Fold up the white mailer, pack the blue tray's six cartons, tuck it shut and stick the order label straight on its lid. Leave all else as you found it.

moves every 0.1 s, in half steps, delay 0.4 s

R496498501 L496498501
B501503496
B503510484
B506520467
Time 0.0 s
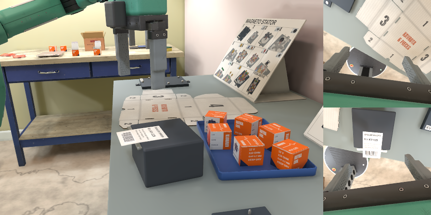C519 R489528362500600501553500415110e426463293 L481530483499600500552500415110e410488543

B509530452
B511538441
B513543433
B515544428
B515544427
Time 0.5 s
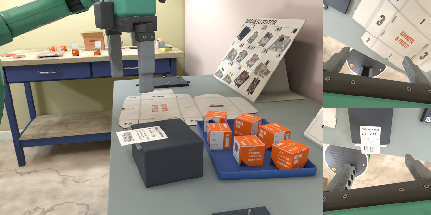C519 R482529358500600501545501411110e413463295 L484530479499600500545500411110e418488545

B514542431
B512537440
B510530452
R498498500 L498498500 B506521467
B503511483
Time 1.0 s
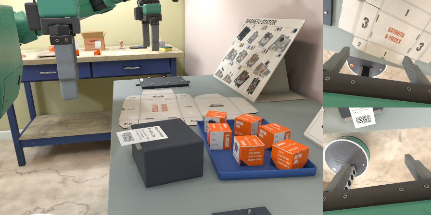C519 R459528352500600501522500402110e377463308 L491530469499600500522500402110e444488549

hold
hold
hold
hold
hold
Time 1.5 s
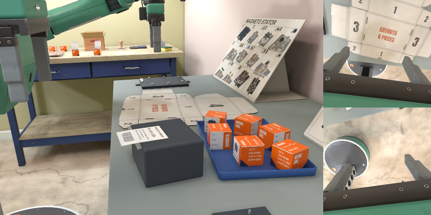C519 R449528351501600500511500401110e363463316 L494530464499600500511500401110e455487548

hold
R502498500500498498500
R510500498501496494500
R519502496499492488500
R530504495499488480500e502516491
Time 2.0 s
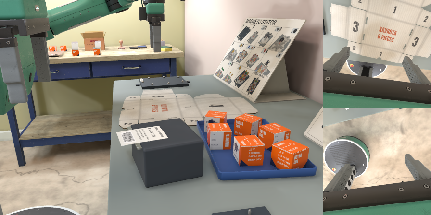C519 R449528351501600500512500401110e363463316 L494530464499600500511500401110e455488548

R542502495498484474500e499520488
R552500494497480468500e502528483
R562498494496476464500e504532481
R573492496494472456500e503536479 L498498500
R580484498491468451500e505544476
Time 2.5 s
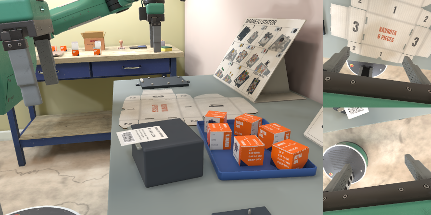C519 R456529350514599500520498402110e363466314 L494530464499600500511500401110e455488548

R585474505488462445500e507548476
R589464512484458440500
R591450520481454435500
R587434531476450430500
R580422543470446425500e523568474
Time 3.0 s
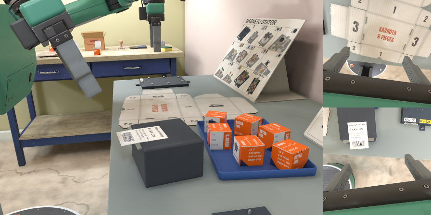C519 R476527349550586503541479411110e363476309 L494530464499600500511500401110e455488548

R568410556465446420500e527570475
R554402568460446415500e534572478
R536400578455446412500e541570482
R518402588450448409500e547574483
R498408597446450408500e555570488
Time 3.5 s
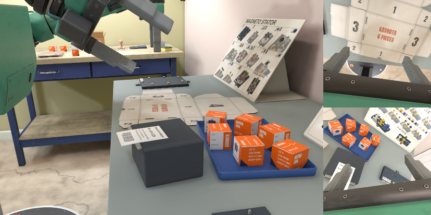C519 R498510357588543520546432444110e368492302 L494530464499600500511500401110e455487548

R479418605444454406500
R462432613443456402500
R446452621441456403500
R431472627440454401500
R420496625440454401500
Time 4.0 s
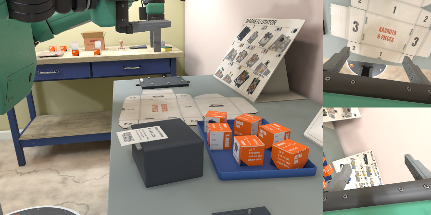C519 R502486380583488555488401496110e380509299 L494530464499600500511500401110e455487548

R413520621440454399500e584524516 Le502504498
R411544613440454399500e585512520
R409562603440450399500e585500522
R417584587441450405500e582490526 Le501500496
R431596565443450411500e575482532
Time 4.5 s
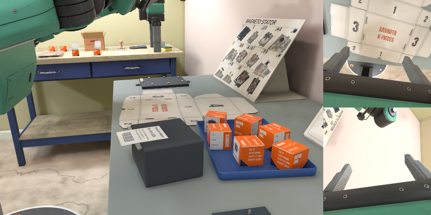C519 R485482411533475591414453518110e399519301 L494530464499600500511500401110e455488548

R447602545442448415500e575480532
R463604525442448419500e570468535
R477602507444448427500e561462533
R492594492444450433500e557464534
R505584478445454439500e551462535
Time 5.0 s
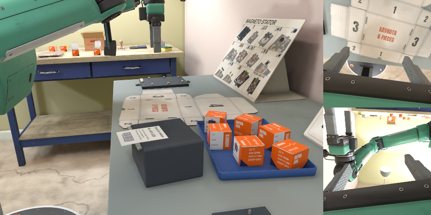C519 R466504431484521596410537477110e419516307 L494530464499600500511500401110e455487548

R517572467447456447500e542458531
R524556462448460452500e535456529
R529540458451466458500e531460530
R532528460455470465500e526464525
R530518460461474472500e522468524
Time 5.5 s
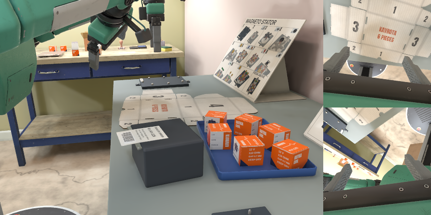C519 R465526429477571566456553428110e430509314 L494530464499600500511500401110e455487548

R529510465466478475500e520472524
R524502470471482480500e515474519
R517500478476488485500e512478516
R512498483483492489500
R506498490488494494500
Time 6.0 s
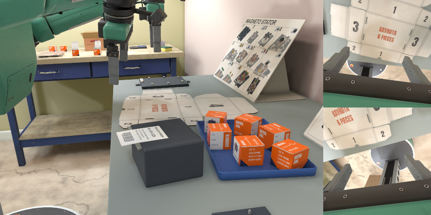C519 R474536418492597524497524403110e438497321 L494530464499600500511500401110e455487548

R502498498495498497500
hold
hold
hold
hold
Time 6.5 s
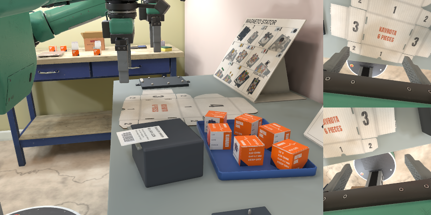C519 R477536414499599511506511401110e439494324 L494530464499600500511500401110e455487548

R497496503
hold
R497496503
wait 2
R497506503500500500494 L490510510500500500494
R495516505500500500481 L482522519498502498480
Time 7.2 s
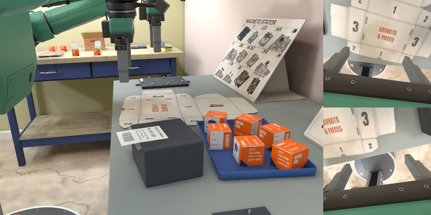C519 R477535414499599511505511401110e439494324 L494530464499600500511500401110e455487548

R496530509 L473542533496502499500
R497540513500500500484 L465554543494504499485
R497550515 L458566551494504499500
R497554513500500500484e512514508 L457568553494504499485
R495556513 L453572554494504499500
R495554513500500498487 L455570553494504499486
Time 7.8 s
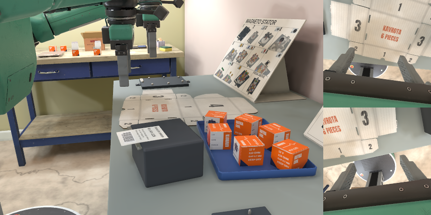C519 R477542415499599511505511401075e440496324 L489538470500600498510498400075e453492557

R495552513 L456566551494504499500
R497546513498500500494 L459560546494504499494
R498534511 L467548536
R497522507 L479532525498502500500e482516529
R498510502 L489514513
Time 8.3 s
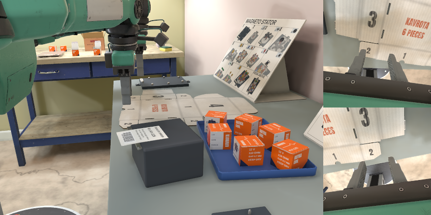C519 R476556418500599510505510401046e443500325 L478557483501600492506492401046e447504576

R498502500 L495502503
hold
hold
hold
hold
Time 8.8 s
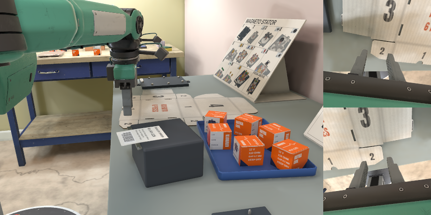C519 R476562420499600510505510401040e445502327 L473564489501599490504490401040e442508583

hold
R498498498
hold
L496498501
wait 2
R498510502 L498510500
R499524504 L500524498
R497540507e510512506 L500540498
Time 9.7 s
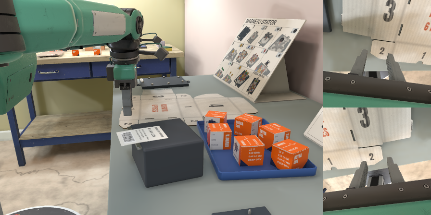C519 R476562420499600510505510401040e445503326 L473564489501599490504490401040e442508583

R497548507e510512506 L499546496
R497540505 L498540498
R498524502 L498526498
R498510500 L498512500
hold
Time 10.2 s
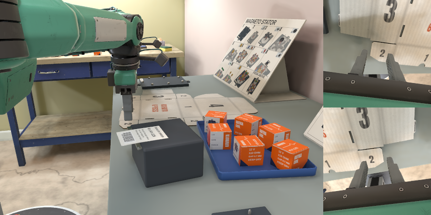C519 R476567420499600510505510401040e446504327 L473569488501599490504490401040e443510583

hold
R497500507500502500500 L497502495
R497500515 L497500488
R498500519498500500500 L498498482500500500500
R495500515 L498498482502500500500
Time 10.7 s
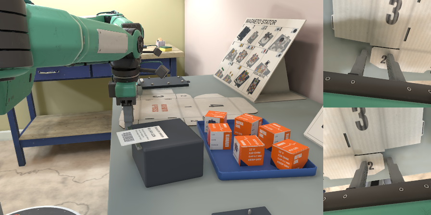C519 R476573421499599510505510401040e447506328 L473574488501599490504490401040e444514582

R490500510 L491498488
R484498510 L483498489
R477498509502500500500 L479498490
R477498509500500500500 L479498490498500500500
R486492509487498499500 L485492489510500500500
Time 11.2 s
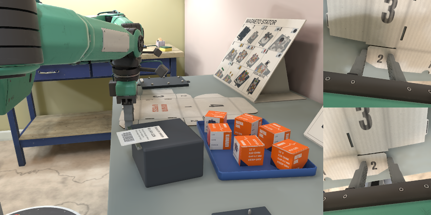C519 R476573423499600508504508400042e449505330 L473575486500600493505493400042e446513579

R494484512477498497500 L491484490523500501500
R497474515483500498500 L497474486516500500500e524466453
R497466521498500500500 L497466480
R496460528516500500500 L498460474484500500500
R496458536531500501500 L498458466469502499500
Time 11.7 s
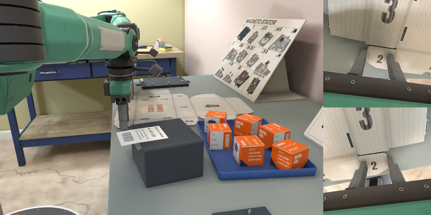C519 R472573423500600502504502400042e451504332 L469574486500600497505497400042e447512578

R496464544537500502500 L499464459463502498500
R497474540537498502500 L500474463463500498500
R497490497533498503500e452524443 L497490507467500499500
R499510451529500502500 L496510552471500498500
R498542439523500501500 L494542563477500499500
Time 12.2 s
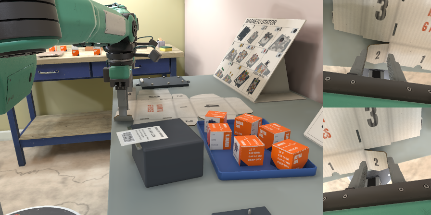C519 R472563427500600504504505400042e451500334 L470564481501600495504495400042e448507575

R496564458518500500500 L492564545484500500500e450550561
R498552492513500501500 L498552509487500499500
R500518518510500500500 L502518481489500498500
R498484529510500500500 L500484473489500498500
R495466524510500500500 L499466478490500500500
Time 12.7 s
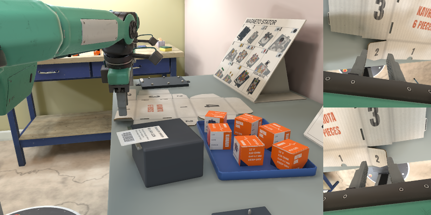C519 R472566421498596528505528404040e437510318 L469567488501596472504472404040e435518592

R496456526512500499500 L497458478487500499500
R497460530512500499500 L498460472487500499500
R498466537511500502500 L500466465490500500500
R497476542506500501492e525488519 L501474459494500499492
R497486542504500501500e528486522 L500486457494500499500
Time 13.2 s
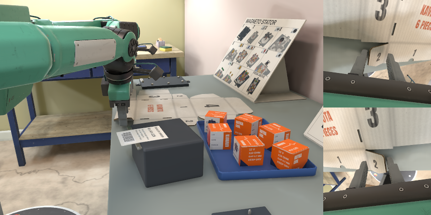C519 R472566425498593537504538407040e437511318 L470568484502593462504462407040e436519592

R495496542504500499491 L499498459494500499491
R497508540506500499500 L500510465494500499500
R496520536506500501492 L501518467496500499492
R497528530 L500528471
R495536524 L499536476
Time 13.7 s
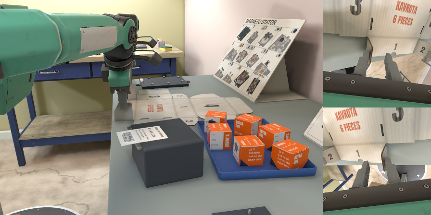C519 R472560434498590544504544410024e442509323 L470562474502589455504455411024e440519586

R496540519 L500540482
R497540515 L499540486e508520488
R498526509 L498528492e505508493
L498510498e502502498
R497496505 L499494496
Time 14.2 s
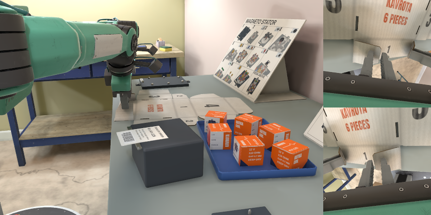C519 R472566442497588547504547412016e447511327 L470567466502588453504453412016e444522582

R497478507500500500507 L499476496500500502507
R497456505496500499500 L497456497504500501500
R498442500489500498514e509460514 L496442501510500500513
R499438494482500500500 L495438507516500500500
R501444487479500499500 L497444515521500501500
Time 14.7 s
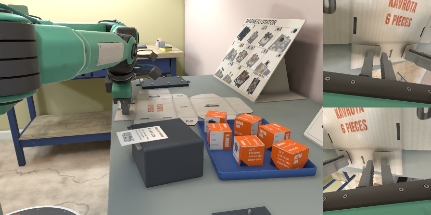C519 R471569444497589546504546411016e449512329 L470571465502589454504454411016e445523580

R507462478484500500500 L504464526516500500500
R516484470490500500500 L512484534510500500500
R528494451490500500500 L525494554510500500500
R540498433487500499506 L535496572513500501505
R548500421485500499500e476498477 L540500583515500501500e477488532
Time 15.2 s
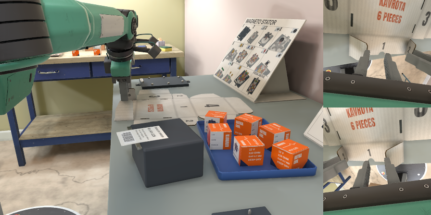C519 R472556442499594535505535406030e451502332 L470557466502594465504465406030e447511576

R549506419484500500500e479498478 L540506587515500501500
R549518419483500498500e481504480 L540518587516500500500
R546532422485500497503e487512487 L540532585516500500504
R541544429485500499500 L536544576515500501500
R537548438487500499500 L530548567513500501500
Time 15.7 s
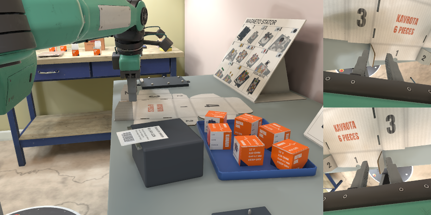C519 R482555426498597524504525403036e445502327 L479557483501597475504475403035e442509584

R526540453489500498500 L522540550508500500500
R518526469494500499500 L516526533506500499500
R507512486 L506512517
R501504496
hold
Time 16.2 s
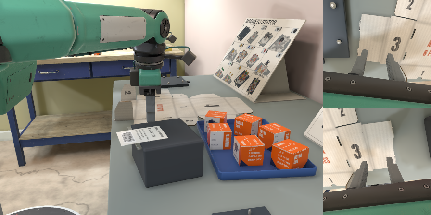C519 R493565408499599512505512401039e442506323 L488567503500599488504488401039e438512589

hold
hold
R499510504 L500512500
R501524506 L502524502
R501526506 L502526502
R501518506 L502518500
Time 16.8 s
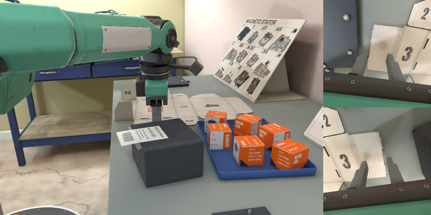C519 R495568405499599511504511401039e442507323 L490569506501599489504489401039e437513589

R497508507 L499508494
R496502511 L498502490
R497500515498500498500 L497498488502498500500
R496500517494500499500 L499498488506498501500
R497494515484498500500e530480532 L500492490517500502500
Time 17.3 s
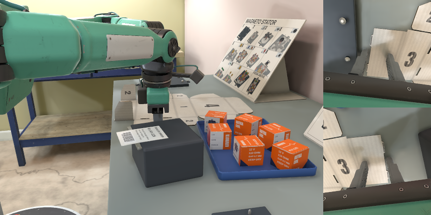C519 R495573406499599510504510401039e443509324 L491574505501599489504489401039e438515589

R497486513475498500500 L499484488527502500500
R498474517481498498500 L496474484518502500500
R497466521496500499500 L497466480
R497458530516500500500 L498460472484500500500
R496456538531500501500 L498458466469500499500
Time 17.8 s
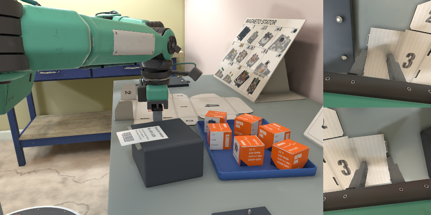C519 R495572407500600497505497400041e448505329 L491573504500600503505503400041e443512583

R496462544537498502500 L498464457463500498500
R495474542537498502500 L497474462463500498500e485516522
R497494503533500503500 L496494501467500499500
R499516459527500502500 L494516545473500498500
R500546447523500501500 L495546557477500499500
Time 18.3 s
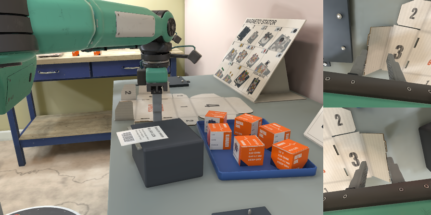C519 R495561413500600507504507400040e447503329 L491563498501600492505492400041e443510583

R497560462518500500500e459534462 L495560540481500498500
R496534499521500501500 L497534503479500499500
R497488531523500501500 L499488469479500499500
R497454542520500499500 L499454459481500498500
R496442538516500500500 L500442463484500500500
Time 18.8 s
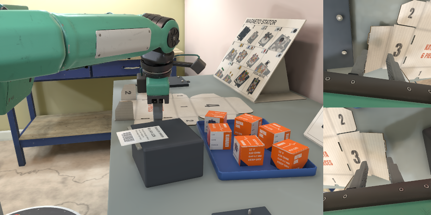C519 R495568406498596529505529404039e437511318 L491570505502595470504470405039e432519595

R496436538510500500500 L500438463488502501500
R497436542506500501500 L499436461492500500500
R496442546502500500500e529472526 L500442455498500498500e528468471
R495452550498500500500 L499450451502500500500
R495460559496500499500 L501460442504500501500
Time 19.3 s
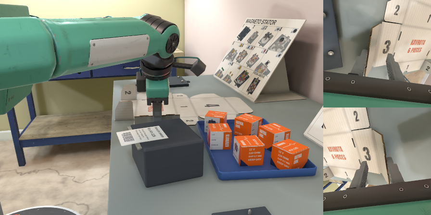C519 R495559415498590544504544410039e437511318 L491560497502590456504456410039e433519595

R496470564496500499500 L502470438504500501500
R497478566496500499500 L502478436504500499500
R496486563496500499500 L501488440504500499500
R494494555e534484541 L500496447
R497500540 L499500461502500500500
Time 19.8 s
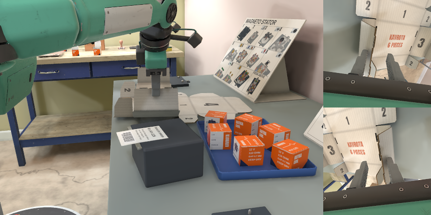C519 R494547428498591542504542409039e445504327 L492549483502590457504457410039e441512585

R498500492496500501500 L498498509504500499500
R500500445492500500500 L495498557506500501500
R500508418489500498500 L493508584510500500500
R501520416487500499500e467508462 L491522586515500501500e467500543
R501534416482500500500e471506472 L493536586519500502500e472498539
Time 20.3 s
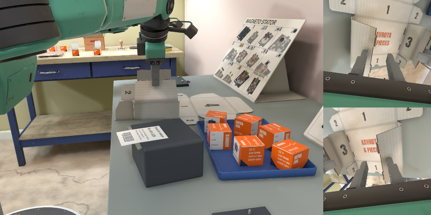C519 R494546440498592540505540408039e452501334 L492548472502592460504460408039e447510576

R505538423479500499500e481506482 L500540580521500501500
R517528451485500499500e497504497 L514528552
R535512484 L534510521
R564504502 L563504506502500500500
R583506506 L583506504
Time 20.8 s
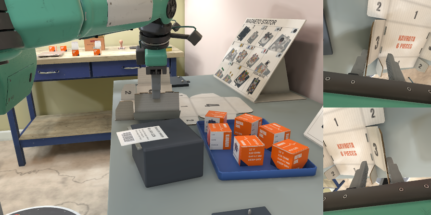C519 R495552417499596527504527404039e443503325 L491554495501596473504473404039e439509587

R584512509498500498500 L584510499502500500500
R569520513494500499500 L570518494504500499500
R537536526487500499500e543496554 L541536480512500499500
R510552535481500498500e538498551 L513552468518500500500
R495550534483500496500 L498552466518498500500
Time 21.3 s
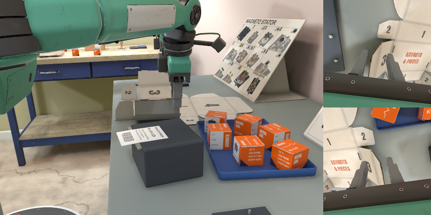C519 R510555415498597524504524403039e448503330 L505557498501597476504476403039e443510583

R491538525487500497500 L496538474514498499500
R492518512 L495520487
R495506505
hold
hold
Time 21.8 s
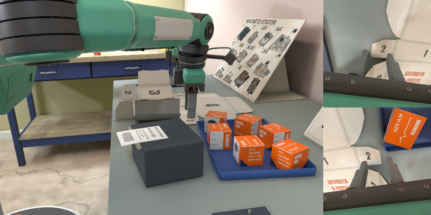C519 R516567422499599511505511401039e459504343 L513568491500599489505489401039e452512569

R501510506 L498512502
R502524510 L499524504
R500526510498498500500 L499526504
R497518507 L498518500
R497506507500500500500 L497508495
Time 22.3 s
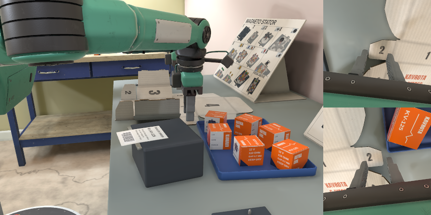C519 R516568423500599511505511401039e460505344 L513570490501599489505489401039e452513568

R496500511 L497502488
R495502515498500500500 L499498486502500500500
R496502517 L500498490
R497500521 L499498496502500500500
R496500526500500500500 L498498502502500500500
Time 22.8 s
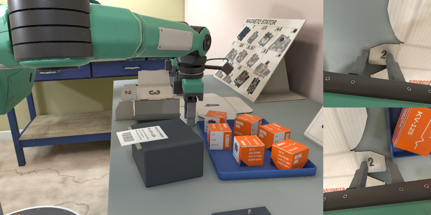C519 R517573425499600510505510401039e461506345 L513574490501599489505489401039e453515568

R495494524487498499500 L496492501513500501500e511478475
R496486519477498499500e525474554 L497484495523500501500e520470454
R496474519481498498500 L496472484518500500500e517472457
R497466521496500499500 L497464480504500499500
R495460530516500500500 L498460472485502499500
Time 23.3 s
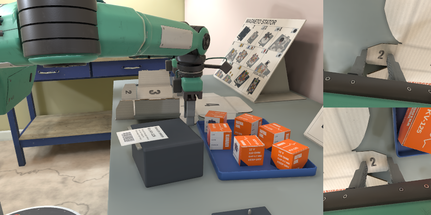C519 R516573428500600503505503400041e464505350 L513575491500600497505497400041e454513565

R494460538531500501500 L498460466471502498500
R494464545537498502500 L499464459463500498500
R495474540538498504500 L498474464461500499500
R496492499533500503500 L495490507467500499500
R499512451527500502500 L494510553473500500500
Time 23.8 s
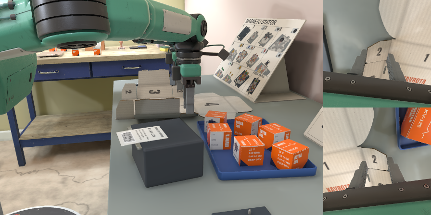C519 R516564431500600502505502400041e464500353 L513565487500600498505498400041e455508562

R500544438521500501500 L494542565479500499500
R498564455517500502500 L494564546483500498500
R496552493515500501500e493530485 L498552511487500499500
R498518519512500499500e502514502 L502516481489500498500
R497482530510500500500e506498509 L500482471489500498500
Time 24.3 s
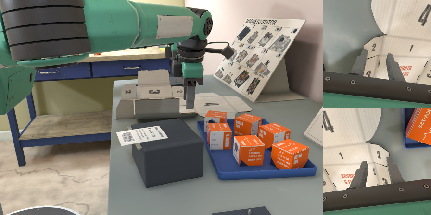C519 R517564427499596526505526404039e458508340 L513565491501596473505473404039e448516575

R496466526510500500500e506500507 L497466478490500500500
R498456525510500500500e503500503 L497458478488500501500
R496458528513500501500e506496509 L500458471487500499500
R496468536511500502500 L500468465489500498500
R497474542508500500493 L501474459492500500493
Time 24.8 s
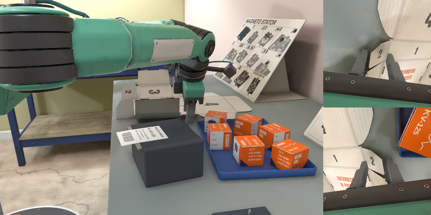C519 R516567430498593537505537407039e457511338 L513569489502593463505463407039e447521577

R496484544 L500484457494500499500e517492474
R495498542504500501485 L499498461496500499492e517496474
R494510538506500501500e512512516 L500508463496500499500e513510476
R496520536506500499492 L501518467496500499492e513520476
R497528531 L500528471e512518479
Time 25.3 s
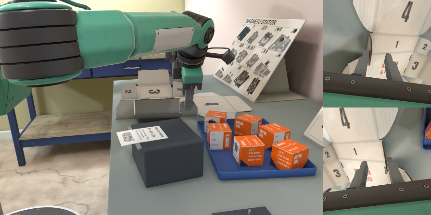C519 R516560438497590544505544410032e458510340 L513562481502590456505456410032e449520575

R496536526 L499536476498500500500
R498542517 L500540482
R496548511 L501540485
R499536504 L500528492
R498512502 L499508496
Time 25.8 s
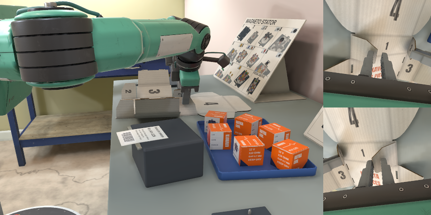C519 R515565448498588547505547412017e462513346 L514567472503588453504453412016e452523569

R498498502 L499494496
R498478502498500502506e504486507 L499476494500500500506
R498458502494500501500e507470515 L497454495504500499500
R496440501489500498509 L496440501510500500508
R495438495483500498500 L494436510518500500500
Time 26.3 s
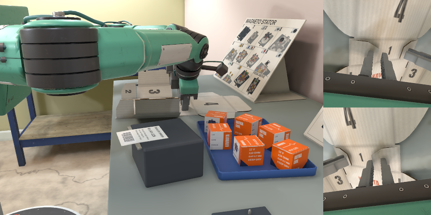C519 R515570449498589547505547412016e463515347 L514571470502588453505453412017e452525567

R499442488479500499500 L497442515521500501500
R512462483482500500500 L508462519517500502500
R526482480487500499504 L524484523513500501504
R547496471487500499500 L543496535515500501500
R565500461483500498500 L558500548516500500500
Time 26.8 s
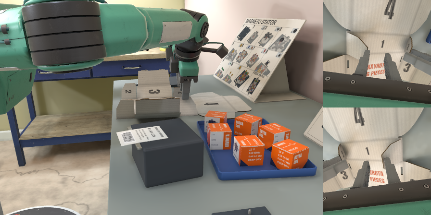C519 R515557448498593536505536407030e464505350 L514558471502593463505463407030e454514564

R574512454479500499500 L566512555518500500500
R574528454479500499505e521500548 L568528554520500499506
R563544461481500498500 L561542550518500500500
R552550466485500497500 L550550540516500500500
R535546475489500498500 L533544529512500499500
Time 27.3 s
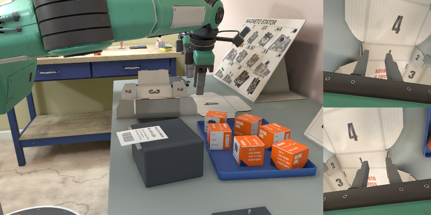C519 R529556439499597523505523403034e467503357 L526557481501597477505477403034e457510557

R523530484493500497500 L521532518
R511514493496500499500 L509514512504500499500
L501504506
hold
hold
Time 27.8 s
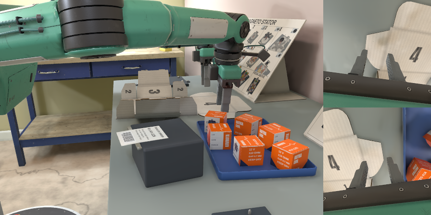C519 R541567431499599511505511401039e470506365 L538568490500599489505489401040e460513549

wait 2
R498512509 L497512507500498500500
R500524516 L496524511
R499526515 L498526509
R500518508 L498518502
R497508507 L497508495
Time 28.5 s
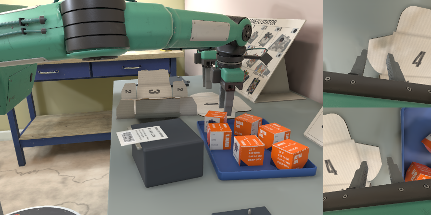C519 R542568431499599510505510401039e471506365 L539569490500599490505490401040e460513548

R496502509 L498500490
R495502515498498500500 L499498488
R496502517496498499500 L499498488506500499500
R495496515483498498500 L498494492518500500500
R496490511473500498500 L497488495527500502500
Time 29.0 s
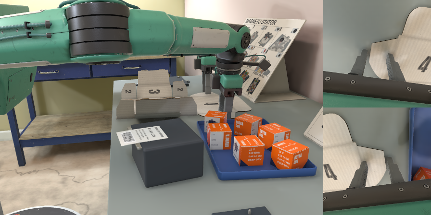C519 R542572434499600510505510401040e472509368 L538574491500599490506490401040e460516548

R498480509479500499500 L497478497521500501500
R498470509494500499500 L497472495
R497462513513500501500 L497466488489500498500
R497462521525500502500 L497464480473500498500
R498468525533500501500 L500466475467500497500
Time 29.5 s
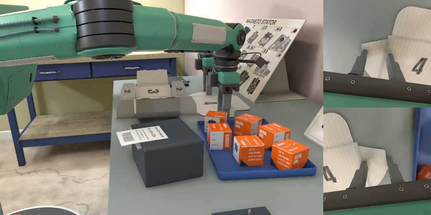C519 R542572437500600496506496400039e474505376 L539573488500600503506503400040e462512540

R496472526533500501500 L499472478467500497500
R497482488529500502500 L497482513471500498500
R501498451523500503500e483518444 L494496553477500499500
R501532440519502502500 L493530561482500500500
R499558461515500501500 L495558540485500499500
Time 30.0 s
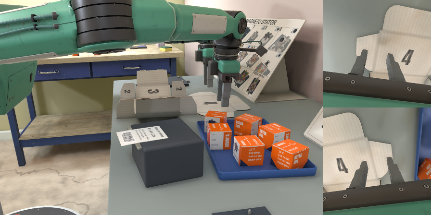C519 R542564441499600510506510401039e473505372 L539566484501599490506490401040e461512543

R497548495513500501500 L499550506487500499500
R497516521511500502500 L500516482489500498500
R494484528510500500500 L498484474489500498500
R495472524510500500500 L497470478489500498500
R497464523510500500500 L497464480488500501500
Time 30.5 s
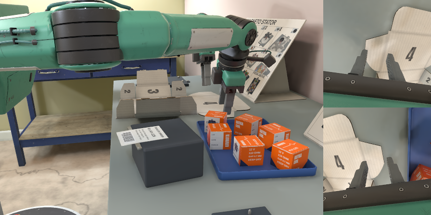C519 R542570432498595530506530405039e469513358 L538571493502595469506469405040e457520558

R498464525513500501500 L499466476488500501500
R497470531511500502500 L500472471489500498500
R495480534506500501493 L501478467493500497492
R494490536504500499500 L498488466496500499500
R495496532506500499492 L499496469496500501488
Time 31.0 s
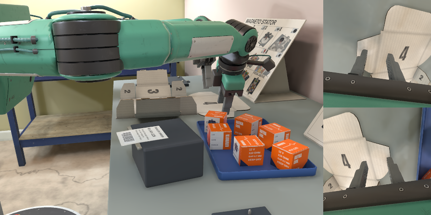C519 R542565439498592539506539408039e469513359 L539567487502592460506460409040e457520557

R497508530506500501500 L500508473494500499500
R496516528504500501492 L500516473494500499492
R497524523502500500500 L499524478
R496528517 L498528482
R497532513 L499532486
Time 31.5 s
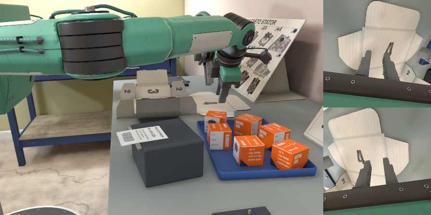C519 R541562447497589545505545411024e470514363 L539564478503589455505455411024e458521553

R496530511 L498530490
R498520509 L499520496
R497506505 L498506498
R497494505 L498488498
R497480507500500500506 L500472498500500500506
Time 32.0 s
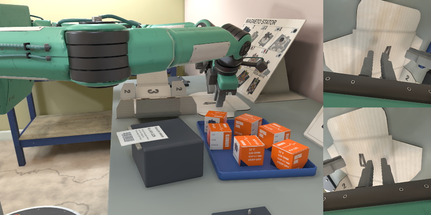C519 R541570452497588547505547412016e471518365 L540571473503588453505453412016e459525550

R497460507496500499500e506470517 L498454498506500501500
R497446505487500499510e506456525 L496446499512500499508e505456478
R498440498481500498500 L494442501518500500500
R498446490477500499500 L494448508519498502500
R496466484478500503500 L484468502512490508500
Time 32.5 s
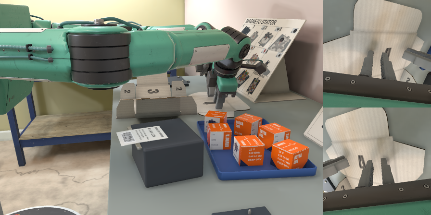C519 R541568453497589546505546412022e472516366 L540570472503588453505453412022e460523549

R496486481477498507500 L472488496501478512506
R493496479476498510500 L463500490495472515500
R490494476474498512500 L460500489494468518504
R490492474472498513500 L458500485492468518500
R492492473472498511500 L458498485492468518503
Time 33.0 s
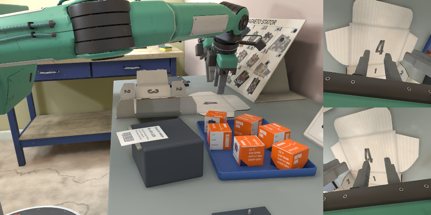C519 R541557451496595530505530405030e473506373 L538558472501594465511465407036e460514547

R492494475474496510500 L458500485492468518500
R493494479477498509500 L460500485492468518504
R495496487487500505500 L460502485494468518500
R495498495 L460502485494468518503
L459502483492468518500
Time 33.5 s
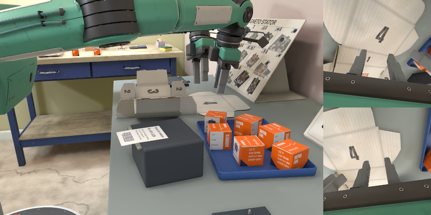C519 R540556445487599509505510401030e474502380 L529559469498592460539464415043e459515552

L459504481492466518503
L461504482494466518500
L461506482493468516504
R498498500 L461506482491468516500e494506518
L463508482491470516500e493504516
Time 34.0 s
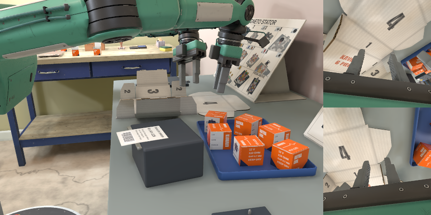C519 R539556442483598499506500400030e475501384 L519560465496588453567468433050e456517559

L475502487494482512500
hold
L498498498500500500500
hold
L496500499500498500503
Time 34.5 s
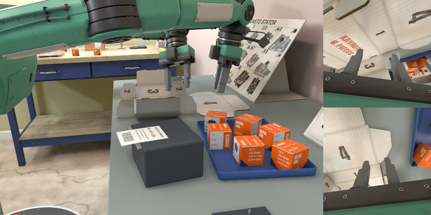C519 R539556442483598499506500400030e475501384 L508562460498584446589477460057e454518565

L484502493497486507500
L470506484495474513504
L463510480494468518500
L460512478492468518503
L460512478492468518500
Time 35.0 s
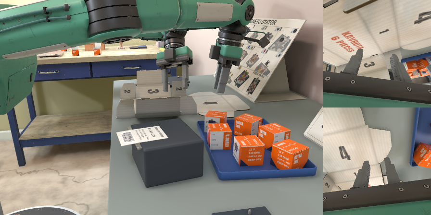C519 R539556442483598499506500400030e475501384 L508562459498584446590478463060e454518565

L463510480493468516503
L465508481493470516500
L470508484493474514500
L481504490496484509500
hold
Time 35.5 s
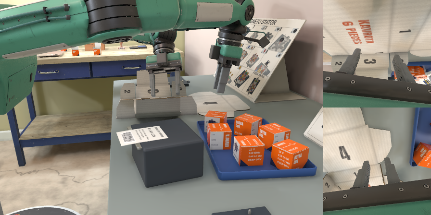C519 R539556442483598499506500400030e475501384 L498565454501580441599492491070e452519569

hold
hold
hold
L502482500
L507466503502502498500
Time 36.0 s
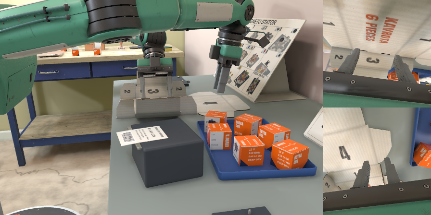C519 R539556442483598499506500400030e475501384 L494567451504579438600500506070e451519570

L519462510505512495500
L527468520508524492495
L534478525509532488500
L535486527509534488500
L535490527511534487500
L533490527511532487495
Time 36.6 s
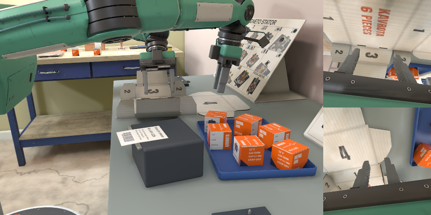C519 R539556442483598499506500400030e475501384 L497561453502580440600498500068e452517569

L533490527511532485500
L533492527511534487500
L535492529511534487500
L535494529511534487495
L534496531511532485500
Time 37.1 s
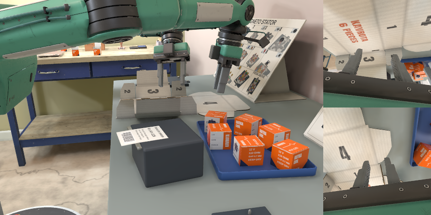C519 R539556442483598499506500400030e475501384 L506558460494585448595488470060e454515565

L532498532511532485500
L530500534511532487500e509488475
L531502536511534487495
L531504536511534487500
L531506536513532487500
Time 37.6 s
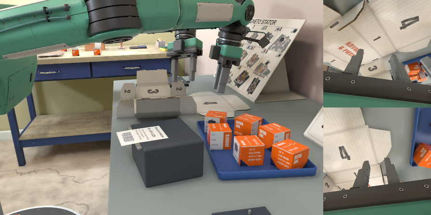C519 R539556442483598499506500400030e475501384 L517557468491591460577481439055e457513558

R499504496502498498500 L529508538513532485500
R500510492503498495505 L527510539511532485495
R505518485508500490500 L528514541511532487500
R508526480511500485505 L528514543511532487500
R508534473511500483500 L528514543511534487500
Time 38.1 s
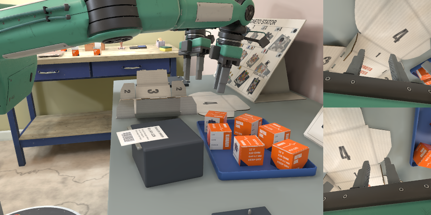C519 R539556442483599499506500400030e475501383 L525558478492596473553481417050e458511554

R509536475511498483500 L526516543511534487495
R506538482509498488500 L526522543511532487500
R504540489506500492500 L526530541509528488500
R501536496503500495500 L516542527506520490500
R498528500 L507552513503510495500
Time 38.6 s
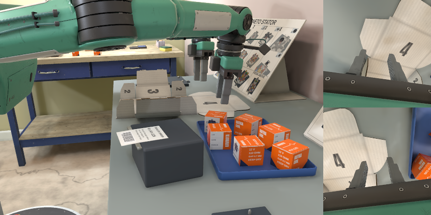C519 R541564436495600507507508401040e472504371 L533563489496599484523485404040e458511552

R496520501 L499544504
R498512500 L498528500
L498512500
R498508500
hold
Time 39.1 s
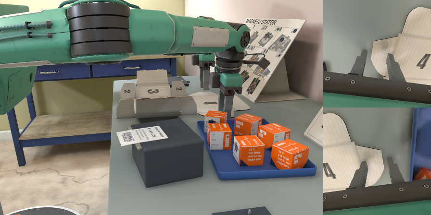C519 R542572435499599510508510401040e472509368 L537574495501599489508489401040e459515553

L498504500
hold
R498506500 L500504498
R498504509 L500502490
R495500515e506500517 L500500482500500500500
R497500521500500500500e507496523 L500500475
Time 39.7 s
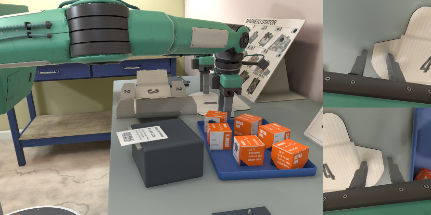C519 R542572435500600510508510401040e472509368 L537575495501599490508490401040e459516553

R496500519496500501500 L499500480504500499500
R497496513484500500500 L497496486516500500500
R497488513473498498500 L497488488527500502500
R495478515481498498500 L497476486519500502500
R494470520 L498470482504502499500
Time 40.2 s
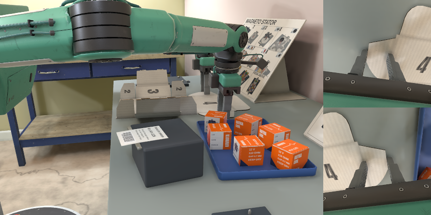C519 R542573437500600508508508401041e472508370 L537575492501600491508491401041e459516550

R494464526515500501500 L496464474483502498500
R493460534529500502500 L497462468470500497500
R493466541537500502500 L497466462463500498500
R493476534538498504500 L498474466463502498500
R495490497532498505500 L495488503467502497500
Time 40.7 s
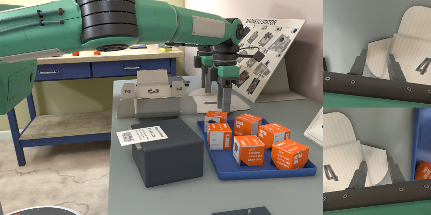C519 R542567439500600496507496400042e474503377 L538570490500600503508503400042e461511543

R500506457526500504500 L492506545473500498500
R502534446521500501500 L493534557479498499500
R499556459518500500500 L493556541484500500500
R496546493515500501500 L497544507487500499500
R496514519511500502500 L501514479489500498500
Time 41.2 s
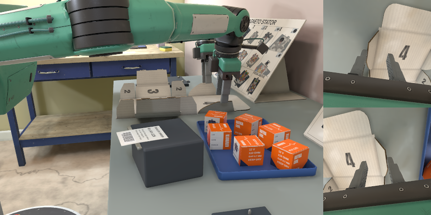C519 R542563439498597523507523403040e471507366 L538565490502597476507476403040e458515555

R495482530510500500500 L500484471489500498500
R496472526510500500500e505494511 L497470480490500500500e502490491
R497464521511500502500 L498464482487500499500e505492493
R496464526513500501500 L499464476487500499500
R495472530510500500500 L499474469489500498500
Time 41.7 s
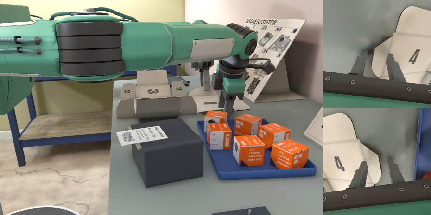C519 R542570437497594534507534406040e469514360 L537573491503594466507466406040e456521560

R495480534508500500492 L500480465492500500492
R496488536506500501500 L500488465494500499500
R494498536504500501491 L501498467496500499491
R495510532504500501500 L500508471496500499500
R496516528506500501492 L500516473496500499492
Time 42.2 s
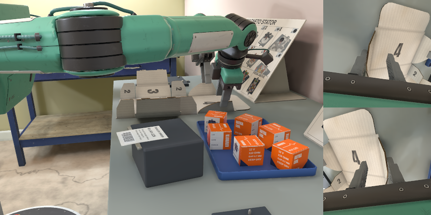C519 R541562444497590543507543410033e470512362 L538565484504590457507456410033e457520559

R495524522504500499500 L501524477
R494528520 L500528482498500500500
R495534515 L499534488
R498536511 L500536490
R499526504 L499526496
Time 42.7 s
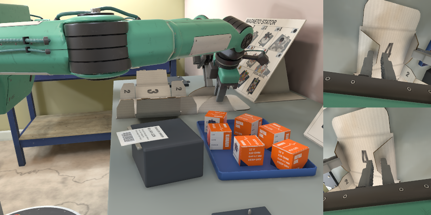C519 R541565452496588547507547412016e471515365 L538567477504588454507453412016e458522554

R498512500 L498510500
R498498502 L498498498
R499484504498500500506 L499482496500500500506
R499464504494500499500 L499462494506500501500
R497448503487500499509 L495448497513500501513
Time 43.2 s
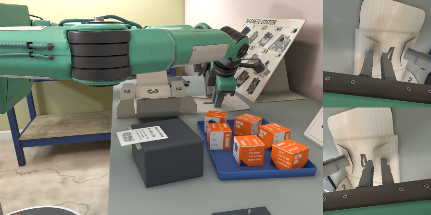C519 R541570454497588547507547412015e472517367 L539572475504588453507453412016e458525552

R496440499483500498500 L495442503516500500500
R498446492479500499500 L494446508519498502500
R498466484476500503500 L484466504512490508500
R496486481477498507500 L472488494501480512506
R493496477476498510500 L463500490495472515500
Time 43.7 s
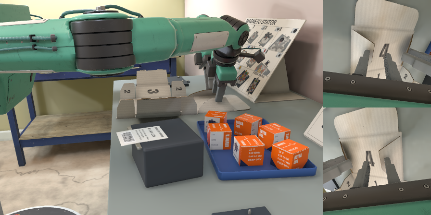C519 R541562455497591541507541409030e473513369 L539565474503591458507458409031e459520550

R492494475474498510500 L460500487493468516503
R492492473472498511500 L458498485492468518500
R491494471472498511500 L458498485492468518504
R492496475474498510500 L460500485492468518500e492504520
R493494479477498509500 L459502483492466518503
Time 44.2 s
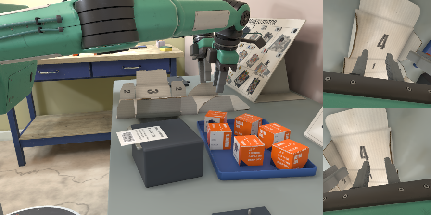C519 R540557450491597521507522403030e474505376 L533559473501593463525464410040e459515550

R495494487487498505500 L459500483492466518500
L459502483491468516504
L461502482491468516500
L461504482492468518503
L461506482492468518500
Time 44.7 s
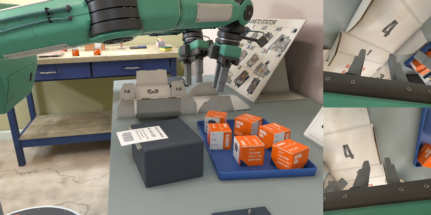C519 R539556444482598499508500400030e475501386 L522560468498590456559466427047e457516558

L461506480494468518504
L461506480494468518500
L461508480492468518503
L461510480491468516500
L462510478491468516503e495502513
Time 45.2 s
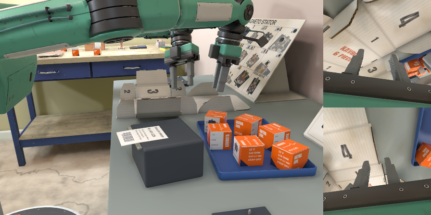C519 R539556444482598499508500400030e475501386 L513561464498586450580471447058e455517563

Re500498510 L462510478492468518500
L465508479494470518500
L476504487496482511500
hold
hold
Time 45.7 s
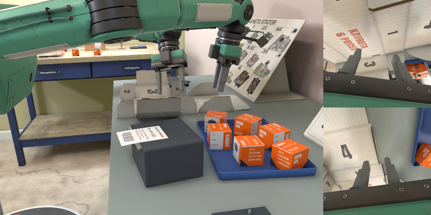C519 R539556444482598499508500400030e475501386 L503564458500582443596484478064e452518568

L498498500
hold
hold
R496498499
hold
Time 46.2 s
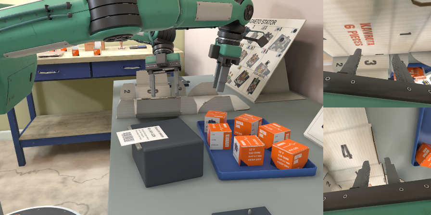C519 R539556444482598499508500400030e475500386 L500565456501581442598489486064e452518569

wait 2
L484504491497486507504
L469508482493472514507
L463510480493470516500
L469508482495474513500
L481504488495484507500
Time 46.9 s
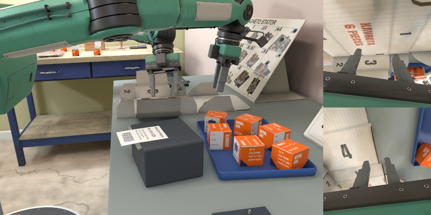C519 R538556444482598499508500400030e475500386 L499565456501581441599490489068e452518569

hold
hold
hold
R496526501 L498516498
R497554503500498500496 L496532499500498500500
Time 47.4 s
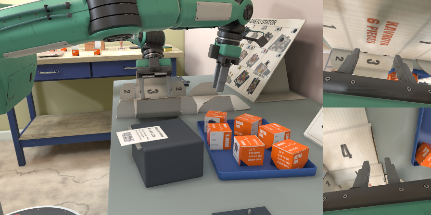C519 R538556444482598499508500400030e475500386 L493567452505579438600500508071e451518571

R498568500 L498536498
R498558500500498500487 L498526500
R496542501 L498524498
R496526501500500498500 L496528501
L496530501
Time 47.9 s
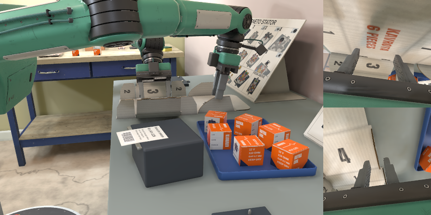C519 R538565444482598498509500400026e475505386 L493572452505579438600500509071e451521571

R502504498
hold
R500500500500500500486
hold
hold
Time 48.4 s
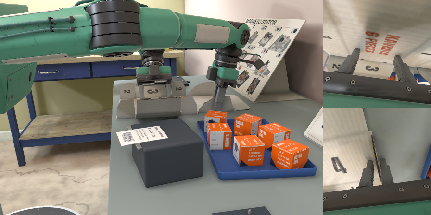C519 R538571444483599498509500400014e476508386 L493573452505577437600500509070e451522571

hold
R500496500500500502500
R500494500499500504500
R498490500500500508500
R496484501501500512500
R494478499499500515500
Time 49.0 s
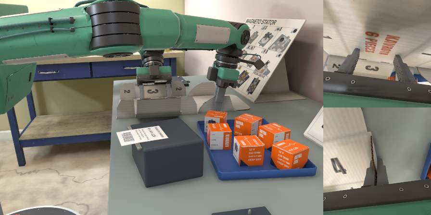C519 R538571444483598498509500400002e476508386 L493573452505577436600500509070e451523571

R489472498498500519500
R484468500499500521500
R477468499497500523500
R471470498498500525500
R465476498498500527500
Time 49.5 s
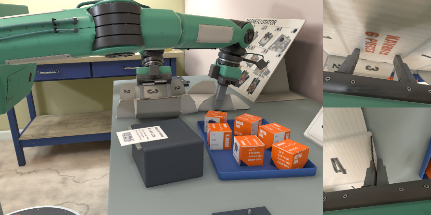C519 R538569444476597497509500400002e476509390 L493573452505577436600500509070e450522571

R460482497498500527500
R458488497498500527500
R456494496498500529500
R456502498498500529500e503512522
R462504496498500527500e500498527
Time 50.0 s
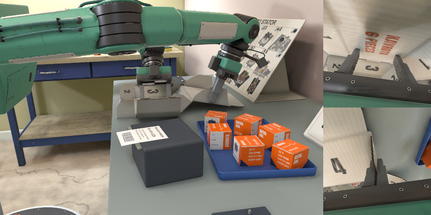C519 R532563443460592496509500400002e477509393 L493573452505577436600500509070e451522571

R484502500499500515500e501494531
R508496500500500500522e500496527
R527492502501500494500
R536488504499500494500
R530478503
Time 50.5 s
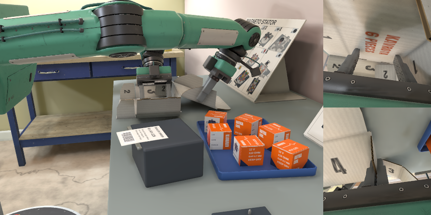C519 R524563443443582495509500400002e477508395 L493573452505577436600500509070e451523571

R516462500500500498500e494478545
R499448494501500496500e492450502
R485444489502500491495e491438459
R465462483503502487500
R448482479504502483500
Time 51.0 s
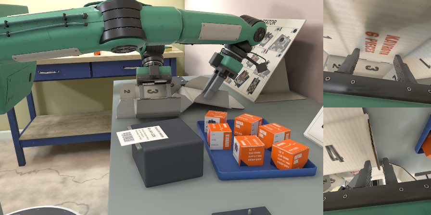C519 R530560444447585495509500400024e476508403 L493573452505577436600500509070e450523571

R435492476504500481497
R422494473505500476500
R409496470505502470497e447442375
R399496470507502468500e437446379
R395498473507502468496e436458392
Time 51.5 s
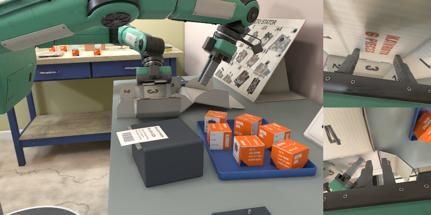C519 R523550440457590497509501400016e472489383 L493573452505577436600500509070e450523571

R395504479507502470500e437468404
R394508485507502470500e440474419
R394514494507500470500e446480436
R393518500505500470492e454482451
R397524505506502472500e464482469
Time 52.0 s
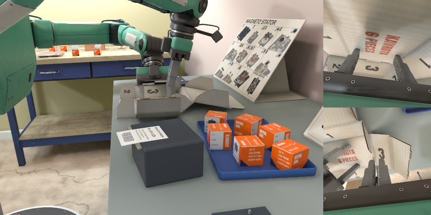C519 R499549433483599502508503400008e456476353 L493573452505577436600500509070e451523571

R400528511506502472500e476480485
R417542513504500474500e495486503
R441556509503500479500e514498517
R469558507503502485500e525510519
R487550505504500491500e523514519
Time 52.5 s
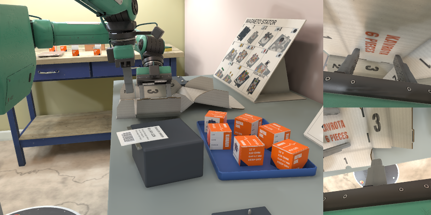C519 R474553432508599507508506401000e446472342 L493573452505577436600500509070e451523571

R497530505503500495500e517514511
R500512502
hold
hold
hold
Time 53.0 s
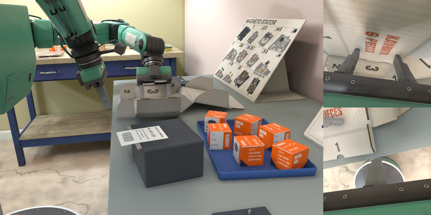C519 R460567434526596511509509401000e449472346 L493573452505577436600500509070e451523571

hold
R502500500
R504500499
R504500499
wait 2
R509500504
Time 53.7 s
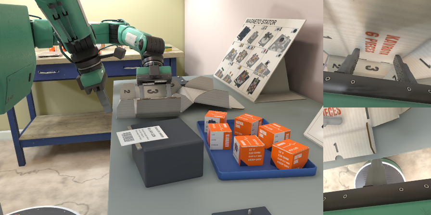C519 R461568435527596511509509401000e449473346 L493573452505577436600500509070e451523571

R520498506
R522490505
R519484502
R521480501498500500500
R525478502499500504500
R533480503498500511500
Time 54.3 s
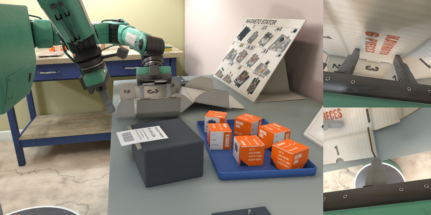C519 R464567435526596511509509401000e449473346 L493573452505577436600500509070e451523571

R540484503498500519500
R542490503497498523500e510508506
R542494505498498527500e517516511
R542502505498498527500e524524513
R540508503498498527500e526526517
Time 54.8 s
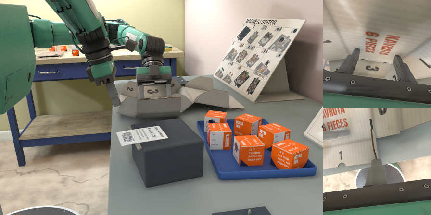C519 R467562436522597510509508401000e448472345 L493573452505577436600500509070e451523571

R535514502498498525500e527524520
R531516501499498523500e525522521
R527518502498498519500e525524519
R523518501497498515500e522524517
R512516499498500511500e515516513
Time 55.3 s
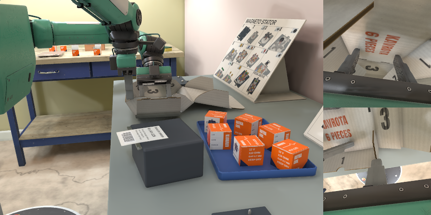C519 R477558437499600508509508401000e452475347 L493573452505577436600500509070e451523571

hold
R498510498
hold
L498526500
L496512501
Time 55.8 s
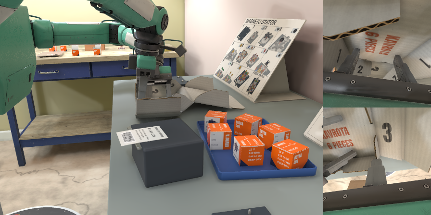C519 R484559437484598507509509401000e456479351 L493573452505577436600500509070e451523571

L497494503508500498500
L498472519512500499500
L501448539518500498500
L502438561526498496500
L502440573532498497507e487422513
L504452571536498498500e490424502
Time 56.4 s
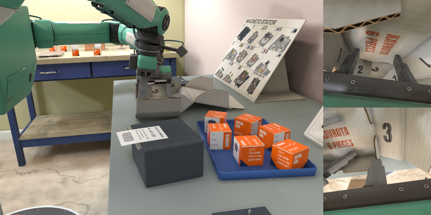C519 R484559437483598508509509401000e456479351 L493571453505580440600500509071e451520571

L504464561536498498511
L503478549536498498500
L504486544536498498512
L504490542538498497500
L504494542536498498500
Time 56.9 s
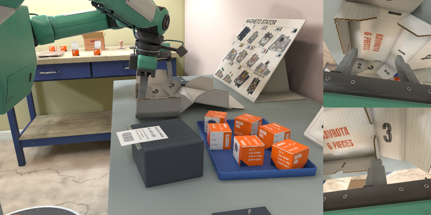C519 R484559437484598508509509401000e456479351 L494558470509593464599495510089e448502573

L501502541526500498500
L498510537514500499500
L498508525
L498502509502500500503
hold
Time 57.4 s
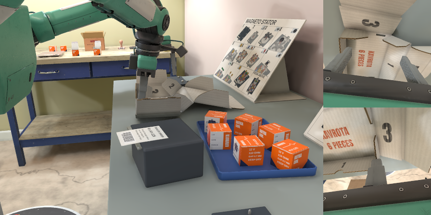C519 R484559437484598508509509401000e456479351 L495556481511599493599490509101e448492569

hold
L500500500
hold
hold
hold
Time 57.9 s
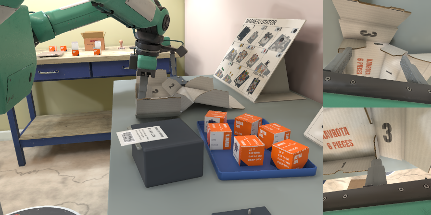C519 R484559437484598508509509401000e456479351 L495557484511599496599489508101e447491570

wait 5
L500516500
L500528502
L500532502
L500522502500500500494
L496522501
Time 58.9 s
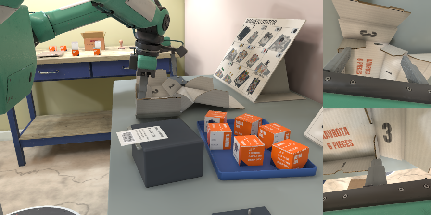C519 R484559437484598508509509401000e456479351 L495557484511599496599489508104e447492570

L494524501501500496487e498502502
L488524501501500496500
L486526501502498498487
L482528500501500504500
L488528501502500508489
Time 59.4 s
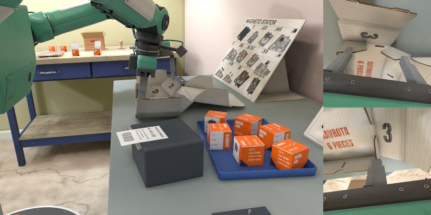C519 R484559437484598508509509401000e456479351 L494560484512599495599489508086e448493570

L482528500501500512500
L486528501499500515490
L484530500499500523500
L488528501500500525491
L488528501500500525500
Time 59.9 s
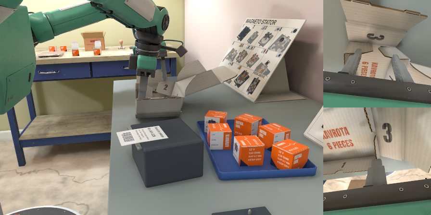C519 R484559437484598508509509401000e456479351 L491561484510599495599491508061e447493571

R498508498 L492526502499500521500
R500496498
R501480496500500500500
R511464483505502493500
R520458469511504485510 L492526502502500508500
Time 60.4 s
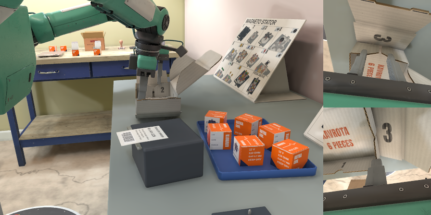C519 R484559437484598508508509401000e456479351 L489562483492599493599509508042e449497569

R531464454516506480507
R538470444519508475500e446510424
R541476439521508475500
R541474439520508473507 L492526502
R542478441521508475500
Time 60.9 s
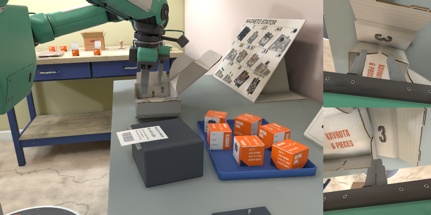C519 R488552431493599515507515401004e450479342 L489562483491599493599510508042e449497569

R542480443521508475500
R541494447521508475500
R539512454520508473505e452544451
R535538463519508475500e463544463
R529556475515506478500
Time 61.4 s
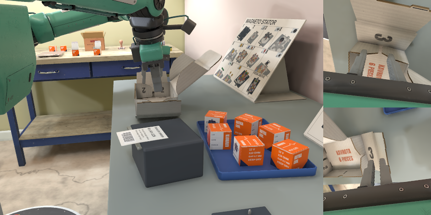C519 R499546415517593533506532406011e434487322 L489562483491599493599510508042e449497569

R518556490509504488500
R506542501
R499522506
hold
hold
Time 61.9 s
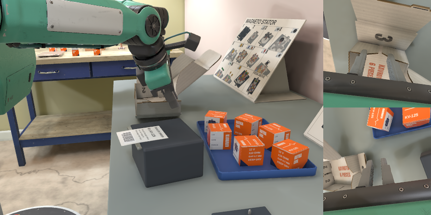C519 R507554406536582544508544411016e426497314 L489562483490599493599510508042e449497569

hold
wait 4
R498504537515502501512
R495510569527502502526
R494512573527500502500e528506516
R495508561521500501508e524502513
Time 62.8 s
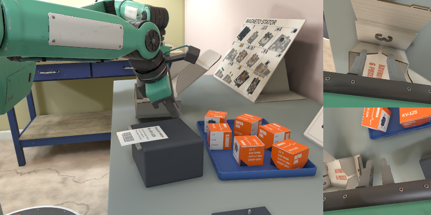C519 R507558407536582545508545411016e426499313 L489562483490599493599510508042e449497569

R496502554516500500500e524500515
R494498553511500502500e527496518
R494492553506500501500e531486526
R494492555
R496490552498500498500
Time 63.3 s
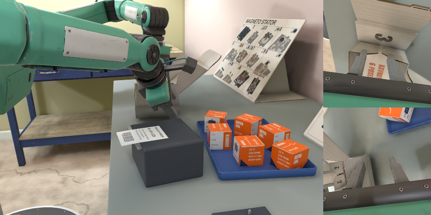C519 R506560421536573559506561421050e431500316 L489562483490599493599510508042e449497569

R497488548494500499500
R495488542487500497500
R497492540480502492500
R496500536472506486500
R497506530467508481496
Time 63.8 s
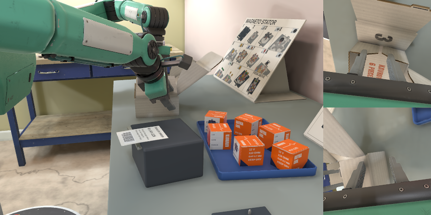C519 R505558434536571561506563423049e439496323 L489562484490599494599510509042e449497569

R498512519465510479500
R500516508465508479495e536466559
R500518502466506479500e532472558
R500520500466506479489e532478560
R500520498466504479500e532482560
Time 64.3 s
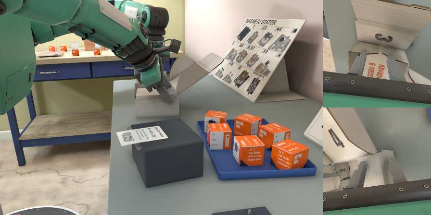C519 R504558442548578541508542410046e449485337 L489562483490599493599510508042e449497569

R500518500466502479490
R499520496469502482490
R501520494476500485493e524512533
R500528492487500487500e522540505
R500532490495500489494e518550488
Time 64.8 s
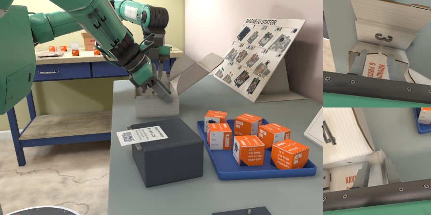C519 R504560441566574514508512401024e456478351 L489562483490599493599510508042e449497569

R502530489501500494496e510536491
R501532494500500500493
R503530493497500505492
R503524493497502505493
R503524493497502505493
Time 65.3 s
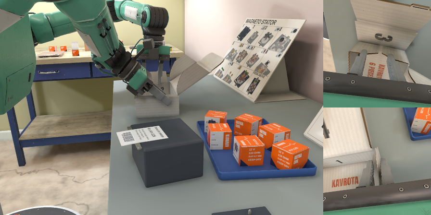C519 R504563440575566507509500400015e460482355 L489562483491599493599510508042e449497569

R503522493497502505494
R501522494497502505494
R501524496497502505505
hold
R501526496
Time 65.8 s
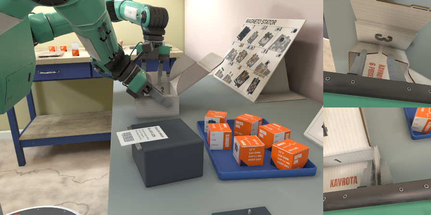C519 R504564440575565507509501400012e460484354 L489562484491599493599510508042e449497569

R503528495497502505507
R503532495
R503536495
R503538495
hold
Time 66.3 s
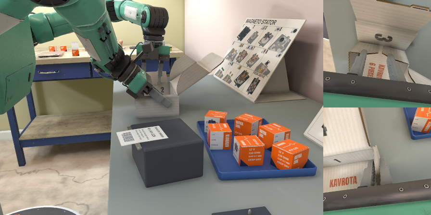C519 R504564439575565507509501400011e460484354 L489562484491599493599510508042e449497569

hold
hold
hold
hold
hold
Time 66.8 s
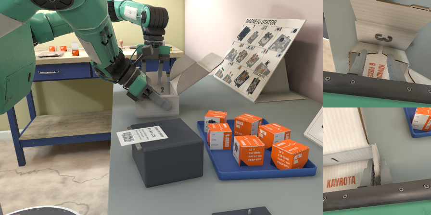C519 R504567439575566506508500400011e461486355 L489562484491599493599510508042e449497569

hold
hold
hold
hold
hold
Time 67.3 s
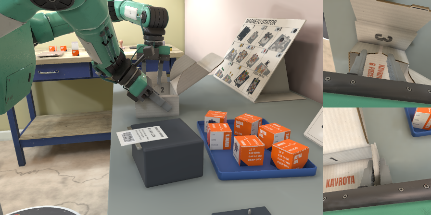C519 R504567439574567507509500400011e461486355 L489562484490599493599510508042e449497569

hold
hold
R503522497 L494510501
R505526497 L495492503
R505530497 L496472509500508500500
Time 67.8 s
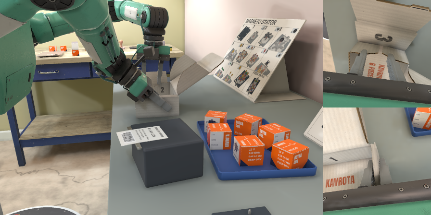C519 R504567439574567506508500400010e461486355 L489562483490599493599510508042e449497569

R505530497 L500458518501516494497
R508532498 L504462526501524487500
R508532498 L507476531500530484500
R510532498 L510486535500534482500e477488532
R510534498 L510490537500534482495e475492534
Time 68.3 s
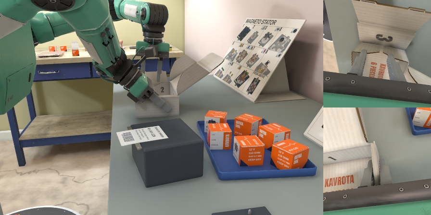C519 R504568439572569506508500400010e461486355 L488558485491599494599510504042e449496569

L510490535500534482500
L510490533500534482500
L510490533499532480500
R510532498 L510490533499532480496
L510488533500532482500
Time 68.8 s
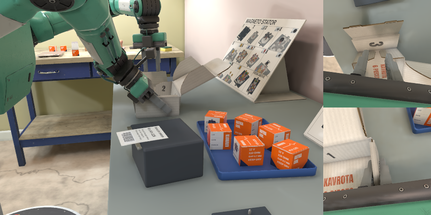C519 R504569439571570506508500400010e461486355 L490552494506600494596493474034e442492579

L509488531500534482500
L509490531500534482500
L507490531500534482495
L509490531500532482500
L509492529499532480500
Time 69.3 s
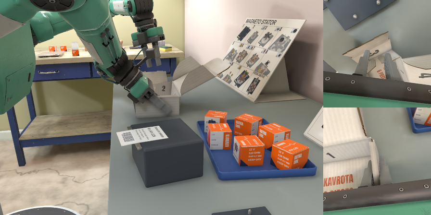C519 R503569439571570506508500400010e461486355 L492549502521597490581476447030e434494589

L509496529499532480500e463516535
L508500527500534482496e461516536
L508506525500534482500e462520533
L507512523500532482500
L509518521500532482500
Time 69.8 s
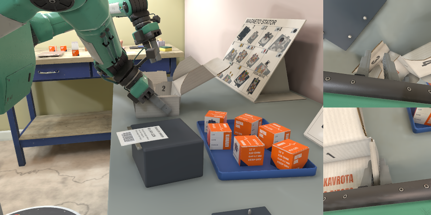C519 R503569439571570506508500400010e461486355 L494547510534592481556464426025e425498599

R512532497500500490510 L508526517500532482495
R512532497500500490504 L507534513500532482500
L507540511500530482500
L505544505499522488500
L504542499
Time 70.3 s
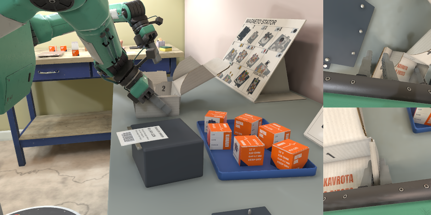C519 R503569439571570506508500400010e461486355 L495549515541586470529457414016e417503605

L503526497
L502510498500500500500
hold
L502500500
hold
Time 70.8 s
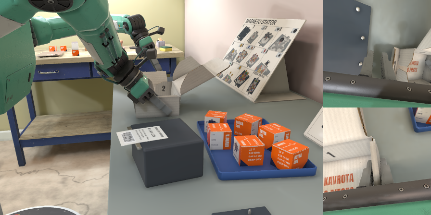C519 R503570440570571507509501400014e461486354 L496559517544581462507454411016e413511609

hold
L504502499
L506502499
hold
hold
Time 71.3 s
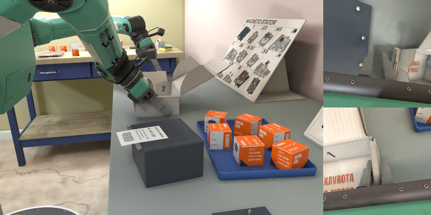C519 R503570440570571508510501400014e461486354 L496560517544581462507454411016e413512609

hold
hold
R509516496 L508506461487500499512e515504493
R508506498 L512510426475500498526e531518483
R508504498 L511512422473500498500e531522483
L505508439477500499508e520520489
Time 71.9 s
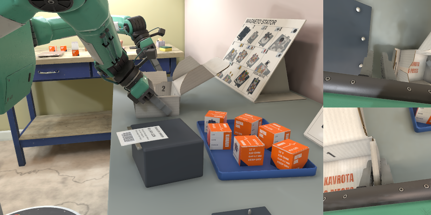C519 R503570440570571508510501400014e461486354 L497560517544581462507454411016e413512609

L501502449483500498500e523516484
L502496448487500499500e525508484
L504492448
L505494450
L505490450502500500500
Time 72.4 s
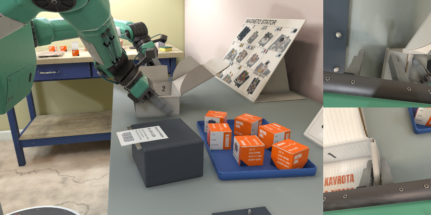C519 R504569440572569507510501400014e461486354 L499562502545572448507439421050e419516605

L504488454506500499500
L503488458514498497500
L502492463521496495500
L501498467529492491500
L500506473532490489497
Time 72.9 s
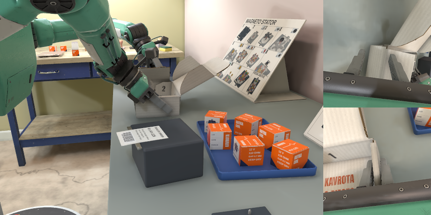C519 R504569440572569507509501400014e461486354 L500560489546570445507436423050e428515598

L500512482536492486500
L500518492538492485495
L500520498538492485500
L498524500536494486489
L498520502536496486500
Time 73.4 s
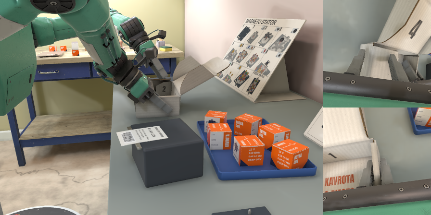C519 R504569440572569507509501400014e461486354 L501559481553577465508454412046e440507586

L496520501536498488490
L497520505532498489488
R504508499499500494508 L497520505526500490500
R504502499 L497528507516500490500
R502492498 L498530511506500490494
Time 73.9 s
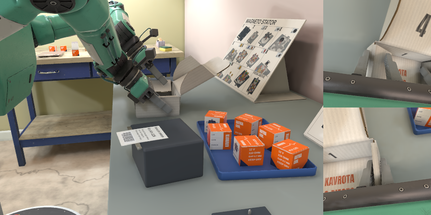C519 R504569440572569507509500400014e461486354 L501562482566575494509485402027e448501573

R497476497 L498526511501500494500
R493458497499502496500e491472496 L498528509500500498492
R490434494500504500500e479456488 L497524507500500502492
R495418489501504506507e464448477 L499524504501498504493
R514426472502510516500 L499524504501498504494
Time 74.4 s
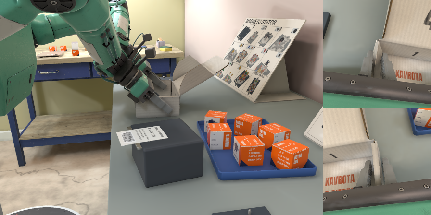C519 R504568439573568507509500400022e460485354 L500565483574567506508499400016e450501569

R537442457504514526505 L499524504501498504497
R548456450505518532500
R550464450506518534504 L498526502
R549474454506518534500 L498528502
R545486457506518534505 L498532502
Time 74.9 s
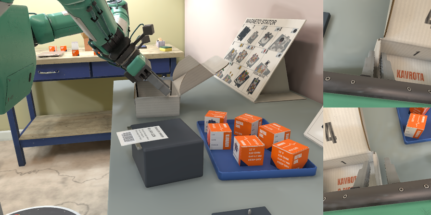C519 R504551435568573503504501400034e451475347 L500566484576565505508499400012e450501569

R542498460505520532500 L500532502
R538504467505518530500 L501532504501500506500
R524504480503510520500
hold
hold
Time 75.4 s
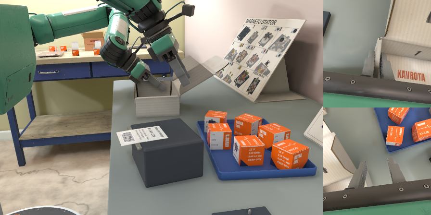C519 R517544423544590499487505401043e449476344 L500568484576565506509499400012e451502569

hold
hold
hold
hold
hold
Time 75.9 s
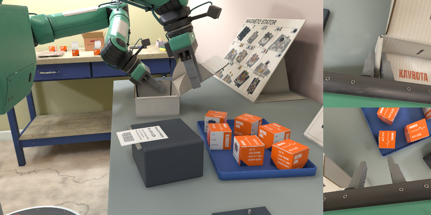C519 R521545419533594498480505402043e451477345 L500569484575566506508499400011e451503569

hold
R508504492500504508500 L502522502
R517510484502508516507 L502528502
R526514480503512522500 L504532501
R530518477504514526513 L504534501
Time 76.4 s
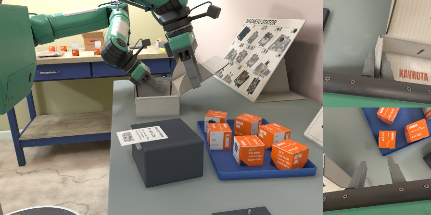C519 R521545419533594498480505402043e451477345 L500569484575566506508499400011e451503569

R533518476504514528500 L506534501
R533518474504514528500 L506534501
R528514477503512524500e523516528 L509534502
R523512482502510518500 L509536502
R514506491500506510500 L509536502
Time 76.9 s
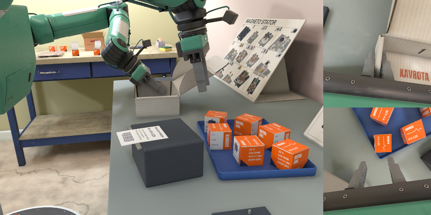C519 R526547415516599498471503404047e456482348 L500570484573568506509499400011e451503569

hold
hold
hold
R502500498
hold
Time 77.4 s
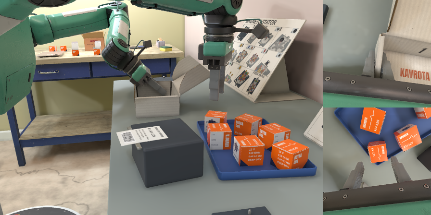C519 R532550410500600500462500407056e460485353 L500571484573569506509499400011e451504569

hold
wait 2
L509534502503500493504
hold
L509534502
hold
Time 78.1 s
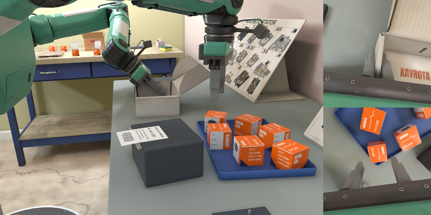C519 R532550410500600500462500407056e460485353 L500571484572569506508499400011e451504569

L511532504
hold
hold
hold
R502502500
R504504499
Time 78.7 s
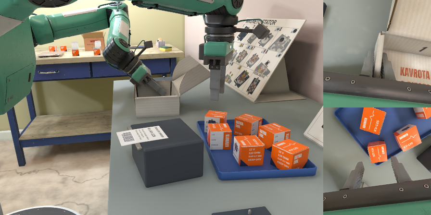C519 R532550410500600500462500407056e460485353 L500571484571570504507499400015e451504569

R503504497
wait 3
L507500505
L503474503
hold
L498492502
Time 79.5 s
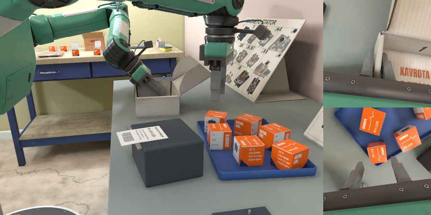C519 R532550410500600500462500407056e460485353 L500571483571570504507499400015e450504569

L495502503501498494497
L497502503499500496509
L498500502500500500500
L498500502500500500493
L498500500500500500493
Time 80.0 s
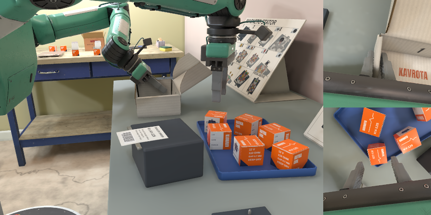C519 R533551409500600500462500407056e459485352 L500569484574567506508500400015e451502569

L498500500500500500493
L498500500500500500495
hold
hold
hold
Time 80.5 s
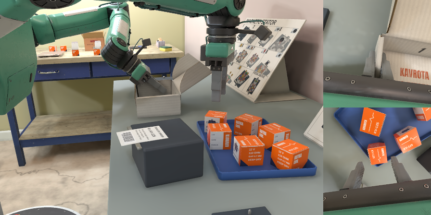C519 R533551410500600500462500407056e459485352 L500569484574567506508500400009e451502569

L498500502
L498500502500500500510
L498502502
L498502500500500498491
L498506500
L500510500
L500512502502500500497
L500514502
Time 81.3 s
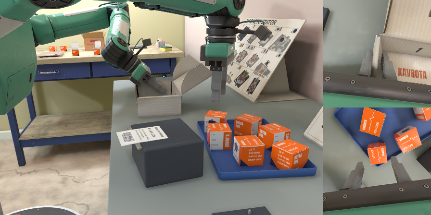C519 R533551410500600500462500407056e459485352 L500569484574567506508500400019e450503569

L500514502500500500495
R500500502
hold
hold
L502522502
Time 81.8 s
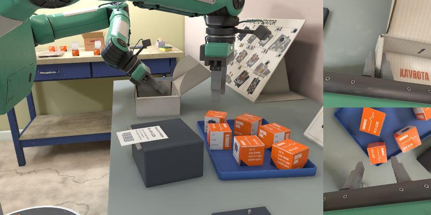C519 R532551410500600500462500407056e459485353 L500569484574567506508500400009e451503569

L502528502
L505534503
L505540503
L505544503
L507548503
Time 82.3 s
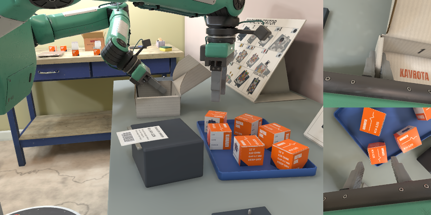C519 R532551410500600500462500407056e460485353 L500569484574567506508500400009e451503569

L507552503
L507554503
L507556503
hold
hold
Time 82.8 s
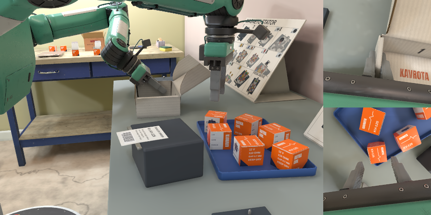C519 R532550410500600500462500407056e460485353 L500569484574567506508500400009e451504569

hold
hold
hold
hold
hold
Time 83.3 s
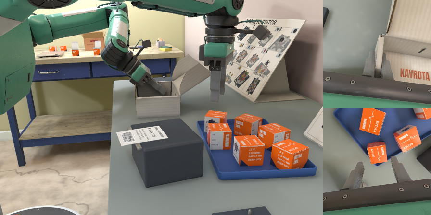C519 R532551410500600500462500407056e460485353 L500570484574567506508500400009e451504568

L509552504
hold
hold
hold
hold
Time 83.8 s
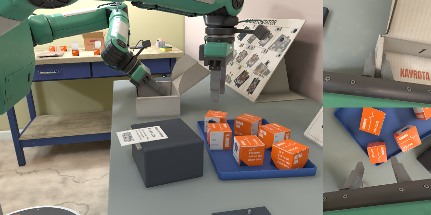C519 R532550410500600500462500407056e460485353 L500570484574567506508500400009e451504568

hold
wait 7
L509552502500498500510
L509552504500498500505
hold
hold
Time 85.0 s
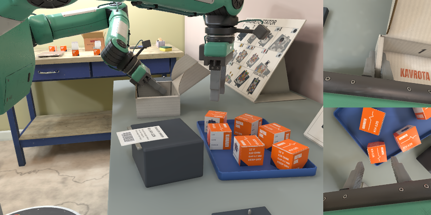C519 R532550410500600500462500407056e460485353 L500570484574567506508500400009e451504569

hold
hold
hold
hold
hold
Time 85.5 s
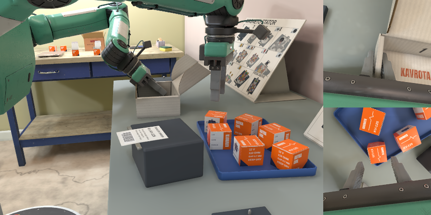C519 R532551410500600500462500407056e460485353 L500571483572569505508500400014e451504569

L513538505503498487500
hold
L513538505
hold
R502504500
R502516500
R500530500500502500500
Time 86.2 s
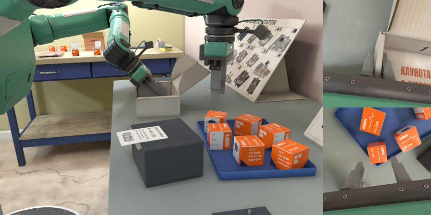C519 R532550410500600500462500407056e460485353 L500572483570571505508499400014e451504569

R500548500
R500556500
R500552500
R500538502
R502522502
hold
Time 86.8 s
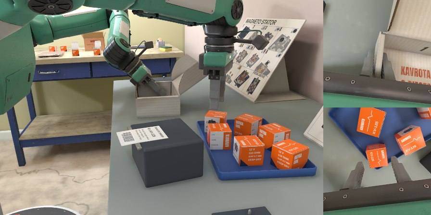C519 R532559409500600500461500408056e461489352 L500572483570571505508499400014e451504569

hold
R502500500500500500497
hold
R502500500500500500497
R500502502
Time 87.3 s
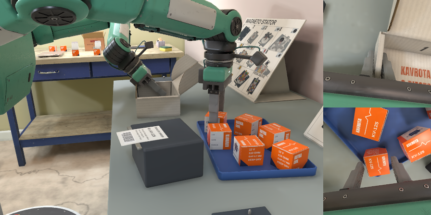C519 R532564410500600500461500408056e461491352 L500572483570571505508499400014e451504569

R500502502500500500497
hold
R502502500500500500497
hold
R502502500500500502497
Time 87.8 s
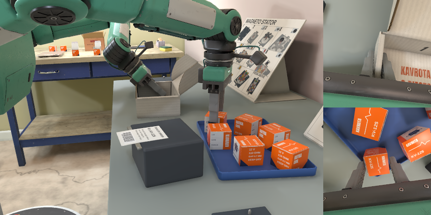C519 R532564410500600500461500408047e461491352 L500572483570571505508499400014e451504569

hold
R502498502 L513534505503498487508
R502484502 L511512504e507502486
R502462502 L511486502505498485500e505490487
R500432502 L506468501
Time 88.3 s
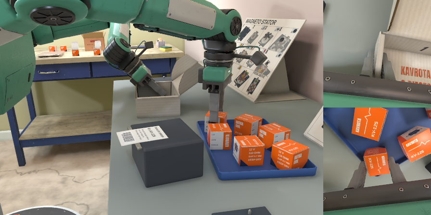C519 R532564409500600500461500408044e461491352 L500572483570571505508499400014e451504569

R492414502500504498500e489458507 L494454499
R479420509500514498500 L481430504499498494500
R467446516498524500500 L474416512498498502503
R459474520498532500500 L476424530495494515500
R458492522500538500500 L480440546494490526500
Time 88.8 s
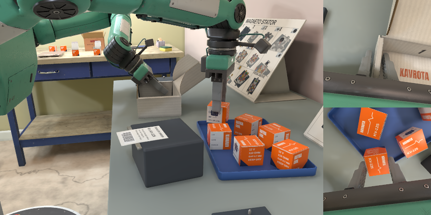C519 R533555409499600500461500408044e460488352 L501568483572569506508500400022e451502568

R456500522500540500500 L482452555491486531500
R456500522500538500500 L480460556491486531500
R456498522500538500500 L478468556491488533500
R456498522500538500500e492482502 L476472557491488533500
R454498523500538500500e491478504 L474478555491486533500
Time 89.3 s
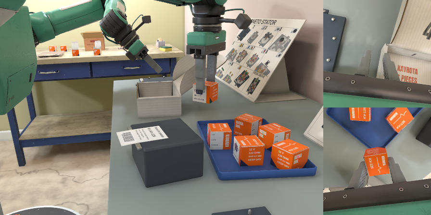C519 R523545414500600500436500423044e455479350 L496549492561579508515497401025e442490578

R454498523500536500500 L474480555491486533500
R456498524500536500500 L471484554491486533500
R457498528500538500500 L471484554491486533500
R457498537500536500500 L469486554492488535500
R458500542500536500500 L469486554493488532500e477504524
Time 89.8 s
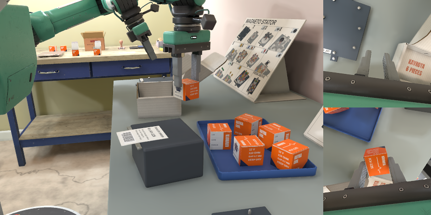C519 R513545420500600500416500446044e453475350 L490543505538592506527496404025e434489587

R462502556498534500500 L472488547494488528500e480502519
R465502570500532500500 L478488538495490524500e485502514
R473504588500524500500 L486494522495494515500
R484506600500514500500e530486587
R492508609500506500500e535492599 L498500500500500500500
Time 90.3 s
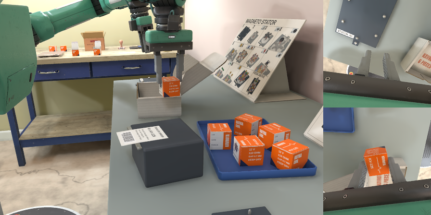C519 R502545430500600500402500479044e452469354 L483538520507600501540499408025e426491596

R498506609e533500599
R500506607e531508598
R498506601
R499504578
R500504553
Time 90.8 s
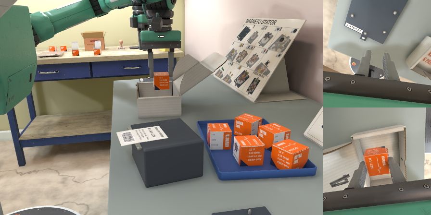C519 R498547456500600499400500491044e459465376 L481538523500600499542500409025e424491597

R500500525
hold
hold
hold
hold
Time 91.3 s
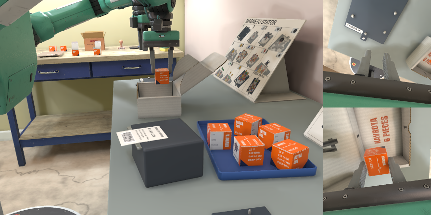C519 R498548475500600499400499491044e463467392 L481538523500600499542500409025e424491597

R497498497 L497500497
R495496497 L495498497
hold
R497496497
hold
hold
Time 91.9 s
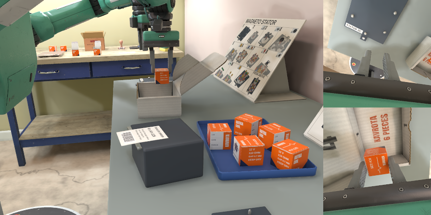C519 R498548475500600500400500491044e463467392 L481538523500600499542500409025e424491597

R498516502
R499536504500502500500
R499558506
R499566506e517528521
R497558503
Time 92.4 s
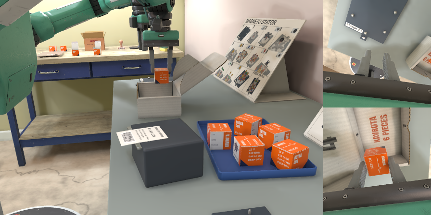C519 R498549475500600500400500491044e463468392 L481538523500600499542500409025e424491597

R498540500500500498505
R498520498 L495498497
hold
hold
R498494498
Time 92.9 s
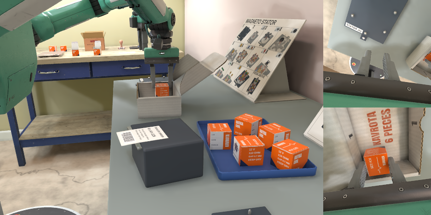C519 R498563476500600499400500492048e466473396 L481538523500600499542500409025e424491597

R500478498
R499460496
R499440494
R496432484
R498446457
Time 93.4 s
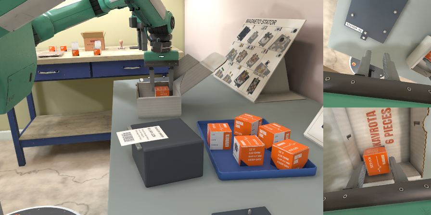C519 R498564476500600499400500492049e467473396 L481538523500600499542500409025e424491597

R498472427e483486436
R498486402e481490416
R495490390500500502500e477494407
R496490386e474500403
R498492385e470506404
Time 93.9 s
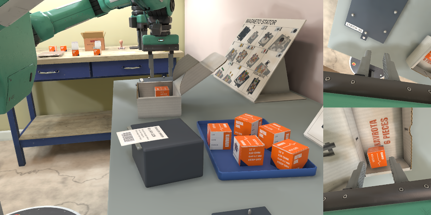C519 R498551471500600499400500492049e463468390 L481538523500600499542499409025e424491597

R505494386e469510409
R513496388500502500500e468514415
R526498391e477532419
R539498395500504500500e485548425
R553504402498506500500
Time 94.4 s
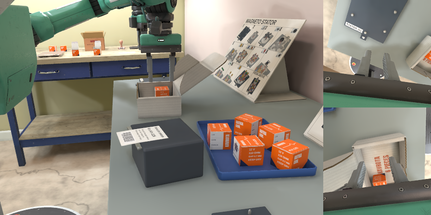C519 R498548439500600500400500492049e454467361 L481538522500600499542500409025e424491597

R563504408498506500504
R569504415498506500500
R571504416500506500500e507544478
R571506416500508498500e511546483
R568506419500508498500e510534491
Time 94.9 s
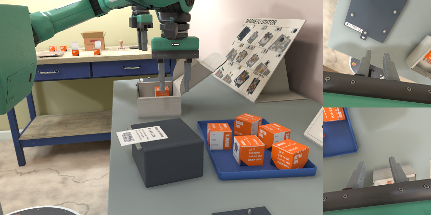C519 R508549415500600500400500496049e450474345 L481538522500600500542500409025e424491597

R552502439
R534500459
R516500480498502498503
hold
hold
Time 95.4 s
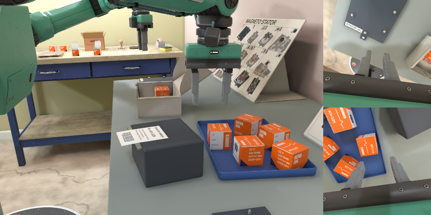C519 R528550392499600500400499502053e451484340 L481538522500600500542500409025e424491597

hold
hold
hold
hold
hold
R497496503
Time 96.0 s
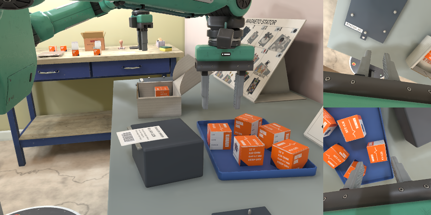C519 R530550390500600499400500503056e451485340 L481538522500600500542500409025e424491597

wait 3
R498512498
R497528497
R497546497
R497554497
R495550497
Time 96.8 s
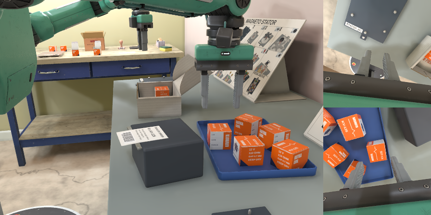C519 R530550390500600499400500503056e451485340 L481538522500600500542500409025e424491597

R496534499
R496516501
hold
hold
R498498500500500500497
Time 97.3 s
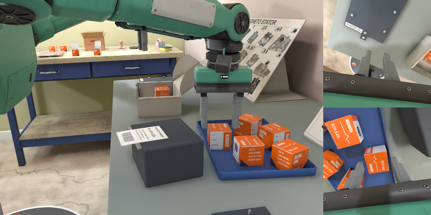C519 R529563389500600499400500503056e452490339 L481538522500600500542500409025e424491597

hold
R498498500500500500497
hold
R498498500500500500497
hold
R498498500500500500497
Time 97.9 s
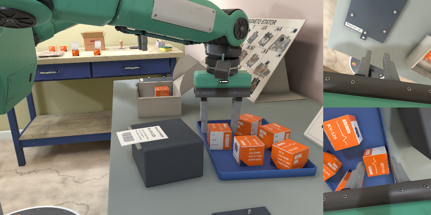C519 R529564389500600499400500503050e453491339 L481538522500600500542500409025e424491597

hold
R498498500500500500497
hold
R498494500
R498480500e499488506
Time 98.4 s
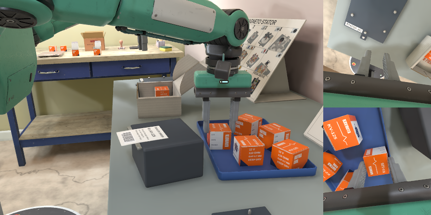C519 R529564389500600499400500503044e453491339 L481538522500600500542500409025e424491597

R498460500
R498430502
R495414503
R483422516500498500500
R464446531
R444472552500496500500e490478500
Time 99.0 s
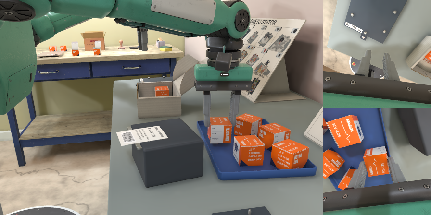C519 R529559389500600499400500503044e452488339 L481538522500600500542500409025e424491597

R429488566500494500500e490480500
R418496574500494500500e493482504
R417496575500494500500e495484505
R418496574500494500500e501482512
R419498576500494502500e504482518
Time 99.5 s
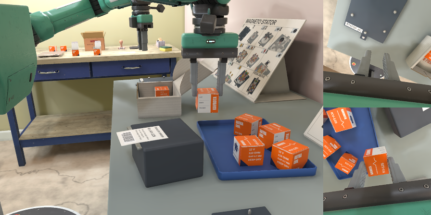C519 R519545399500600499400500500044e448480339 L481538522500600500542500409025e424491597

R424498581502494502500e511480528
R429498586
R441500591500496500500
R452502597500496500500
R468504604e539482581
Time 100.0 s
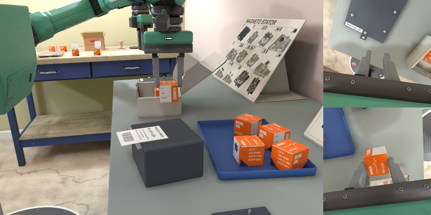C519 R500545417500600499400500495044e447476340 L481538522500600500542500409025e424491597

R479504605e539482592
R486506608e539488598
R488506607e537496598
R489506605e533502597
R490504599e525502593
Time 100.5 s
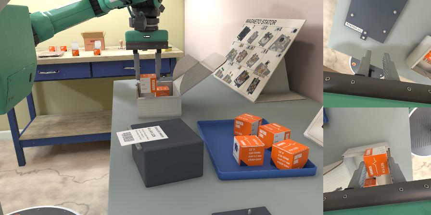C519 R488545442500600499400500492044e454471355 L481538522500600500542500409025e424491597

R491504578
R494502553
R497500523
hold
hold
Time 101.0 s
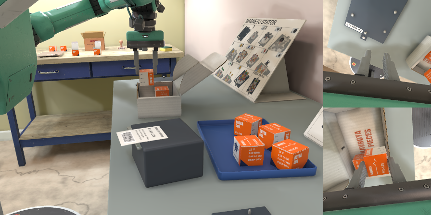C519 R486547469500600499400499492044e462469380 L481538523500600500542500409025e424491597

hold
hold
hold
R499498496
hold
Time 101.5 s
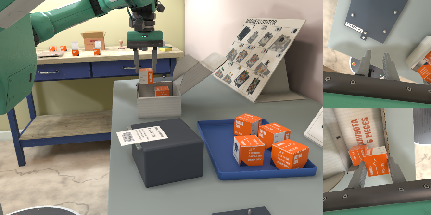C519 R485548474500600500400500492044e463469386 L481538523500600499542500409025e424491597

R499498496
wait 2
R498512500
R498526502
R498538500
R502538500
R513530501
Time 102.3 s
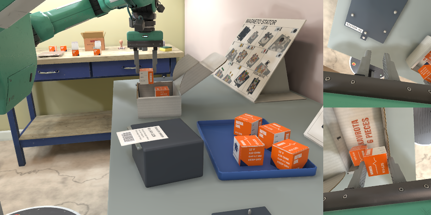C519 R485549474500600500400500492044e464470386 L481538523500600499542500409025e424491597

R523518503
R526510504
R521506503
R502504502
R483506498e499496504
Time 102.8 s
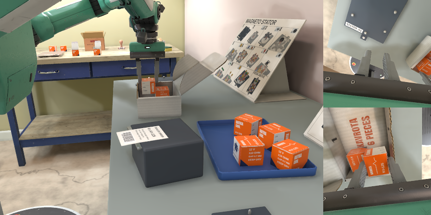C519 R487557475500600500400499492044e466474388 L481538523500600499542500409025e424491597

R479512497
R483518498 L498498498
R491522498
R496522499500500500503
R498514498
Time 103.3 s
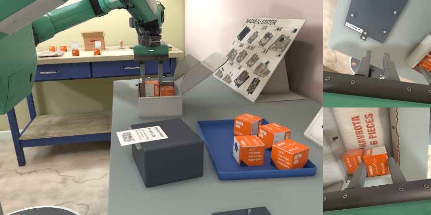C519 R489559475500600500400500492044e467475389 L481538523500600499542500409025e424491597

R498500498
R500480498
R500460498
R499440494
R499432486
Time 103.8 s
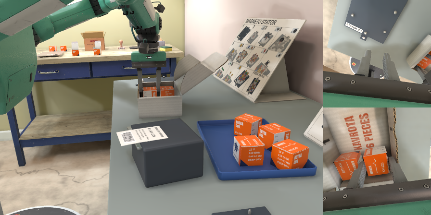C519 R488564475500600500400500492047e468477390 L481538523500600499542500409025e424491597

R503446458
R504470429e482488439
R506486402e479494419
R506490392e475500407
R507492388e472508404
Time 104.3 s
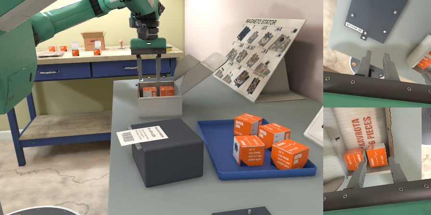C519 R488551472500600500400500492047e464471385 L481538523500600499542499409025e424491597

R509492387e468512405
R518492389500496500500e467518411
R531494394500492500500e472522422
R548498407498484500500e480526441
R567500417498478500500e493530463
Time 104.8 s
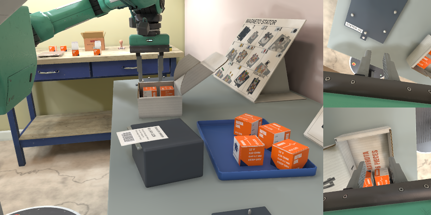C519 R490549448500600500400500492047e459471366 L481538523500600499542500409025e424491597

R585504431498474500500e507532484
R594504446500472500504e517530502
R598506455500468500500e524528517
R601504456500468500500e531528526
R603504458500468498500e534530533
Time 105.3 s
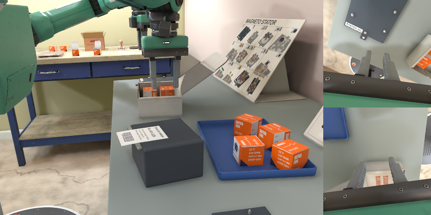C519 R503548423500600500402500479047e452476347 L481538522500600500542500409025e424491597

R603504458500468498500e536532539
R599504459500466498500e537532545
R594504462500468498504
R573504471500476498500
R551502480500484498500
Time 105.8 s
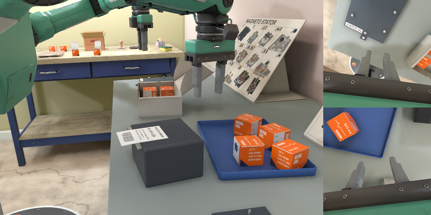C519 R532550409499600500413499451051e459485352 L481538522500600500542500409025e424491597

R525498492500492498500
hold
R498496500
hold
hold
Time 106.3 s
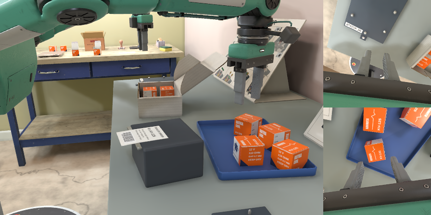C519 R549551402499600500424499435055e465491360 L481538522500600500542500409025e424491597

hold
hold
hold
R497498503
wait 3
R498510498
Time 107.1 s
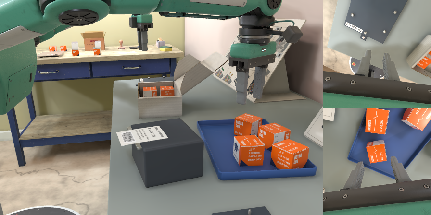C519 R549551402500600499424500435055e465491360 L481538522500600500542500409025e424491597

R500524498
R501542496
R501552496
R497548497
R497532497
R498516498
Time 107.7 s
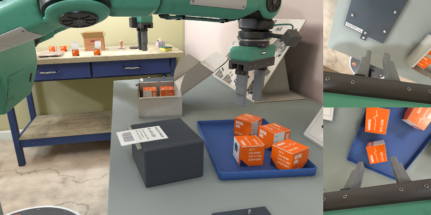C519 R549554402500600499424499435055e466493360 L481538522500600500542500409025e424491597

hold
hold
R498496500500500500497
hold
R498498500500500500497
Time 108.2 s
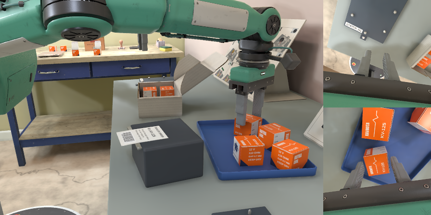C519 R549564402500600499424499435055e467497359 L481538522500600500542500409025e424491597

hold
R496498499500500500497
hold
R498498498500500500497
R498498500
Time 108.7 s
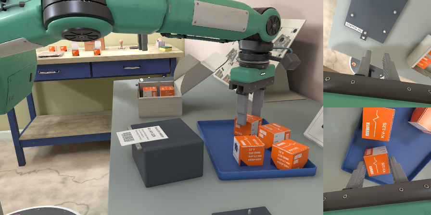C519 R550564402500600499424499435049e467497359 L481538522500600500542500409025e424491597

R498494500
R498480500500500500497
R498460500
R498432500e497470513
R495414503
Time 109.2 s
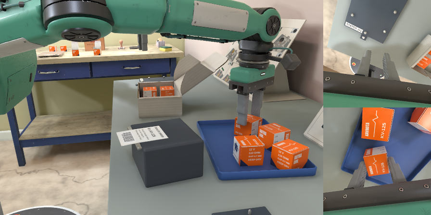C519 R549564402499600499424499435044e467497359 L481538522500600500542500409025e424491597

R478422511500506498500
R457446520500514500500
R433474530500524500500
R413488540500530500500
R402496547500534500500e472472469
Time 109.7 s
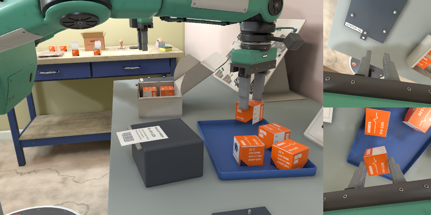C519 R549549402500600500424499435044e465489360 L481538522500600500542500409025e424491597

R399496550500534500500e474472475
R399496550500534500500e477474481
R401498549500534502500e480476486
R404498555500534502500e485476497
R409498562500532500500e495476513
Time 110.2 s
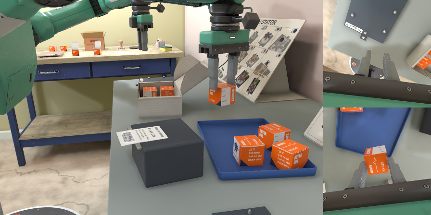C519 R529544412500600499410500456044e457481351 L481538522500600500542500409025e424491597

R423500577500528500500e505476532
R440504590500522500500e520480553
R464506601500514502500e531486573
R483508604500508502500e536490586
R497508605
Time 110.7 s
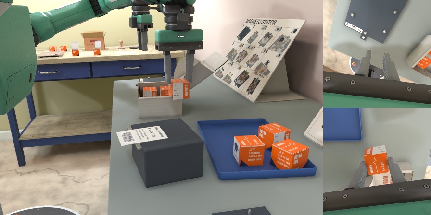C519 R505544426501600499401500483044e453474351 L481538522500600500542500409025e424491597

R502508598
R503506577
R501504551
R500502525
hold
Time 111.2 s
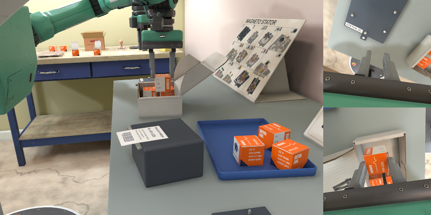C519 R499547453499600499400499493044e462472372 L481538523500600500542500409025e424491597

hold
hold
hold
hold
R499498496
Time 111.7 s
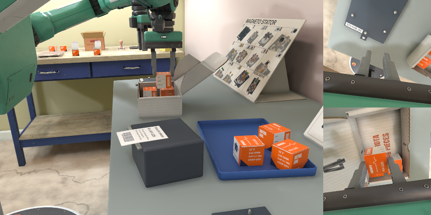C519 R500548463499600499400499493044e464473379 L481538523500600500542500409025e424491597

hold
hold
hold
R498516498
R498536500
R497558505e514522515
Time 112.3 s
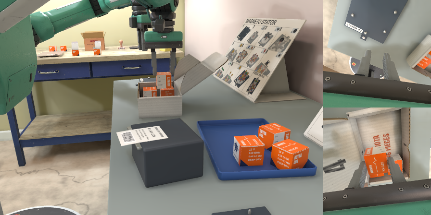C519 R500548462499600500400499493044e464473378 L481538523500600499542500409025e424491597

R496566509
R495556507
R497540503500500498504
R498518498
R498504498
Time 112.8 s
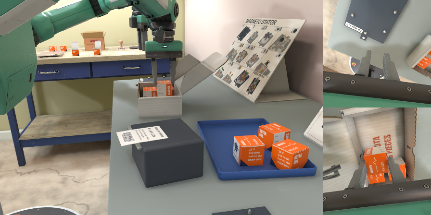C519 R500558463499600499400499493044e466477381 L481538523500600500542500409025e424491597

hold
R500496498
R500480498
R498460498
R497440497
R497432486
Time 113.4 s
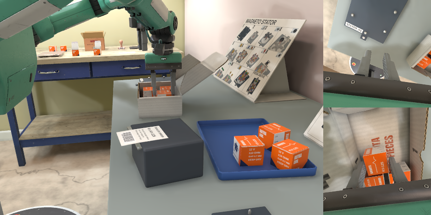C519 R499564464500600499400500493048e467479382 L481538523500600499542500409025e424491597

R497446460
R494468430e478486439
R493484405e473494420
R494488393e467500409
R503492388500498502500e467510411
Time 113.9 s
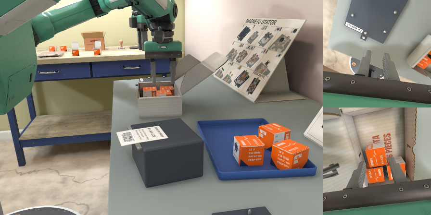C519 R499553463500600499400500493048e465475379 L481538523500600499542500409025e424491597

R516492392500496502500e467514419
R535494400500494500500
R552498406500492500500
R570500418500488500500
R582504428498486500500
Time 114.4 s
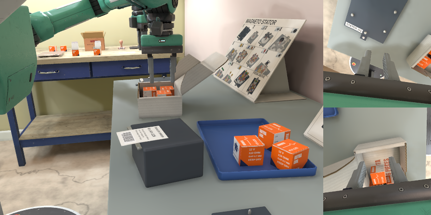C519 R500548437500600500400500492048e455474354 L481538522500600500542500409025e424491597

R588504437498486500500
R591504440500486500505e520522516
R591502440500486498500
R591502438500486498500
R591504438500486498500
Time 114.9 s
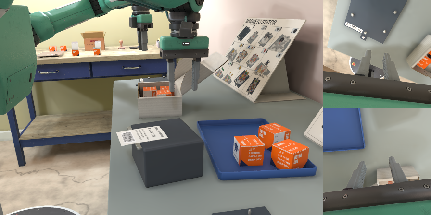C519 R514548416500600500401500484048e453480346 L481538522500600500542500409025e424491597

R591504440500486498500
R589504443500486498500
R582502446500488498500
R564502459500490498503
R545500471500492498500
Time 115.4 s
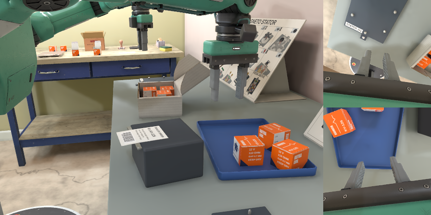C519 R538549400499600500404499471053e459486351 L481538522500600500542500409025e424491597

R522498487
hold
hold
hold
hold
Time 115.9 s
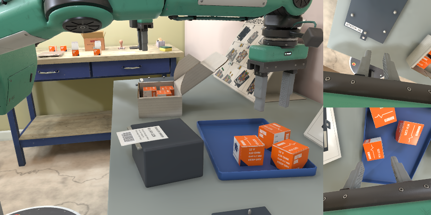C519 R558551387499600500408499461056e467495363 L481538522500600500542500409025e424491597

hold
hold
hold
R497498503
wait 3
R498510498
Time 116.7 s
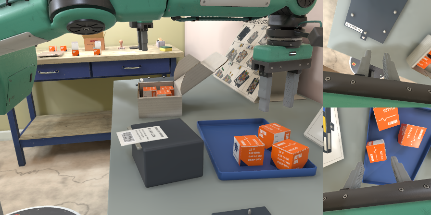C519 R558551387500600500408500461056e467495363 L481538522500600500542500409025e424491597

R499524496
R498544492
R500554492
R499548494e508522506
R498532498
R496514501
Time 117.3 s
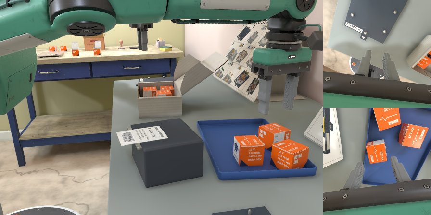C519 R559554387500600500408500461056e468497362 L481538522500600500542500409025e424491597

hold
hold
R498498500500500500497
hold
R498498500500500500497
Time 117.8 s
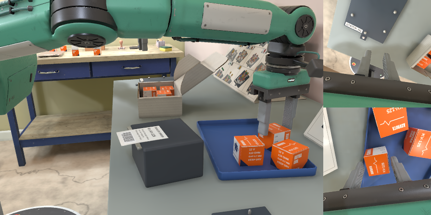C519 R559564386500600500408500461056e468500362 L481538522500600500542500409025e424491597

hold
R496496501500500500497
hold
R496498501500500500497
R498498498
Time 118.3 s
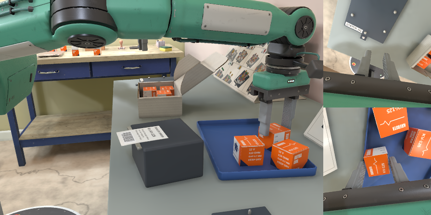C519 R559564386500600500408500461050e468500362 L481538522500600500542500409025e424491597

R498498498500500500497
hold
R496496501
R496480501
R498460500
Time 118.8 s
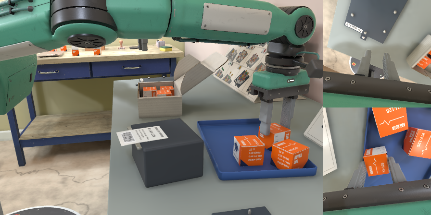C519 R559564386500600500408500462044e468500362 L481538522500600500542500409025e424491597

R498430500
R495414503
R478422511500504498500
R458446524500506500500
R432472536500508500500
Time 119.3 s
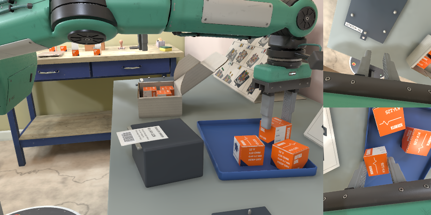C519 R559559386499600500408499461044e468498362 L481538522500600500542500409025e424491597

R415488550500510500500e465464453
R404496555500512500500
R402498557500514502500
R402498557500514502500
R402498557500512500500
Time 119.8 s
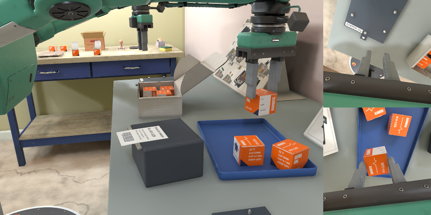C519 R547545393500600499406500467044e461487354 L481538522500600500542500409025e424491597

R402498557500512500500e478478483
R402496557500512502500e481476490
R402496557502514502500e484478493
R402498557500514502500
R408500562500512500500
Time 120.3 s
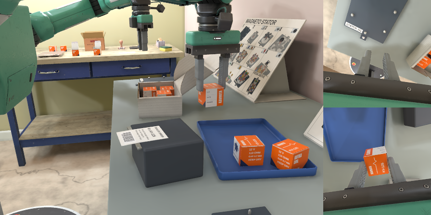C519 R524544406501600499403500476044e454482346 L481538522500600500542500409025e424491597

R413498569500510500500
R424500581500510502500e513476538
R439502590500508502500e523476556
R457506600e533480574
R473508605500502500500e538486586
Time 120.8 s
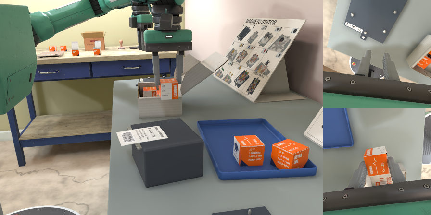C519 R498544424500600499401500488044e450474345 L481538522500600500542500409025e424491597

R483508604e537490590
R489508597e535496589
R493508576e526502570
R494504553502500500500e517504549
R496500526
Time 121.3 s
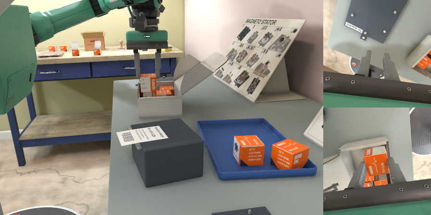C519 R488546449500600499400500493044e457469364 L481538523500600500542500409025e424491597

R497498507
hold
hold
hold
hold
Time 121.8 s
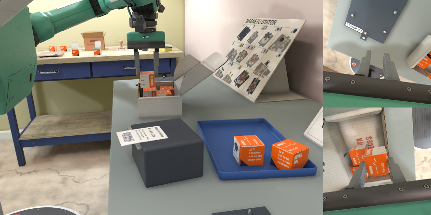C519 R487548462500600499400500493044e461469375 L481538523500600500542500409025e424491597

hold
R499498496
hold
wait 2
R498512500
R498526502
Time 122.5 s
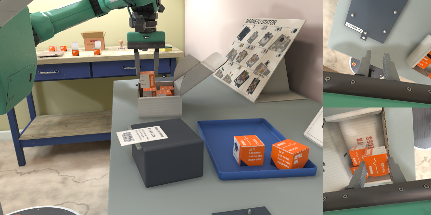C519 R487548461500600500400500493044e461469375 L481538523500600499542500409025e424491597

R498538502
R502540500
R511532502
R521518503
R528510506
R524508505
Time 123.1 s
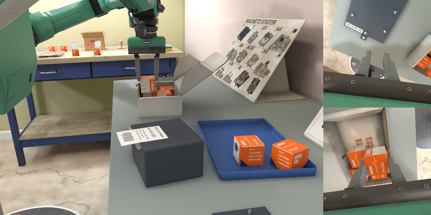C519 R487552462500600500400500493044e462471376 L481538523500600499542500409025e424491597

R503506503
R484504500
R477510499e499496504
R484518500
R490522500
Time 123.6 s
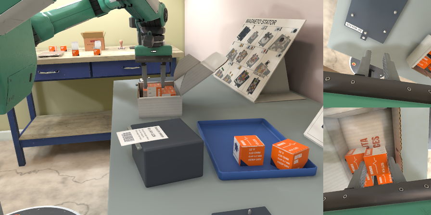C519 R493559463499600500400499493044e465475379 L481538523500600500542500409025e424491597

R496522499500500500503
R500514498
R498502498
R498480498
R497460497
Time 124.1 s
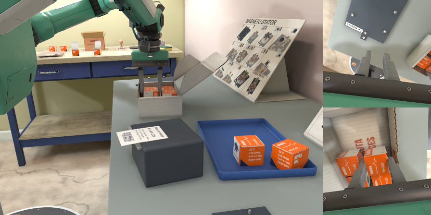C519 R489563464500600500400500493044e466476379 L481538523500600499542500409025e424491597

R501440494
R501430485
R501446459
R502468430e476490438
R505484405e472498420
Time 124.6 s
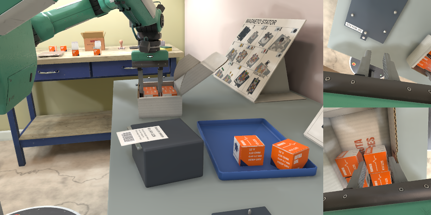C519 R489561463500600499400500493047e465475379 L481538523500600499542500409025e424491597

R508488391e467506409
R513492388e465514410
R522494390e464518416
R533496394e469522427
R545498399500502500500e474524440
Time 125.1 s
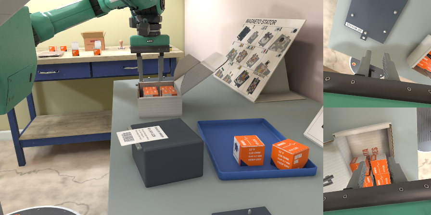C519 R491549448500600500400500493047e457471361 L481538523500600499542499409025e424491597

R556500405
R566502411498502500503
R571502416
R571504416
R571504416e502520489
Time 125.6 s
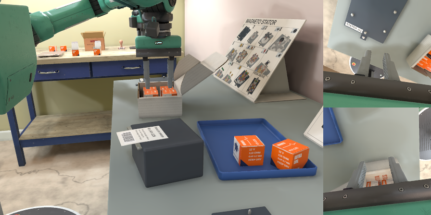C519 R499548420500600500400500493047e448477342 L481538522500600500542500409025e424491597

R571504416500502498500e505516497
R573502418e511516504
R573502418500502498504
R570504420
R567504425
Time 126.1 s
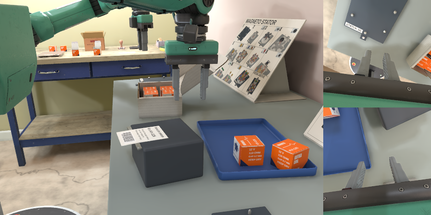C519 R518549398499600500400499494050e448482337 L481538522500600500542500409025e424491597

R552502441
R536500461
R516498482
hold
hold
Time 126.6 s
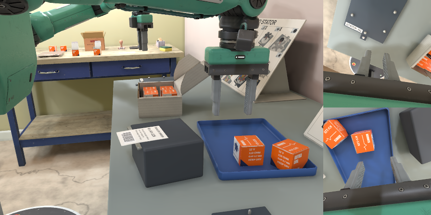C519 R537551377500600500400500495054e452488339 L481538522500600500542500409025e424491597

R498498500
hold
R498504498
R497516497
R499534494
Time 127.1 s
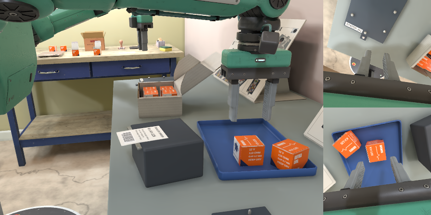C519 R540551373500600500400500495054e453489340 L481538522500600500542500409025e424491597

R501550494
R501550494e512518506
R497540497
R496522501
R496510501
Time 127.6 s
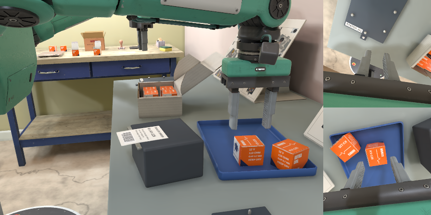C519 R541558372500600500400500495054e453492339 L481538522500600500542500409025e424491597

hold
hold
R498496502500500500497
hold
R498498500500500500497
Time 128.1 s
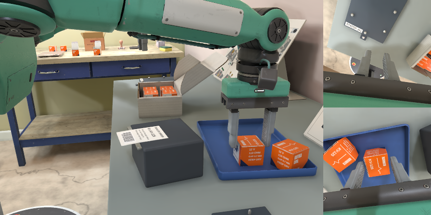C519 R541564371500600500400500495054e454493339 L481538522500600500542500409025e424491597

hold
R498498500500500500497
hold
R496496501500500500497
hold
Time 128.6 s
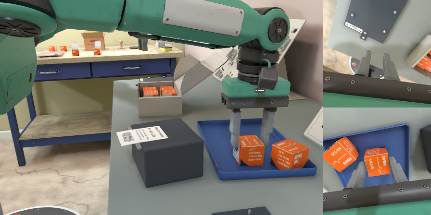C519 R541564371500600500400500495048e454493339 L481538522500600500542500409025e424491597

R498488500
R498470500
R498444502
R498418502
R491414512
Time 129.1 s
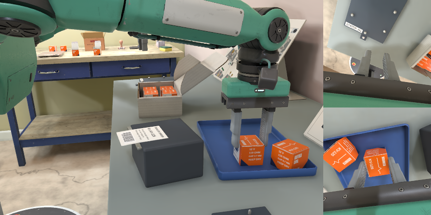C519 R541563371500600500400500495044e454493339 L481538522500600500542500409025e424491597

R476434528
R458462551e490476500
R444482570500498500500e487476499
R433494583e490478500
R430498588e495482503
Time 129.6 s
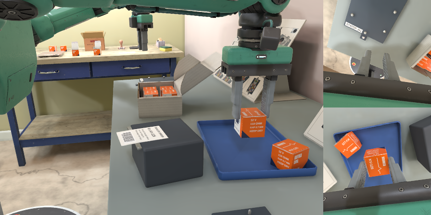C519 R539547374500600500400500495044e452487339 L481538522500600500542500409025e424491597

R430496590e497484507
R430496590e503484514
R428496590500498500500e504482518
R428498588e507480523
R432496587e511480528
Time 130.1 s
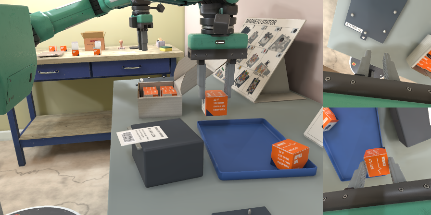C519 R525545392500600499400500494044e448482338 L481538522500600500542500409025e424491597

R435498591e517480537
R444500595500498502500e523482548
R453502601e530482561
R470508603e537488574
R491512603e543496582
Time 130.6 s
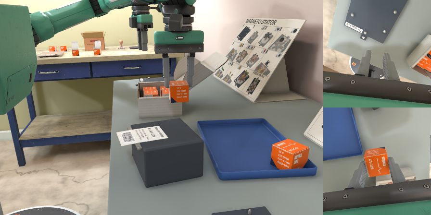C519 R505544418500600499400500494044e449475344 L481538522500600500542500409025e424491597

R504512589502500500500e540502577
R505508567
R503504538
R502500516
hold
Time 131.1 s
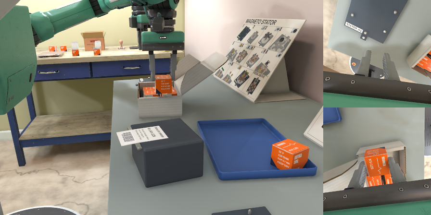C519 R500547444500600499400499493044e458472363 L481538523500600500542500409025e424491597

hold
hold
R499516496
R499536496
R499558496
R499566496
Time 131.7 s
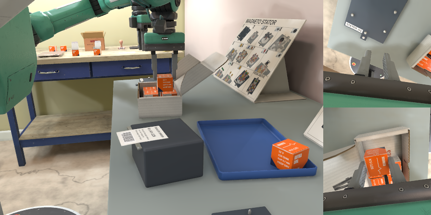C519 R500548449500600500400500493044e460472367 L481538523500600500542500409025e424491597

R498558498e514524509
R498540498500500500505
R496518499
R498502498
R500480498
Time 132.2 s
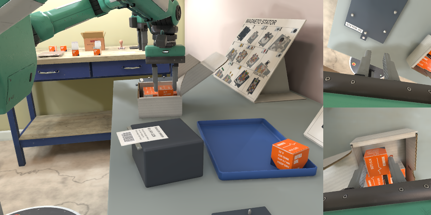C519 R501559449500600500400500493044e463477367 L481538523500600500542500409025e424491597

R500460498
R497440497
R495430489
R493444461
R491466432e469488446
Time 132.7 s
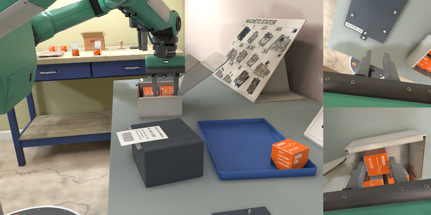C519 R501562449499600500400499493049e463478368 L481538523500600500542500409025e424491597

R497482408500498500500e465498430
R509486397500496500500e465510426
R528492397500492500500e473520434
R548496403500488500500e482526449
R562500412500486500500e492526467
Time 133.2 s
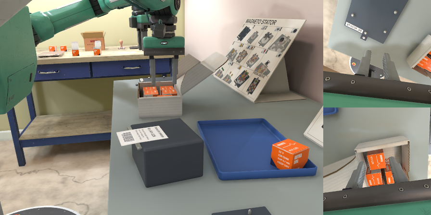C519 R500549439500600500400500492049e456473356 L481538523500600499542500409025e424491597

R570504418498484500500
R574504421498484500500
R575502423500484500504
R574502421500484498500
R574504419500484498500
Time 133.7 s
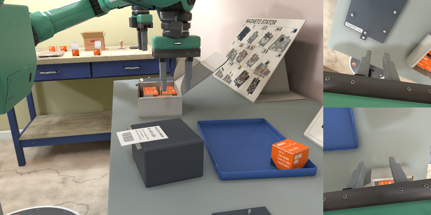C519 R511548414500600500401500483049e451479343 L481538522500600500542500409025e424491597

R574504421500484498500e520520514
R577502423500484498500
R575502423500484498500
R574502421500484500500
R573502424500482500500
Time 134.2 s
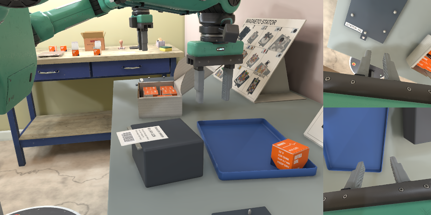C519 R531549393499600500405499469053e453486342 L481538522500600500542500409025e424491597

R568500431500484498503
R555500446498488498500
R537500463498492498500
R517498484
R503496495
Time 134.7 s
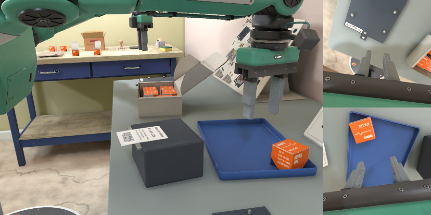C519 R551550373499600501411499455053e461493350 L481538522500600500542500409025e424491597

hold
hold
hold
hold
hold
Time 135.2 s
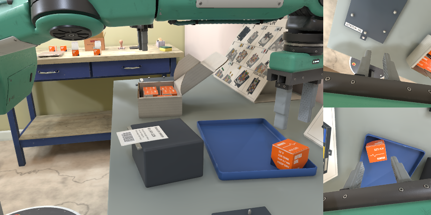C519 R558551366499600500413499451056e464496355 L481538522500600500542500409025e424491597

hold
R497496503
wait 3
R498510500
R498526498
R497544497
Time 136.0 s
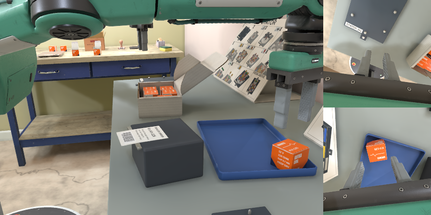C519 R558551366500600500413499451056e464496355 L481538522500600500542500409025e424491597

R499554494
R497548497
R498534498
R496514501
hold
hold
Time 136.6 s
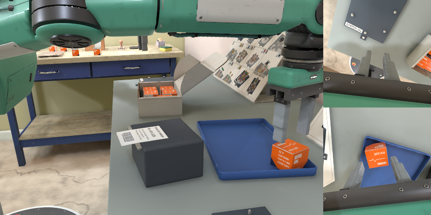C519 R558560365500600499413499451056e465501354 L481538522500600500542500409025e424491597

R498498500500498500497
R498498500
R498498500500500500497
hold
R496498501500500500497
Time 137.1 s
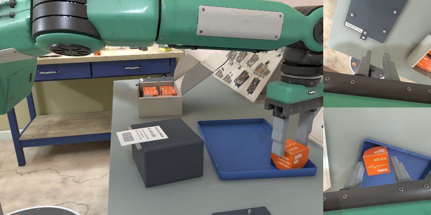C519 R558564365500600500413499451056e465502354 L481538522500600500542500409025e424491597

hold
R496498501500500500497
hold
R496494501
R498478500500500498497
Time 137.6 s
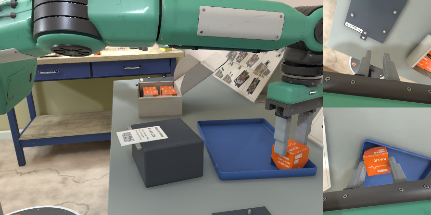C519 R558564365499600500413499450047e465502354 L481538522500600500542500409025e424491597

R498458500e503482512
R496430501e504472518
R493412504e504464519
R481424517500504500500
R464446533500506500500
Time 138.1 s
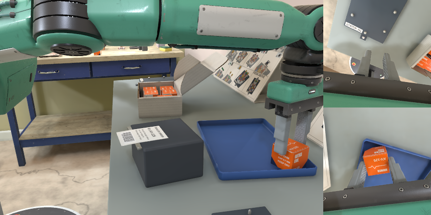C519 R558561365500600500413500450045e465500354 L481538522500600500542500409025e424491597

R442474550500510500500
R424488563500514500500
R416496571500516502500
R417496575500516502500
R417498576500514500500
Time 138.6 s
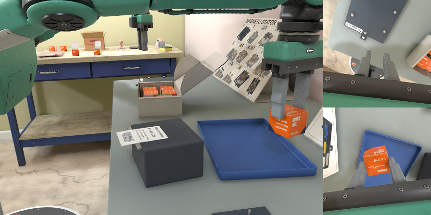C519 R553545370500600499412500453045e460490350 L481538522500600500542500409025e424491597

R417498576502514500500e478478483
R415498575502516502500e481478490
R415496575500516502500e487480497
R415498575500516500500e492482500
R417496575500516500500e493480504
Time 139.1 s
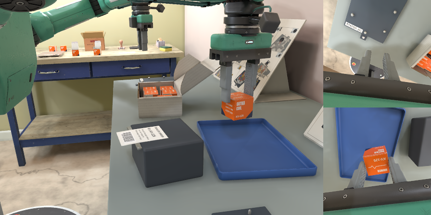C519 R535544386500600499407500464045e452485342 L481538522500600500542500409025e424491597

R417498575500516500500e498480511
R417498575500514502500e502480516
R419498576502514502500e505478523
R424498579500514500500
R433500585500512500500
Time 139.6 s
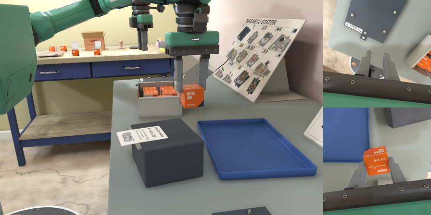C519 R511544407500600499402500479045e447478340 L481538522500600500542500409025e424491597

R443504593500510500500
R461510597e535482572
R477512596e537484580
R489510576e532494569
R494508553e523500548
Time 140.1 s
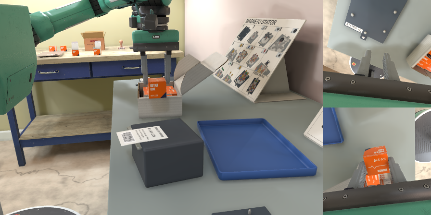C519 R493545426500600499401500490045e449473346 L481538522500600500542500409025e424491597

R496502526
hold
R498498498502502500500
hold
hold
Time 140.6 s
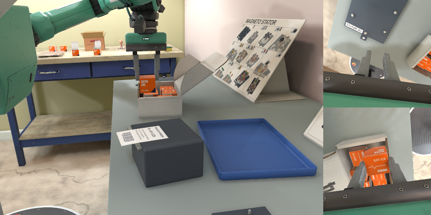C519 R488548448500600499400500492045e457469364 L481538523500600500542500409025e424491597

hold
hold
R500498498
R499498496
hold
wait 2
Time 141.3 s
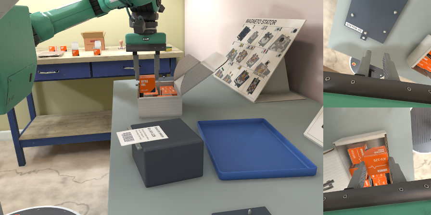C519 R488548448500600500400500493045e457469363 L481538523500600500542500409025e424491597

R500512500
R500526502
R500538502
R504540501
R512530499
R522518499
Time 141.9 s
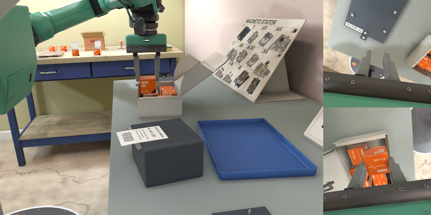C519 R488550448500600500400500493045e458470363 L481538523500600500542500409025e424491597

R527510500
R521508501
R502506500
R485504497e498496502
R479510497
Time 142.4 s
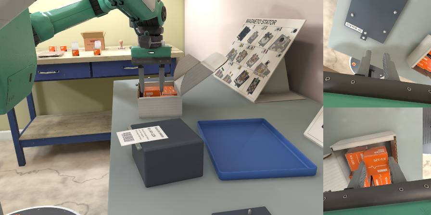C519 R492557449500600500400500493045e460474365 L481538523500600500542500409025e424491597

R484518500
R491524498
R498522498500500500503 L499500496500498500500
R498512498 L497502486495490503500
R498500498 L493504477487480507500
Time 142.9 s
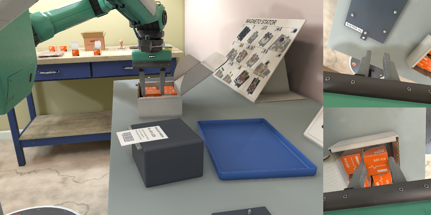C519 R491561449500600500400500493045e461475366 L481538523500600500542500409025e424491597

R498480498 L493506469482472510500
R498460500 L492508467480470511500
R502434502 L492508465480470511500
R513416505500500502500e487472505 L492508465480470511500
R538418514499500506500 L494508464480470513500
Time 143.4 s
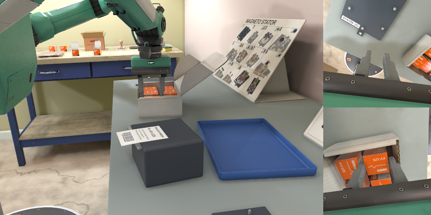C519 R491563448500600500400500493048e462476365 L480539519496600492553495416025e425493597

R563430523498500511500 L494508464480470513500
R580442529499500513500 L496508466480470511500
R588444533499500513500 L496508464480468511500
R588444533499500513500 L494508464480468511500e497510505
R587446531499500513500 L494506464480470511500e497510505
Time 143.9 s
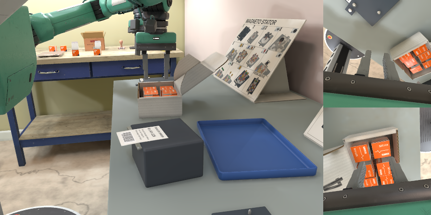C519 R498544451496600499400496493048e460471369 L479542510490596473575489435025e426497598

R593454530500500508500 L494504466480470511500
R597466529499500506500 L496506466480470511500
R592484524 L497506468482472510500
R580496519 L497506470484474510500
R560510511 L497506468484474510500
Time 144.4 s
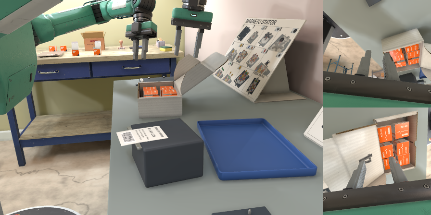C519 R521531460484599499402484493048e467476391 L478544501491588454591488460025e425501599

R536522504 L496508464482472510500
R516522498 L497510460482470510500
R505512495 L498514455482470510497
L501526449483474508500
L501540442487482505500
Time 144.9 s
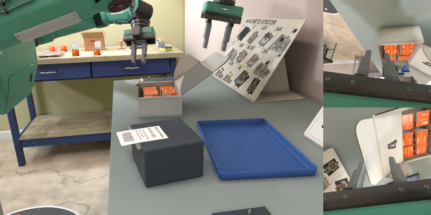C519 R540531465482598499402482493048e471488416 L478546493497579439599493486025e424505601

L502544444493488504500e533512474
L502538454e531506474
R495498497 L500522471
L497510488
hold
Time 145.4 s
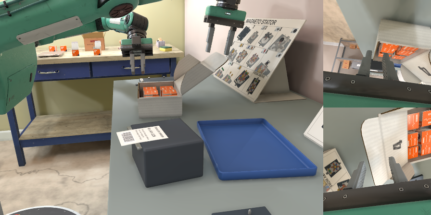C519 R541533465483598498402482493048e471489417 L478554480505571430600500507022e428509598

L498498498
hold
hold
hold
R495500495
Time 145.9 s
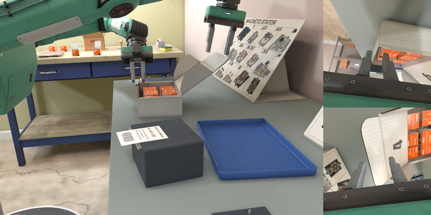C519 R541532465483598498402483493048e471489417 L478558476505571430600500507022e430509596

hold
R495498495
hold
hold
R493520495 L499510488
R488540492500500500494 L499518478500502500494
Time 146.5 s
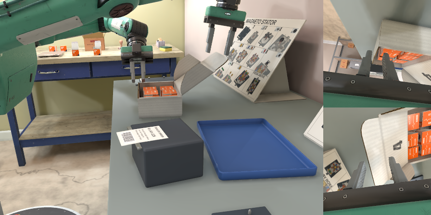C519 R541533464483598498402483493048e471489416 L478557476505571430600500507022e430509596

R490540492 L499520476
R492524494e503506493 L500512484
R493510497e501502504 L499504494
hold
hold
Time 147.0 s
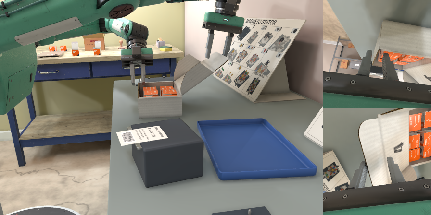C519 R540539464482598498402482493042e472490411 L478561473504571429600500506016e433510594

R498498498500500500492 L500500498500500500493
hold
R496498499500500500492 L498498498500500500497
hold
R496500499502500500492 L498498498500500498497
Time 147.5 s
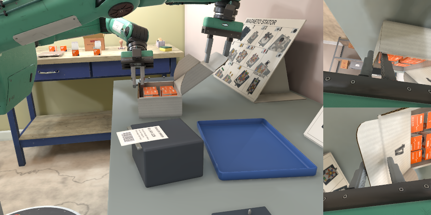C519 R539540464483598498402483493034e472489411 L478561472504571429600500506008e433511594

R495500497
R493500497500500500492
hold
R498504498499500496494
R498512498500500484500
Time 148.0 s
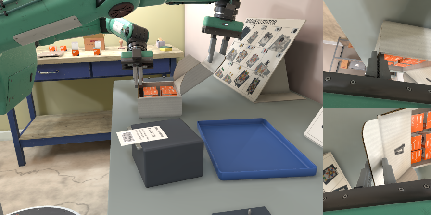C519 R539540464482598499402482493021e472489411 L478561472505571429600500506003e433511594

R497520497503500469496 L500498498500500500500
R495526495504500462500
R497528495503500460497
R495530497503500460500
R495528497503500460500 L498498498
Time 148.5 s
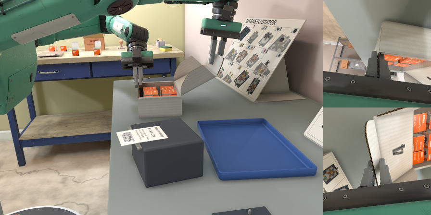C519 R539542464492600499401492493006e471485404 L478561473505571429600500506003e433511594

R493528497503500460500
R491530498501500461497
R489532496502500463500
R489532496502500463500e493486487
R487532497502498463500e499500488
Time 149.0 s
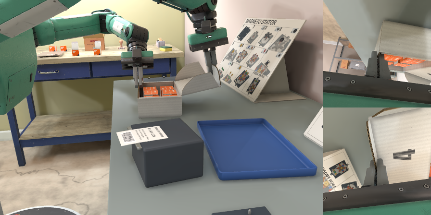C519 R539549464527596501404527494002e468477390 L478561472504571429600500506003e433511594

R485534497502498463500e505516487
R485536495502498463500e511530485
R485528497501498467500e516540482
R494496499502498489500e512530481
R502462502499498515500
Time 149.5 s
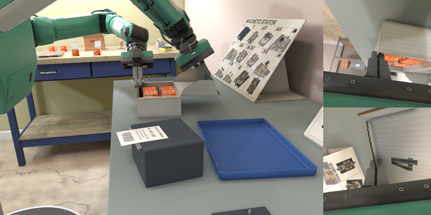C519 R537557463555583503417555495002e466473386 L478561472504571429600500506003e433511594

R506436501498500529500
R502430500497500533500
R498440500498500529500
R494454499500500525500
R492462500499500521500
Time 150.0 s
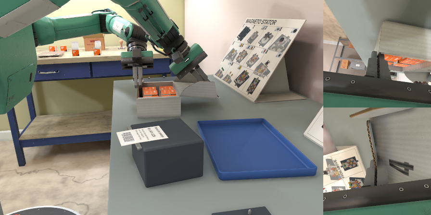C519 R536554463560580504420560495002e467477382 L478561472504571429600500506003e433511594

R492460500499500521500
R485454499500500525500
R481450498498500527528
R487464497499500521500
R495488497499500515540
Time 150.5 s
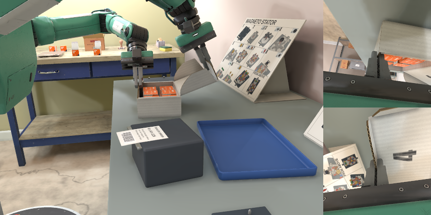C519 R535542463540592503408540494002e466475382 L478561472505571429600500506003e433510594

R493518497498500519540
R489534498498500525522
R490526500498500519500
R496510499
hold
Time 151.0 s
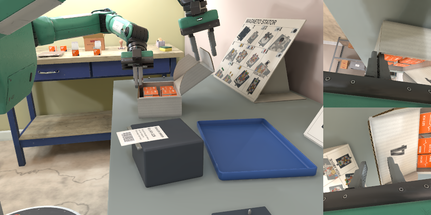C519 R532537463520598501402520493062e467477386 L478561472505571430600500506003e433510594

hold
R498498498
hold
R500496500
hold
hold
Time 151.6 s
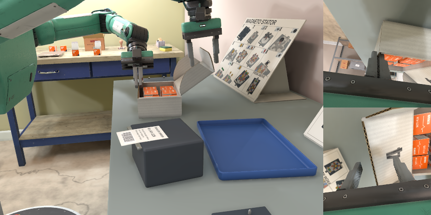C519 R532540463512599500401512493064e469480388 L478561472505571429600500506003e433510594

hold
R476518495499502515528
R455534494500502525500
R455530494499502521500
R466508495
R460482497
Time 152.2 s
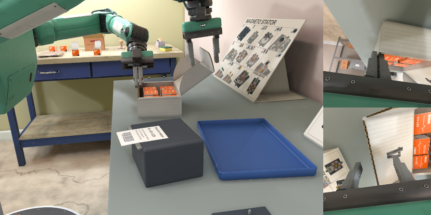C519 R532540463511599500401511493064e469480388 L478561472505571429600500506003e433511594

R452460495e485472481
R443454493e480464476
R438462490500500500517
R427472488
R419480488
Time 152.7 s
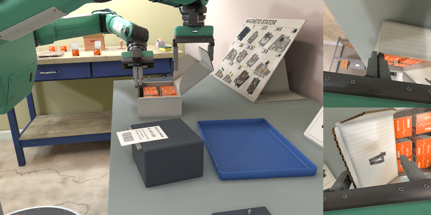C519 R520541462500600499400500494093e468479384 L478561472504571429600500506003e433511594

R415490487
R415496487
R422504491e484486475
R431514493
R439520495
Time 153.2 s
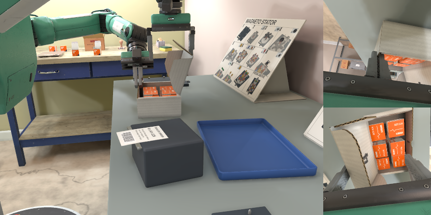C519 R501535460501600499400501494110e463472375 L478561472504571429600500506003e433511594

R454520496
R496502499
R541482501
R574474500
R581480494e513512520
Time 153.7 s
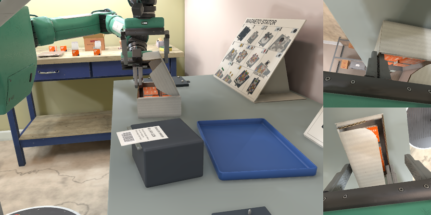C519 R485539458501600500400501494110e460470369 L478561472504571429600500506003e433511594

R554488492e507506515
hold
hold
hold
hold
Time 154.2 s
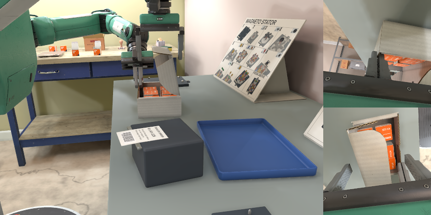C519 R500535457500600500400500494110e462472373 L478561472504571429600500506003e433511594

hold
R500482492 L498498498500500500514
R504466483500500500496 L498496498500500500518
R512448471502498502500 L495486507
R522442462507496503475 L496476517
R545456457513492505500 L497466515506500501500
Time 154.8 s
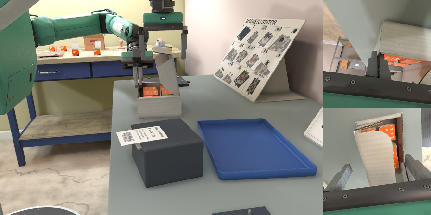C519 R500534457500600499400500494110e461471372 L478561472505571429600500506004e433511594

R566482456518488508477 L497460503515500501505
R578502457523484511500 L498442492523502501500e519430467
R577510462525482511484 L498424490531500501503e521410456
R562520474527480510500 L496410491535500502500
R544532486529480512490 L494408491537500502504
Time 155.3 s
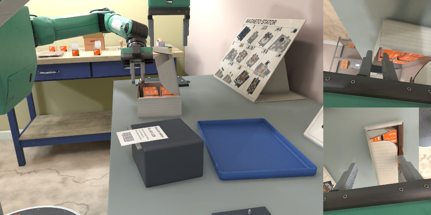C519 R507523449497600506401498490073e460474365 L478556475504572431600500506026e432506594

R530542495529482512500 L502414489535500502500
R521550501529482512491e518556500 L509422486535500502504
R512556506529480512500e519558504 L522432479535500502500
R506558509527480512492 L533442474537500502506
R504560509527480512500 L548456467537500502500
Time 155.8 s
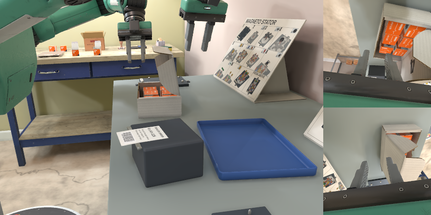C519 R523527442485596525404492473037e465485363 L478538473503588452600500506033e436487584

R503558512529480512492 L559468462535500502500
R500558516529480512500 L567484462529500502500e532480380
R493556522529480512496 L568498466523500501500
R483552533527482512500 L557510479514500499500
R474548541527482512495 L539516491
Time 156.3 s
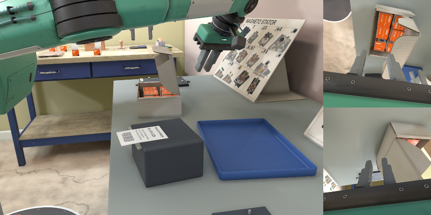C519 R527544443467582546412491453012e470504364 L487521466501599486600500506043e444468554

R463544552527482512500 L518512500
R454540558525482511500
R453526548516488507500
R461510534
R477500518
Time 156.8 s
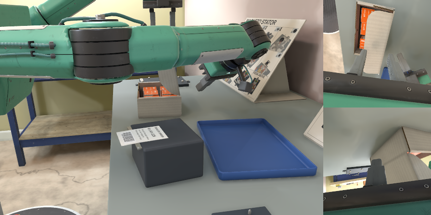C519 R524558451449564558423497436000e473521369 L501522459500600501600500506043e449469537

hold
hold
hold
R496498501 L498498502
hold
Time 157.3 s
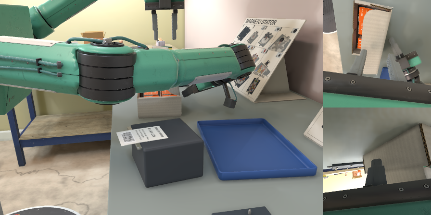C519 R516563460443556560428500431000e473526370 L501523459500600500600500505043e449469537

hold
L497496505
hold
hold
hold
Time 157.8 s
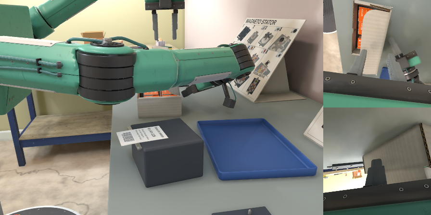C519 R516563460443556560428500431000e473526370 L502523460500600500600500506043e449469537

R490498502 L498514502500498500500
R484498502500498500500 L500528502
R484498502e497496497 L500532502
R486498501 L494528501
L471536500
R494498501 L449546499
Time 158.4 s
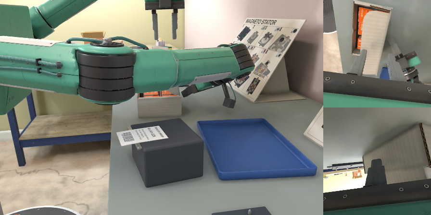C519 R515563460443556560428500431000e472526369 L502524460500600500600500506043e449470538

R494498501 L442554499499500494500
L448556498501500487500
L461556499502500475500e490490510
L473554498503500467500e486480503
L485548499502498465500
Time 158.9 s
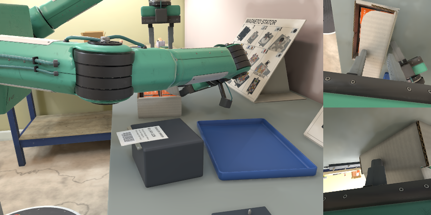C519 R513563460442556560428500431000e472525368 L495535460501600500600499506043e450472543

L496540501503498467500
L500530502502500473500
L500522502501500477500
L496518501502500481500
L494516501502500483500
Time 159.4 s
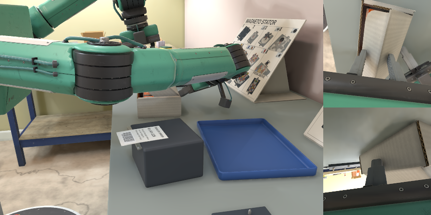C519 R513563460442556560428500431000e472525368 L488548459525597502596475507043e447467543

L492514500501500485500
L490512500501500487507
L488512501501500496500
L488510501499500504510
L488514501498500509500e507510503
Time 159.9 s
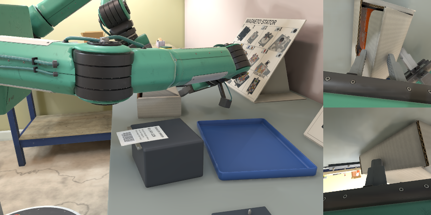C519 R513563460442556560428500431000e472525368 L487554459543590503590457506043e446464540

L486516501498500509500
L486522501499500506500
L490526500
L492526502
L494522501
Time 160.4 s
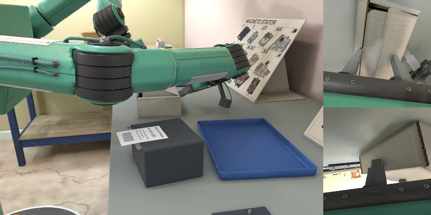C519 R513563460442556559428500430000e472525368 L485557459543590503590457506060e446465539

L496516501
L496510501500500502500
hold
hold
hold
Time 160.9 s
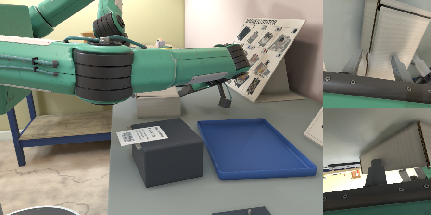C519 R513563460442556559428500430000e472525368 L483563459541591503591458506060e448468538

hold
R498498502
R497498505
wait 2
R498498500
hold
R503490497 L496492501
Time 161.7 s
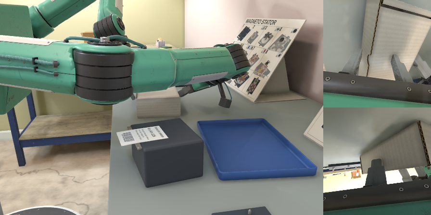C519 R513563460442556559428500430000e472525368 L483564459541591503591459506060e448468538

R512476489 L492478502
R515460476499502496500 L491458504498502502496
R511450460498504492500 L494442510495508505500
R494454446494510485510 L504446518490514510492
R472468432493516477507e458464399 L516462525487520515500e494512545
R454480426491520471500e439464378 L525478529484522520492e497540577
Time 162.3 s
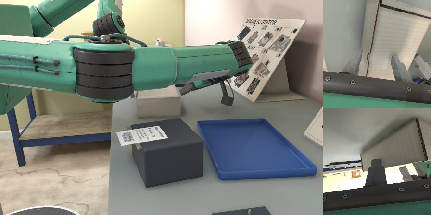C519 R515559458443556560428500431000e472523367 L483560459540591502591460506056e447466540

R449484421491522469500e427468379 L528484531482524521500e500558580
R449486421491522469510e421478389 L529490536482526521491
R450482423491520469500e415476398 L528486535484526518500
R447484422491520469500 L528486533484526518492
R447484422491522469500 L528486533484526520500
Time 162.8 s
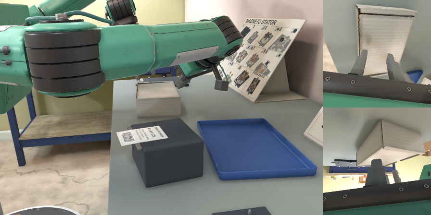C519 R508552440465570562420512442001e459514341 L487551465526596486596473494040e444472558

R449480419491522469505 L528486535484524520492
R451480421491520471500 L526486535484524520500
R451482421491520471500 L526486535484526518493
R451482421491520469500 L526484535484526518500
R451484419489520470505 L524486533484524518495
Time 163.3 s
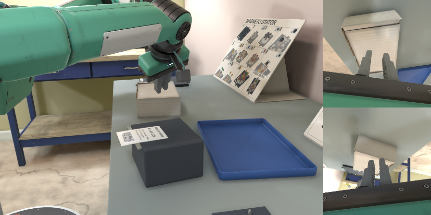C519 R495547419499580560416532457015e434510316 L495548473503595468596488475015e445486571

R455488420489522470500 L521486528485520516500
R461496421491522469500 L513490520490514510500
R467500417491520469500 L505494511
R471508416491520471506 L499498504500502502500
R475516416491522471500e377532493
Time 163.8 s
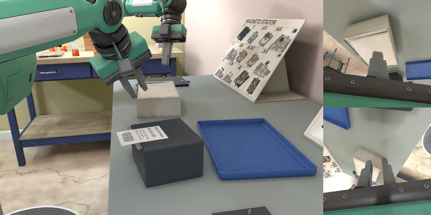C519 R483544398532580550420552469020e404515302 L502544482480588456590498456000e447497573

R478522415491522469500e378534503 L498500500500500500500
R483524416491522469500e383532510
R485524425491520471504e397524515
R486520440493516479500
R492508463495510487500
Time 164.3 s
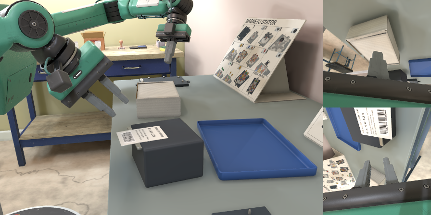C519 R476547375562570535432570479026e370523299 L503544483476587456588500453000e448498572

R494504485497504495500 L498500502
R498500498
R498498500
hold
R507502503
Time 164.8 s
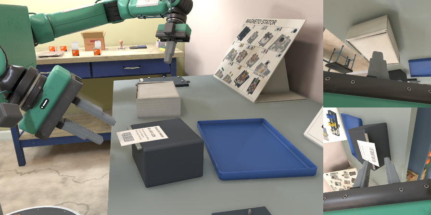C519 R474551362576560523442580482030e352527302 L503544483477587456588500453000e448498572

R524512505
R534516507
R537510510
R527502508
R512498506
hold
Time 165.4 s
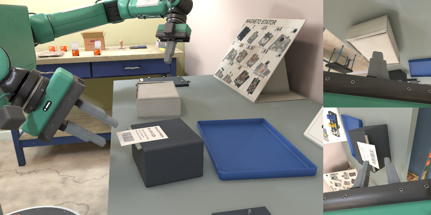C519 R476552362576560523442580482030e355526301 L503544483477587456588500453000e448498572

hold
R497498503500500500470
R498498502
hold
hold
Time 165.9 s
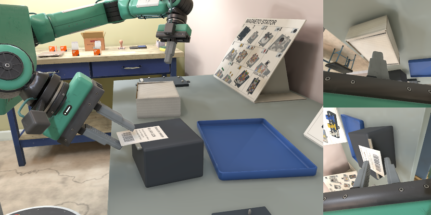C519 R482554363576561523442580482030e362525300 L503544483477587456588500453000e448498572

R498500500
R489488498
R479464497e490510502
R470434497e486514503
R474430512498502500500
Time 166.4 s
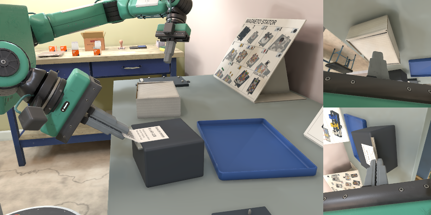C519 R482552363577559524444581482000e361525300 L503544483477587456588500453000e448499572

R492444535498504500500
R518466561500506500500
R534482585500506500500
R538490596500508500500
R538490602500508500500
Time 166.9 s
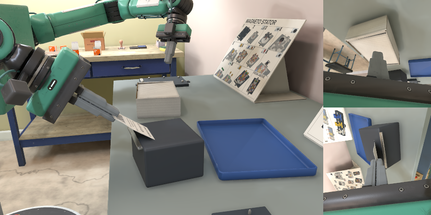C519 R477540364577560522442580482000e362526300 L503544483477587456588500453000e448498572

R534492603500508500500
R528494604500508498500
R522496606500510498500e658454554
R516498605500510498500
R510500606500510500500
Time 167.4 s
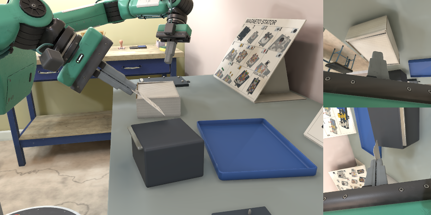C519 R486537387577561518441580486000e398516300 L503544483477587456588500453000e448498572

R502506608500510500500
R500506609500510500500e632466609
R500508609500508500500e617468619
R500508609500508498500
R498510609500506498500
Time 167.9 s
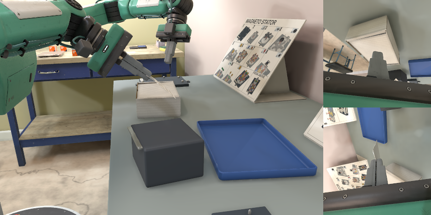C519 R492537414579560511440580492000e437506319 L503544483477587456588500453000e448498572

R496510608
R497512603
R495512587500500500500
R497508566e530498575
R497502540
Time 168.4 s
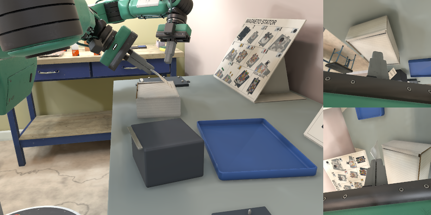C519 R492540442580560505440580496000e463500351 L503544483477587456588500453000e448498572

R497500515
hold
hold
hold
R498498500
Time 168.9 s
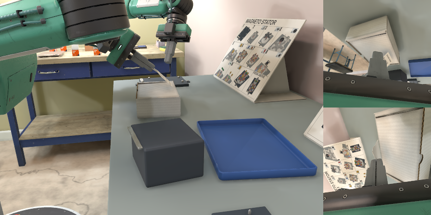C519 R492542460580560505440580496000e470500368 L503544483477587456588500453000e448498572

L497498497
R494500501 L496504484
R490504502 L496510466
R490512500 L494520440
R494518499 L492528420e529506446
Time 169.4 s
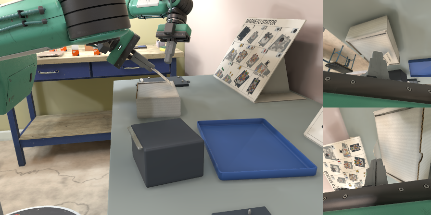C519 R492542460580560505440580496000e471500368 L503544483477587456588500453000e448498572

R491524498 L491534414500502500500
R487526497 L492534422
R485526497 L494536448
R485526499 L497536476
R486528501 L499532494
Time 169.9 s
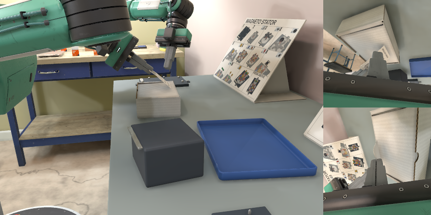C519 R490545461580560505440580496000e471501369 L502548472476586456588500453000e452499565

R488526501500498500514 L498526498
L498514500
R494498499500500500500
R487490499
R479488499
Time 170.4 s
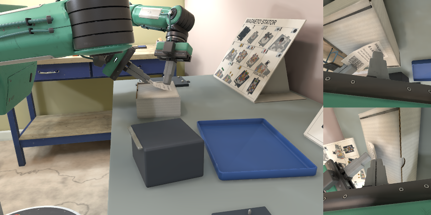C519 R487553460580560505440580496000e472507370 L501558460476586456588500452000e456504557

R473482498e499484506
R474476496498500502511e497466503
R483468479498500511500e487464470
R496466458499500521526e473472436 L496502501
R512464436498502529500 L490492500
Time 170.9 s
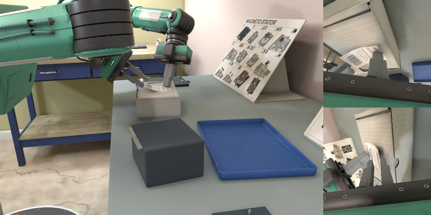C519 R484552460580560506440580496014e472505371 L501559460476586456588500452000e456505557

R520462428497502533516 L479484499
R523460423498500535500 L465484498
R521458423498500535516 L457496500
R522458425498502535500 L469508501
R521462430498502535507 L486512501
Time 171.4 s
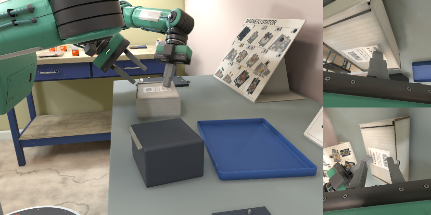C519 R483545452571570505430571495041e467499360 L501559460476586456588500452000e456504558

R518468445498500527500 L490500500
R511478460498500519500 L481486498e497486503
R504488481498500511500 L467486499
L457496500
L469510501
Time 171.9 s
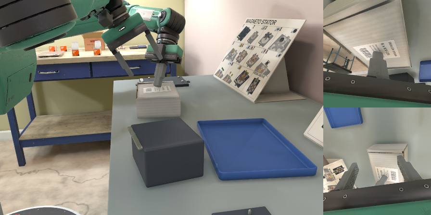C519 R490534430543590503410543494080e453498337 L494559459476586456588500452000e454503561

L488512501
L498496502
R498498500 L498472502500500500510
L499448513500500498509
L500438527500500500529
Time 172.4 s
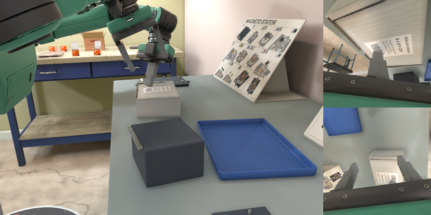C519 R491532427537593502407537494080e452498335 L487558459476586456588500452000e453501564

L506440554500500500500
L509450576500500500537e473484543
L512456588e468484548
L512458590500500500522
L509460586
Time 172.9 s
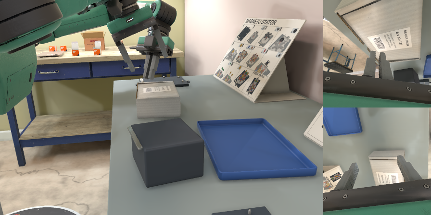C519 R491532426537593502407537494080e452498335 L487549462476587456588500452025e450497568

L510462580500500500509
L508472560
L503482540
L501490520
hold
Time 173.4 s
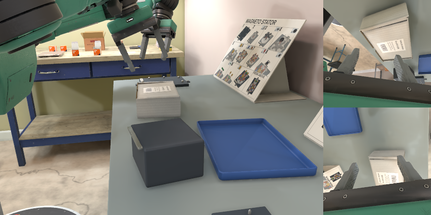C519 R491532427537593502407537494080e452498335 L491538485476586456588500453080e441494580

hold
hold
hold
hold
L498498498
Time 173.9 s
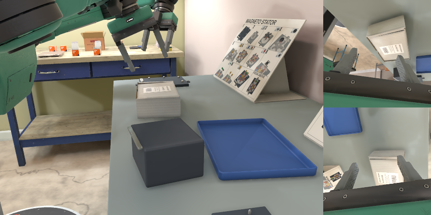C519 R491532427537593502407537494080e452498335 L492535492476586456588500452081e439494583

L497498497
hold
hold
hold
hold
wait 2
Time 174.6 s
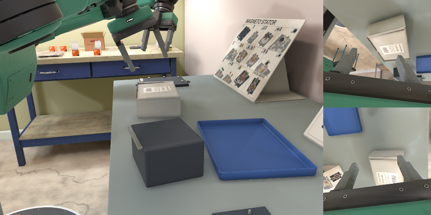C519 R491532427537593502407537494080e452498335 L492535491476586456588500452081e440494583

hold
hold
hold
hold
hold
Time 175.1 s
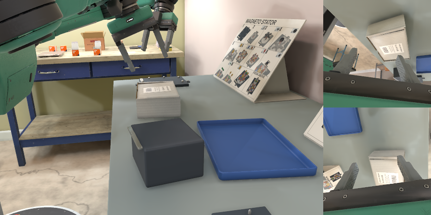C519 R491532427537593502407537494080e452498335 L492535491476586456588500452081e440494583

hold
hold
hold
hold
hold
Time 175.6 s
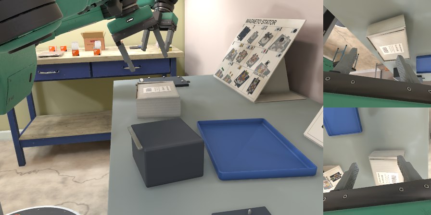C519 R491532427537593502407537494080e452498335 L492535491476586456588500452081e440494583

done
